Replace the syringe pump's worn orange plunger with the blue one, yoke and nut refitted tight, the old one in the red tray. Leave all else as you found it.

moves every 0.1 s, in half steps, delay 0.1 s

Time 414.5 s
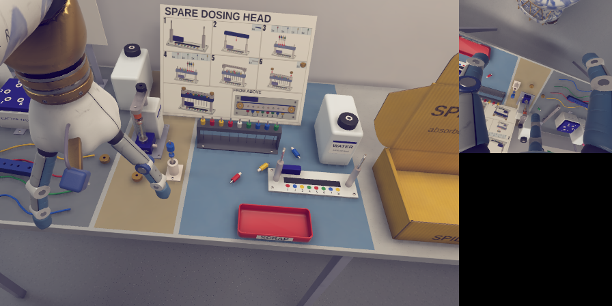C550 R462589310500600500402500519142t500418647i571541647m429541647e478522230

hold
B503503502
B509512508
B518525516
B526536522
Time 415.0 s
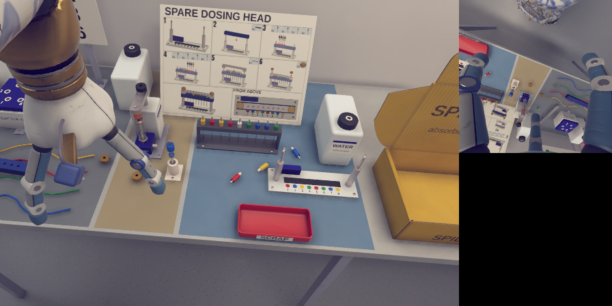C550 R459589313500600500402500518142t500418647i571541647m429541647e476522232

B532544527
B535548529
B535548529
B531543527
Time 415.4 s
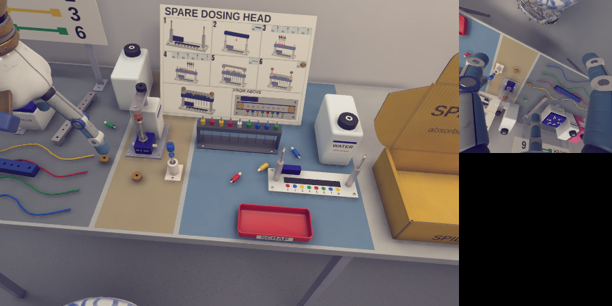C550 R435589328500600500401500510142t500418647i571541647m429541647e460522248

B526535523
B518525516
B509513508
hold
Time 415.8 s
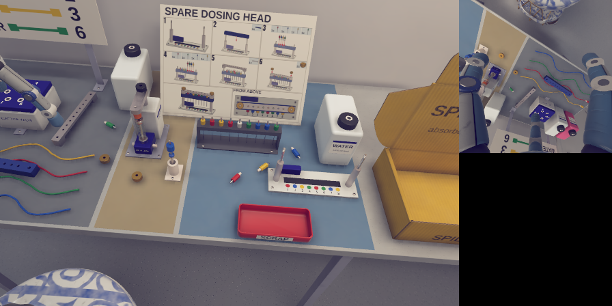C550 R416589338500600500400500504142t500418647i571541647m429541647e445522261

hold
hold
hold
hold
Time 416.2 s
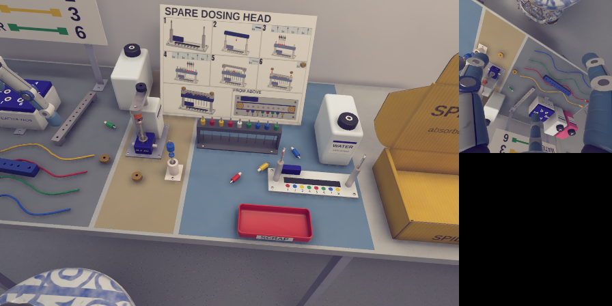C550 R417589338500600500400500504142t500418647i571541647m429541647e444522261

hold
R511500521500544500500t500504500i497498500m503498500
R522500543500586500500t500509500i492495500m508495500
R529504553500606500500t500512500i490494500m510494500
R528510552500606500500t500510500i491495500m509495500
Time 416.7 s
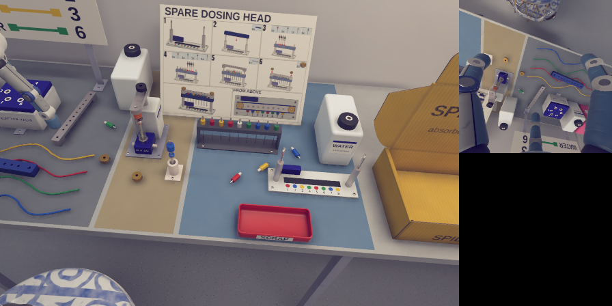C550 R419589342500600500406500534139t500422647i567539647m433539647e443522264

R528514552500606500500t500507500i491495500m509495500
R528516552501608498500t500506500i491495500m509495500
R528516552501608498500t500505500i491495500m509495500
R528516552503606500500t500506500i491495500m509495500
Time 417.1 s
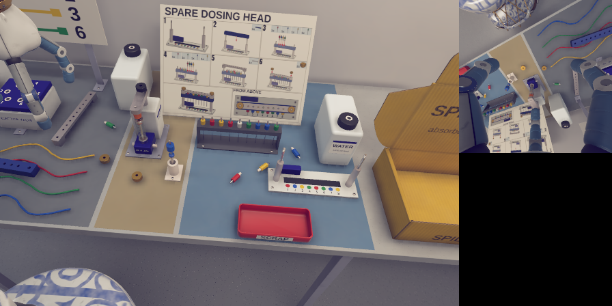C550 R425592353500600499457501590113t500434647i555532647m445532647e442523274

R528516552502606501500t500507500i491495500m509495500
R529518551502606501500t500508500i491495500m510495500
R529518551501606498500t500508500i490494500m510494500
R526518551501606498500t500508500i490494500m510494500
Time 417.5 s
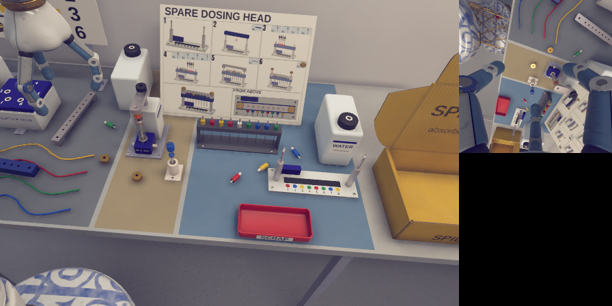C550 R430595365499600500534501594092t500442647i545526647m455526647e441525284

R526518551501606498500t500508500i490494500m510494500
R528518552501608498500t500508500i489494500m511494500
R526520551503608500500t500510500i489494500m511494500
R526520551503606500500t500512499i495497499m505497499
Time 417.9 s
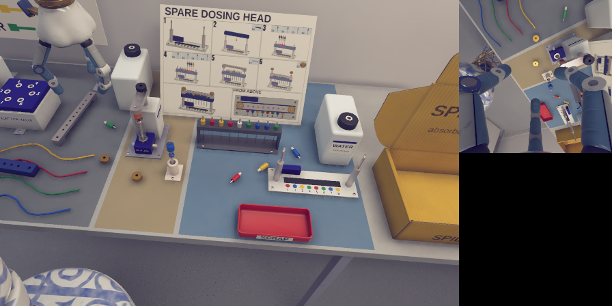C550 R436599376500600499590500543067t500452647i533519647m467519647e439529295

R527520549501606498500t500512499i495497499m505497499
R526520551501606498500t500513500i496498500m503498500
R525522550503606500500t500503499i493496498m507496498
R527522549503606500500t500516494i476486489m524486489
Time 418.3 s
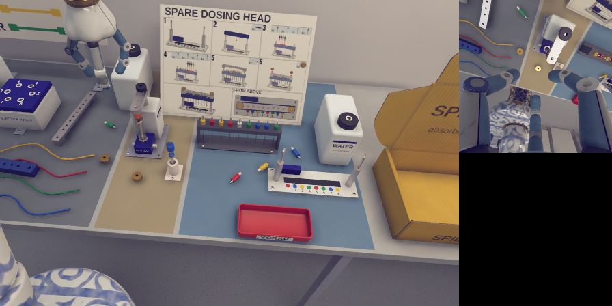C550 R442604387500600499594500467046t500466646i526515646m474515646e437534306

R527522549501606498500t500503500i500499500m501500500
R526524551500608500500t500512497i489494495m511494495
R526524548503606500500t500496503i512507505m488507505
R526526545501602498500
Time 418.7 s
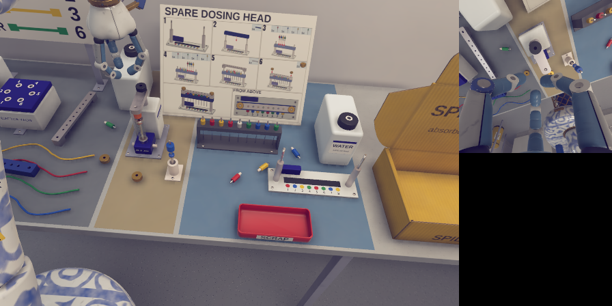C550 R447609397500600499543499410024t500476645i516509643m485509643e436543317

R517526534500580500500e486544540
R513528523500558500500e459548534
R506518512503536500500e452538523
Re470520509
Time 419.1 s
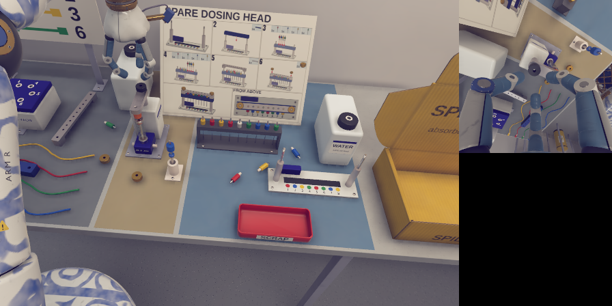C550 R451615405500600499484499401038t500473646i523514646m477514646e432553326

hold
R501498498
hold
R501510498t500501500i499499500m501499500
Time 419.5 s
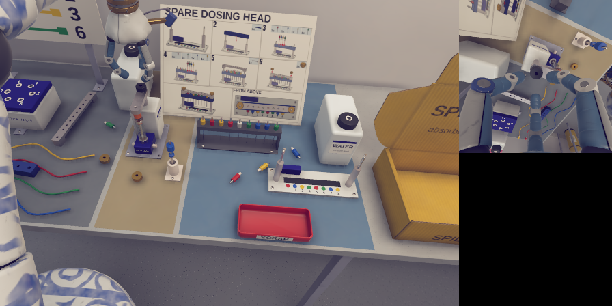C550 R451616405500600500478500403039t500472646i524514646m476514646e428555327

R504528498t500512496i485491494m515491494
R504538498t500502500i498499500m502499500
R501536498t500511496i487492494m513492494
R500530500t500496502i506503503m494503503
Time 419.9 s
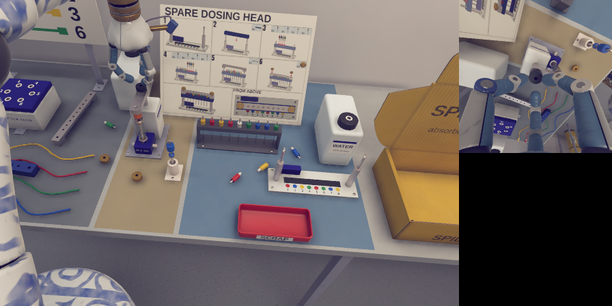C550 R452620405500600500478500403022t500479644i516509644m484509644e428556327

R500522500
R500514500
Rm496503502
hold
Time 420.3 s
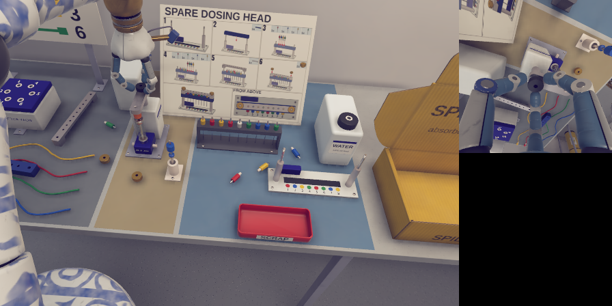C550 R452625405500600500478500402031t500476646i521511646m480511646e427557328

hold
Rt500503500i497499500m503498500
Rt500505500i495498500m505497499
R500498500500498500500
R500498500500496500500t500504500i495497500m505497500
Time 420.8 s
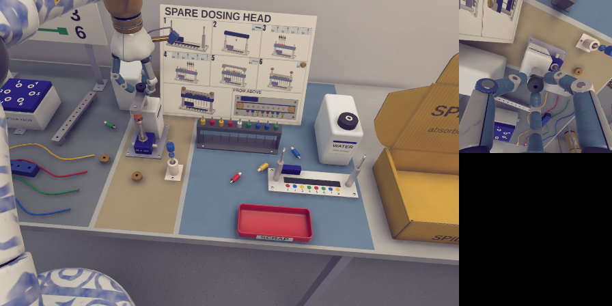C550 R452626405500600500478500402029t500478646i520511647m480511647e427557328

R500500500500494500500t500504500i496497500
R500500500500486500500t500504500i496497500m504498500
R501500498500450500500t500501500i498499499m502499499
R501500498498410499500t500504498i493496496m507496496
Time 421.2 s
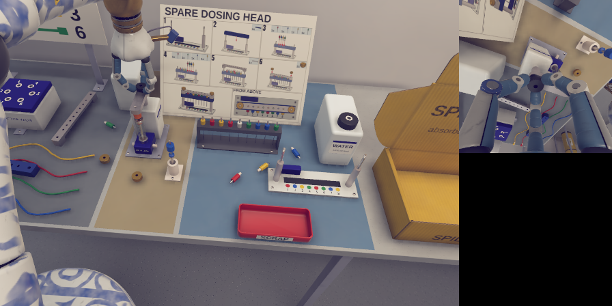C550 R452625405500600500483500401021t500482647i516509647m484509647e427556328

R500500500498388499500t500508495i489493493m513494493
R502500501500382500500t500511494i487492492m515493492
R501500498500382500500i488492493
R501498498500384500500t500510496i488493494
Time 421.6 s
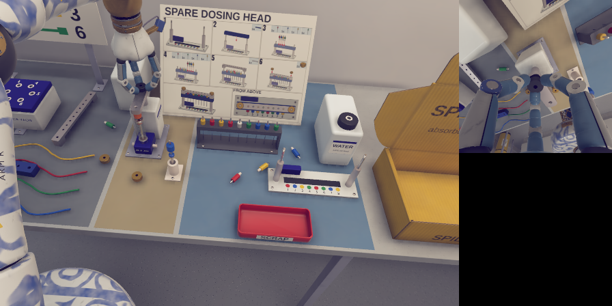C550 R452626405500600500554500416019t500482646i514508646m484508646e431554327

R501498498499384502500
R501498498499384502500
R501498498500384500500
R501498498500384500500
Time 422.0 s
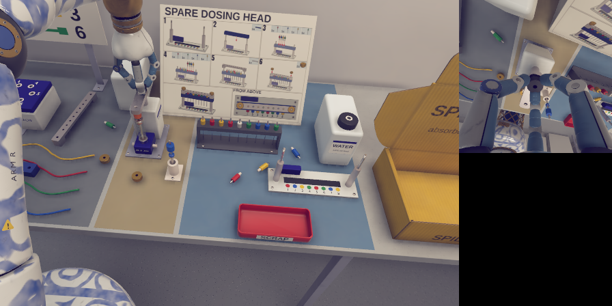C550 R452625405500600500599500486018t500482646i515508646m485508646e435552326

R503500500500382500500
R503500500499382502500
R503498500499384502500e514498501
R503500500498384499500
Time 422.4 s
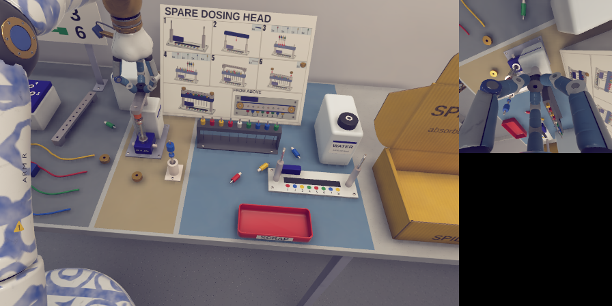C550 R452625405500600500575500566018t500482646i515508646m485508646e439551325

R503500500500384500500
R503500500500384500500
R503500500500382500500
R503500500498382499500i486495493m512493493
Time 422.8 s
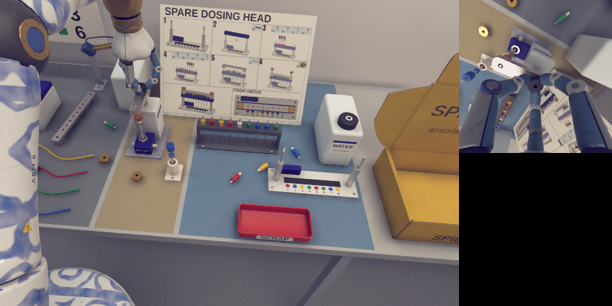C550 R452625405500600500500500600018t500482646i515507646m485508646e443550325

R503500500498384499500
R503500500500384500500
R503500500499384502500
R504500501499384502500
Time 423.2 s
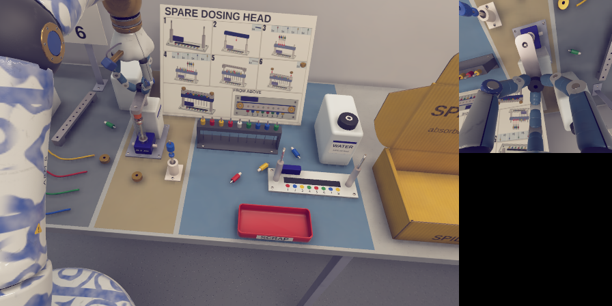C550 R452625405500600500425500566018t500483646i515509646m485509646e447549324

R502500501500384500500
R502500501500382500500
R502500501500382500500
R502500501500384500500
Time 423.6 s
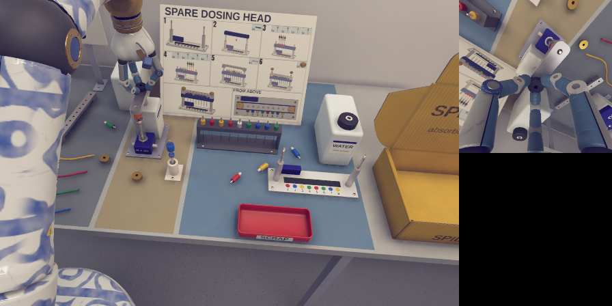C550 R452625405500600500401500486018t500483646i514509646m484509646e452550324

R500500500500384500500i488492493m514493493
R500500500500382500500
R500500500498382499500
R500500500498392499500
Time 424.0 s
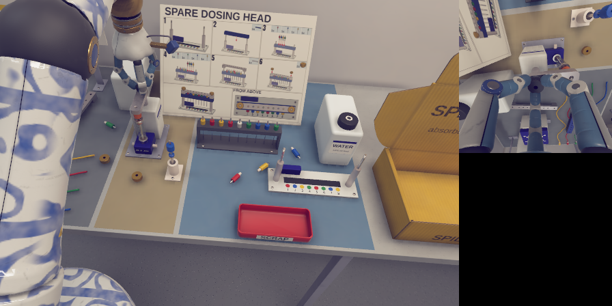C550 R452625405500600500445500416018t500483646i514509646m484509646e456550324

R501500498499432502500
R501500498499474502500
hold
R501500498500500500500
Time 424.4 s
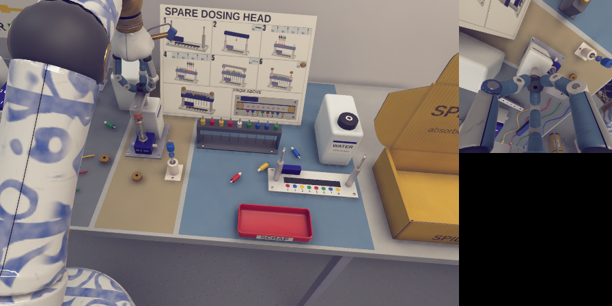C550 R452625405500600500494500400018t500483646i514509646m484509646e459552325

Rt500508496i491494495m513495494
Rt500506497i492495497m511496496
R501500498500502500500t500502499i497498499m504498499
R501500498500506500500t500499500i500501500m499500500
R500500500500520500500t500499500i501501500m499501500
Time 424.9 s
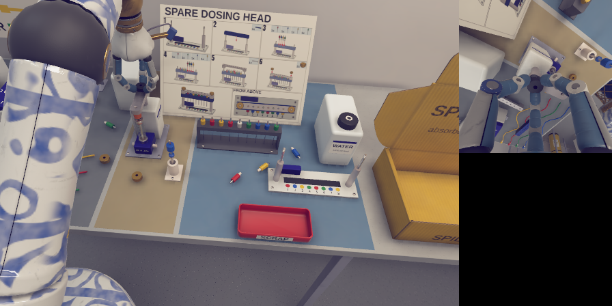C550 R452625405500600500494500400019t500482646i515508646m484509646e459551325

R499498502500538500500t500499500i502501500m499501500
R499498502501568498500t500498500i502502500m498501500
R500498500501596498500t500497500i502502500m497501500
R500498500500612500500i502502499m497501499
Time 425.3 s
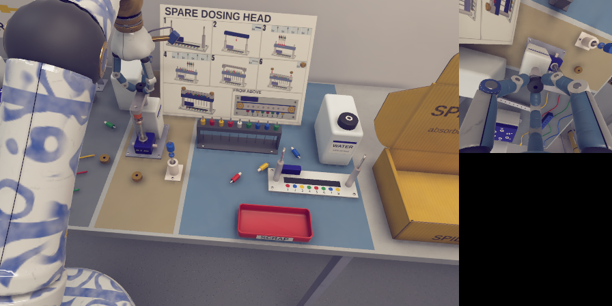C550 R452625405500600500466500406024t500480646i517510646m482511647e457551325

R500498500500614500500m499500500
R500500500501614498500t500499500i502501500
R498500499501614498500t500499500m500501500
R498500499500616500500
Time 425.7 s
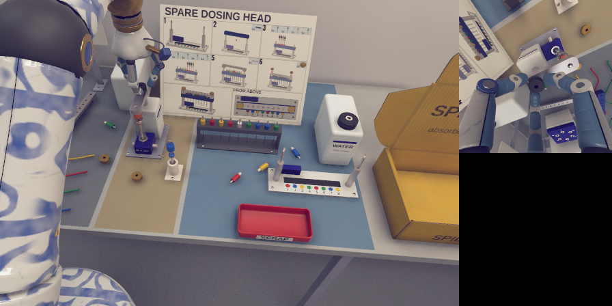C550 R452625405500600500408500461029t500478646i519511646m479511647e453550325

R500500500500616500500i501500501
R500500500500614500500t500499500
R500498500500614500500
R500500500501614498500e473500502
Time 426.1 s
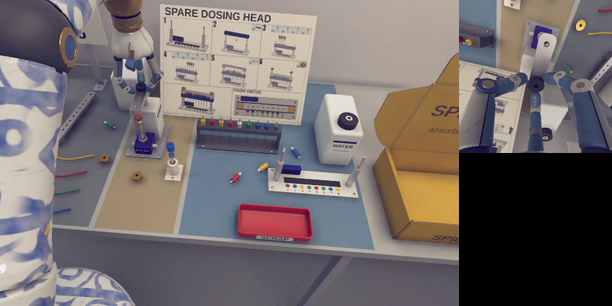C550 R452625405500600500410500543030t500477646i520512647m480512646e449550325

R500500500501614498500
R500500500500614500500
R503500500500614500500
R500500500500614500500
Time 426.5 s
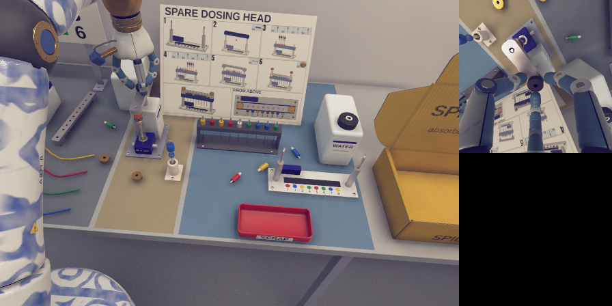C550 R452625405500600500471500596031t500477646i520512647m480512646e445550325

R498498499501614498500
R500498500501614498500
R500500500503614500500
R500500500502614501500
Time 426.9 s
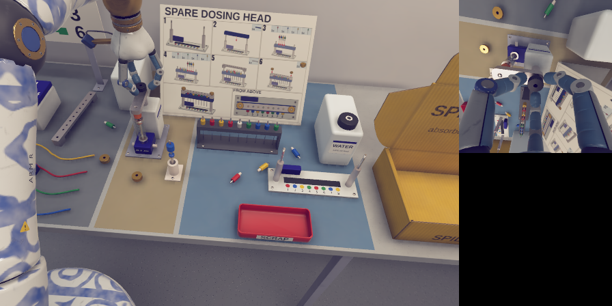C550 R452625405500600500552500586031t500476646i520512647m480512646e440551325

R500498500500616500500
R500500500500616500500
R500500500500614500500
R501500498500614500500
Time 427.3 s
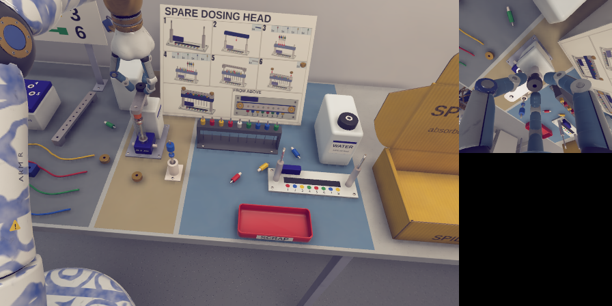C550 R452625405500600500598500518031t500476646i520512647m480512646e437552326

R500500500501614498500e475510503
R500500500501614498500
R498500499500614500500
R500500500500614500500
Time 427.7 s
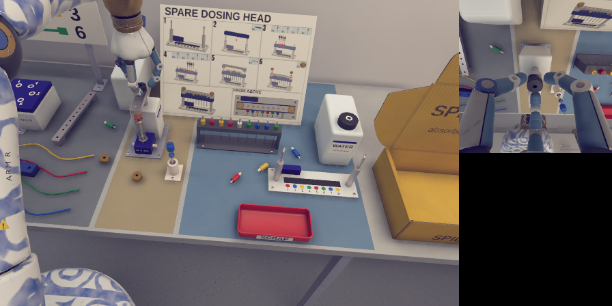C550 R452625405500600500579500439031t500476646i520512647m480512646e432553327

R500500500500614500500t500502500i497498499m502499500
R500500500500614500500t500504500i495497499m504498500
R500500500500606500500i495497500
R500498500501566498500t500504500i496498500m504498500
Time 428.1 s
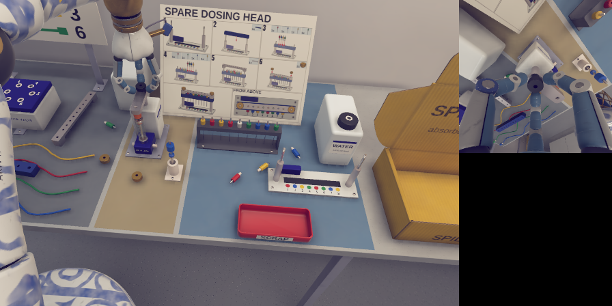C550 R452625405500600500508500400027t500478646i518510646m481511646e429556328

Rt500504500i496498500m504497500
R500500500500498500500t500504500i500501500m500499500
R500502500499486502500t500502501
R500502500500448500500t500503498i493497497m506496497
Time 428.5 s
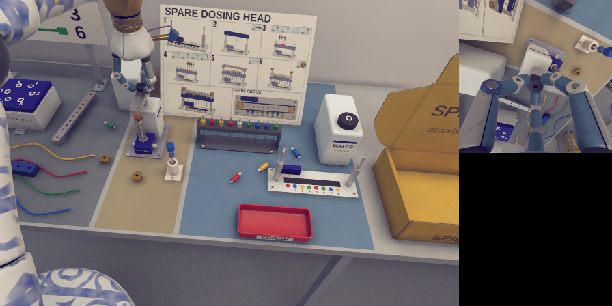C550 R452625405500600500480500402021t500482647i516509647m483510647e427556328

R500500500500408500500t500507496i488493494m512493494
R500498497500388500500t500510494i485491492m516492492
R500498500500384500500i487492493e512490497
R500498500500382500500i487493493m515494493
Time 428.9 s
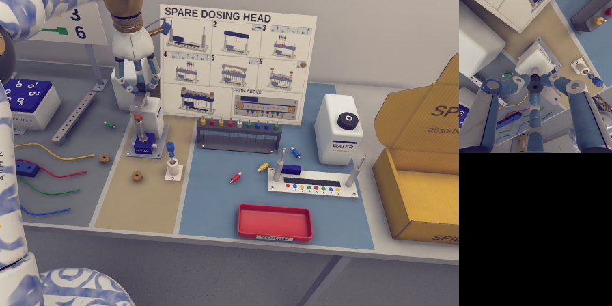C550 R452625405500600500535500406018t500483646i514508646m484508646e430554327

R500498500500382500500
R501498498500382500500
R501498498500384500500
R501498498500384500500
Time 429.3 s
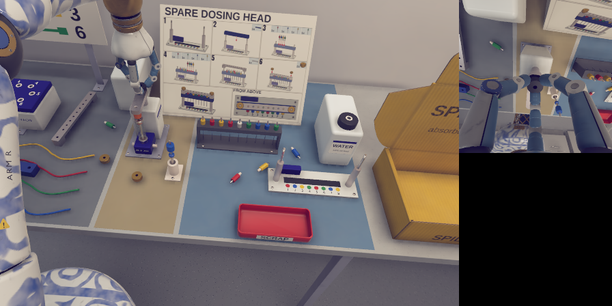C550 R452625405500600500594500466018t500483646i514507646m484509646e433553326

R501498498500382500500
R501498498500382500500
R503498500497384500500
R503498500497384500500i487495493m513493493
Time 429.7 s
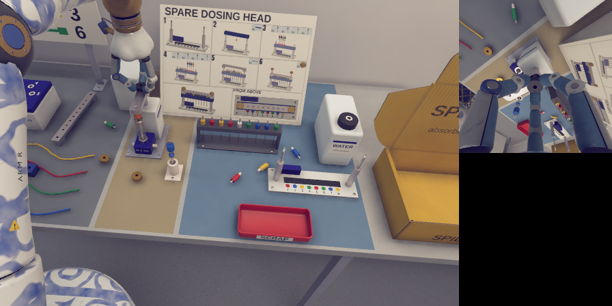C550 R452625405500600501587500549018t500483646i515507646m484509646e438551325

R503498500500384500500
R504498498500382500500
R504498498500382500500
R503498500499384502500
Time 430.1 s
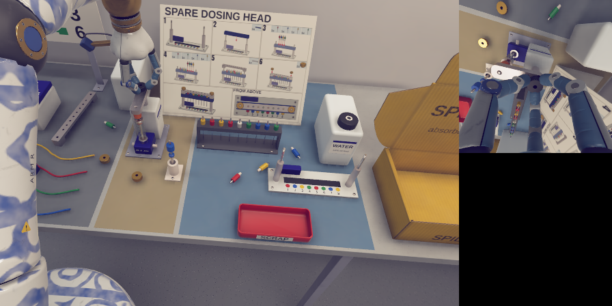C550 R451625405500600500520500598018t500483646i515507646m484508646e442550325

R504498501499384502500
R504498501500384500500
R504498501500382500500
R503498502500382500500
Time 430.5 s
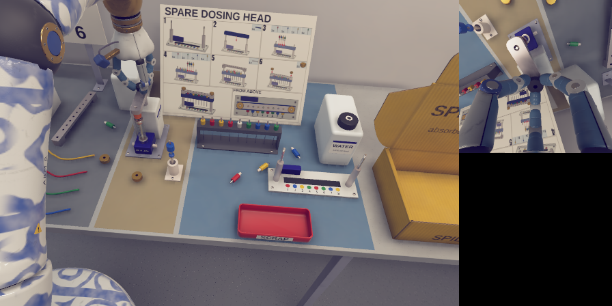C550 R452625405500600500440500580018t500483646i515507646m485509646e447549325

R503498502500384500500
R502498501500384500500i485495493m512493494e512502501
R502498501500382500500
R502498501500382500500
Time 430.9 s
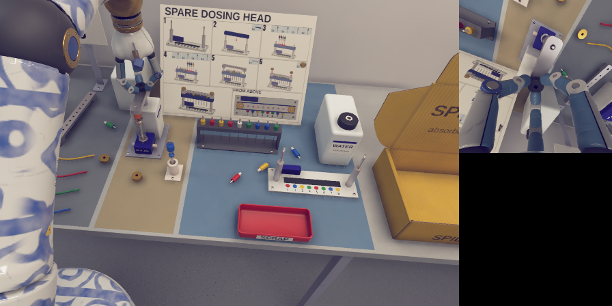C550 R452625405500600500400500507018t500483646i515508646m485509646e451550324

R502498501500384500500
R499498502500384500500
R499498502500382500500
R500498500500382500500t500509496i486493493m514492493
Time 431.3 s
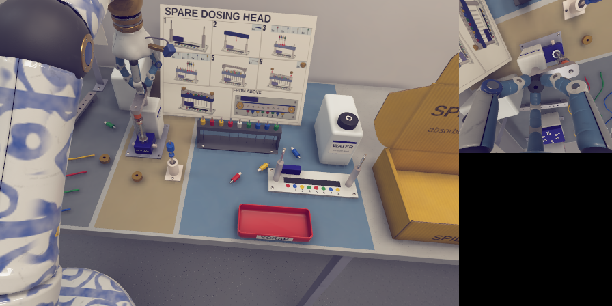C550 R452625405500600500430500429018t500484645i514509646m484509646e455550324

R500498500500392500500
R500498500500430500500
hold
R500498500500496500500
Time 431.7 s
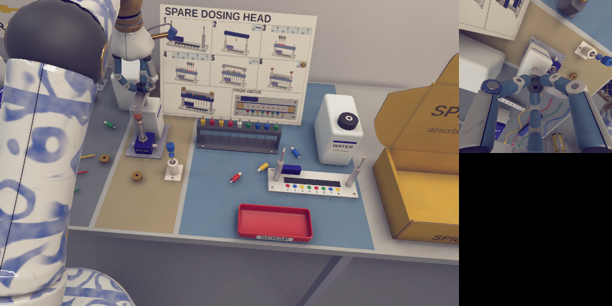C550 R452625405500600500494500400018t500483646i514508646m484509646e458551325

hold
Rt500507497i490495496m511495495
R500498500500502500500t500502499i497498499m504498499
R500498500500506500500t500499500i501500500m499500500
R500498500500518500500t500499500i501501500m499500500
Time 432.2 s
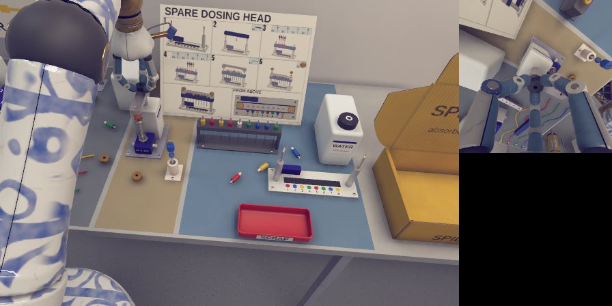C550 R452625405500600500496500400019t500483646i514508647m483509647e458551325

R500498500500536500500t500498500i501501500m499501500
R500500500500568500500t500498499i501501499m498501499
R498500499501598498500t500497500i502502499m497501499
R500500500501612498500i502502499
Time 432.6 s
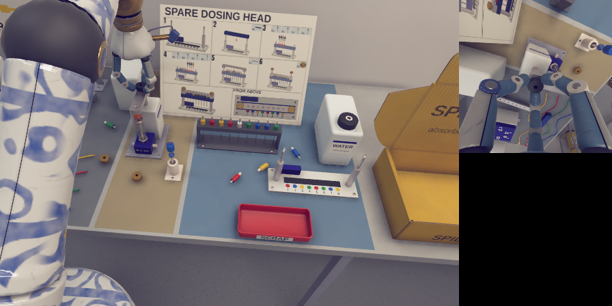C550 R452624405500600500468500405024t500481646i517509647m481510647e457551325

R500498500500614500500i503502500
R500500500500616500500t500498500m500501500
R500500500500616500500
R500500500501614498500t500498500
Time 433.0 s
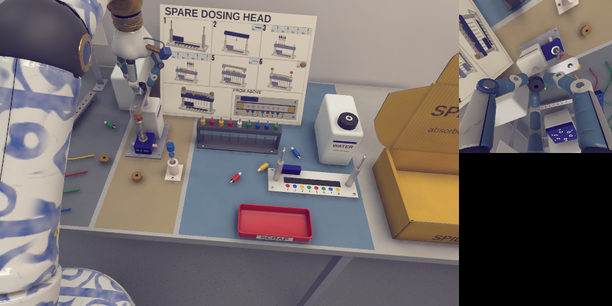C550 R452625405500600500409500460029t500478646i519511646m479511646e453550325

R500500500501614498500t500499501
R498500499500614500500
R500498500500616500500
R501498498500616500500
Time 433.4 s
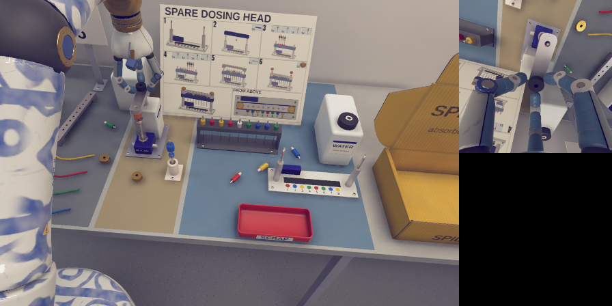C550 R452625405500600500409500541030t500477647i520512646m479512646e449550325

R501500498500614500500
R500500500500614500500
R500500500501614498500
R500500500501616498500
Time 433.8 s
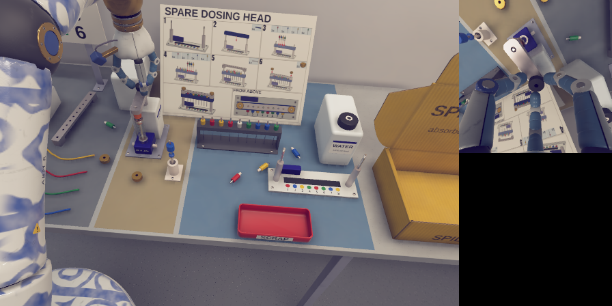C550 R452625405500600500470500595030t500477647i520512646m479512646e445550325

R500500500502614501500
R500500500502614501500e475506503
R500500500500614500500
R498498499500614500500
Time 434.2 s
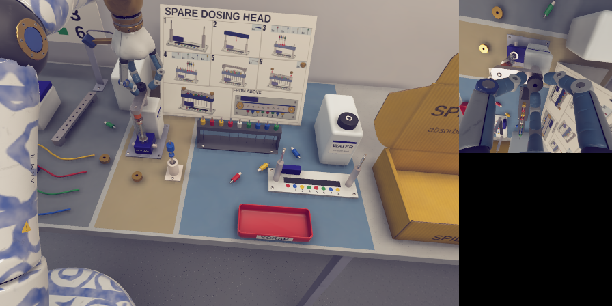C550 R452625405500600500551500586030t500477647i520512646m479512646e441551325

R503498500501616498500
R501500498501616498500
R498500499500614500500
R500500500500614500500
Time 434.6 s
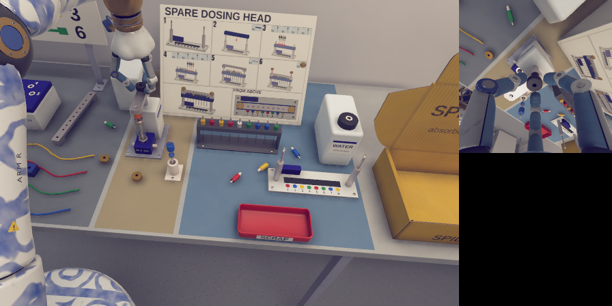C550 R452625405500600500598500519030t500477647i520512646m479512646e436552326

R500500500500614500500
R500500500500614500500
R500500500500616500500
R500500500501616498500
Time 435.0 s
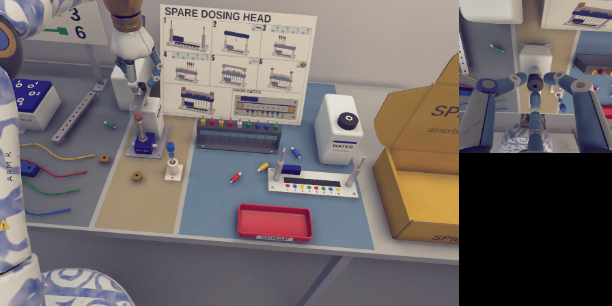C550 R452625405500600500580500440030t500477647i520512646m479512646e433553327

R500498500501614498500t500503500i499499501m502499501
R500500500500614500500t500506500i497498501m504498501
R500500500500608500500i496498500m504498500
R500500500500566500500t500506500i495497500m505497500
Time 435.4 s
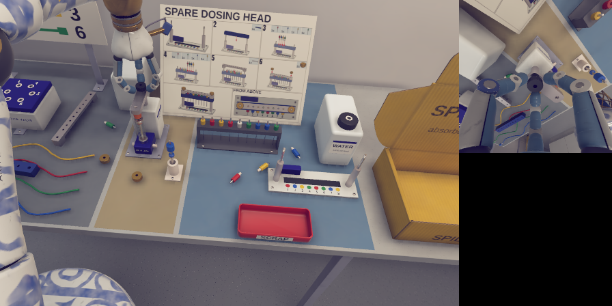C550 R452625405500600500508500400027t500479647i519511647m481511647e429555327

Rt500506500i495497500m505497500
R500500500500498500500t500501499i499499499m501499499
R500500500500486500500t500505497i494497496m506496496
R500500500500448500500t500509495i489494493m512493493
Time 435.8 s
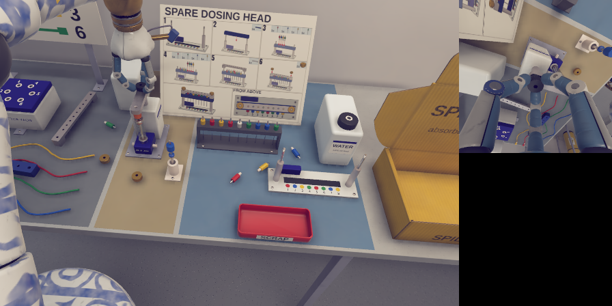C550 R452625405500600500480500402021t500483648i516509648m483510648e428556328

R501500498500408500500t500512494i485492492m515492492
R501498498500388500500i487492493e511490496
R500498500500384500500
R500498500500382500500
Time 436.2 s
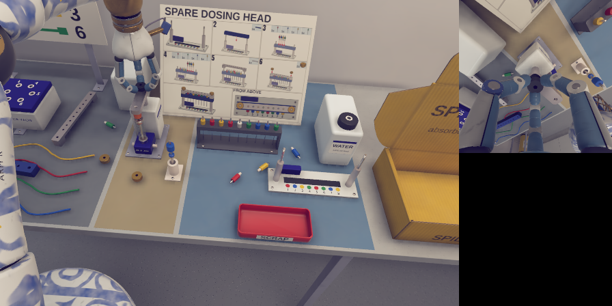C550 R452625405500600500535500406018t500483646i514508646m484508646e430555327

R501498498500382500500i488493494
R501498498500382500500
R501498498500382500500
R501498498500384500500
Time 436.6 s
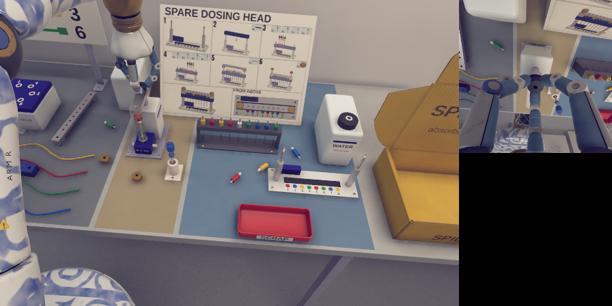C550 R452625405500600500594500466018t500483646i515509646m484508646e434553326

R504498498500384500500
R504498498498382499500
R503498500498382499500
R503498500499384502500
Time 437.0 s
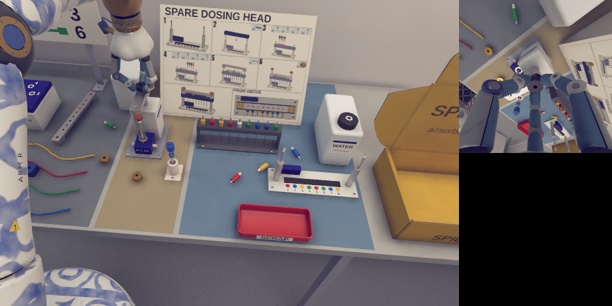C550 R452625405500600500587500549018t500483646i515508646m484508646e438551325

R503498500499384502500
R504498501500384500500
R504498501500382500500
R504498501500382500500
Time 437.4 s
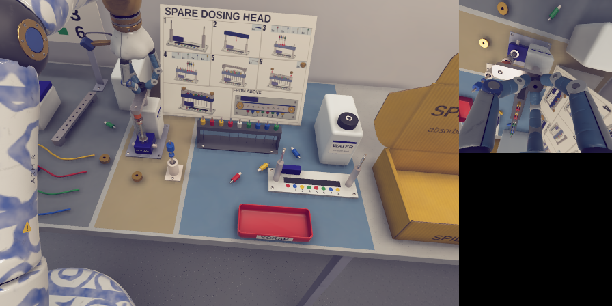C550 R451625405500600500521500598018t500483646i515508646m485508646e442550325

R504498501500384500500
R502498501500384500500
R503498502500382500500
R502498501500382500500
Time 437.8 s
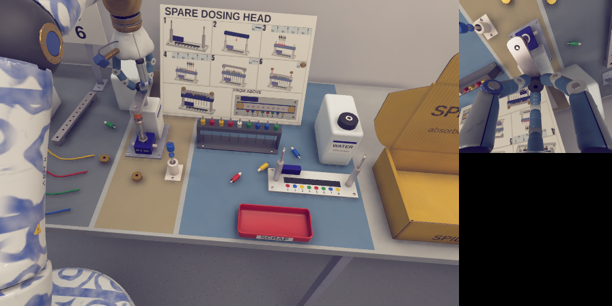C550 R452625405500600500440500580018t500483646i516508646m485509646e447550324

R502498501500384500500
R502498501498384499500e513504503
R502498501498382499500
R502498501500382500500
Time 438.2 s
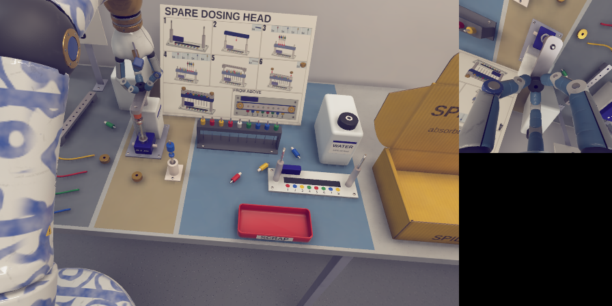C550 R452625405500600500400500506018t500484646i515508646m485509646e451550324

R502498501499384502500
R502498501499384502500
R500498500500382500500
R500498500500382500500
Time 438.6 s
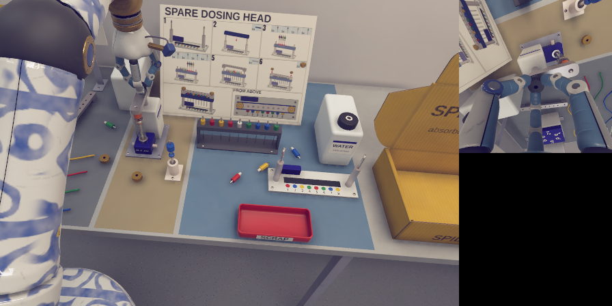C550 R452624405500600499430499429018t500484646i515509646m484509646e455551325

R500498500500390500500
R500498500500430500500
R500498500500474500500
hold
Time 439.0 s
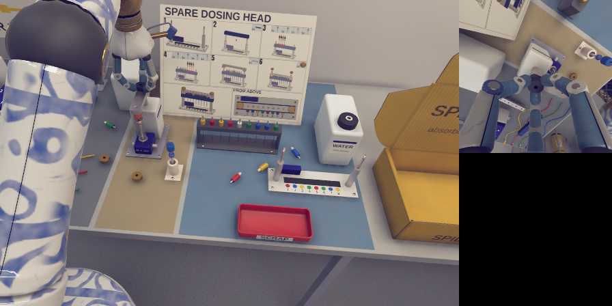C550 R452624405500600500495500400018t500484646i515509646m484509646e458552325

hold
R501498498500502500500t500508497i491494495m511494495
R501498498500506500500t500503499i497498499m504498499
R501498498500520500500t500499500i501500500m499500500
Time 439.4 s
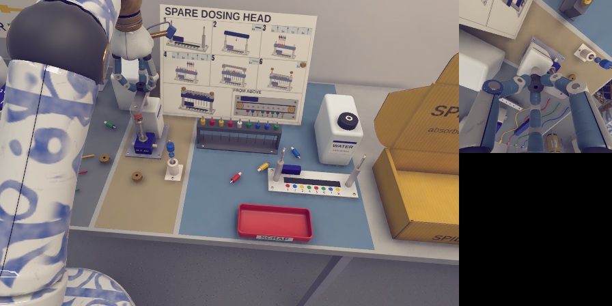C550 R452624405500600500496500400019t500484646i515509646m484509647e459552325

R500498500500536500500i501501500m499501500
R500500500500568500500t500499499i501502499m499501499
R500500500500598500500t500498499i502502499m498501499
R500500500501612498500t500496500i503503500m497501500
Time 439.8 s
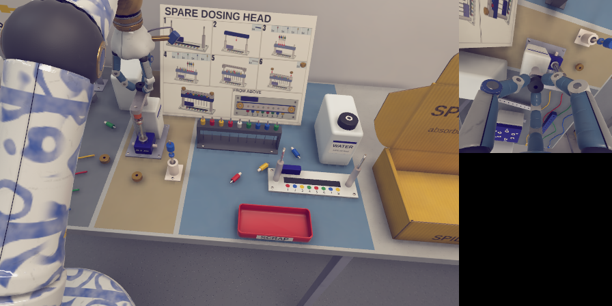C550 R452624405500600500459500409023t500482646i517510646m482511647e457551325

R500498500501614498500t500496500i503502500m497501500
R498498499500616500500m499500500
R500500500502616501500t500498500i501500500
R500500500501614498500
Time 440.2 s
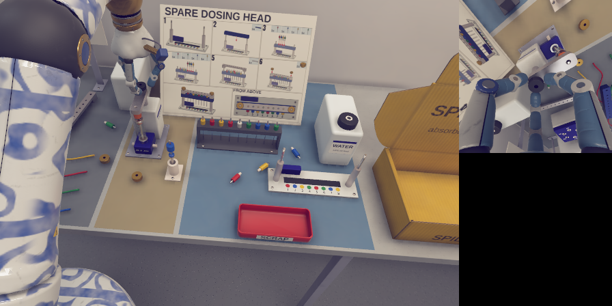C550 R452624405500600500405500469030t500478646i519512646m480512647e453550325

R500500500501614498500
R498500499500614500500
R500500500500616500500
R500498500500616500500
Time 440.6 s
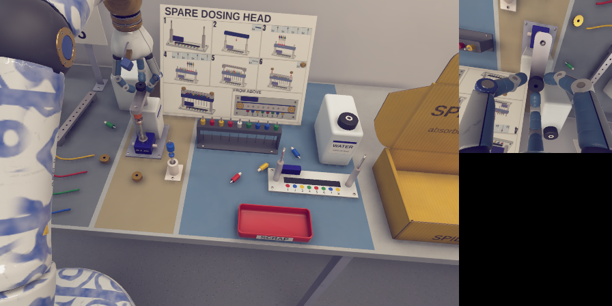C550 R452624405500600500414500550030t500477646i520512646m480512647e449550324

R500500500500614500500e473500502
R500500500500614500500
R500500500501614498500
R500500500501614498500
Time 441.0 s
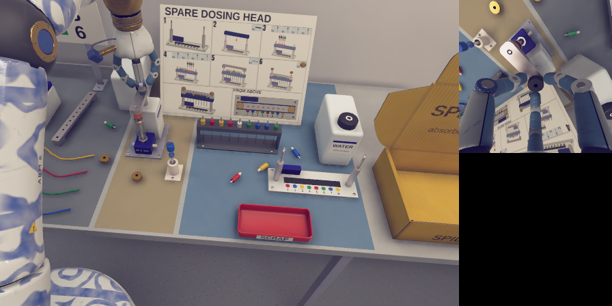C550 R452624405500600500480500598030t500477646i520512646m480512647e444550325

R500498500502614501500
R501500498502614501500
R501500498500616500500
R500500500500616500500
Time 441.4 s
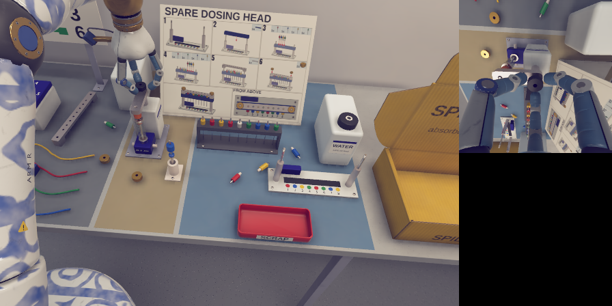C550 R452625405500600500560500580030t500477646i520512646m480512647e440550325

R500500500501614498500
R500498500501614498500
R500498500500614500500
R500500500500614500500
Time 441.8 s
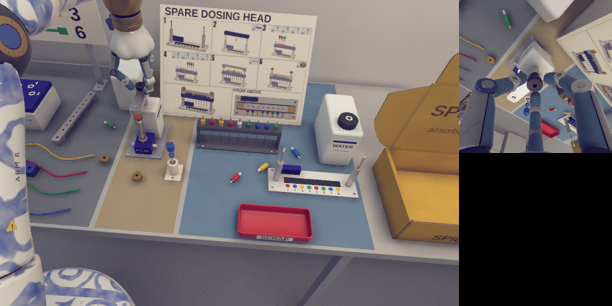C550 R452624405500600500600500509030t500477646i520512646m480512647e436551326

R500500500500614500500
R500500500500616500500
R500500500500616500500
R500500500501614498500
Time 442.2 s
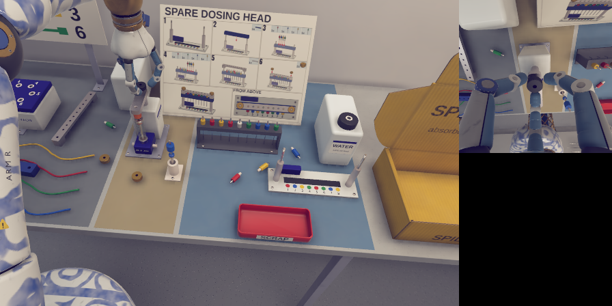C550 R452625405500600500573500431030t500477646i520512646m480512647e433553327

R498500499501614498500t500502500i499499500m502499500
R498500499500614500500t500504500i497498500m504498500e476514504
R501500498500606500500m504498500
R500500500500566500500t500504500i497498500m504498500
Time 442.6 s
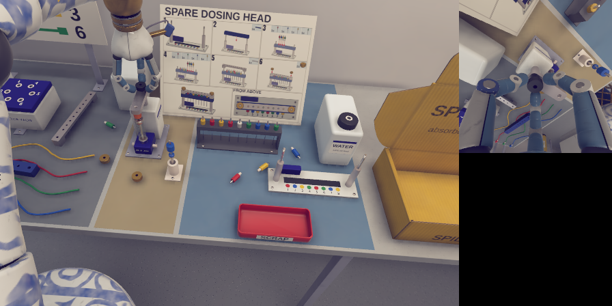C550 R452625405500600500499500400026t500479646i518511646m482510647e428555328

Rt500504500i497498500m504498500
R500500500500500500500t500504501i497498501m500499500
R500500500500486500500t500501500i499500500m502498499
R500500500500448500500t500504498i494497497m507495496
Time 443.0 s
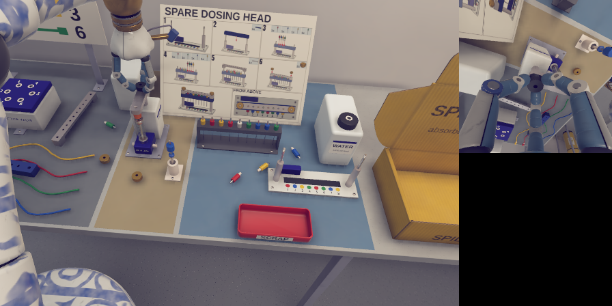C550 R452625405500600500481500402021t500482647i516509647m483510647e427556328

R500500500500408500500t500508496i490494494m512493494
R500500500500386500500t500508496m513494494
R500498500500382500500t500509495i490493494m513494493
R500498500500384500500t500510495i489492494m514493493
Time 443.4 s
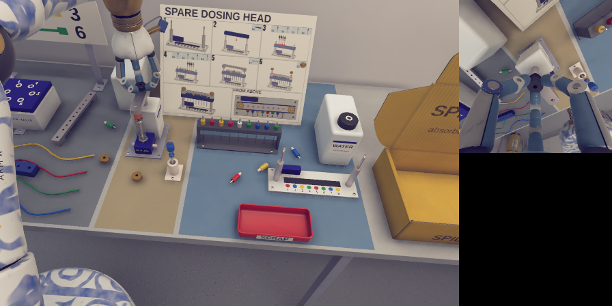C550 R452625405500600500546500411019t500483646i515509646m484509646e430555327

R501498498500384500500
R501498498500382500500
R501498498500382500500
R503498500499382502500
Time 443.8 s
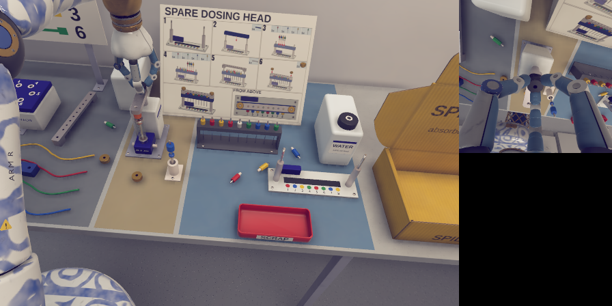C550 R452625405500600500597500476019t500483646i515508646m485509646e434552326

R503498500499384502500
R501498498500384500500
R501498498500382500500e512496497
R503498500500382500500
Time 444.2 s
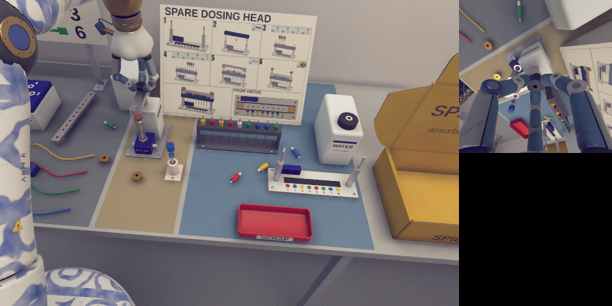C550 R452625405500600500582500558019t500483646i516508646m485509646e438551325

R502498501500384500500
R503498500500384500500
R503498500498382499500
R503498500498382499500
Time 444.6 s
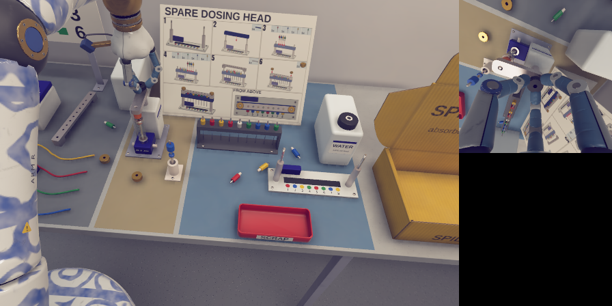C550 R452624405500600500510500600019t500483646i516508646m486509646e442550325

R503498500499384502500
R503498500499384502500
R503498500500382500500
R503498500500382500500i487493493m511493494
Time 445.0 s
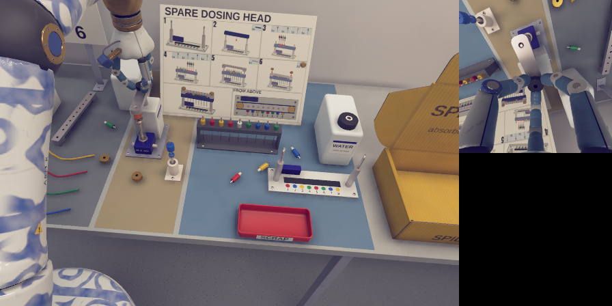C550 R452624405500600500431500572019t500483646i516508646m486509646e446550325

R503498500500384500500
R502498501500384500500
R502498501500382500500
R502498501500382500500
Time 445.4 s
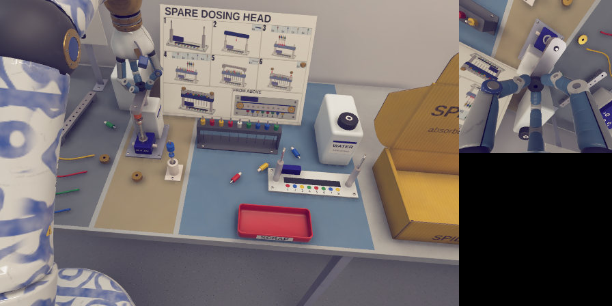C550 R452624405500600500400500495019t500483646i516509646m485509646e451550324

R502498501500384500500
R502498501500384500500
R502498501500382500500
R502498501500382500500
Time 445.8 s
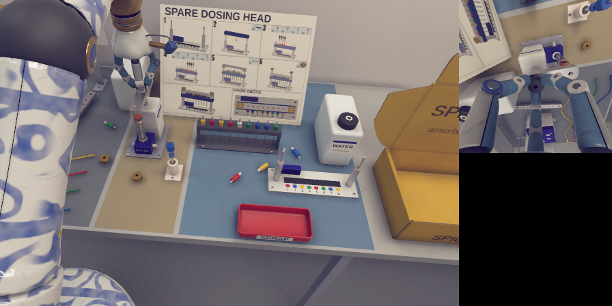C550 R452624405500600500438500422019t500484646i515509646m485509646e455550324

R500498500500390500500m513492493
R500494500500430500500
R500492500
Rt500507497i490494495m511494495
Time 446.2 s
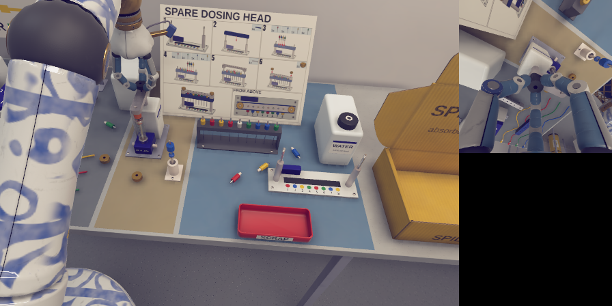C550 R452623405500600500497500400018t500483646i515509646m485509646e459551324

Rt500506497i492495496m509495496
hold
hold
R500488497
R496476492500504500500
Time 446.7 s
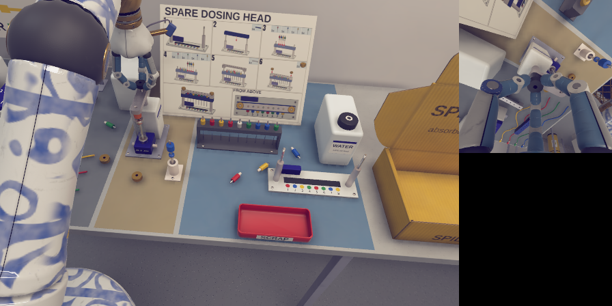C550 R452623405500600500496500400019t500483646i515509646m484509646e459551324

R488474473500512500500
R478480453500518500500
R472492432500526500500
R464504419500532500500t500508497i491495495m511494495
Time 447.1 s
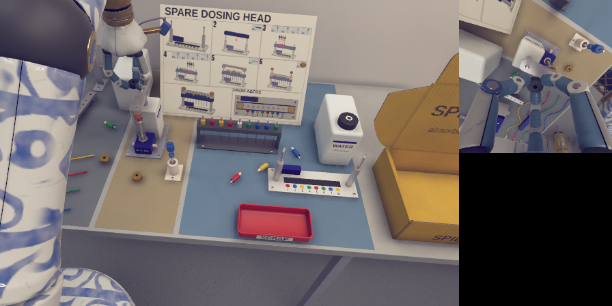C550 R449618398500600501487501401019t500483646i515509646m484509646e458546319

R461520414499534502500t500509496i490494494m512493494e472446435
R461536414499534502500t500510495i488493493m513493493e471458442
R465554422497536500500i488493494e479470456
R469568430498536499500
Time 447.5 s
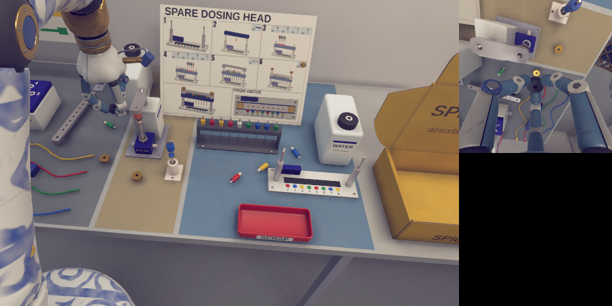C550 R441624380500600501462501407018t500483646i515509645m485509646e453534305

R473582443500536500500t500509496
R479590456500534500500
R486592469499534502500
R490590477499532502500
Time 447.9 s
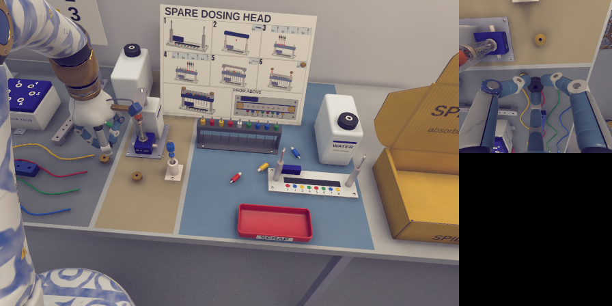C550 R436642369500600500440500420018t500483646i515509646m485509646e450532303

R494580485500528500500
R498568493500524500500
R498552499500516500500
R500540500500510500500
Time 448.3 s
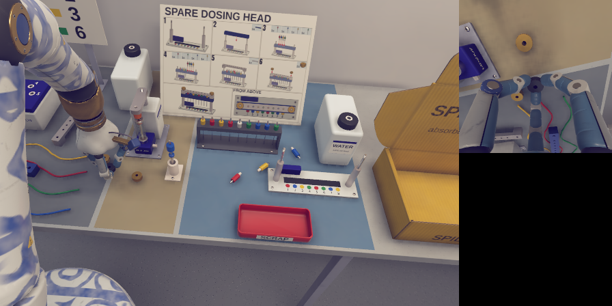C550 R435658366500600499425499434018t500483646i515509646m485509646e449537310

R500528500t500508497i490494495m510493495
R501518498t500506497i492496496m508494496
R501508498
R500502500m509495496
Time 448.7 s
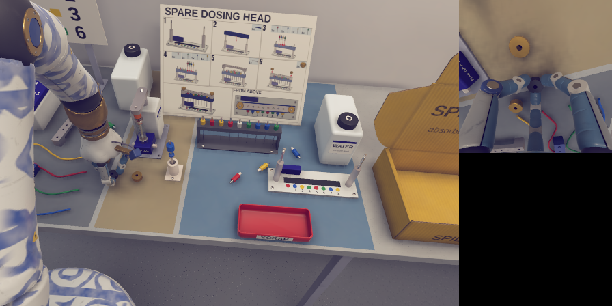C550 R435664366500600500423499436019t500483646i515509645m485509646e448540314

Rt500508497i491495496m510494496
Rt500509496i490494495m512494495
Rt500507497i491495496m509495496
Rt500502499i497498499m503498499
Rt500499500i501500500m499500500
Rt500498500i501501500m499501500
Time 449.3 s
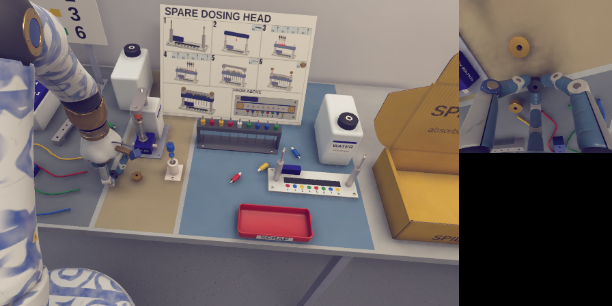C550 R435664366500600500423500436019t500483646i515509646m485509646e448540314

Rt500498500i502501500m498501500
Rt500498500i502501500m498501500
Rt500497500i502502500m497501500
Rm497502500
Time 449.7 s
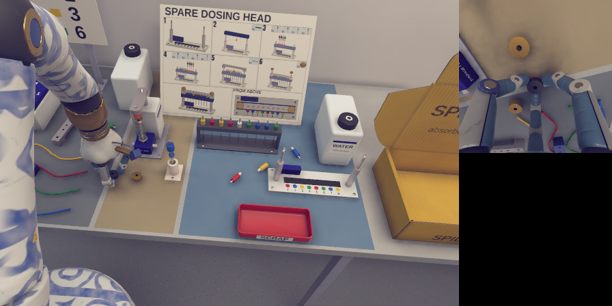C550 R435664366500600500423500436025t500480646i518510646m482510647e448540314

Rt500498500i502501500
Rt500498501i502501501
R500496500
R500484500
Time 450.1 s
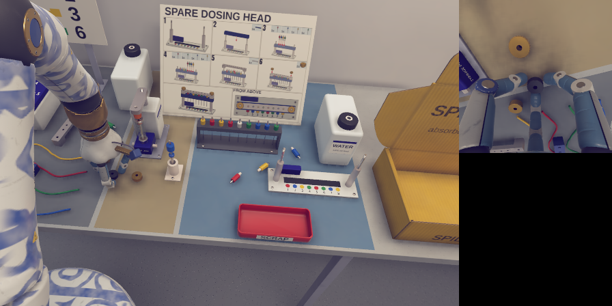C550 R435664366500600500423500436030t500477646i520511646m480512647e448540314

R500468500500502500500t500497500i503502500m497501500
R500450500500510500500t500492500i507504500m493504500
R502438504500520500500
R507422511500528500500m495503500
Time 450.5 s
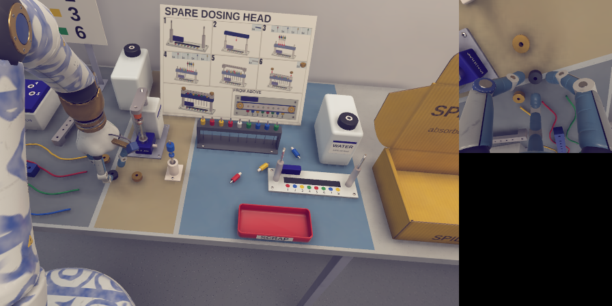C550 R435656366500600500420500440040t500471647i524514647m476514647e448537310

R511410519500532500500
R515404529500536500500
R520406543500536500500
R527414557500538500500
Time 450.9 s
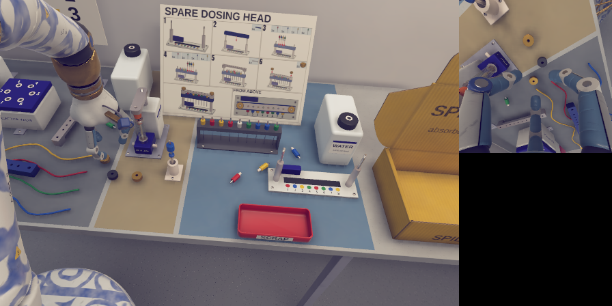C550 R437637371500600501408500461047t500468647i527516647m473516647e447532303

R534424567498538499500
R539438576498538499500
R540454582500536500500
R540480579500534500500
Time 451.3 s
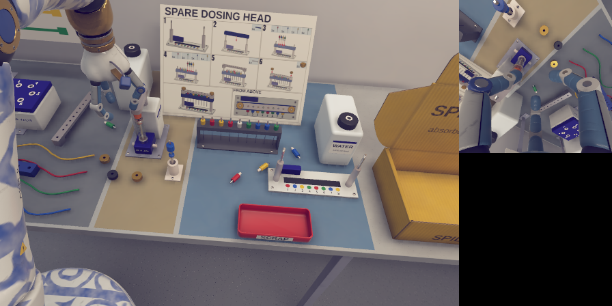C550 R444622386500600500401500488047t500468647i527516647m473516647e448534307

R534506570500528500500
R521530544501518498500
R509542517501510498500
R502536501
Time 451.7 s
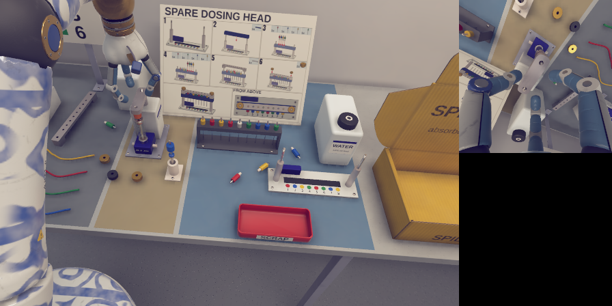C550 R450624398500600499400500505047t500468647i527516647m473516647e450543318

R500526500
R500514500
hold
R500500500
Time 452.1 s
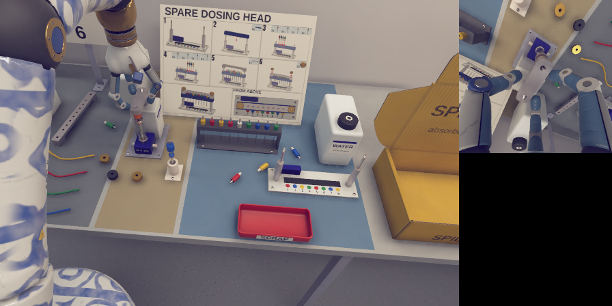C550 R450629398500600500400500506047t500468647i527516647m473516647e450544319

hold
Rt500503500i497498500m502498500
Rt500506500i495497500m504497500
Rm504497500
Rt500506500i495497500m505498500
Rt500506500i495497500m505498500
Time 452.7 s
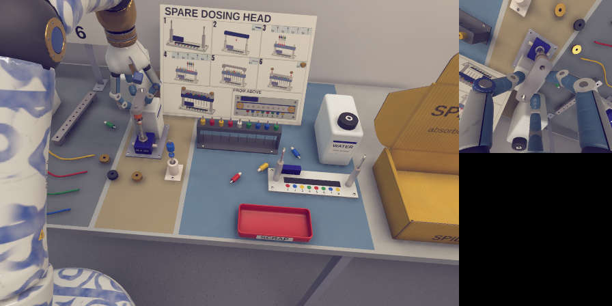C550 R450629398500600500400500506038t500474647i523513647m476514647e450544319

Rt500503500i495497500m505497500
Rt500500499i500500499m505497500
Ri501500499m505496499
Rt500500499m505496499
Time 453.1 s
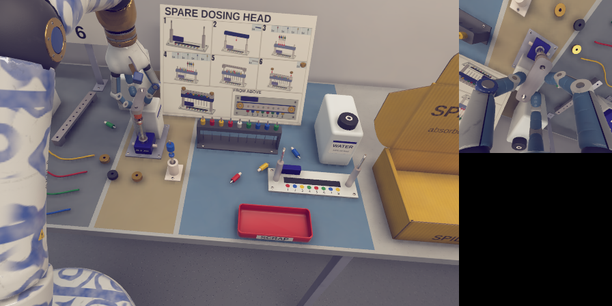C550 R450629398500600500400500506032t500475647i520513647m480513647e450544319

Rm505496499
Rm505496499
Rm505495499
Rm505495499
Rm505495499
Rm506494499
Rm506494499
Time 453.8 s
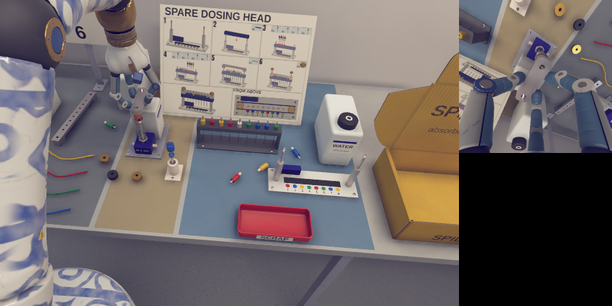C550 R450629398500600500400500506031t500474647i521513646m485511648e450544319

Rm506493498
Rm507493498
Rt500501500m507492498
Rm507492498
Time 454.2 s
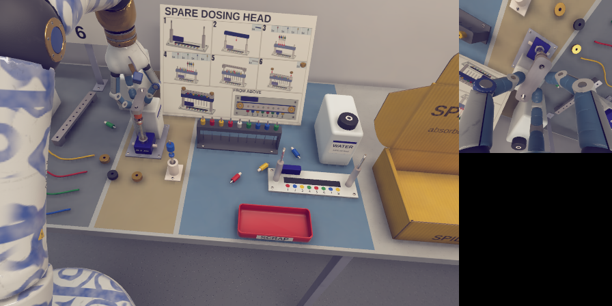C550 R449629398500600500400500506029t500474647i521513646m488511649e450544319

Rm508492498
Rt500503499i498499500m506493496
Rt500506498i495497498m509491494
hold
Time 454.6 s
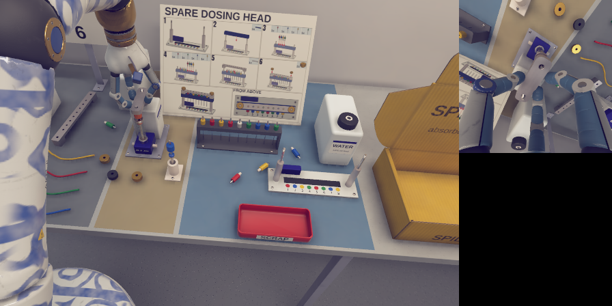C550 R449629398500600500400500506027t500474647i521512646m491510649e450544319

R503498500t500506498i496497498m508490494
R503488500m507490495
R503478500i498498500
R502472497
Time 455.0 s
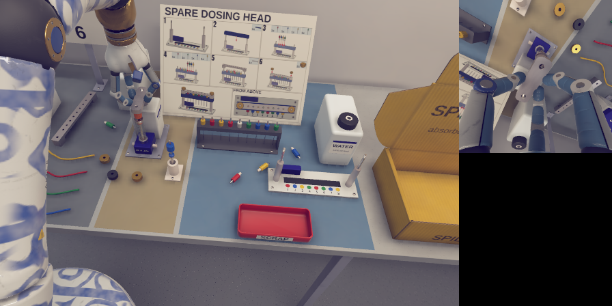C550 R450627398500600500400500506023t500474647i517511645m493510648e450544319

R504470495
R508468481
R514468460
R519478434i500499500m503491497
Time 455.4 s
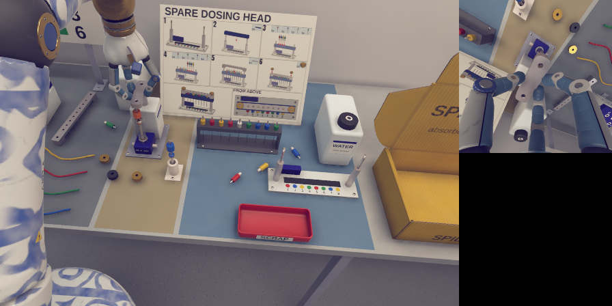C550 R451621395500600500400500506022t500474647i516510645m494510647e450542317

R526492414i499499499m505491496
R530506399
R532522398
R529542404499500502500
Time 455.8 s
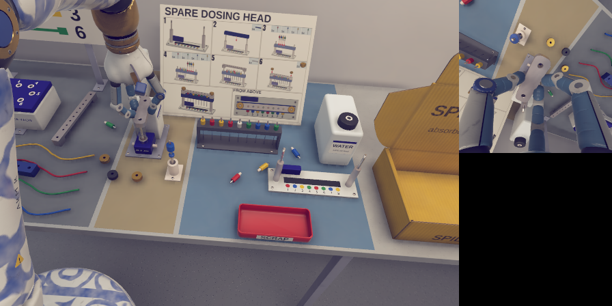C550 R457621377500600501400500506021t500473647i516509645m494509647e451532302

R527558410
R525572423
R520584435
R515596451
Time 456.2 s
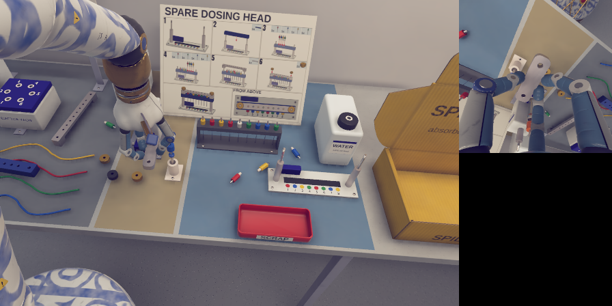C550 R462635359500600500400500506021t500473647i516509645m494509647e452527291

R510598465
R506590479
R504578488i501500500
R502560494e502522540
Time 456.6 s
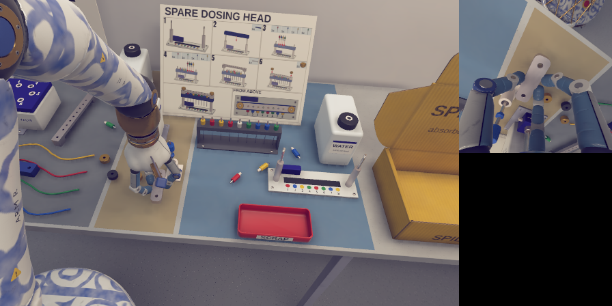C550 R464655352500600500400500506021t500473647i516509645m494509647e455530298

R501544498e498518532
R498530499e501512521
R500520500
R500510500
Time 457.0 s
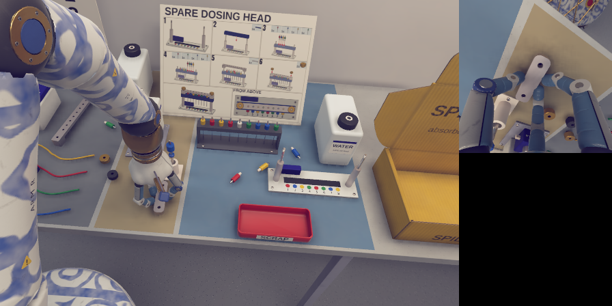C550 R465664352500600500400500506022t500473647i516510645m494509647e456534305

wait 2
Rt500506498m503494497
Rt500502499i504502501m493500499
Rt500497500i509505502m483506500
Rt500496500i510506502m480508500
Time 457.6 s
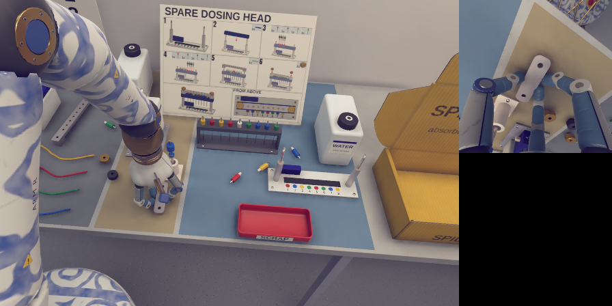C550 R465664352500600500400500506022t500473647i517510645m494510646e456535306

Rt500495500i508505501m481507500
Rt500495500i504502501m484504500
Ri502501500m489502500
Rt500499500m493501500
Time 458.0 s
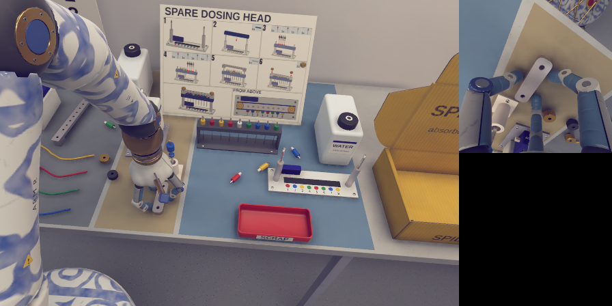C550 R465664352500600500400500506046t500469647i526515646m473517646e456535306

R500492500t500501500m502499500
R500478500i500499500m500501500
R500462500t500504499i494497499m506498499
R499448502t500505499i494496498m505498499
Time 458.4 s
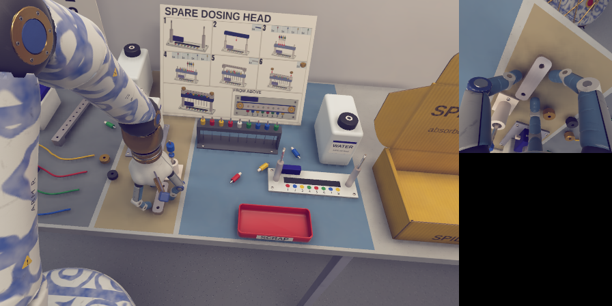C550 R465662352500600500400500506049t500468647i527516646m469517646e456534304

R497432508t500504500i497498500m504498500
R495420516t500503501i498499501m506497501
R491412528t500503501m502499501
R486412540t500503500m503498500
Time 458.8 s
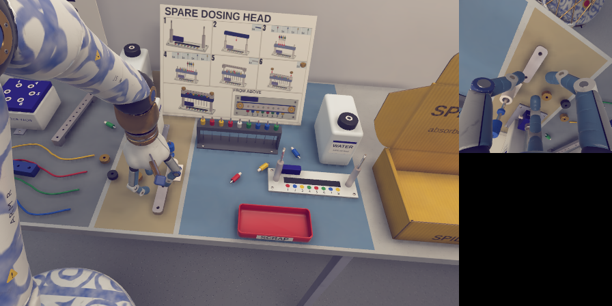C550 R464649354500600500400500506039t500473646i523513646m474515646e453529296

R481416554t500501500m501499500
R478424564t500504498i495497498m505497498
R473436573t500501500i499500500m501499500
R470448581t500501500i498499500m501500500
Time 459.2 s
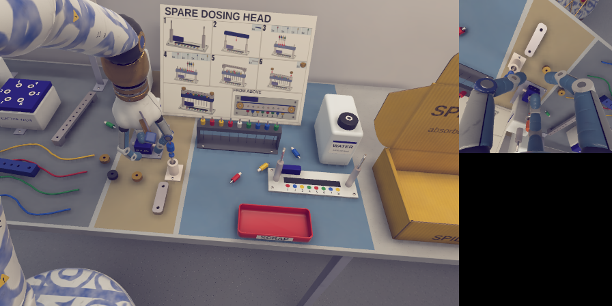C550 R460631364500600500400500506034t500476646i521512646m477513646e451528294

R471462586t500503499i496498498m503498499
R470476591t500499501i501501501m501499501
R473500580t500499501i502501501
R479526560t500498501
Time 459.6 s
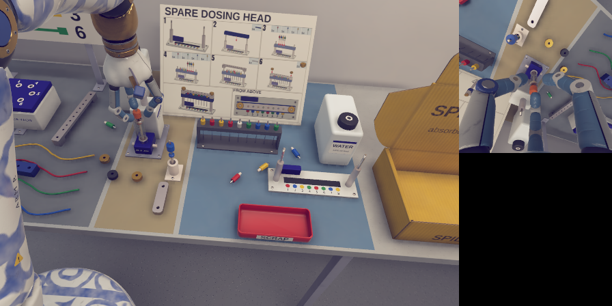C550 R454622381500600499400500506028t500478646i518510645m480512645e451533305

R489542534
R495546513
R498540503
R500530500
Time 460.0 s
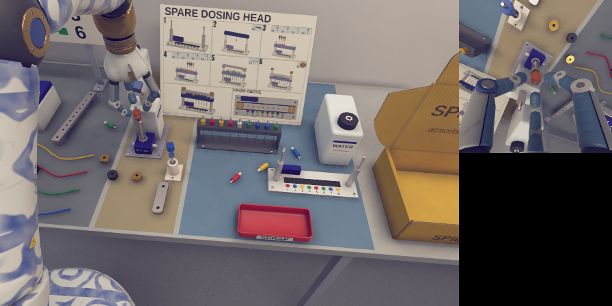C550 R451629390500600499400500506031t500476647i520512647m479512647e450539313

R500516500
R501506498
hold
hold
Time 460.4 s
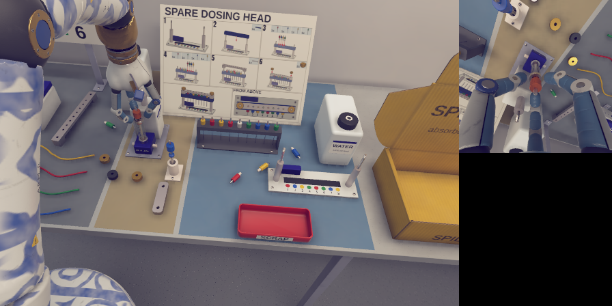C550 R451633390500600500400500506031t500476647i520512647m479512647e450540314

hold
Rt500505500i495497500m505498500
hold
Rt500505500i495497500m505498500
Rt500505500i495497500m505497500
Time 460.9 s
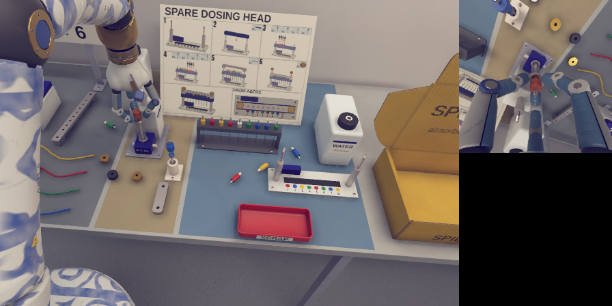C550 R451633390500600500400500506023t500481647i517510647m483510647e450540314

Rt500505500i495497500m505497500
R500500500t500505500i495497500m505497500
Ri499499500m501499500
Rt500506497i492495495m508495495
Rt500511494i485491491m515491491
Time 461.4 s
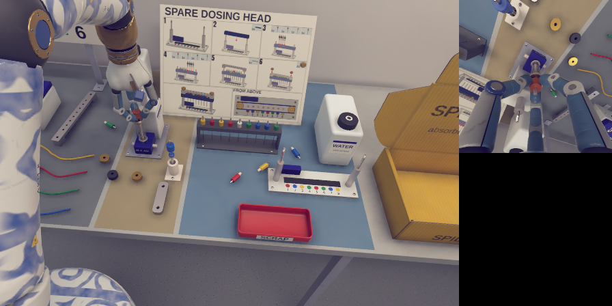C550 R451633390500600500400500506015t500485647i513508648m486508648e450540314

Rt500515491i480488486m520488486
R500488500i481489488m519489488
R500470500
R500456500i481490488
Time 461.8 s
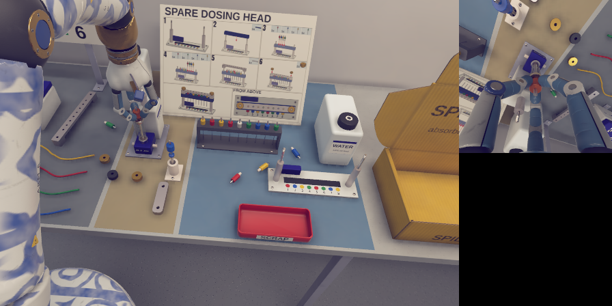C550 R451633390500600500400500506012t500486646i512506646m487507646e450540314

R500454500
R500454500
R500454500
R500450500
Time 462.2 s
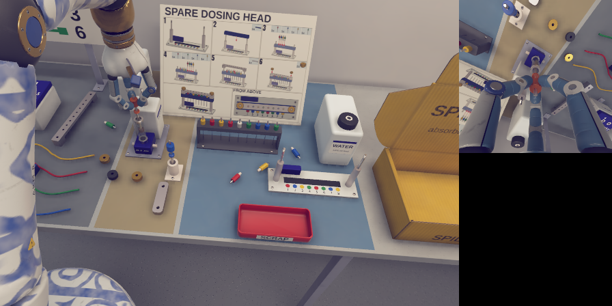C550 R451623390500600500400500506012t500486646i512507646m487507646e450538312

R500446500
R509440492499500494500
R526440480499500484500
R548458461498500473500
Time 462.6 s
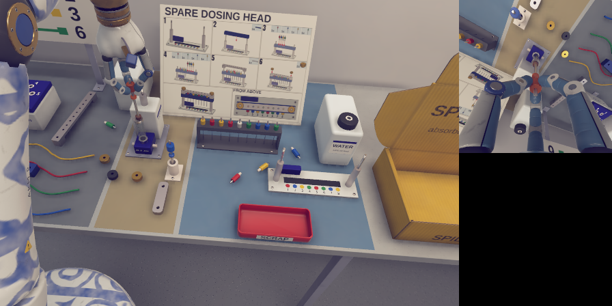C550 R451612390501600500400501506012t500486646i512507646m487507646e450536309

R569490447497500468500
R581516439497500465500
R582532437495500464500
R582538437495500464500
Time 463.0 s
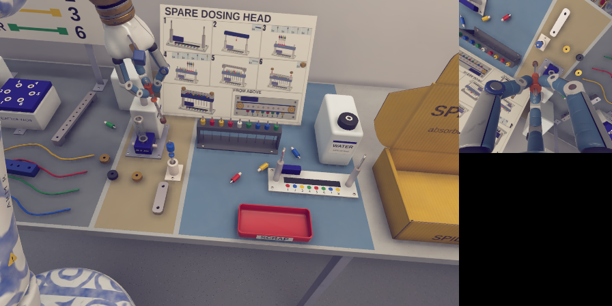C550 R465608380522597499403522506012t500486646i512507646m487507646e448531300

R581544439495500464500
R581548439498500463500
R578550439498500463500
R577552441495500464500
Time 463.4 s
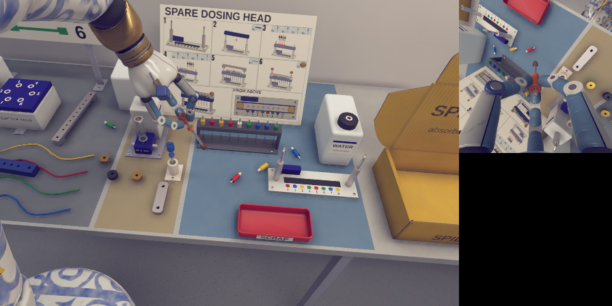C550 R483617367547588497412547505012t500486646i512507646m487507646e447528294

R577554441497500462500
R576556442497500462500
R576556442498500463500
R574558444497500465500
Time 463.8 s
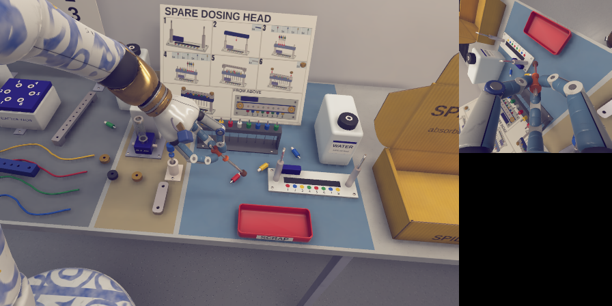C550 R501628354568573496427568505012t500486646i512507646m487507646e446529296

R573562443497500465500
R569560447497500465500
R560554456497498468500
R547550463497498475500
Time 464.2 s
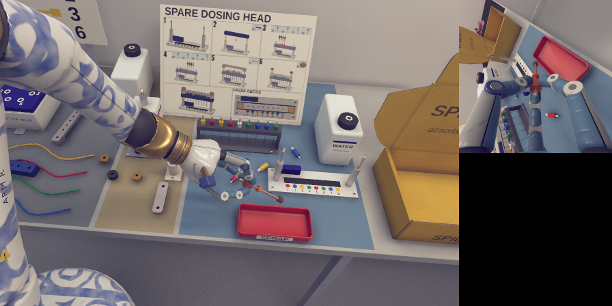C550 R517640343584554494446584504012t500486646i512507646m487507646e446536309

R532546475499500482500e492556565
R519534485500500490500
R508516493499500494500t500513493i481491488m520490488
R501504496
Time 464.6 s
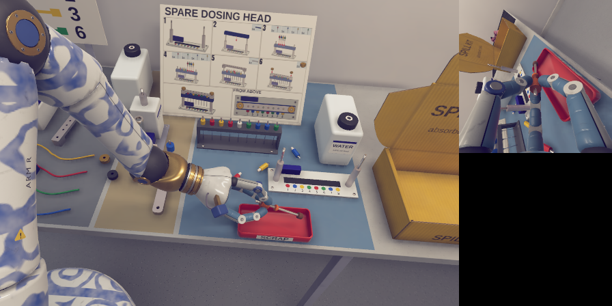C550 R525648338591541494459591503012t500486646i512507646m487507646e445547322

R498500499500500500500
hold
R500506497
R496520495
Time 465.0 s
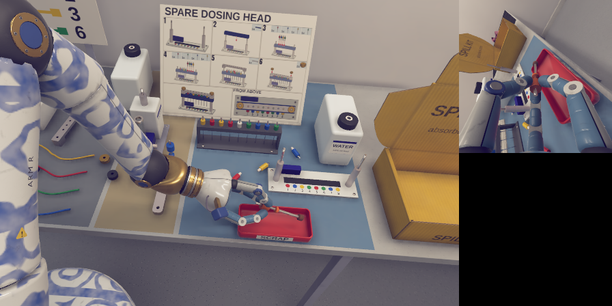C550 R525649337591541494459591502012t500487646i512507646m487508646e445547322

R495528496
R497526498
R498520499
R500514500
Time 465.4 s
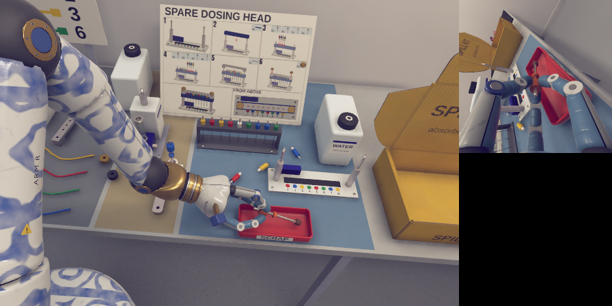C550 R524654336591541494460591502012t500487646i512507646m487508646e444551326

R500508500t500507497i490495495m510495495
Rt500501500i499500500m501500500
Rt500499500i501500500m499500500
Rt500498500i501501500m499501500
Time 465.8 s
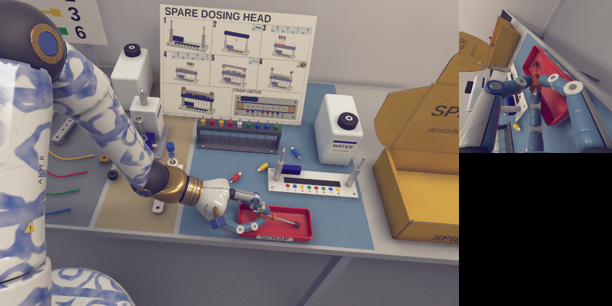C550 R524656336591541494459591502014t500486647i513508647m486508647e445553327

Rt500498499i501501499m499501499
Rt500497499i502501499m498501499
Rt500493500i508504499m494504499
Ri507504500m494503500
Rt500495501
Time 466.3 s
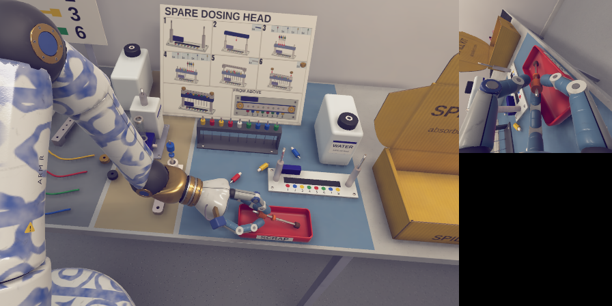C550 R524656336591541494459591502021t500481646i516509646m483510646e445553327

Ri502501501m499501501
hold
hold
R500482500
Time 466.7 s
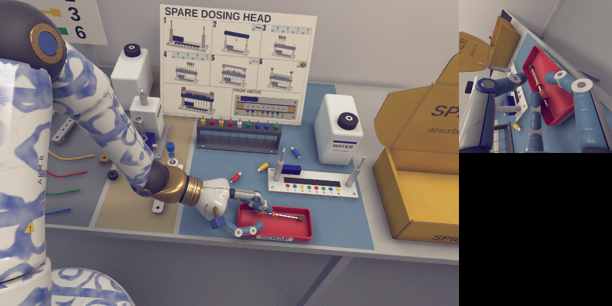C550 R524656336591541494459591502032t500477647i521512647m479512647e445553327

R500464500t500497500i502501500m498501500
R493454502501500506500
R484454511500500513500t500498500
R471458521502500524500
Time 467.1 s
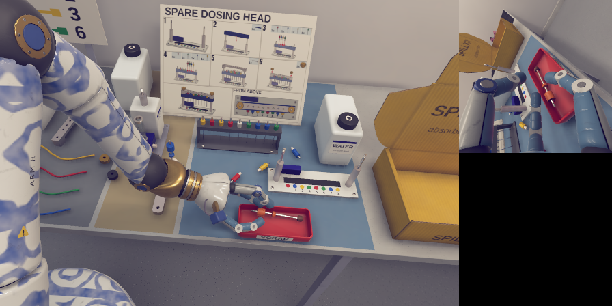C550 R523650337591542494458591503035t500475647i522513647m478513647e444547322

R458464531501500531500
R450468537503500535500
R446470539503502535500
R448472538503502535500
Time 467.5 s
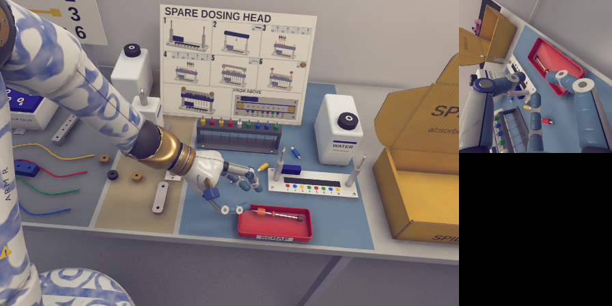C550 R515642342580560495440580503036t500474647i523513647m478513647e446535307

R448474538502500537500
R448476541503500538500
R448476541503500538500
R446478539503500538500
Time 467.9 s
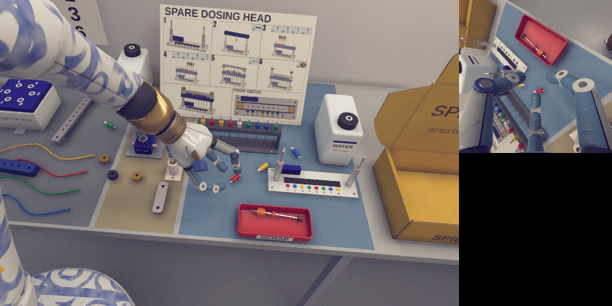C550 R503637351562578496422562505036t500474647i523513647m478513647e448530298

R446480539502500537500
R446480539502500537500
R445482541502500537500
R446484539503500538500
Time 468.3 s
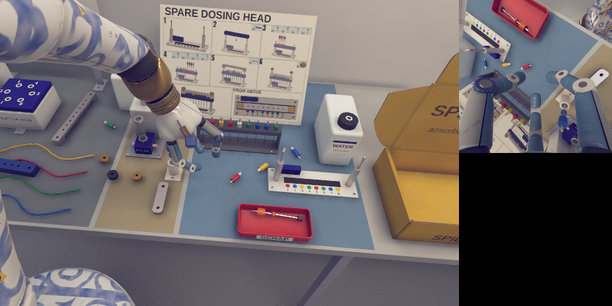C550 R491632359540592498408540505036t500474647i523513647m478513647e451529295

R446486539503500538500
R449488539502502537500
R453494534501502534500
R465506526500500526500
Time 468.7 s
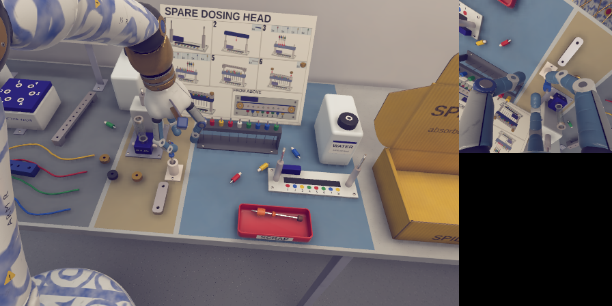C550 R478629368514599500401514506036t500474647i523513647m478513647e454530297

R476512517501500518500
R488512509
hold
hold
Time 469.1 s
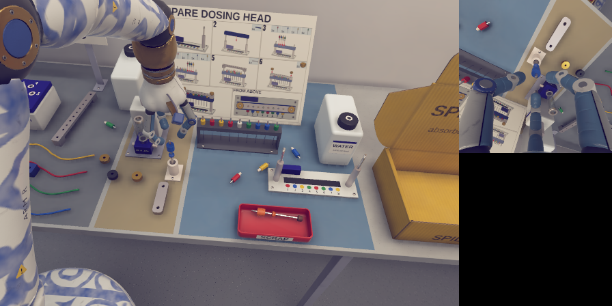C550 R472630372501600500400501506036t500474647i523513647m478513647e456532300

hold
R500518497t500503500i497498500m503498500
R500536497t500504499i495497498m505496498
R500542497t500502500i498499500m502498500
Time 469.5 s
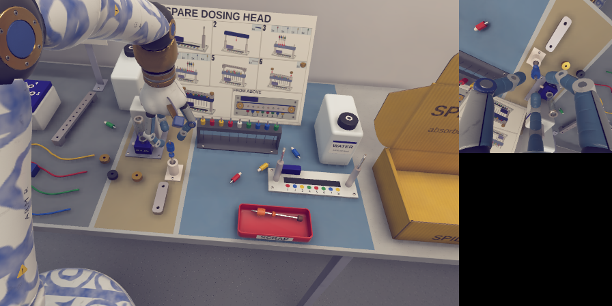C550 R472633371500600500400500506033t500475647i522513647m479513647e457532300

R500538500t500501500
R500530500
R500522500
hold
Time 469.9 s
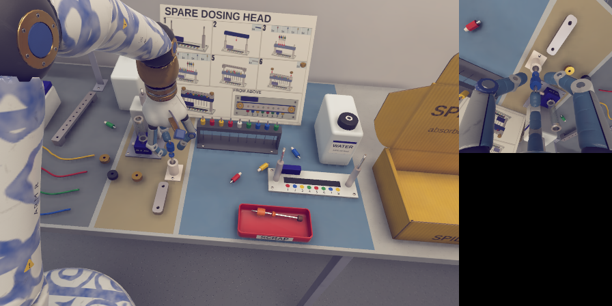C550 R472640371500600500400500506030t500477646i520512647m480511647e458534304

hold
R500500500
Rt500505500i495497500m505497500
hold
Rt500505500i495497500m505497500
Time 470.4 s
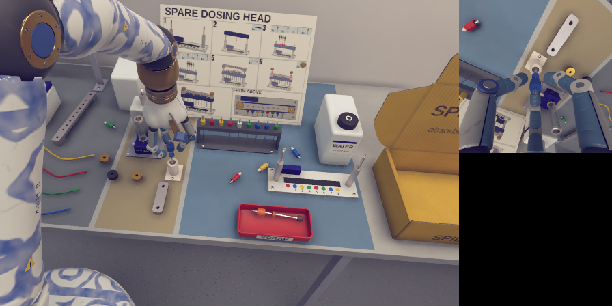C550 R472641371500600500400500506026t500479647i519511647m482510647e458534304

Rt500505500i495497499m506497499
Rt500505500i495497500m505497500
Rt500505500i495497500m505497500
Rt500502499i497498498m504498498
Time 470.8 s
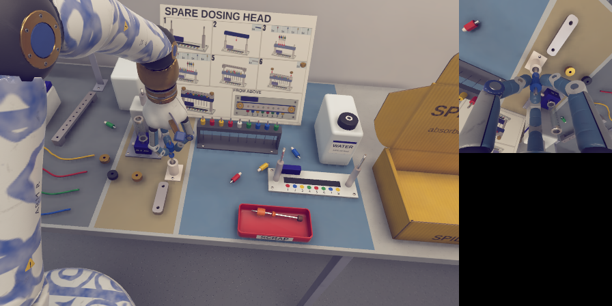C550 R472641371500600500400500506015t500485647i514508647m487508647e458534304

Rt500508495i490494493m511494493
Rt500513492i483490488m518490488
Rt500515492i481490488m519489488
Rt500514493i482490489m518490489
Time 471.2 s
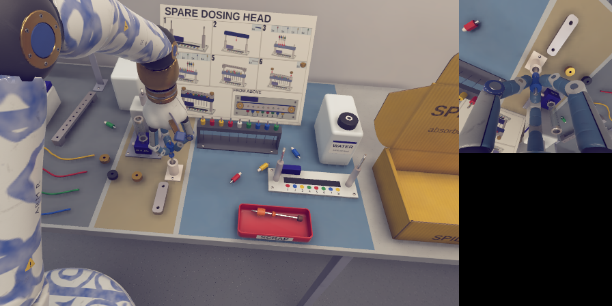C550 R472641371500600500400500506012t500486646i513507646m488507646e458534304

hold
hold
R500486500
R500474500
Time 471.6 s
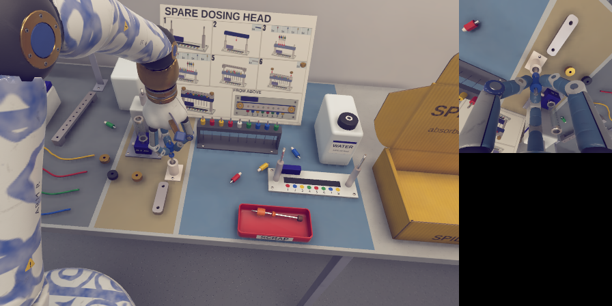C550 R472641371500600500400500506012t500486646i513507646m488507646e458534304

R501468498
R500470500
R500470500
R499466502
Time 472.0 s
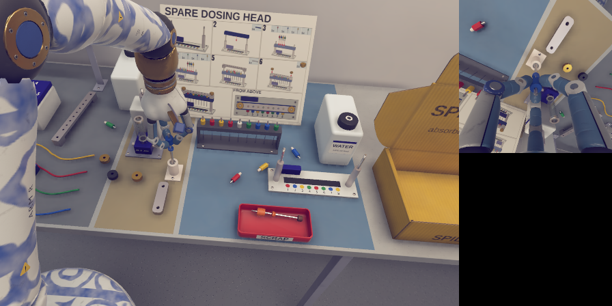C550 R472635371500600500400500506012t500486646i513507646m489507646e457533302

R494456505
R486448512
R470442525
R458438538
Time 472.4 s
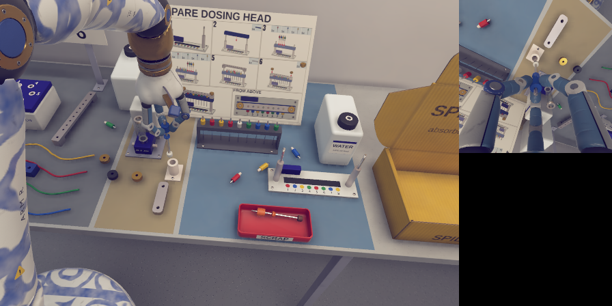C550 R470625373501600500400501506012t500486646i513507646m489507646e456531299

R446440549
R442444551
R443452550
R450464545m517489489
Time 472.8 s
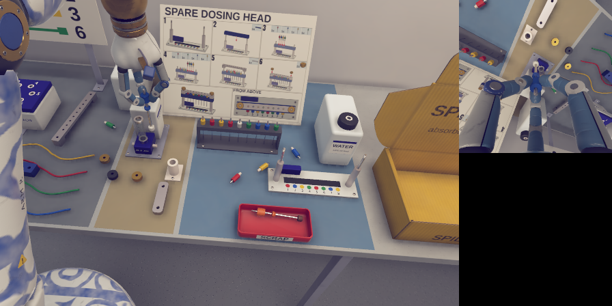C550 R459612383501600500400501506012t500486646i513507646m489507646e453533303

R462488536
R472506526
R485516513
R496518505
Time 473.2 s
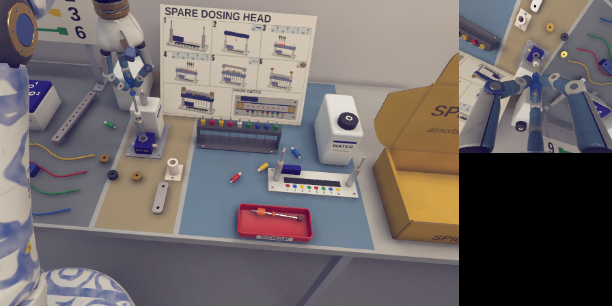C550 R451611390500600500400500506012t500486646i513507646m488507646e450536309

R500512500
hold
hold
hold
R502500501
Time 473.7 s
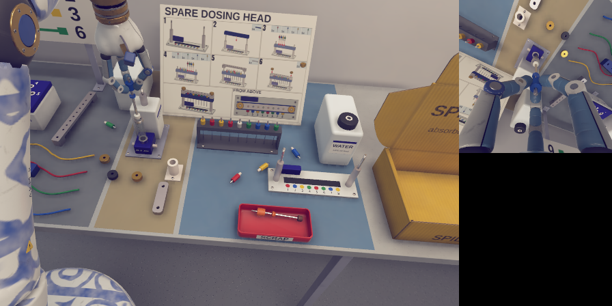C550 R451613390500600500400500506012t500486646i513507646m488507646e450537310

R502502501
R502504501
R502508501
R500510500
R500508500
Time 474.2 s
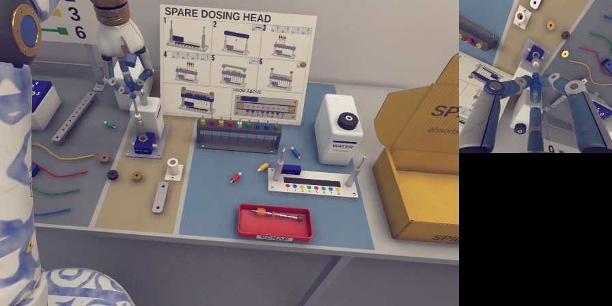C550 R451614390500600500400500506012t500486646i513507646m488507646e450537310

hold
hold
R501500498i481491489
hold
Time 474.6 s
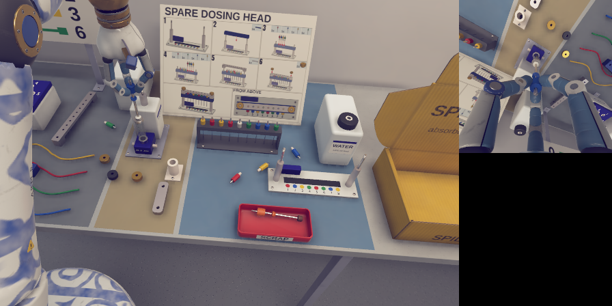C550 R451615390500600500400500506012t500486646i513507646m488507646e450537310

R500502500
R500508500
R500518500
R500530500
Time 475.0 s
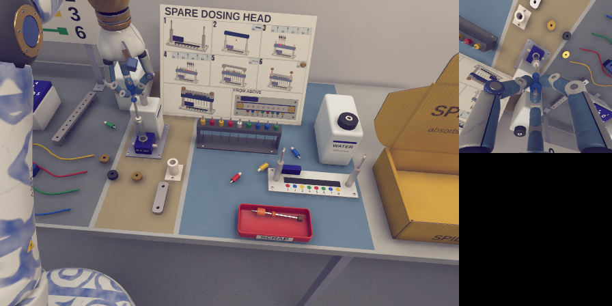C550 R451616390500600500400500506012t500486646i513507646m488507646e451537310

R500538500
R501546498
R500548497
R500544497
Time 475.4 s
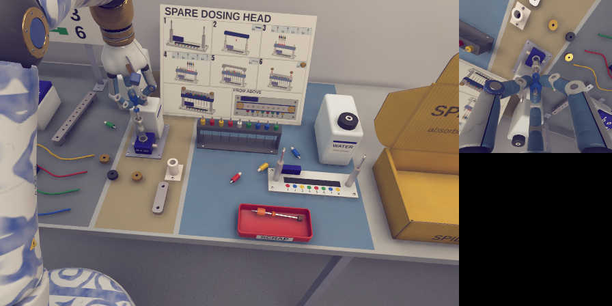C550 R451625390500600500400500506012t500486646i513508646m488507646e451538312

R500538500
R500530500
R501522498
R501512498
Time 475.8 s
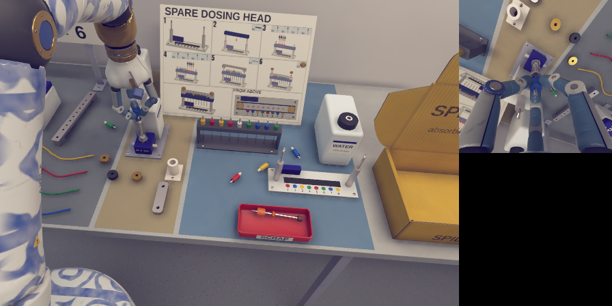C550 R451633390500600500400500506012t500486646i513508646m488507646e451540314

R500508500t500510495i486493492m513491491
Rt500503499i495497498m505497498
Rt500499500i501500500m500501500
Rt500499500i501501500m499501500
Rt500498500i502501500m499501500
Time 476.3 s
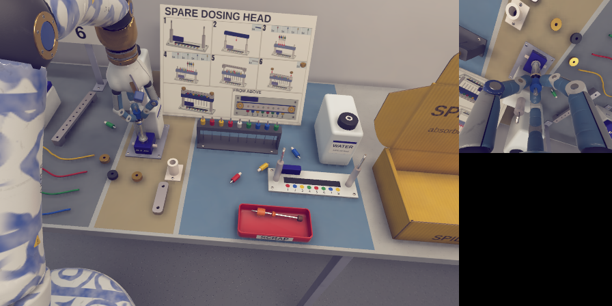C550 R451634390500600500400500506015t500485646i514508646m487507647e451540314

Rt500498500i502501500m498501500
Rt500494500i505503500m494503500
Rt500491500i507504500m491505500
Rm493504500
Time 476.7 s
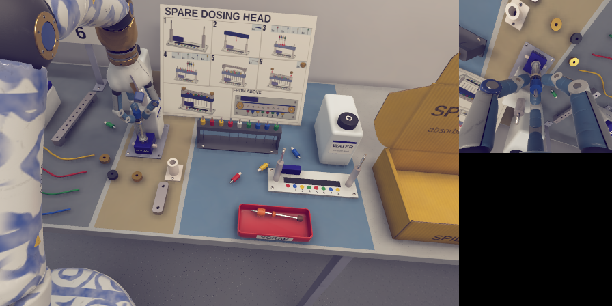C550 R451634390500600500400500506023t500481646i517510646m483509646e451541315

hold
hold
hold
hold
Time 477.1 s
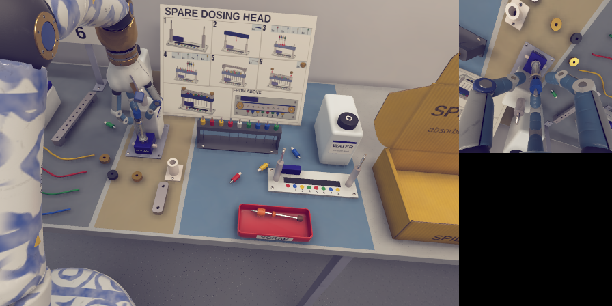C550 R451634390500600500400500506035t500475646i522513646m478513647e451540315

hold
R501482498
R501464498t500496500i503502500m497502500
R500452497t500491500i508504500m492505500
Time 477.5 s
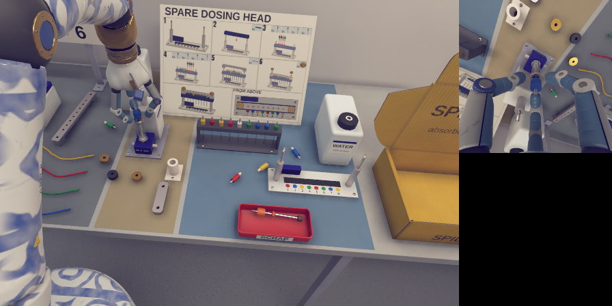C550 R451632390500600500400500506035t500474646i522513646m478513647e451540314

R501452493i508504500
R511460470
R521472443
R529496421
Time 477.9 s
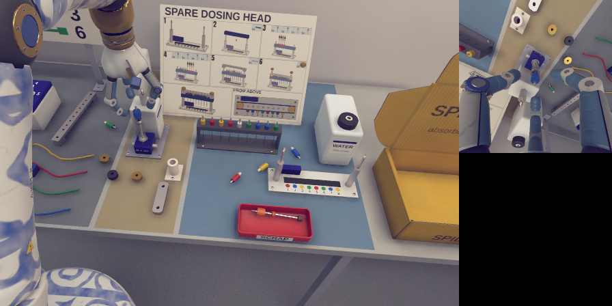C550 R452623386500600500400500506052t500466646i530517646m470517647e451537309

R529522414
R530542417
R529552421
R525562426
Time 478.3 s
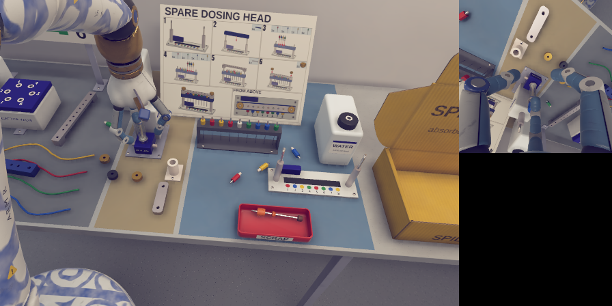C550 R459628368500600501400500506053t500466646i530517646m470518647e452529296

R523570432
R519576446
R515576458
R509570472
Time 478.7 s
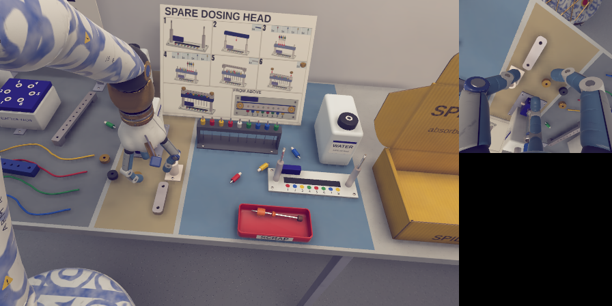C550 R463644355500600500400500506053t500466646i530517646m470518647e453528293

R506562482
R505550491
R502538497
R501522498
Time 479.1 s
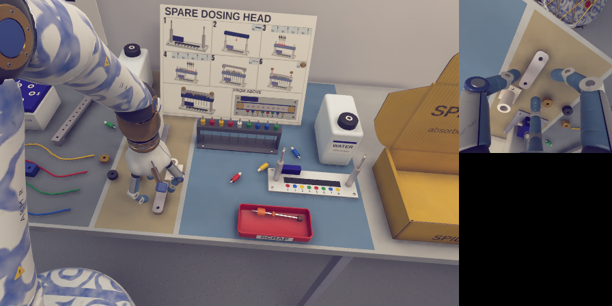C550 R465656352500600500400500506053t500466646i530517646m470518647e456531299

hold
hold
hold
R500510500t500504500i496498500m504498500
R500522500t500503500i496498499m504497499
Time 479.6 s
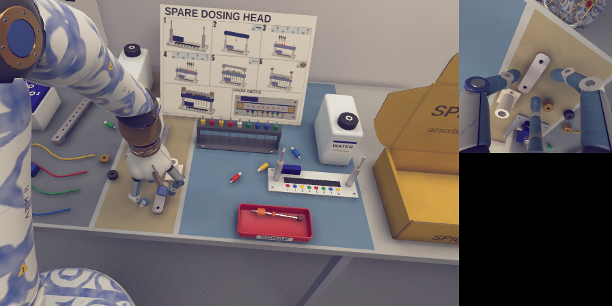C550 R465658352500600500400500506053t500466646i530517646m470518647e456532301

R500526500t500501500i499500500m502499500
R501522498t500501500i499500500m501499500
R501516498t500504499i495497499m505497499
R500510500t500500501i500499500m501500500
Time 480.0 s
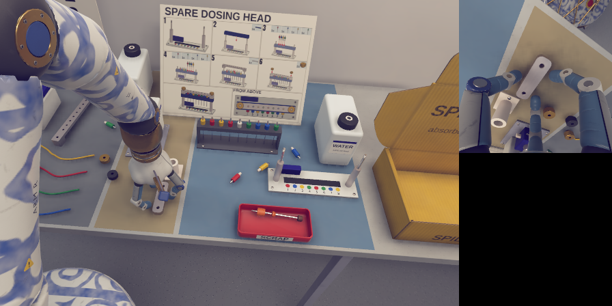C550 R465663352500600500400500506048t500468646i528516646m473516646e457534304

R500506500t500503500i496497499m505497499
R500502500t500499501i501501501m498501501
hold
Rt500502500i500500501m501500501
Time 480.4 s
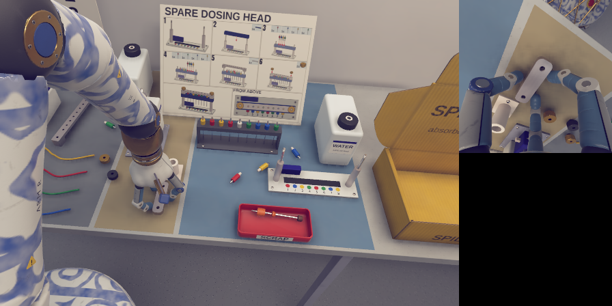C550 R465664352500600500400500506043t500470647i525515646m475514646e458535305

Rt500505500i497498500m504498500
Ri496498500
Rt500505500i496498500m505497500
Rt500505500i496498500m504497500
Rt500500499i496497500m504497500
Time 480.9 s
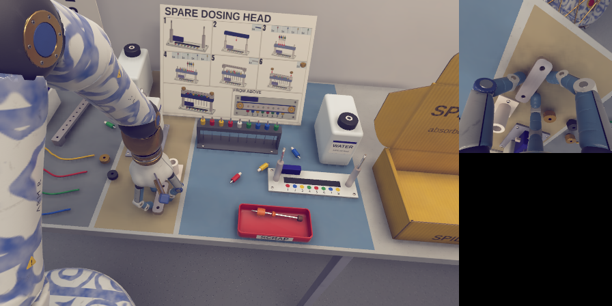C550 R465664352500600500400500506035t500475647i522513646m478513647e458535305

Rt500499500i496497500m500499500
Ri496497500
Rt500501500i495497500
Rt500502499i499499499m502499499
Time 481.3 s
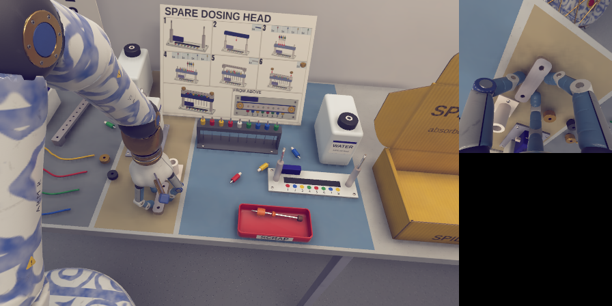C550 R465664352500600500400500506032t500473647i519511647m480512647e458535305

Rt500506498i496497498m506496498
Ri495496497m507496497
Rt500506498m505496498
Rm503497499
Ri498496498m501497499
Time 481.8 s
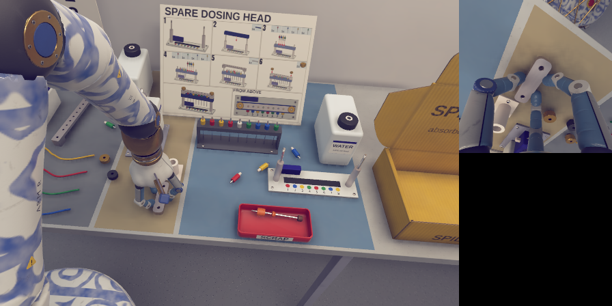C550 R465664352500600500400500506027t500474647i516511646m484511646e458535305

hold
hold
R500488500
R500474500i499495499m501496499
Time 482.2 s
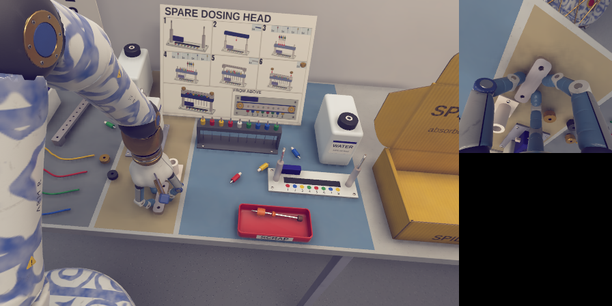C550 R465664352500600500400500506027t500474647i516511645m484511646e458535305

R499460502
R498448503
R496432512
R494418521i499496499m500496499
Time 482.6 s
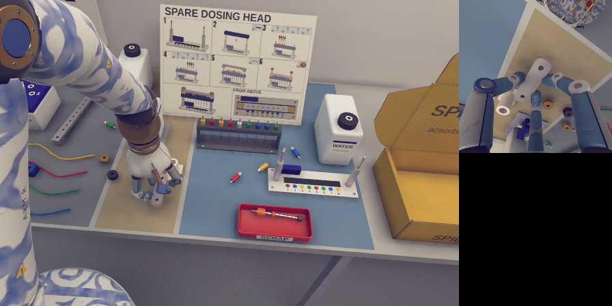C550 R465655352501600500400501506027t500474647i516510646m484511646e456532300

R489412534
R484412546
R479418560
R477424568
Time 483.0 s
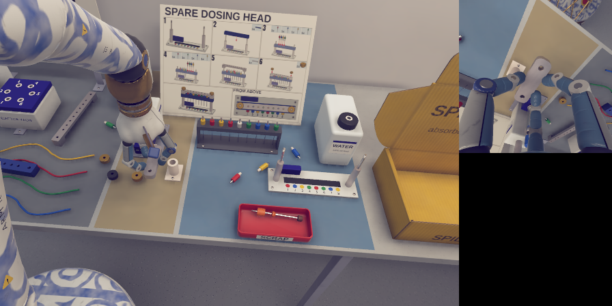C550 R462636360501600500400501506027t500474647i516510646m483510645e453528293

R475434577
R473444583
R471454589
R470464591
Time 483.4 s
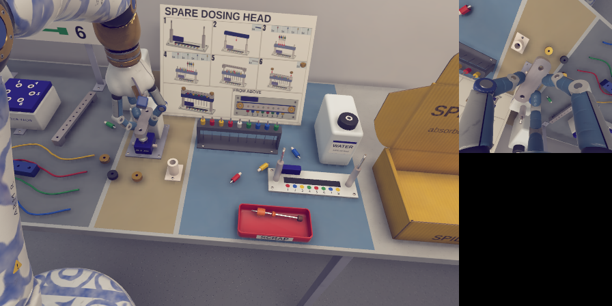C550 R456623377501600500400501506027t500474647i516510646m483510645e452531299

R472478585
R474490576
R482504559
R488516541
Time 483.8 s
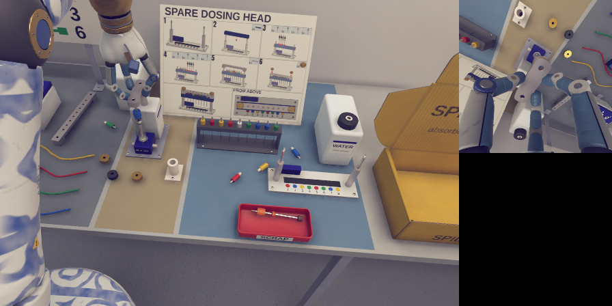C550 R450618394500600499400500506027t500474647i516510646m483510645e451539313

R494522521
R497520508
R500512500
hold
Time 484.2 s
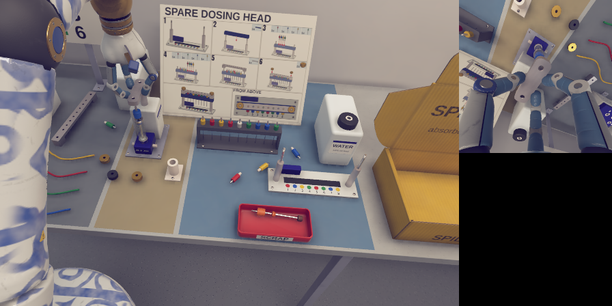C550 R449623398500600500400500506027t500474647i516510646m483510645e451543318

hold
hold
R500500500500498500500
hold
R500504500
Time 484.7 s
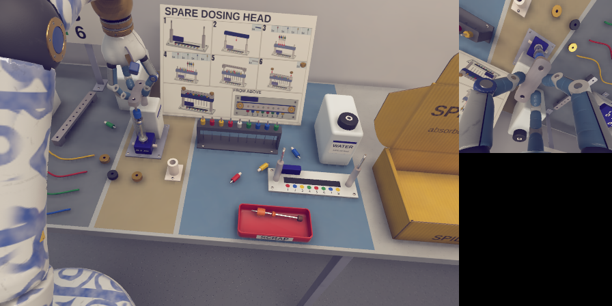C550 R449623398500600500400500506027t500474647i516510646m483510645e451543318

R501506498
R501508498
R500506500
hold
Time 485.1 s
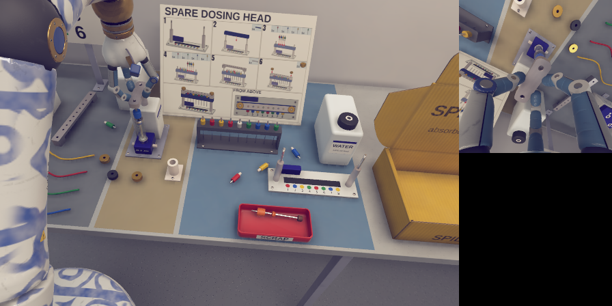C550 R449624398500600500400500505027t500474647i516510646m483510645e451544318

hold
hold
R500506500
R500510500
R500512500i497497498m503497498
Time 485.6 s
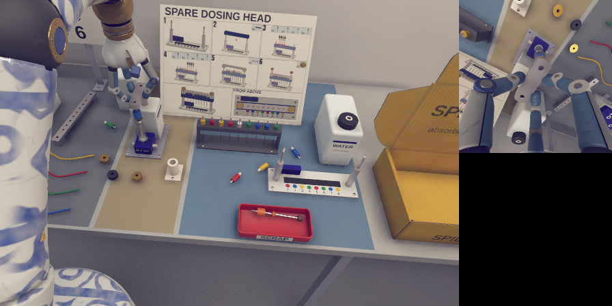C550 R449625398500600500400500505027t500474647i516510646m483510645e451544318

R500514497
R501514498
R500512500t500504499i498497500m502498500
Rt500501500i500499500m500499500
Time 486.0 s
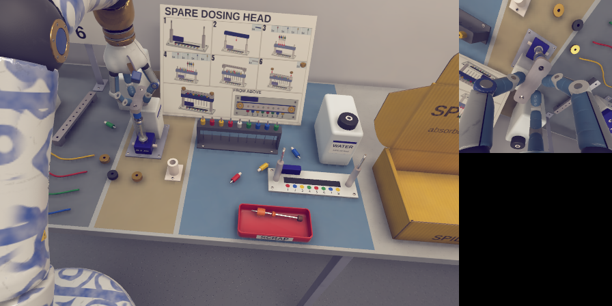C550 R449628397500600500400500505026t500474647i515511645m484510645e451544319

R500502500t500499500i501500500m499500500
Rt500499500i502501500m498500500
Rt500498500i503501500m498501500
Rt500498500i503501500m497501500
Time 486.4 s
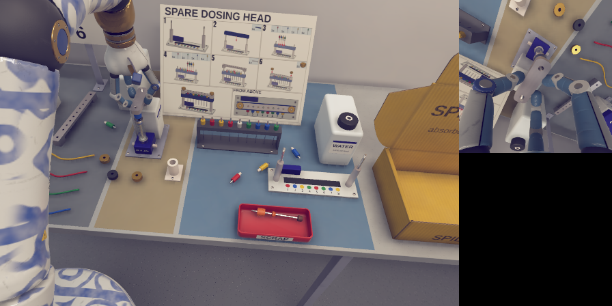C550 R449629398500600500400500505028t500473647i516511645m484511645e451544319

Rt500495499i507503500m493503500
Rt500494500i510505501m491504501
Rt500497500i509504501m492504501
Rt500499500m494503501
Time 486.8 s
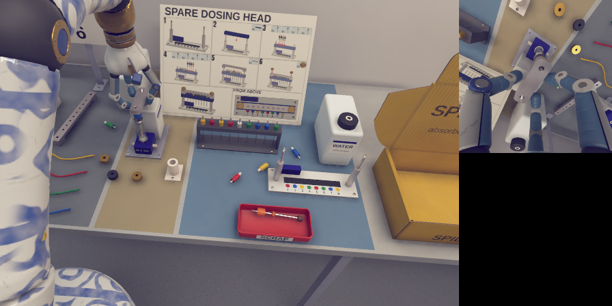C550 R449629398500600500400500505040t500468647i522514646m478513645e451544319

hold
Ri502501500
hold
Ri501500500
hold
R500498500
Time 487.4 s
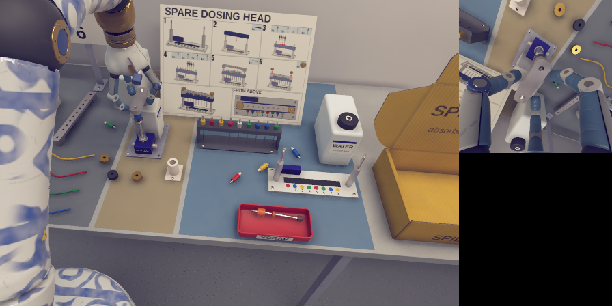C550 R449629398500600500400500505049t500467647i528517646m472516646e451544319

R500486500
R498472499
R494464488500494500500
R488462476500486500500
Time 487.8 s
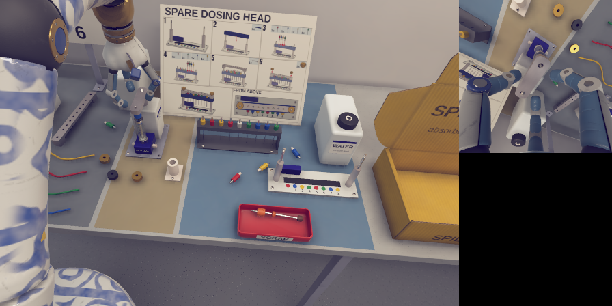C550 R449625397500600500400500505049t500467647i529516646m472516646e451544318

R477474452500476500500
R467494429500468500500t500503500i498499500m502499500
R461520416499464502500t500505500i496498500m504498500
R461542416499464502500t500505500
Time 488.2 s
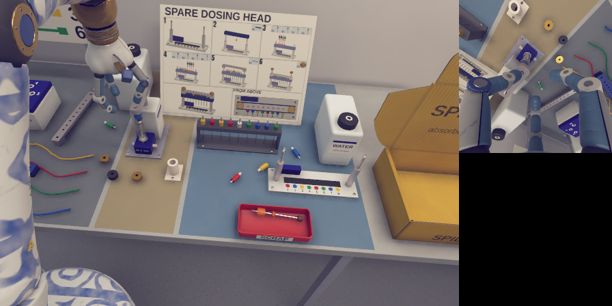C550 R443622386500600501401501486047t500469647i528516646m473516646e450536309

R465562427499462502500t500504500i496498500m504498500
R469574435498462499500i498499500m502499500
R478584450498462499500t500505498i495497498m505497498
R483590464499462502500t500501500i500499500m500499500e495510519
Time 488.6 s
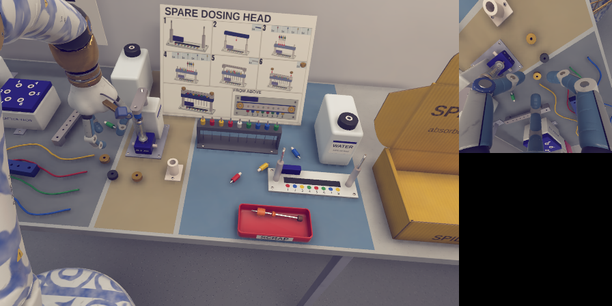C550 R437636371501600500409501459038t500473647i524514646m477514646e449532301

R490584477499468502500t500503499i496497499m504497499e498516532
R494574488500474500500t500498501i500500501m499500501e501520534
R499558494500480500500
R500544497500486500500i501501501
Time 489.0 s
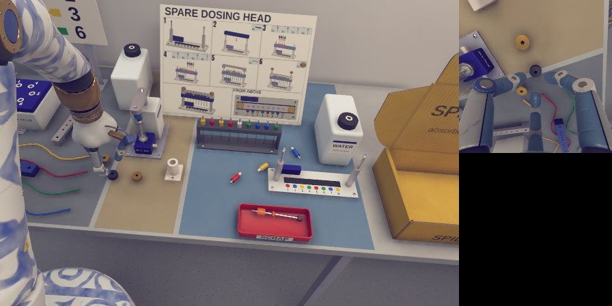C550 R435653366500600500420500440033t500475646i521512646m479512646e449535307

R498522499
R500506500500498500500
R500500500
hold
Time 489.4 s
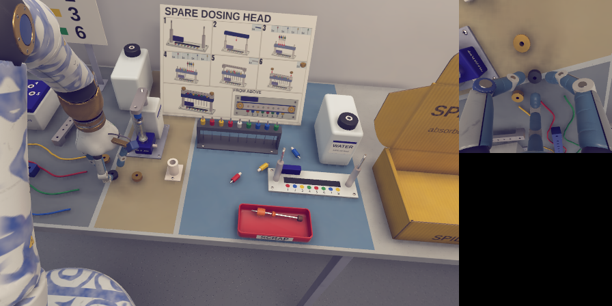C550 R435657366500600500423500436035t500474647i522513647m478513646e449537310

R500502500
R500510500t500504499i495497499m504498499
R502520501t500502500i499500500m501500500
R502524501t500504499i495497498m505498498
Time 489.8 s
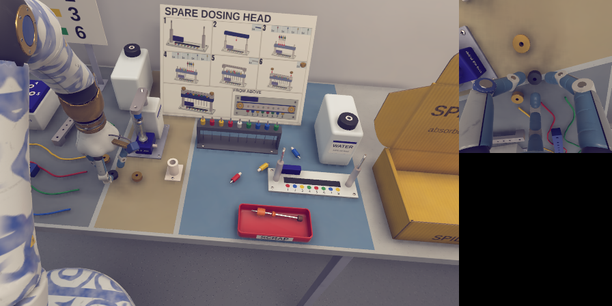C550 R434659366500600500423500436032t500475646i520512646m479512646e449537311

R502522501t500499501i501501501m499501501
R500516500
R500512500m498501501
Ri501501500
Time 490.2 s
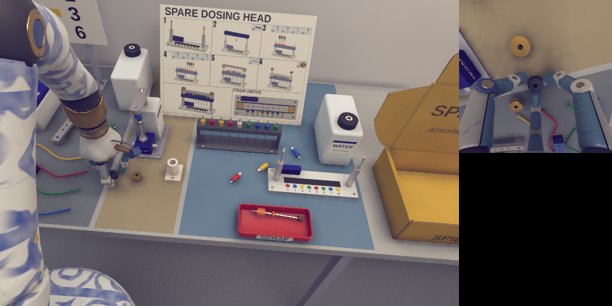C550 R435663366500600500423500436032t500476647i520512647m479512647e449540314

hold
Rt500504500i497498500m502498500
Rt500506500i496497500m504497500
Rt500506500i496497500
Rt500506500i495497500m504498500
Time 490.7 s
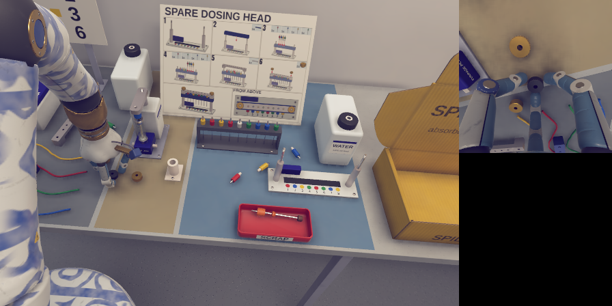C550 R435664366500600500423500436028t500478647i519511647m480511647e449540314

Rt500506500i495497500m504498500
Rt500501500i499500500m504498500
Rt500504498i495497497m505497498
Rt500508495i489493493m510494494
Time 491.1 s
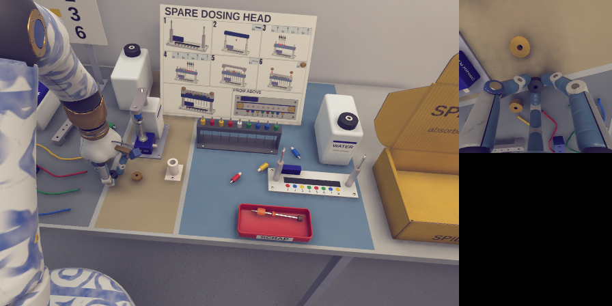C550 R435664366500600500423500436021t500483648i516510648m483510647e449540314

Rt500511495i487492493m512493493
Rt500508496i490494495m510495495
hold
hold
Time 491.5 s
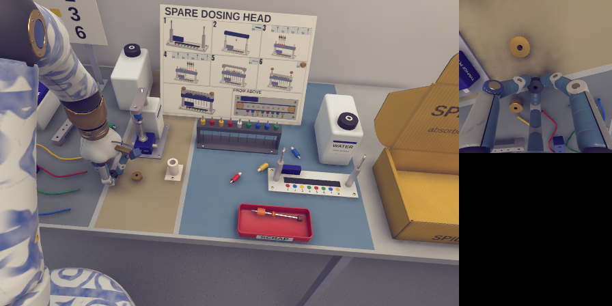C550 R435664366500600500423500436019t500484647i515509646m484509646e449540314

R500486500m509494495
R500472500500498500500
R500456500500490500500
R500444503500482500500
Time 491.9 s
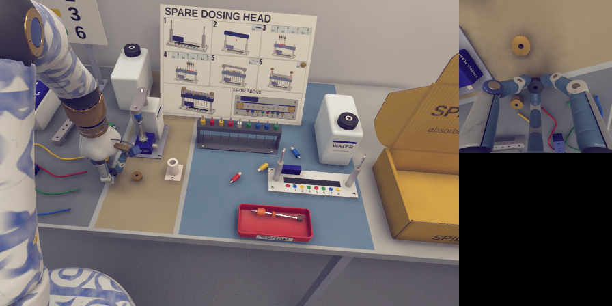C550 R435661366500600500423500436019t500484646i515509646m484509646e449539313

R504426508500476500500
R507414513500472500500
R510408520500468500500t500509496i489494495m511494494
R512408530500466500500t500510496i488493494m513493494
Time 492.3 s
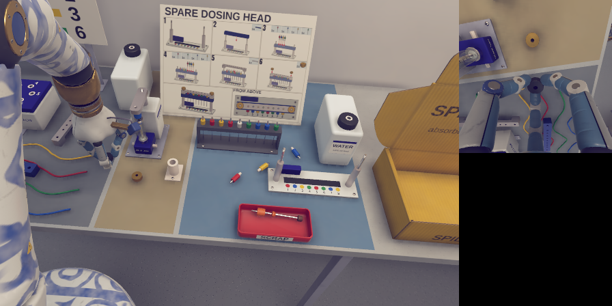C550 R435646368500600500435500424019t500483646i515509646m484509646e451534305

R520412543499464502500t500511495i487493493m514492493
R525418555499466502500
R530430566498466499500
R533442574498466499500
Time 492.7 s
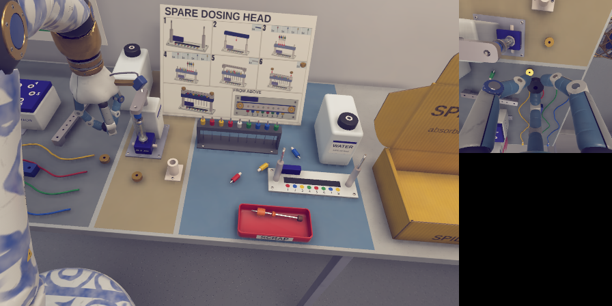C550 R439627376500600500456500410018t500484646i515509646m484509646e453532302

R537460582500466500500
R540476585500466500500
R537490580500470500500
R531502570500474500500
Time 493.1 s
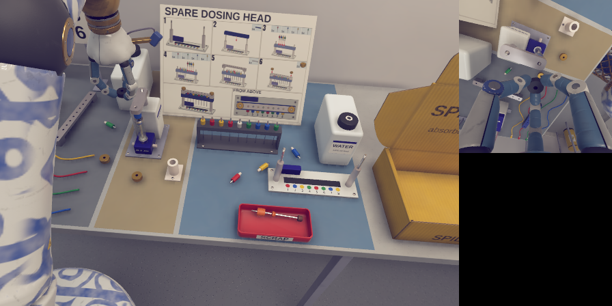C550 R446617393500600499480499402018t500484646i515509646m484509646e457540314

R524514554503480500500
R517522536503484500500
R508524519
R502522507
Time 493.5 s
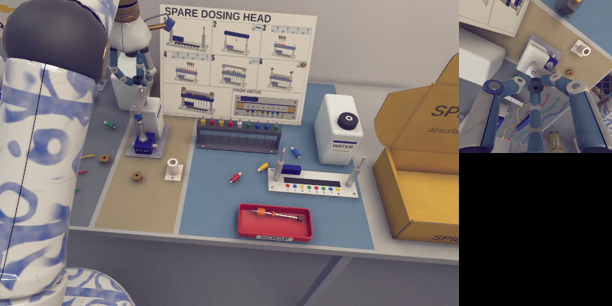C550 R452620405500600500495500400018t500484646i515509646m484509646e459551324

hold
hold
R500500500t500507497i492495496m510495495
hold
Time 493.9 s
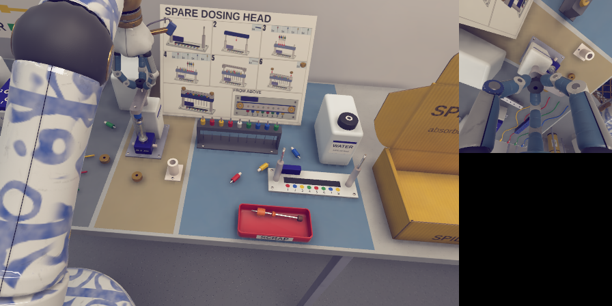C550 R452622405500600500496500400018t500484646i515509646m484509646e460552325

hold
Ri491495496
R500502497
R500506497
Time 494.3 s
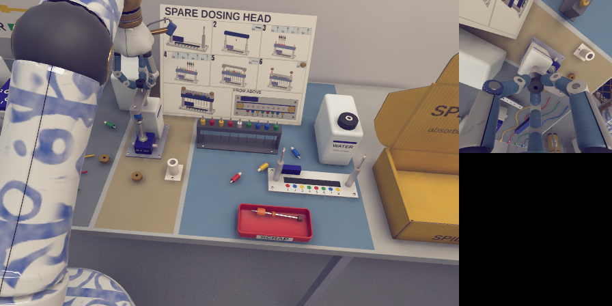C550 R452622406500600500496500400019t500484647i515509646m484509646e460552325

R500508500
R502508501
R500508500
hold
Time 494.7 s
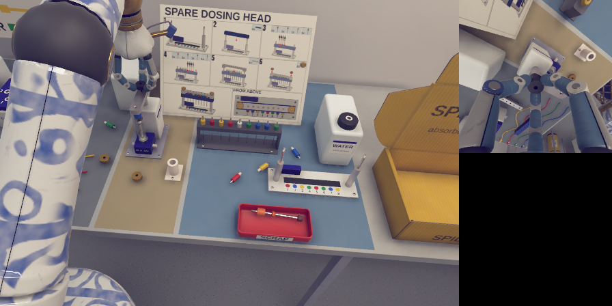C550 R452624405500600500496500400019t500484647i515509646m484509646e460552325

hold
R500500500500516500500t500509496i489494495m512493494
R500498500500538500500t500510496i488493494m514492493
R500498500500570500500t500509496i489494494m512493494
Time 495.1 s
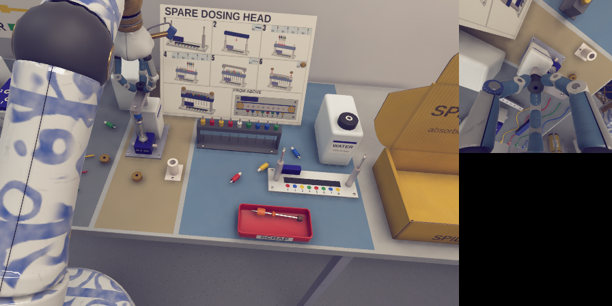C550 R452624405500600500492500400019t500484647i515509646m484510646e460552325

R500498500500598500500
R500498500500612500500i487494494m512492494
R500498500501614498500t500510495i486493493m513491492
R500498500501616498500
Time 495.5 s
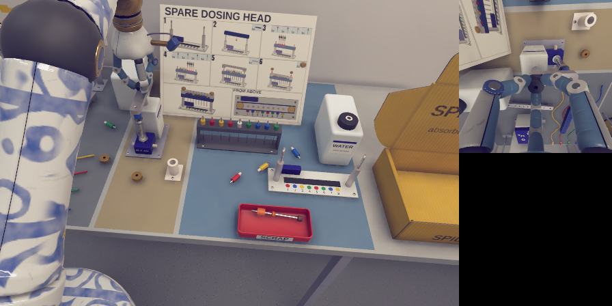C550 R452624405500600500434500425019t500484646i515509646m484510646e457551325

R500498500500616500500
R500498500500616500500m513491493
R499498502500614500500
R499498502501614498500
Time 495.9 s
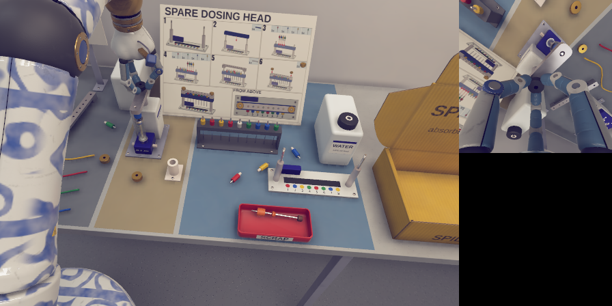C550 R452625405500600500400500499018t500484646i516508646m485510646e452550324

R502498501501616498500
R502498501501616498500i485495493m512491493
R502498501500616500500
R502498501502614501500
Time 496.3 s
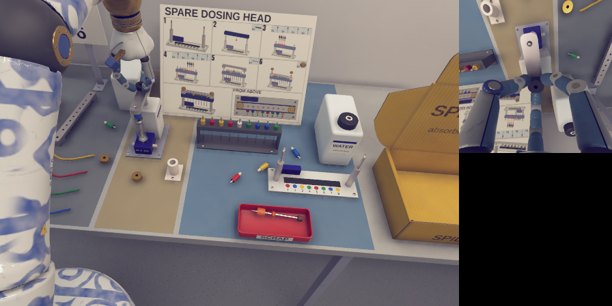C550 R452625405500600500433500574018t500484646i516508646m485510646e448550325

R502498501503614500500
R502498501501616498500
R502498501500616500500
R502498501500616500500
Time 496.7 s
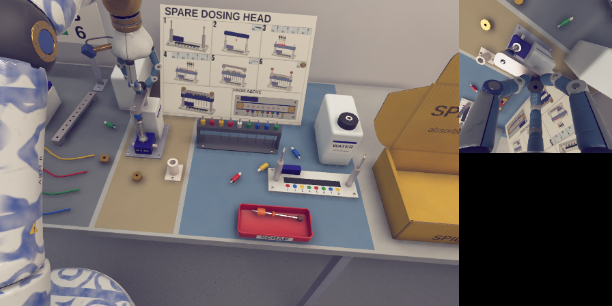C550 R452625405500600500510500599018t500483647i516508646m485509646e444550325

R503498500501616498500
R503498500501616498500e473504502
R503498500501614498500
R503498500500614500500
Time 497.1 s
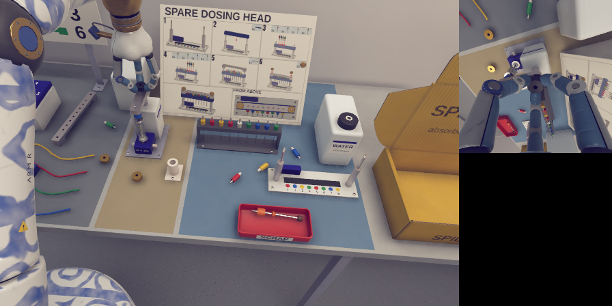C550 R452625405500600500581500558018t500483647i515508646m485509646e440551325

R503498500500616500500
R503498500501616498500
R501498498501614498500
R501498498500614500500
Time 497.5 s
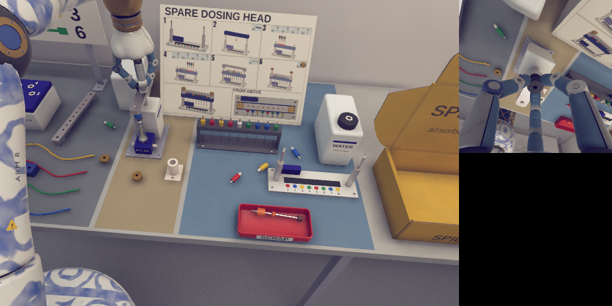C550 R452625405500600500598500478018t500483647i515508646m484509646e435552326

R501498498500616500500
R501498498500616500500
R500498497500614500500
R500498500500614500500
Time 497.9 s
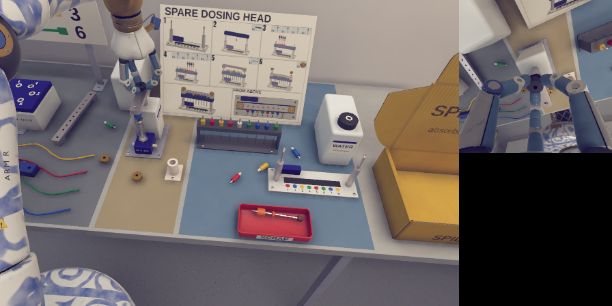C550 R452625405500600500548500412018t500483647i515508646m484509646e432554327

R500498500500608500500
R500498500501568498500
R498498499500526500500m512491493
hold
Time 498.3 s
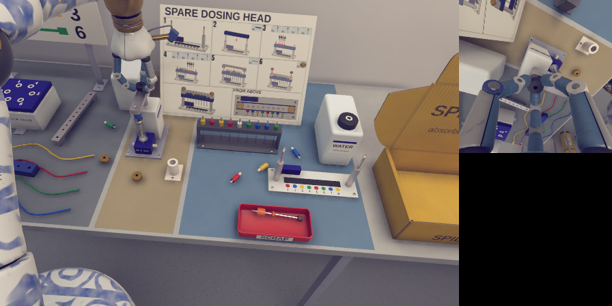C550 R452625405500600500480500402018t500484646i515509646m484509646e428555327

R500498500500500500500
Rt500508497i490496495m510493495
R498498499500498500500t500503499i496498499m503498499
R498498499500494500500t500499500i501500500m499500500
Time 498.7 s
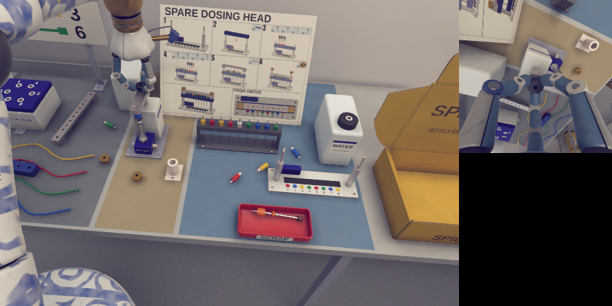C550 R452625405500600500478500402018t500484646i515509646m484509646e428555327

R500498500500482500500t500499500i501501500m499501500
R500500500500464500500t500498499i501501499m498501499
R500500500500430500500t500498499i502501499
R500500500498402499500t500496500i503502500m497502500
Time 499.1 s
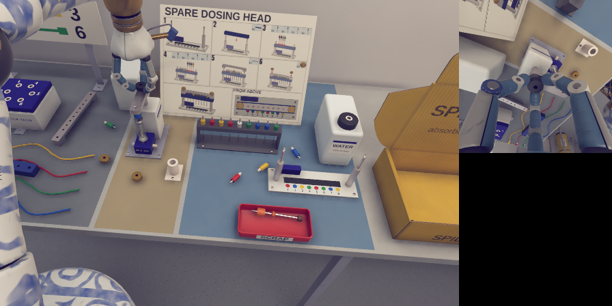C550 R452625405500600500492500400023t500481647i516510647m482509646e429555327

R500500500498388499500t500497500m498501500
R500498500500386500500t500497500i502501500e512492497
R501498498499386502500m500501500
R500500500499386502500i501500500m500501501
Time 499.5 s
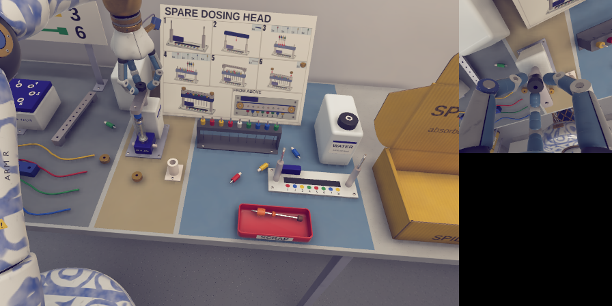C550 R452625405500600500563500423029t500477646i519511646m480511646e432553327

R500500500500384500500
R500498500500384500500
R501498498500386500500
R500500500499386502500
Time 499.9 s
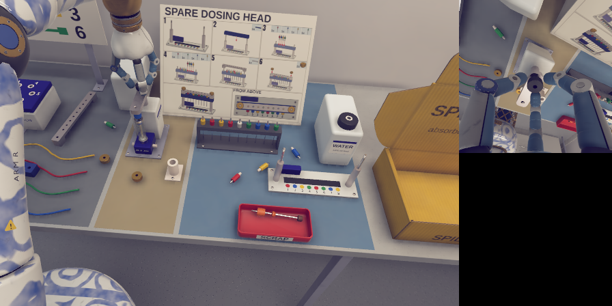C550 R452625405500600500600500496030t500477646i520511646m480512647e436552326

R500500500499386502500
R500500500500384500500
R503498500500384500500
R500498500500386500500
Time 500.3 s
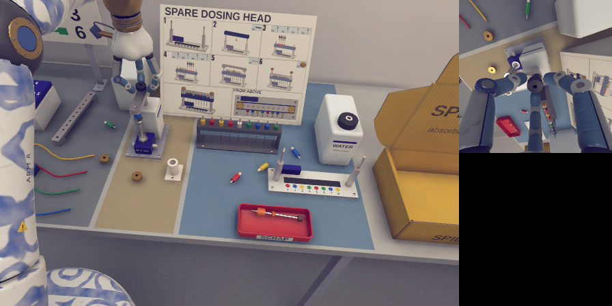C550 R452625405500600500570500572030t500477646i520511646m480512647e441550325

R500500500500386500500
R500500500498386499500
R501500498497386500500
R500500500497384500500
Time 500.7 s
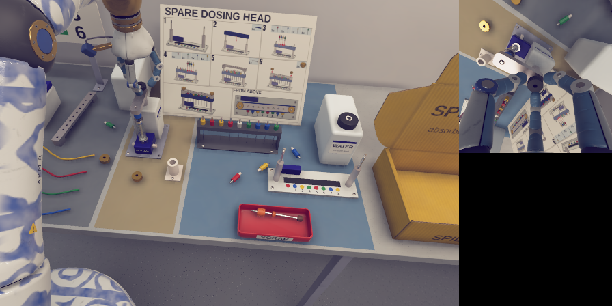C550 R452625405500600500493500600030t500477646i520511646m480512647e445550325

R500500500500384500500
R500500500500386500500
R501498498499386502500
R500500500499386502500
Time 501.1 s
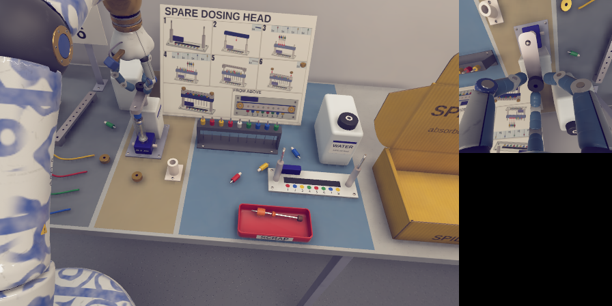C550 R452625405500600500421500561030t500477646i520511646m480512647e449550325

R500500500500384500500
R500500500500384500500
R500500500500386500500
R500500500500386500500
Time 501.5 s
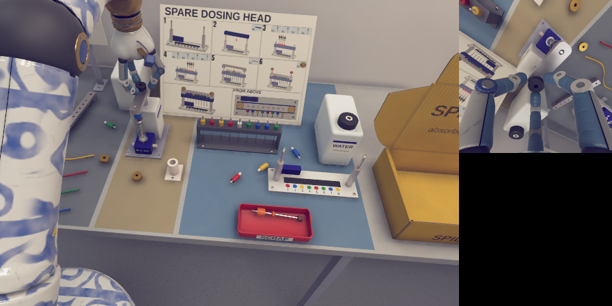C550 R452624405500600500402500482030t500477646i520511646m480512647e454550324

R500498500500386500500
R500498500498386499500t500502500i498499500m503498500
R500500500497386500500t500504500i496498500m505497500
R500500500499392502500t500504500
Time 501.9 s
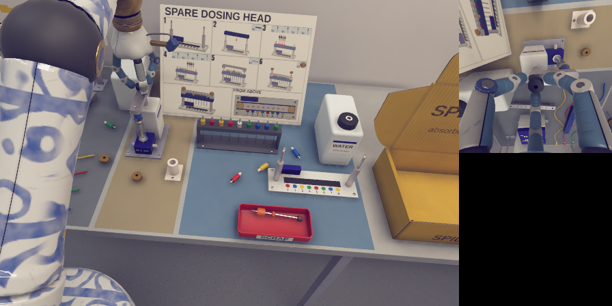C550 R452624405500600500448500415030t500477646i519511646m480511647e458551325

R500500500500434500500t500504500i496498500m505497499
Rt500504500i496498500m501500499
R500500500500502500500t500504500i496498500
R500500500500514500500t500501499i497498498m505498498
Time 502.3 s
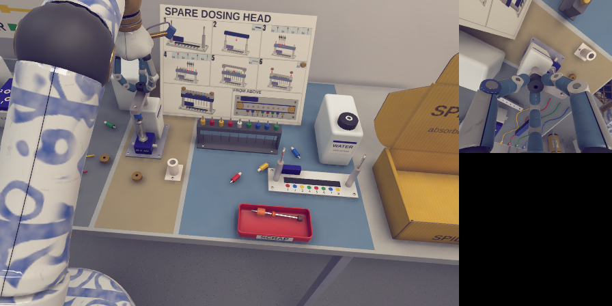C550 R452624405501600500495500400021t500481646i516509647m483509647e460552325

R500500500500552500500t500505498i493495496m511495496
R498500499502592501500t500506497i491495495m513493495
R500498500502612501500t500507497i489496495m512492494
R500498500500616500500i487496494m512491494e473494499
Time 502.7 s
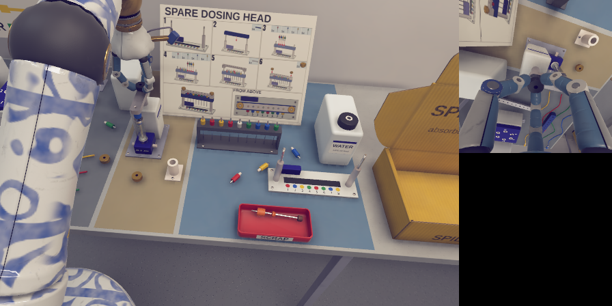C550 R452625405500600500460500408019t500483646i516507646m485510647e458551325

R500500500501618498500t500508496i486496493m513490493
R500498500501618498500t500509496i485496493m513490492
R500498500500618500500
R500498500500616500500i485496493
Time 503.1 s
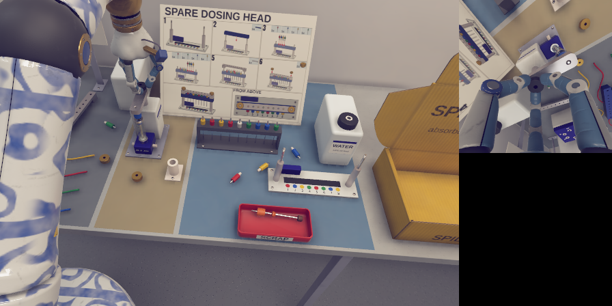C550 R452625405500600500405500470018t500483646i516507646m485509647e453550324

R502498501501616498500
R502498501501618498500
R502498501500618500500
R502498501500616500500i484497493
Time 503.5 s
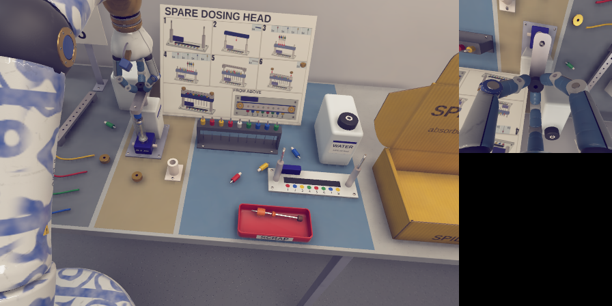C550 R452625405500600500415500552018t500483646i516507646m485509647e449550324

R502500501500616500500
R502500501501618498500
R502498501501618498500
R503498500500618500500
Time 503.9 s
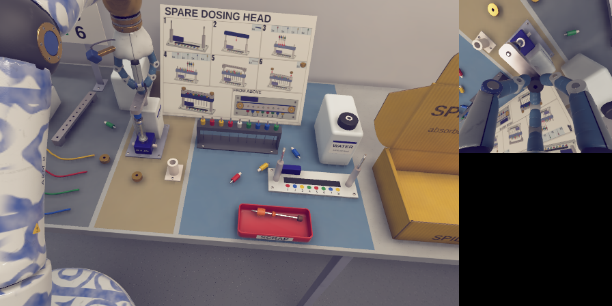C550 R451625405500600500484500599018t500483646i515507646m485508647e445550325

R503500500500616500500
R503500500501616498500
R503498500501618498500i485498493m513490492
R503498500500618500500
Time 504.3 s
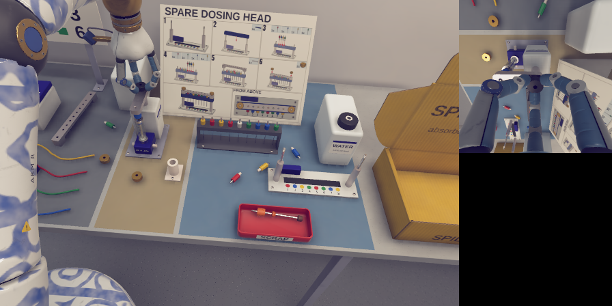C550 R451625405500600500564500577018t500483646i515508646m484508647e441550325

R503500500500618500500
R503500500501618498500
R502498497501618498500t500509495m514492492
R502498497500616500500
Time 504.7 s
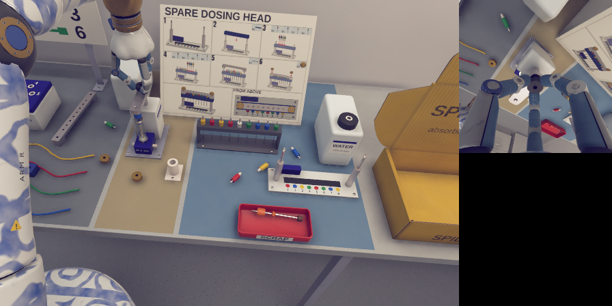C550 R452625405500600500600500502018t500483646i514508646m483507647e437552326

R502500497500616500500
R501498498500618500500
R500498497500618500500e474512505
R500498497500616500500
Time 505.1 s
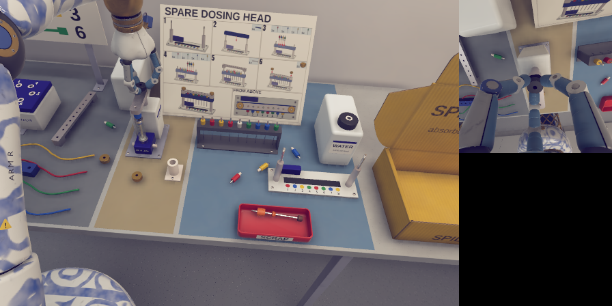C550 R452625405500600500567500425018t500483646i514509646m483507647e433553327

R498498499501616498500
R498498499500610500500
R498498499500570500500
R498498499500526500500t500509496i487496494m515493493
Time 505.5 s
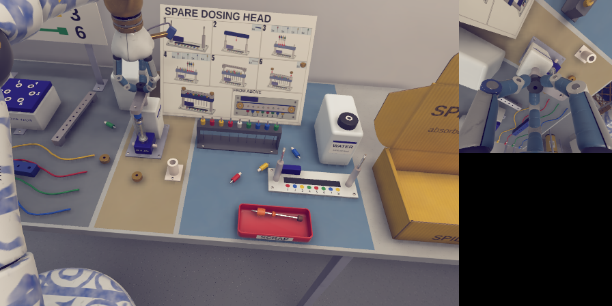C550 R452625405500600500489500401018t500483645i514509646m483507646e428555327

hold
hold
Rt500507497i490497495m512494494
R498498499500492500500t500502499i496499498m504498498
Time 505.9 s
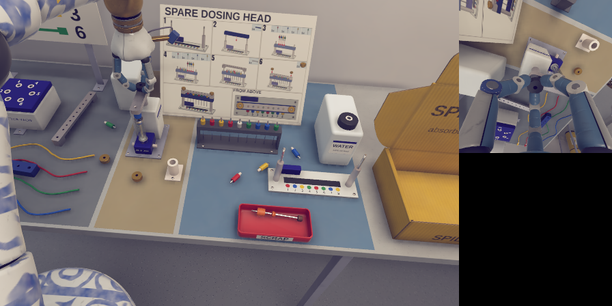C550 R452625405500600500477500403018t500483645i514509646m483508647e428556327

R497498500500480500500t500499500i501500500m499500500
R498498499500462500500t500499500i501501500m499501500
R500500500498428499500t500498500i501501500m498501500
R500500500498400499500t500498500i501501500m498502500
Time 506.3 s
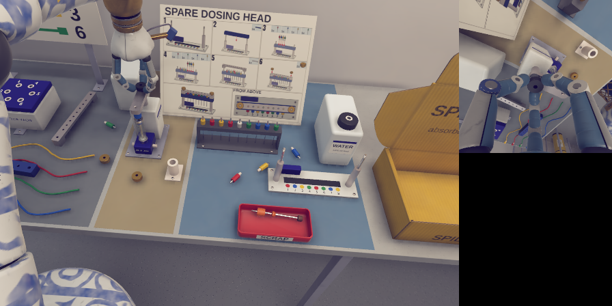C550 R452625405500600500497500400022t500481646i516510646m482508647e428555327

R500500500500388500500t500498500i502501500m498502500
R501498498500386500500t500499500
R500498500499384502500
R500500500499384502500t500499500i502501500m499501500
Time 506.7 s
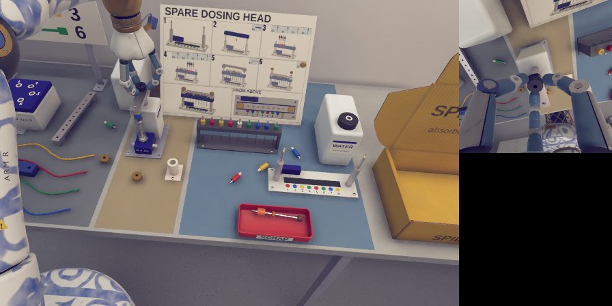C550 R452625405500600500571500430026t500479646i517511646m480510647e432553326

R502500501500386500500t500498500i502501500
R500498500500386500500i502501500m500501500
R500498500500386500500
R500500500499386502500
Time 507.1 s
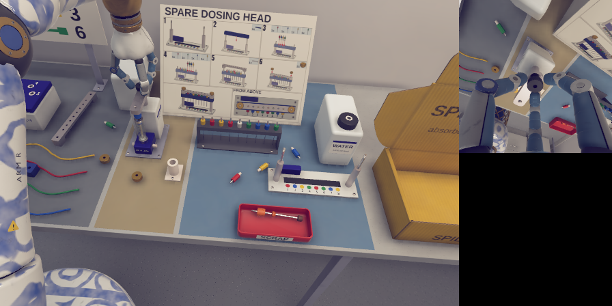C550 R452625405500600500600500506030t500477646i519512646m479511647e437552326

R500500500499384502500
R501500498500384500500
R501500498500386500500
R500498500500386500500
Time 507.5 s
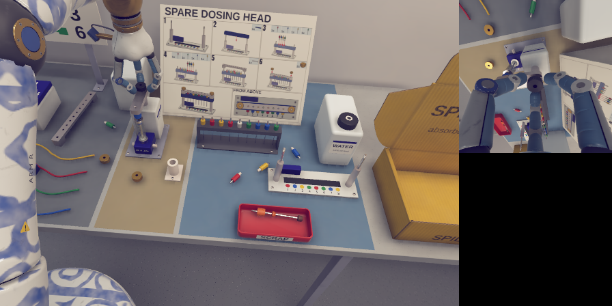C550 R452625405500600500562500579030t500477646i519512646m480511647e441550325

R500500500499386502500
R500500500497386500500
R500500500498386499500
R500500500500384500500e511498499
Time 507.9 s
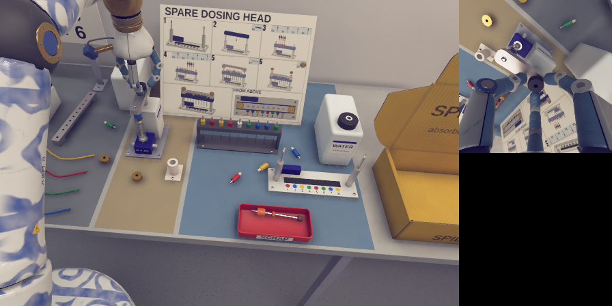C550 R452625405500600500483500599030t500477646i519512646m480511647e445550325

R500498500500384500500
R500500500499386502500
R500500500499386502500
R501500498500386500500
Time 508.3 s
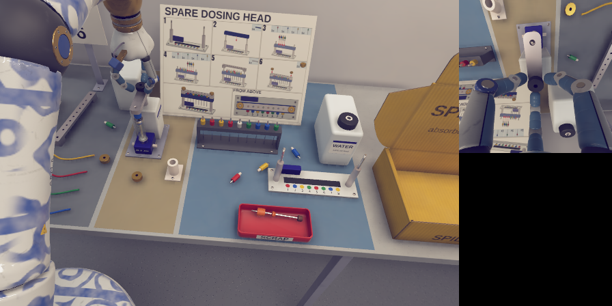C550 R452625405500600500415500553030t500477646i519512646m480511647e448550325

R500498500500384500500
R500498500500386500500
R502500501498386499500
R500500500500386500500
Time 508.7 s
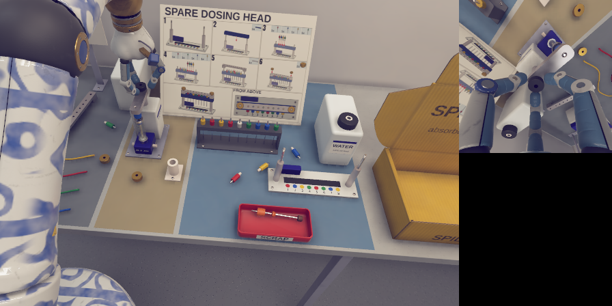C550 R452625405500600500404500472030t500477646i519512646m480511647e453550324

R500500500499384502500
R501500498500384500500t500501501i499498501m503499500
R500500500500386500500t500504501i497497501m505498500
R500498500500394500500i496497500
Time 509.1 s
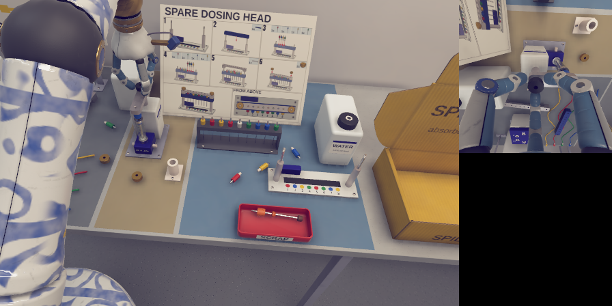C550 R452625405500600500457500410029t500477647i519511647m481511647e457551325

R500500500500434500500t500505500i495497500m505497500
R500500500500478500500t500506500i494497500m501499500
R500500500500502500500t500506500i497499500
R500500500500514500500t500504498i494497497m507497497
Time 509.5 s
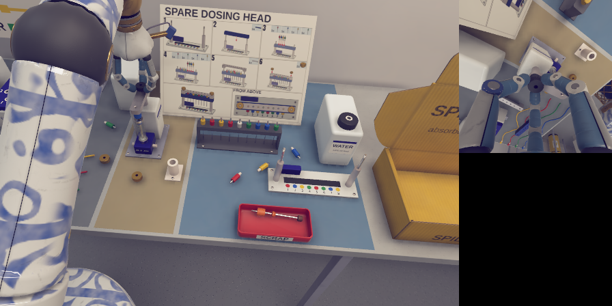C550 R452624405500600500495500400021t500482648i516509648m483509648e460552325

R501500498500552500500t500507496i490494494m513494494
R500502497500592500500t500510494i485491491m517491491
R500500500500612500500i487494493m514492493
R500500500500616500500i485495492m514491492
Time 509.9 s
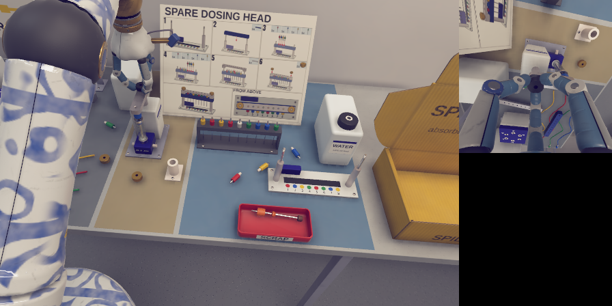C550 R452625405500600500451500413018t500483647i515507647m485509647e458551325

R500498500501618498500t500510495
R500498500501618498500m513490492
R500498500501618498500
R500498500500616500500
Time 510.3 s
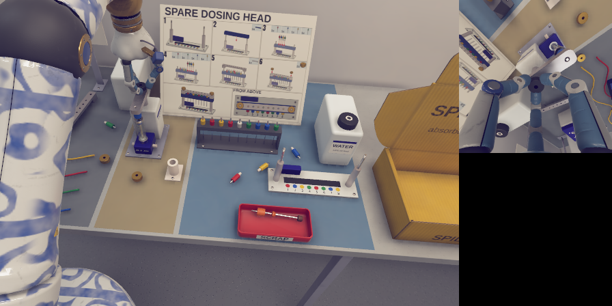C550 R452625405500600500402500480018t500484646i516507647m485509647e454550325

R500500500500616500500
R500500500501618498500i483496492
R500498500501618498500
R502498501502616501500
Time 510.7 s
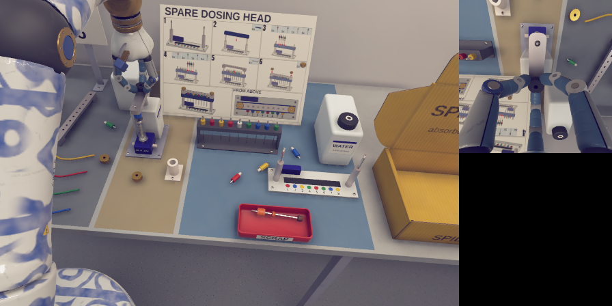C550 R452625405500600500421500561018t500483646i516507647m485509646e449550325

R502498501502616501500
R502498501501618498500
R502500501501618498500
R502500501500618500500i483497492m512490493
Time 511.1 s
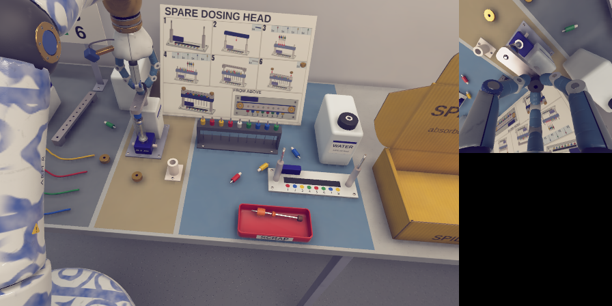C550 R452625405500600500494500600018t500483646i515507646m485508646e445550325

R502498501500618500500
R502500501500616500500
R503500500501616498500
R503498500501618498500
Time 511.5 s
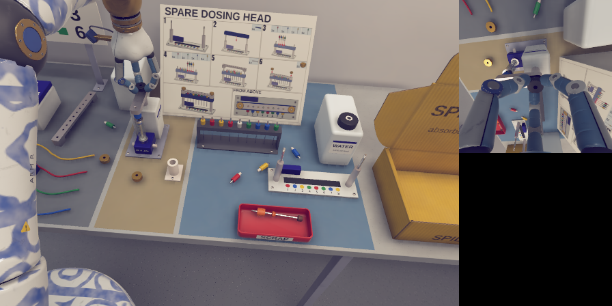C550 R451625405500600500572500570018t500483646i514508646m484507647e441550325

R503498500500618500500i485495493m514493493e474506505
R503498500500616500500
R503500500501616498500
R502500497501618498500
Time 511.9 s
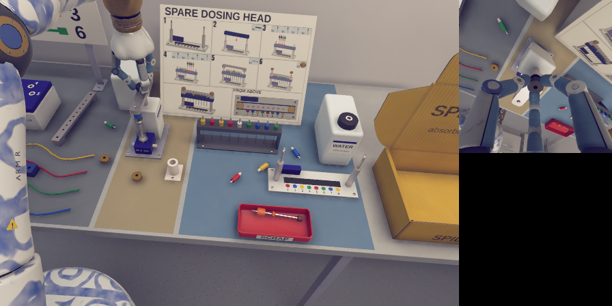C550 R452625405500600500600500492018t500483646i514508646m483507647e436552326

R502498497500618500500
R501500498500618500500
R501500498500616500500
R501500498500616500500
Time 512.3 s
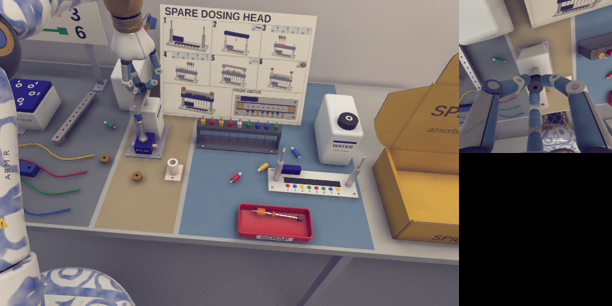C550 R452625405500600500559500419018t500483646i514508646m484508647e432553327

R501500498500618500500
R500498497500610500500
R498498499500570500500
hold
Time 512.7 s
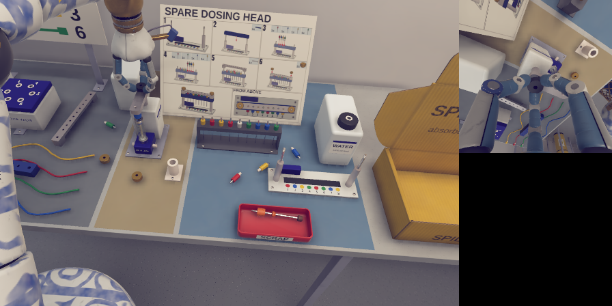C550 R452625405500600500483500401018t500483646i514508646m483508647e429555327

R498498499498504499500i486494492m515493492
Ri487495493m514494493
Ri486494492m515493492
Rt500508497i489496495m512495495
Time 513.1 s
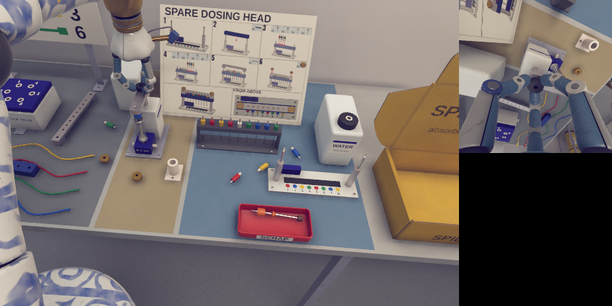C550 R452625405500600500478500403018t500483646i514508646m484508647e428556328

R500500500500498500500t500503499i496499499m504498499
R500500500500494500500t500499500i500501500m499500500
R498500499500480500500t500499500i501501500m499500500
R498500499500462500500t500498500i501501500m498501500
R500500500500432500500t500498500i502501500m498502500
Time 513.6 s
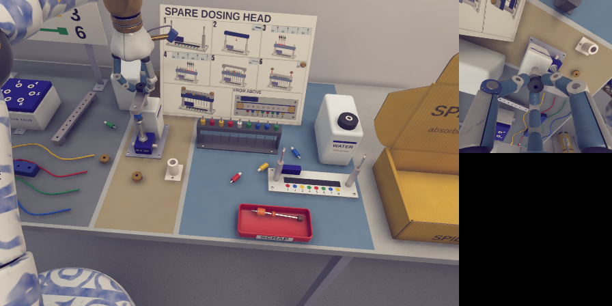C550 R452625405500600500488500401022t500481647i516509647m482508647e428556328

R500500500500404500500t500496499i503502499m497503499
R502498501500388500500i503502499
R501498498500386500500t500498500m498501500
R500498500499386502500i502501500m499501500
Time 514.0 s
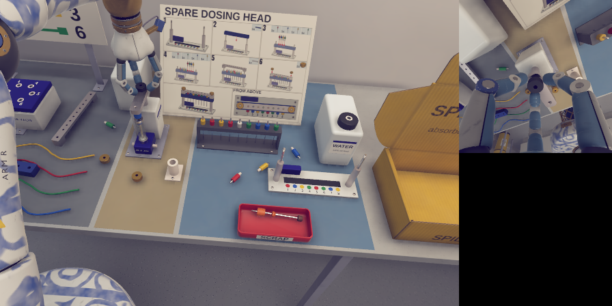C550 R452625405500600500555500416029t500477646i519511646m480511646e431554327

R500500500499384502500
R502500501500384500500
R501498498500386500500
R498498499499386502500m501501500e512496497
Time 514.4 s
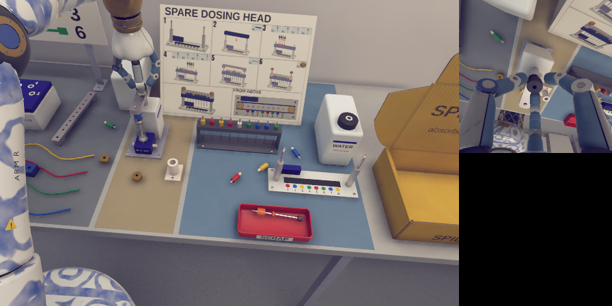C550 R452625405500600500599500485031t500477647i520512646m479511646e436552326

R500500500499386502500
R500500500500384500500
R501500498500384500500
R500500500499386502500
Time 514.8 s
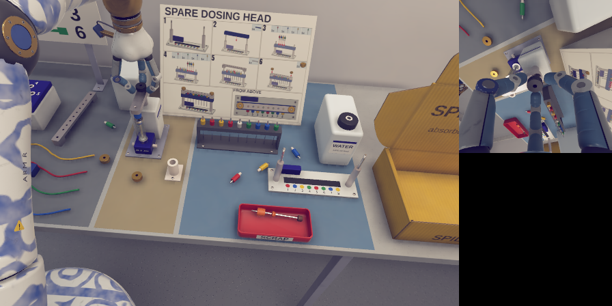C550 R452625405500600500577500564030t500477647i520512646m480512646e439550325

R500500500499386502500
R500498500500386500500
R500498500500386500500
R500500500498386499500
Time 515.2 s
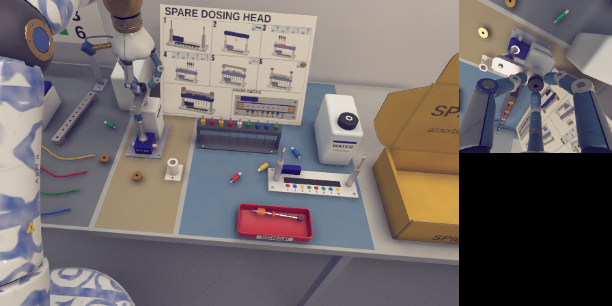C550 R452625405500600500504500600030t500477647i520512646m480512646e443550325

R500500500497384500500
R500500500499384502500
R500500500499386502500
R500500500500386500500
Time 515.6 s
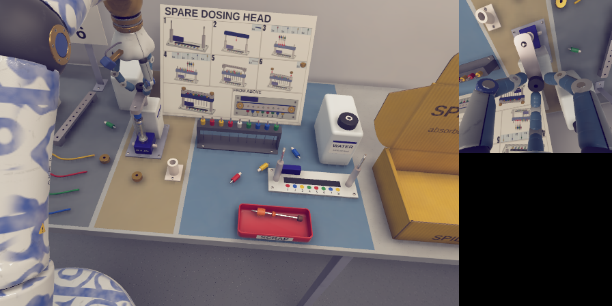C550 R452625405500600500428500569030t500477647i520512646m480512646e448550325

R500500500500386500500
R500500500500386500500
R500500500500384500500
R500500500500384500500
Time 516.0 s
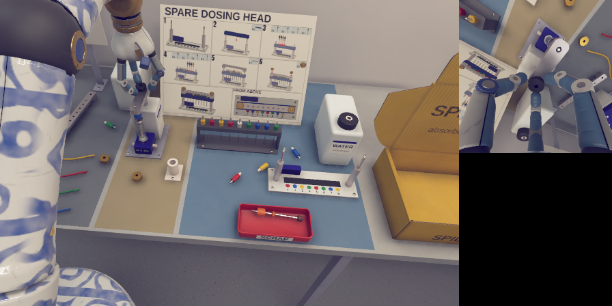C550 R452625405500600500400500493030t500477647i520512646m480512646e452550325

R500498500497386500500
R500498500497386500500
R500500500500386500500t500503500i498499500m502498500
R501500498502386501500t500505500i497498500m504497500
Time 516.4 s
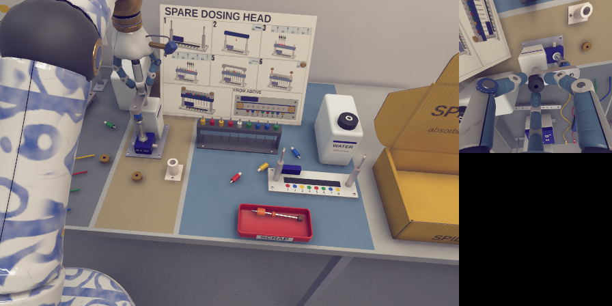C550 R452625405500600499439500421030t500477647i520512646m480512646e456551325

R500500500500392500500t500505500i497498500
R500500500500434500500t500505500i496498500m504498500
Rt500505500i496498500m500501500
R501498498500502500500t500501500i496498500m500501500
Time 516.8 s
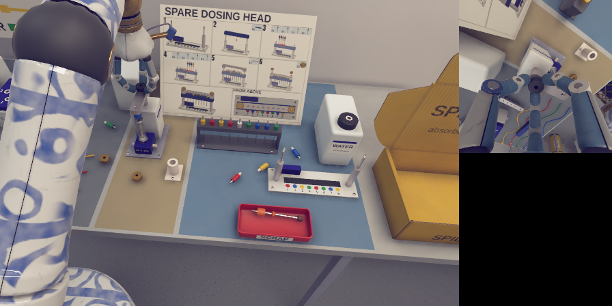C550 R452625405500600500495500400022t500482647i517510646m482509647e460552325

R500500500500514500500t500502499i500499500m502500499
R498500499500552500500t500506497i495497497m508496497
R498500499500592500500t500510496i491495495m512493495
R501500498500612500500t500510496i489495495m511493495
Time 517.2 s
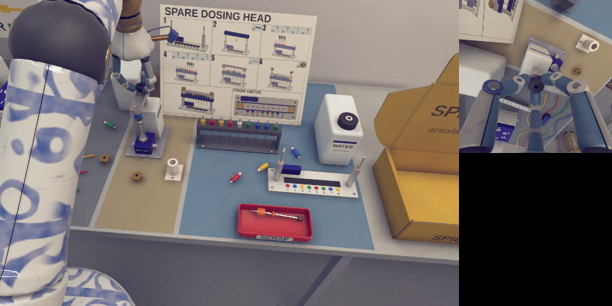C550 R452625405500600500470500405020t500483647i516508646m484510646e459551325

R501500498500616500500t500511495i488495494m511493495
R501500498500618500500t500511495i487494494m512492494
R500498500501618498500t500512494i486494493
R498498499501618498500m512492493
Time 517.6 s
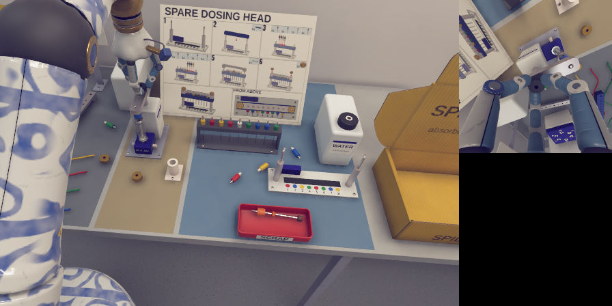C550 R452625405500600500408500460018t500484647i515509646m484509646e455551325

R498500499500616500500
R500500500500616500500t500511495i486493493
R500498500500618500500
R499498502501618498500
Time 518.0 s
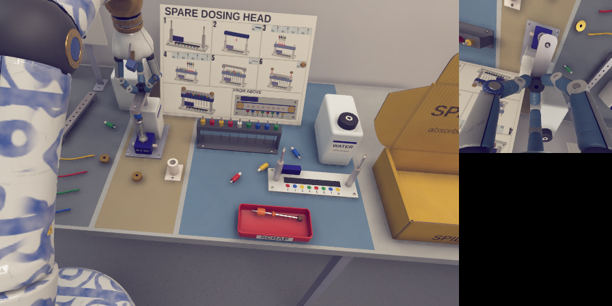C550 R452625405500600500410500543018t500484647i516509646m485508646e451550325

R499500502501616498500
R499500502501616498500
R502498501502618501500e473502502
R502498501502618501500
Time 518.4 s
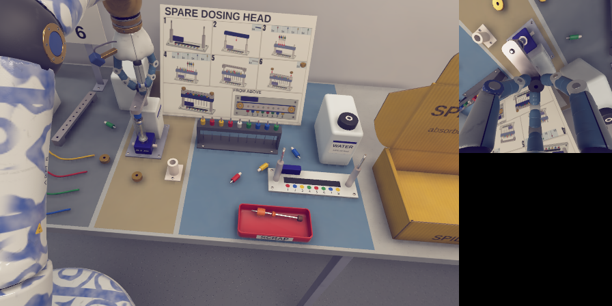C550 R452625405500600500473500596018t500484647i516508646m485508646e447550325

R500500503501618498500
R500500503501618498500
R502500501501618498500
R502500501500616500500
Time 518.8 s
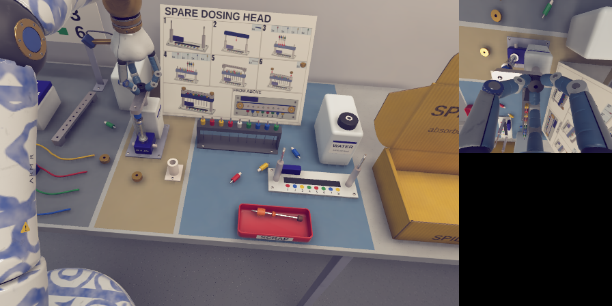C550 R452625405500600500556500583018t500483647i515508646m484508646e441550325

R502500501500616500500
R502500501501618498500
R503500500501618498500
R503500500501618498500
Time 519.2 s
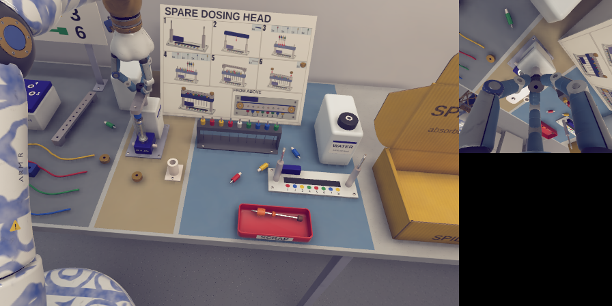C550 R451625405500600500599500512018t500483647i515508646m484508646e437551326

R503500500500616500500
R503500500500616500500m512494494
R503500500500618500500
R503500500501618498500
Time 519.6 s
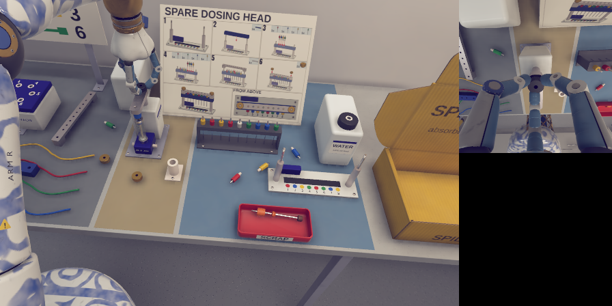C550 R452626405499600500575500433018t500483647i515509646m484508646e433553327

R501500498500618497500
R501498498500616500500
R501498498500608500500
R501500498500570500500
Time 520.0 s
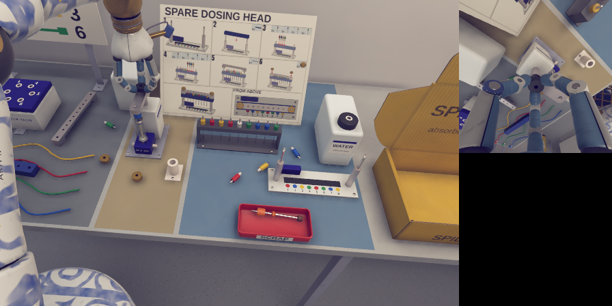C550 R452626405500600500499500400018t500483647i515508646m484508646e429555327

hold
hold
R501498498500500500500t500512494i486495493m511491494
Rt500509496i489496495m508493496
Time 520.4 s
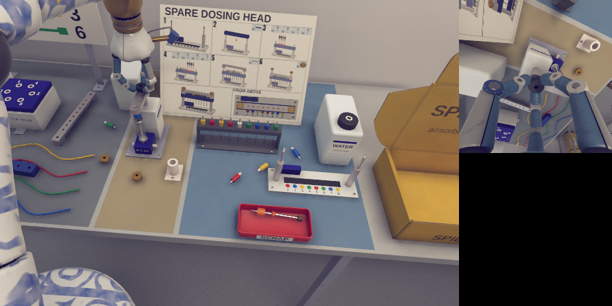C550 R452626405500600500478500402018t500483647i516508646m485509646e428556328

Rt500503499i496499499m503498499
R500498497500494500500t500499500i501500500m500501500
R500500497498480499500t500499500i501501500m499501500
R501500498498464499500t500499500i501501500m499501500
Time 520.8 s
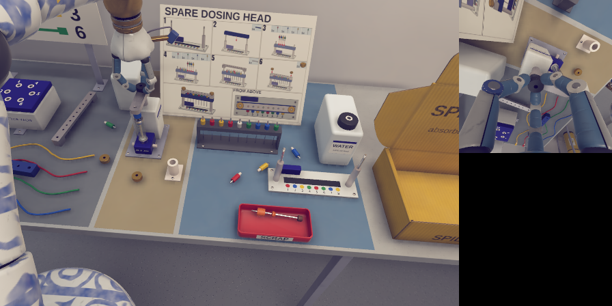C550 R452626405500600500481500402021t500482647i517508647m484509647e428555327

R500500500500440500500t500498499i502501499m498501499
R500500500500418500500t500495499i504502499m496503499
R500500500499408502500i503503500
R500500500499406502500t500504500i498500501m502499501
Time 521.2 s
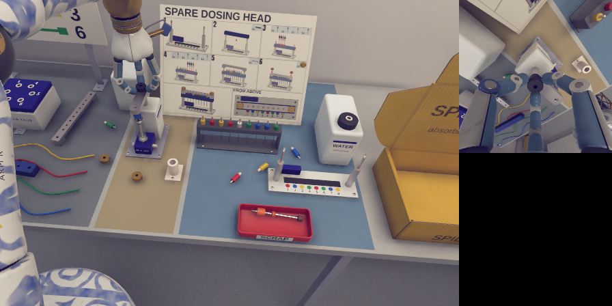C550 R452626405500600500529500404028t500478647i519510646m481511646e430554327

R500498500500406500500t500505500m502498501
R500498500500412500500
R500500500500446500500t500500499i495498500m505497500
Rt500499500i495498500
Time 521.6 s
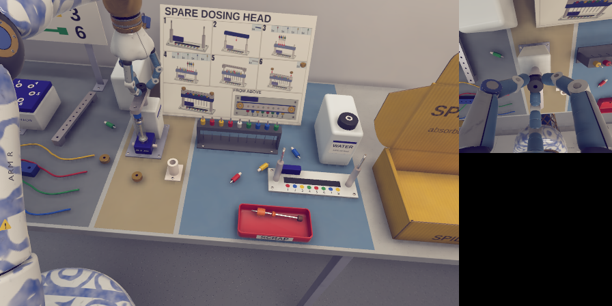C550 R452626405500600500581500441023t500481647i517509647m482510647e434553327

R501500498500502500500i495497500m505498500
R500500500500514500500t500504499i496497498m504498498e492504501
R500500500500548500500t500509497i490494494m510494494
R497500500500584500500t500514494i484492490m516491490
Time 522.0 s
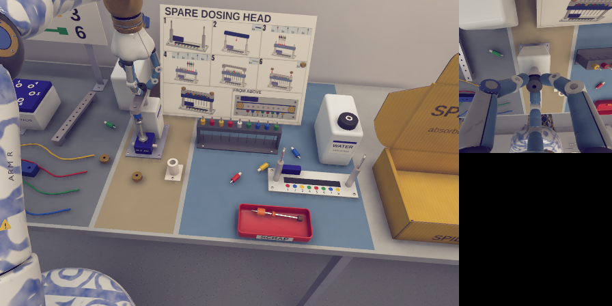C550 R452626405500600500577500437020t500481647i515508647m484509647e433553326

R500500500500602500500i483492490m516489490
R500498500500604500500i483493490m514488491
R500498500501606498500m512487491
R500498500501600498500i482494490m512486491
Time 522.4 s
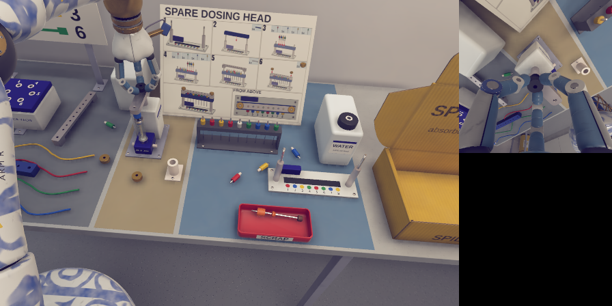C550 R452626405500600500516500401019t500482646i516506647m487512646e430555327

R500498500500564500500i481497490m510484491
Ri481500491m510482491
R500498500500504500500i480502492m509481492
hold
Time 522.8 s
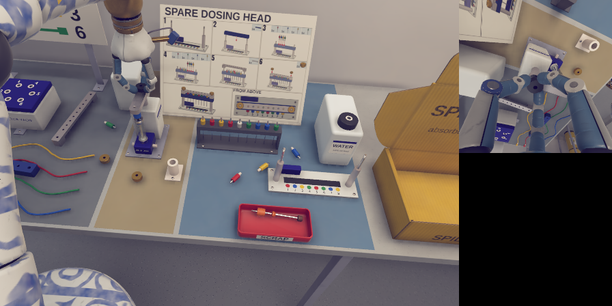C550 R452626405500600500478500402017t500483646i516503646m488513646e428556328

Rt500508496i486499494m509488494
Rt500503499i495501498m502495498
Rt500499500i501500500m500500499
Rt500499500i501501500m499500500
R500498500t500498500i501501500m498500500
Rt500498500i501502500m498501500
Rt500496500i503503500m496502500
Rt500497500
Ri503503500m497500500
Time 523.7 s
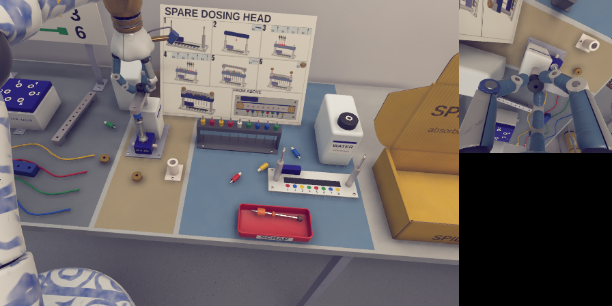C550 R452626405500600500478500402025t500480646i519504646m485515646e428556328

Rt500499500i501504500m497498500
R500496500t500497500i501506500m496498500
R500480500t500491500i506508500m491501500
R500460497t500488500i510509500m488504500
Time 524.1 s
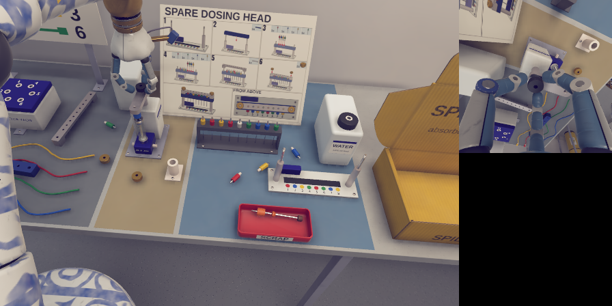C550 R452625405500600500478500402030t500477646i521509646m481514646e428556328

R501444493
R498436486e500482487
R497436475t500498500e493474477
R497440465e493466467
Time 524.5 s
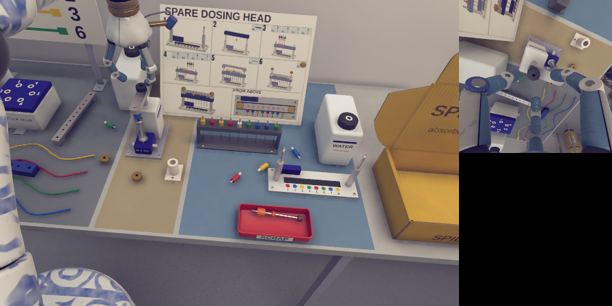C550 R452615404500600500478500402053t500465646i530517646m470518646e429553326

R499454459e493466464
R498470463
R497486478
hold
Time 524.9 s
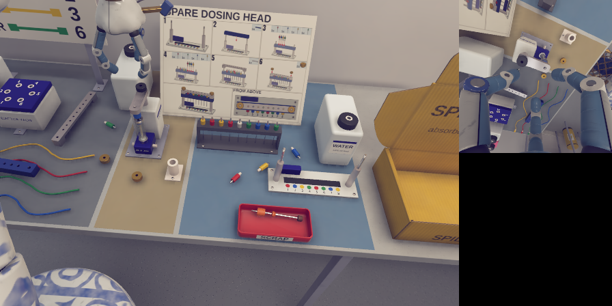C550 R451605396500600500478500402055t500465646i531518646m469518646e427546318

hold
hold
hold
hold
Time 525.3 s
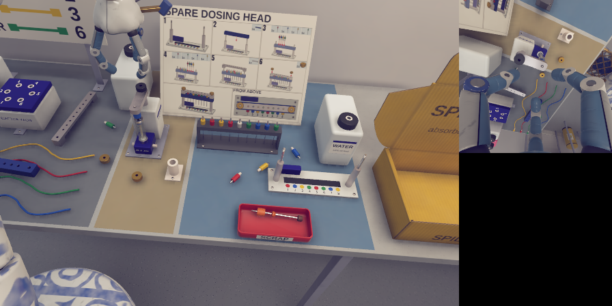C550 R451604395500600500478500402055t500465646i531518646m469518646e427545318

hold
hold
hold
hold
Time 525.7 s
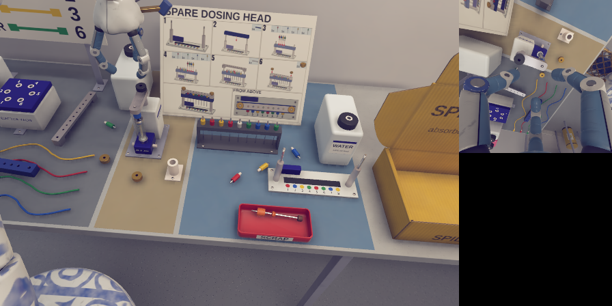C550 R451604395500600500478500402055t500465646i531518646m469518646e427545318

hold
hold
hold
hold
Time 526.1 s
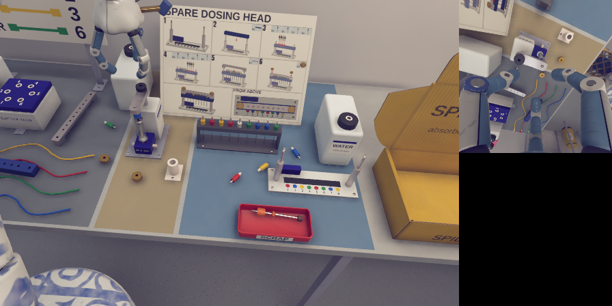C550 R451604395500600500478500402055t500465646i531518646m469518646e427545318

done
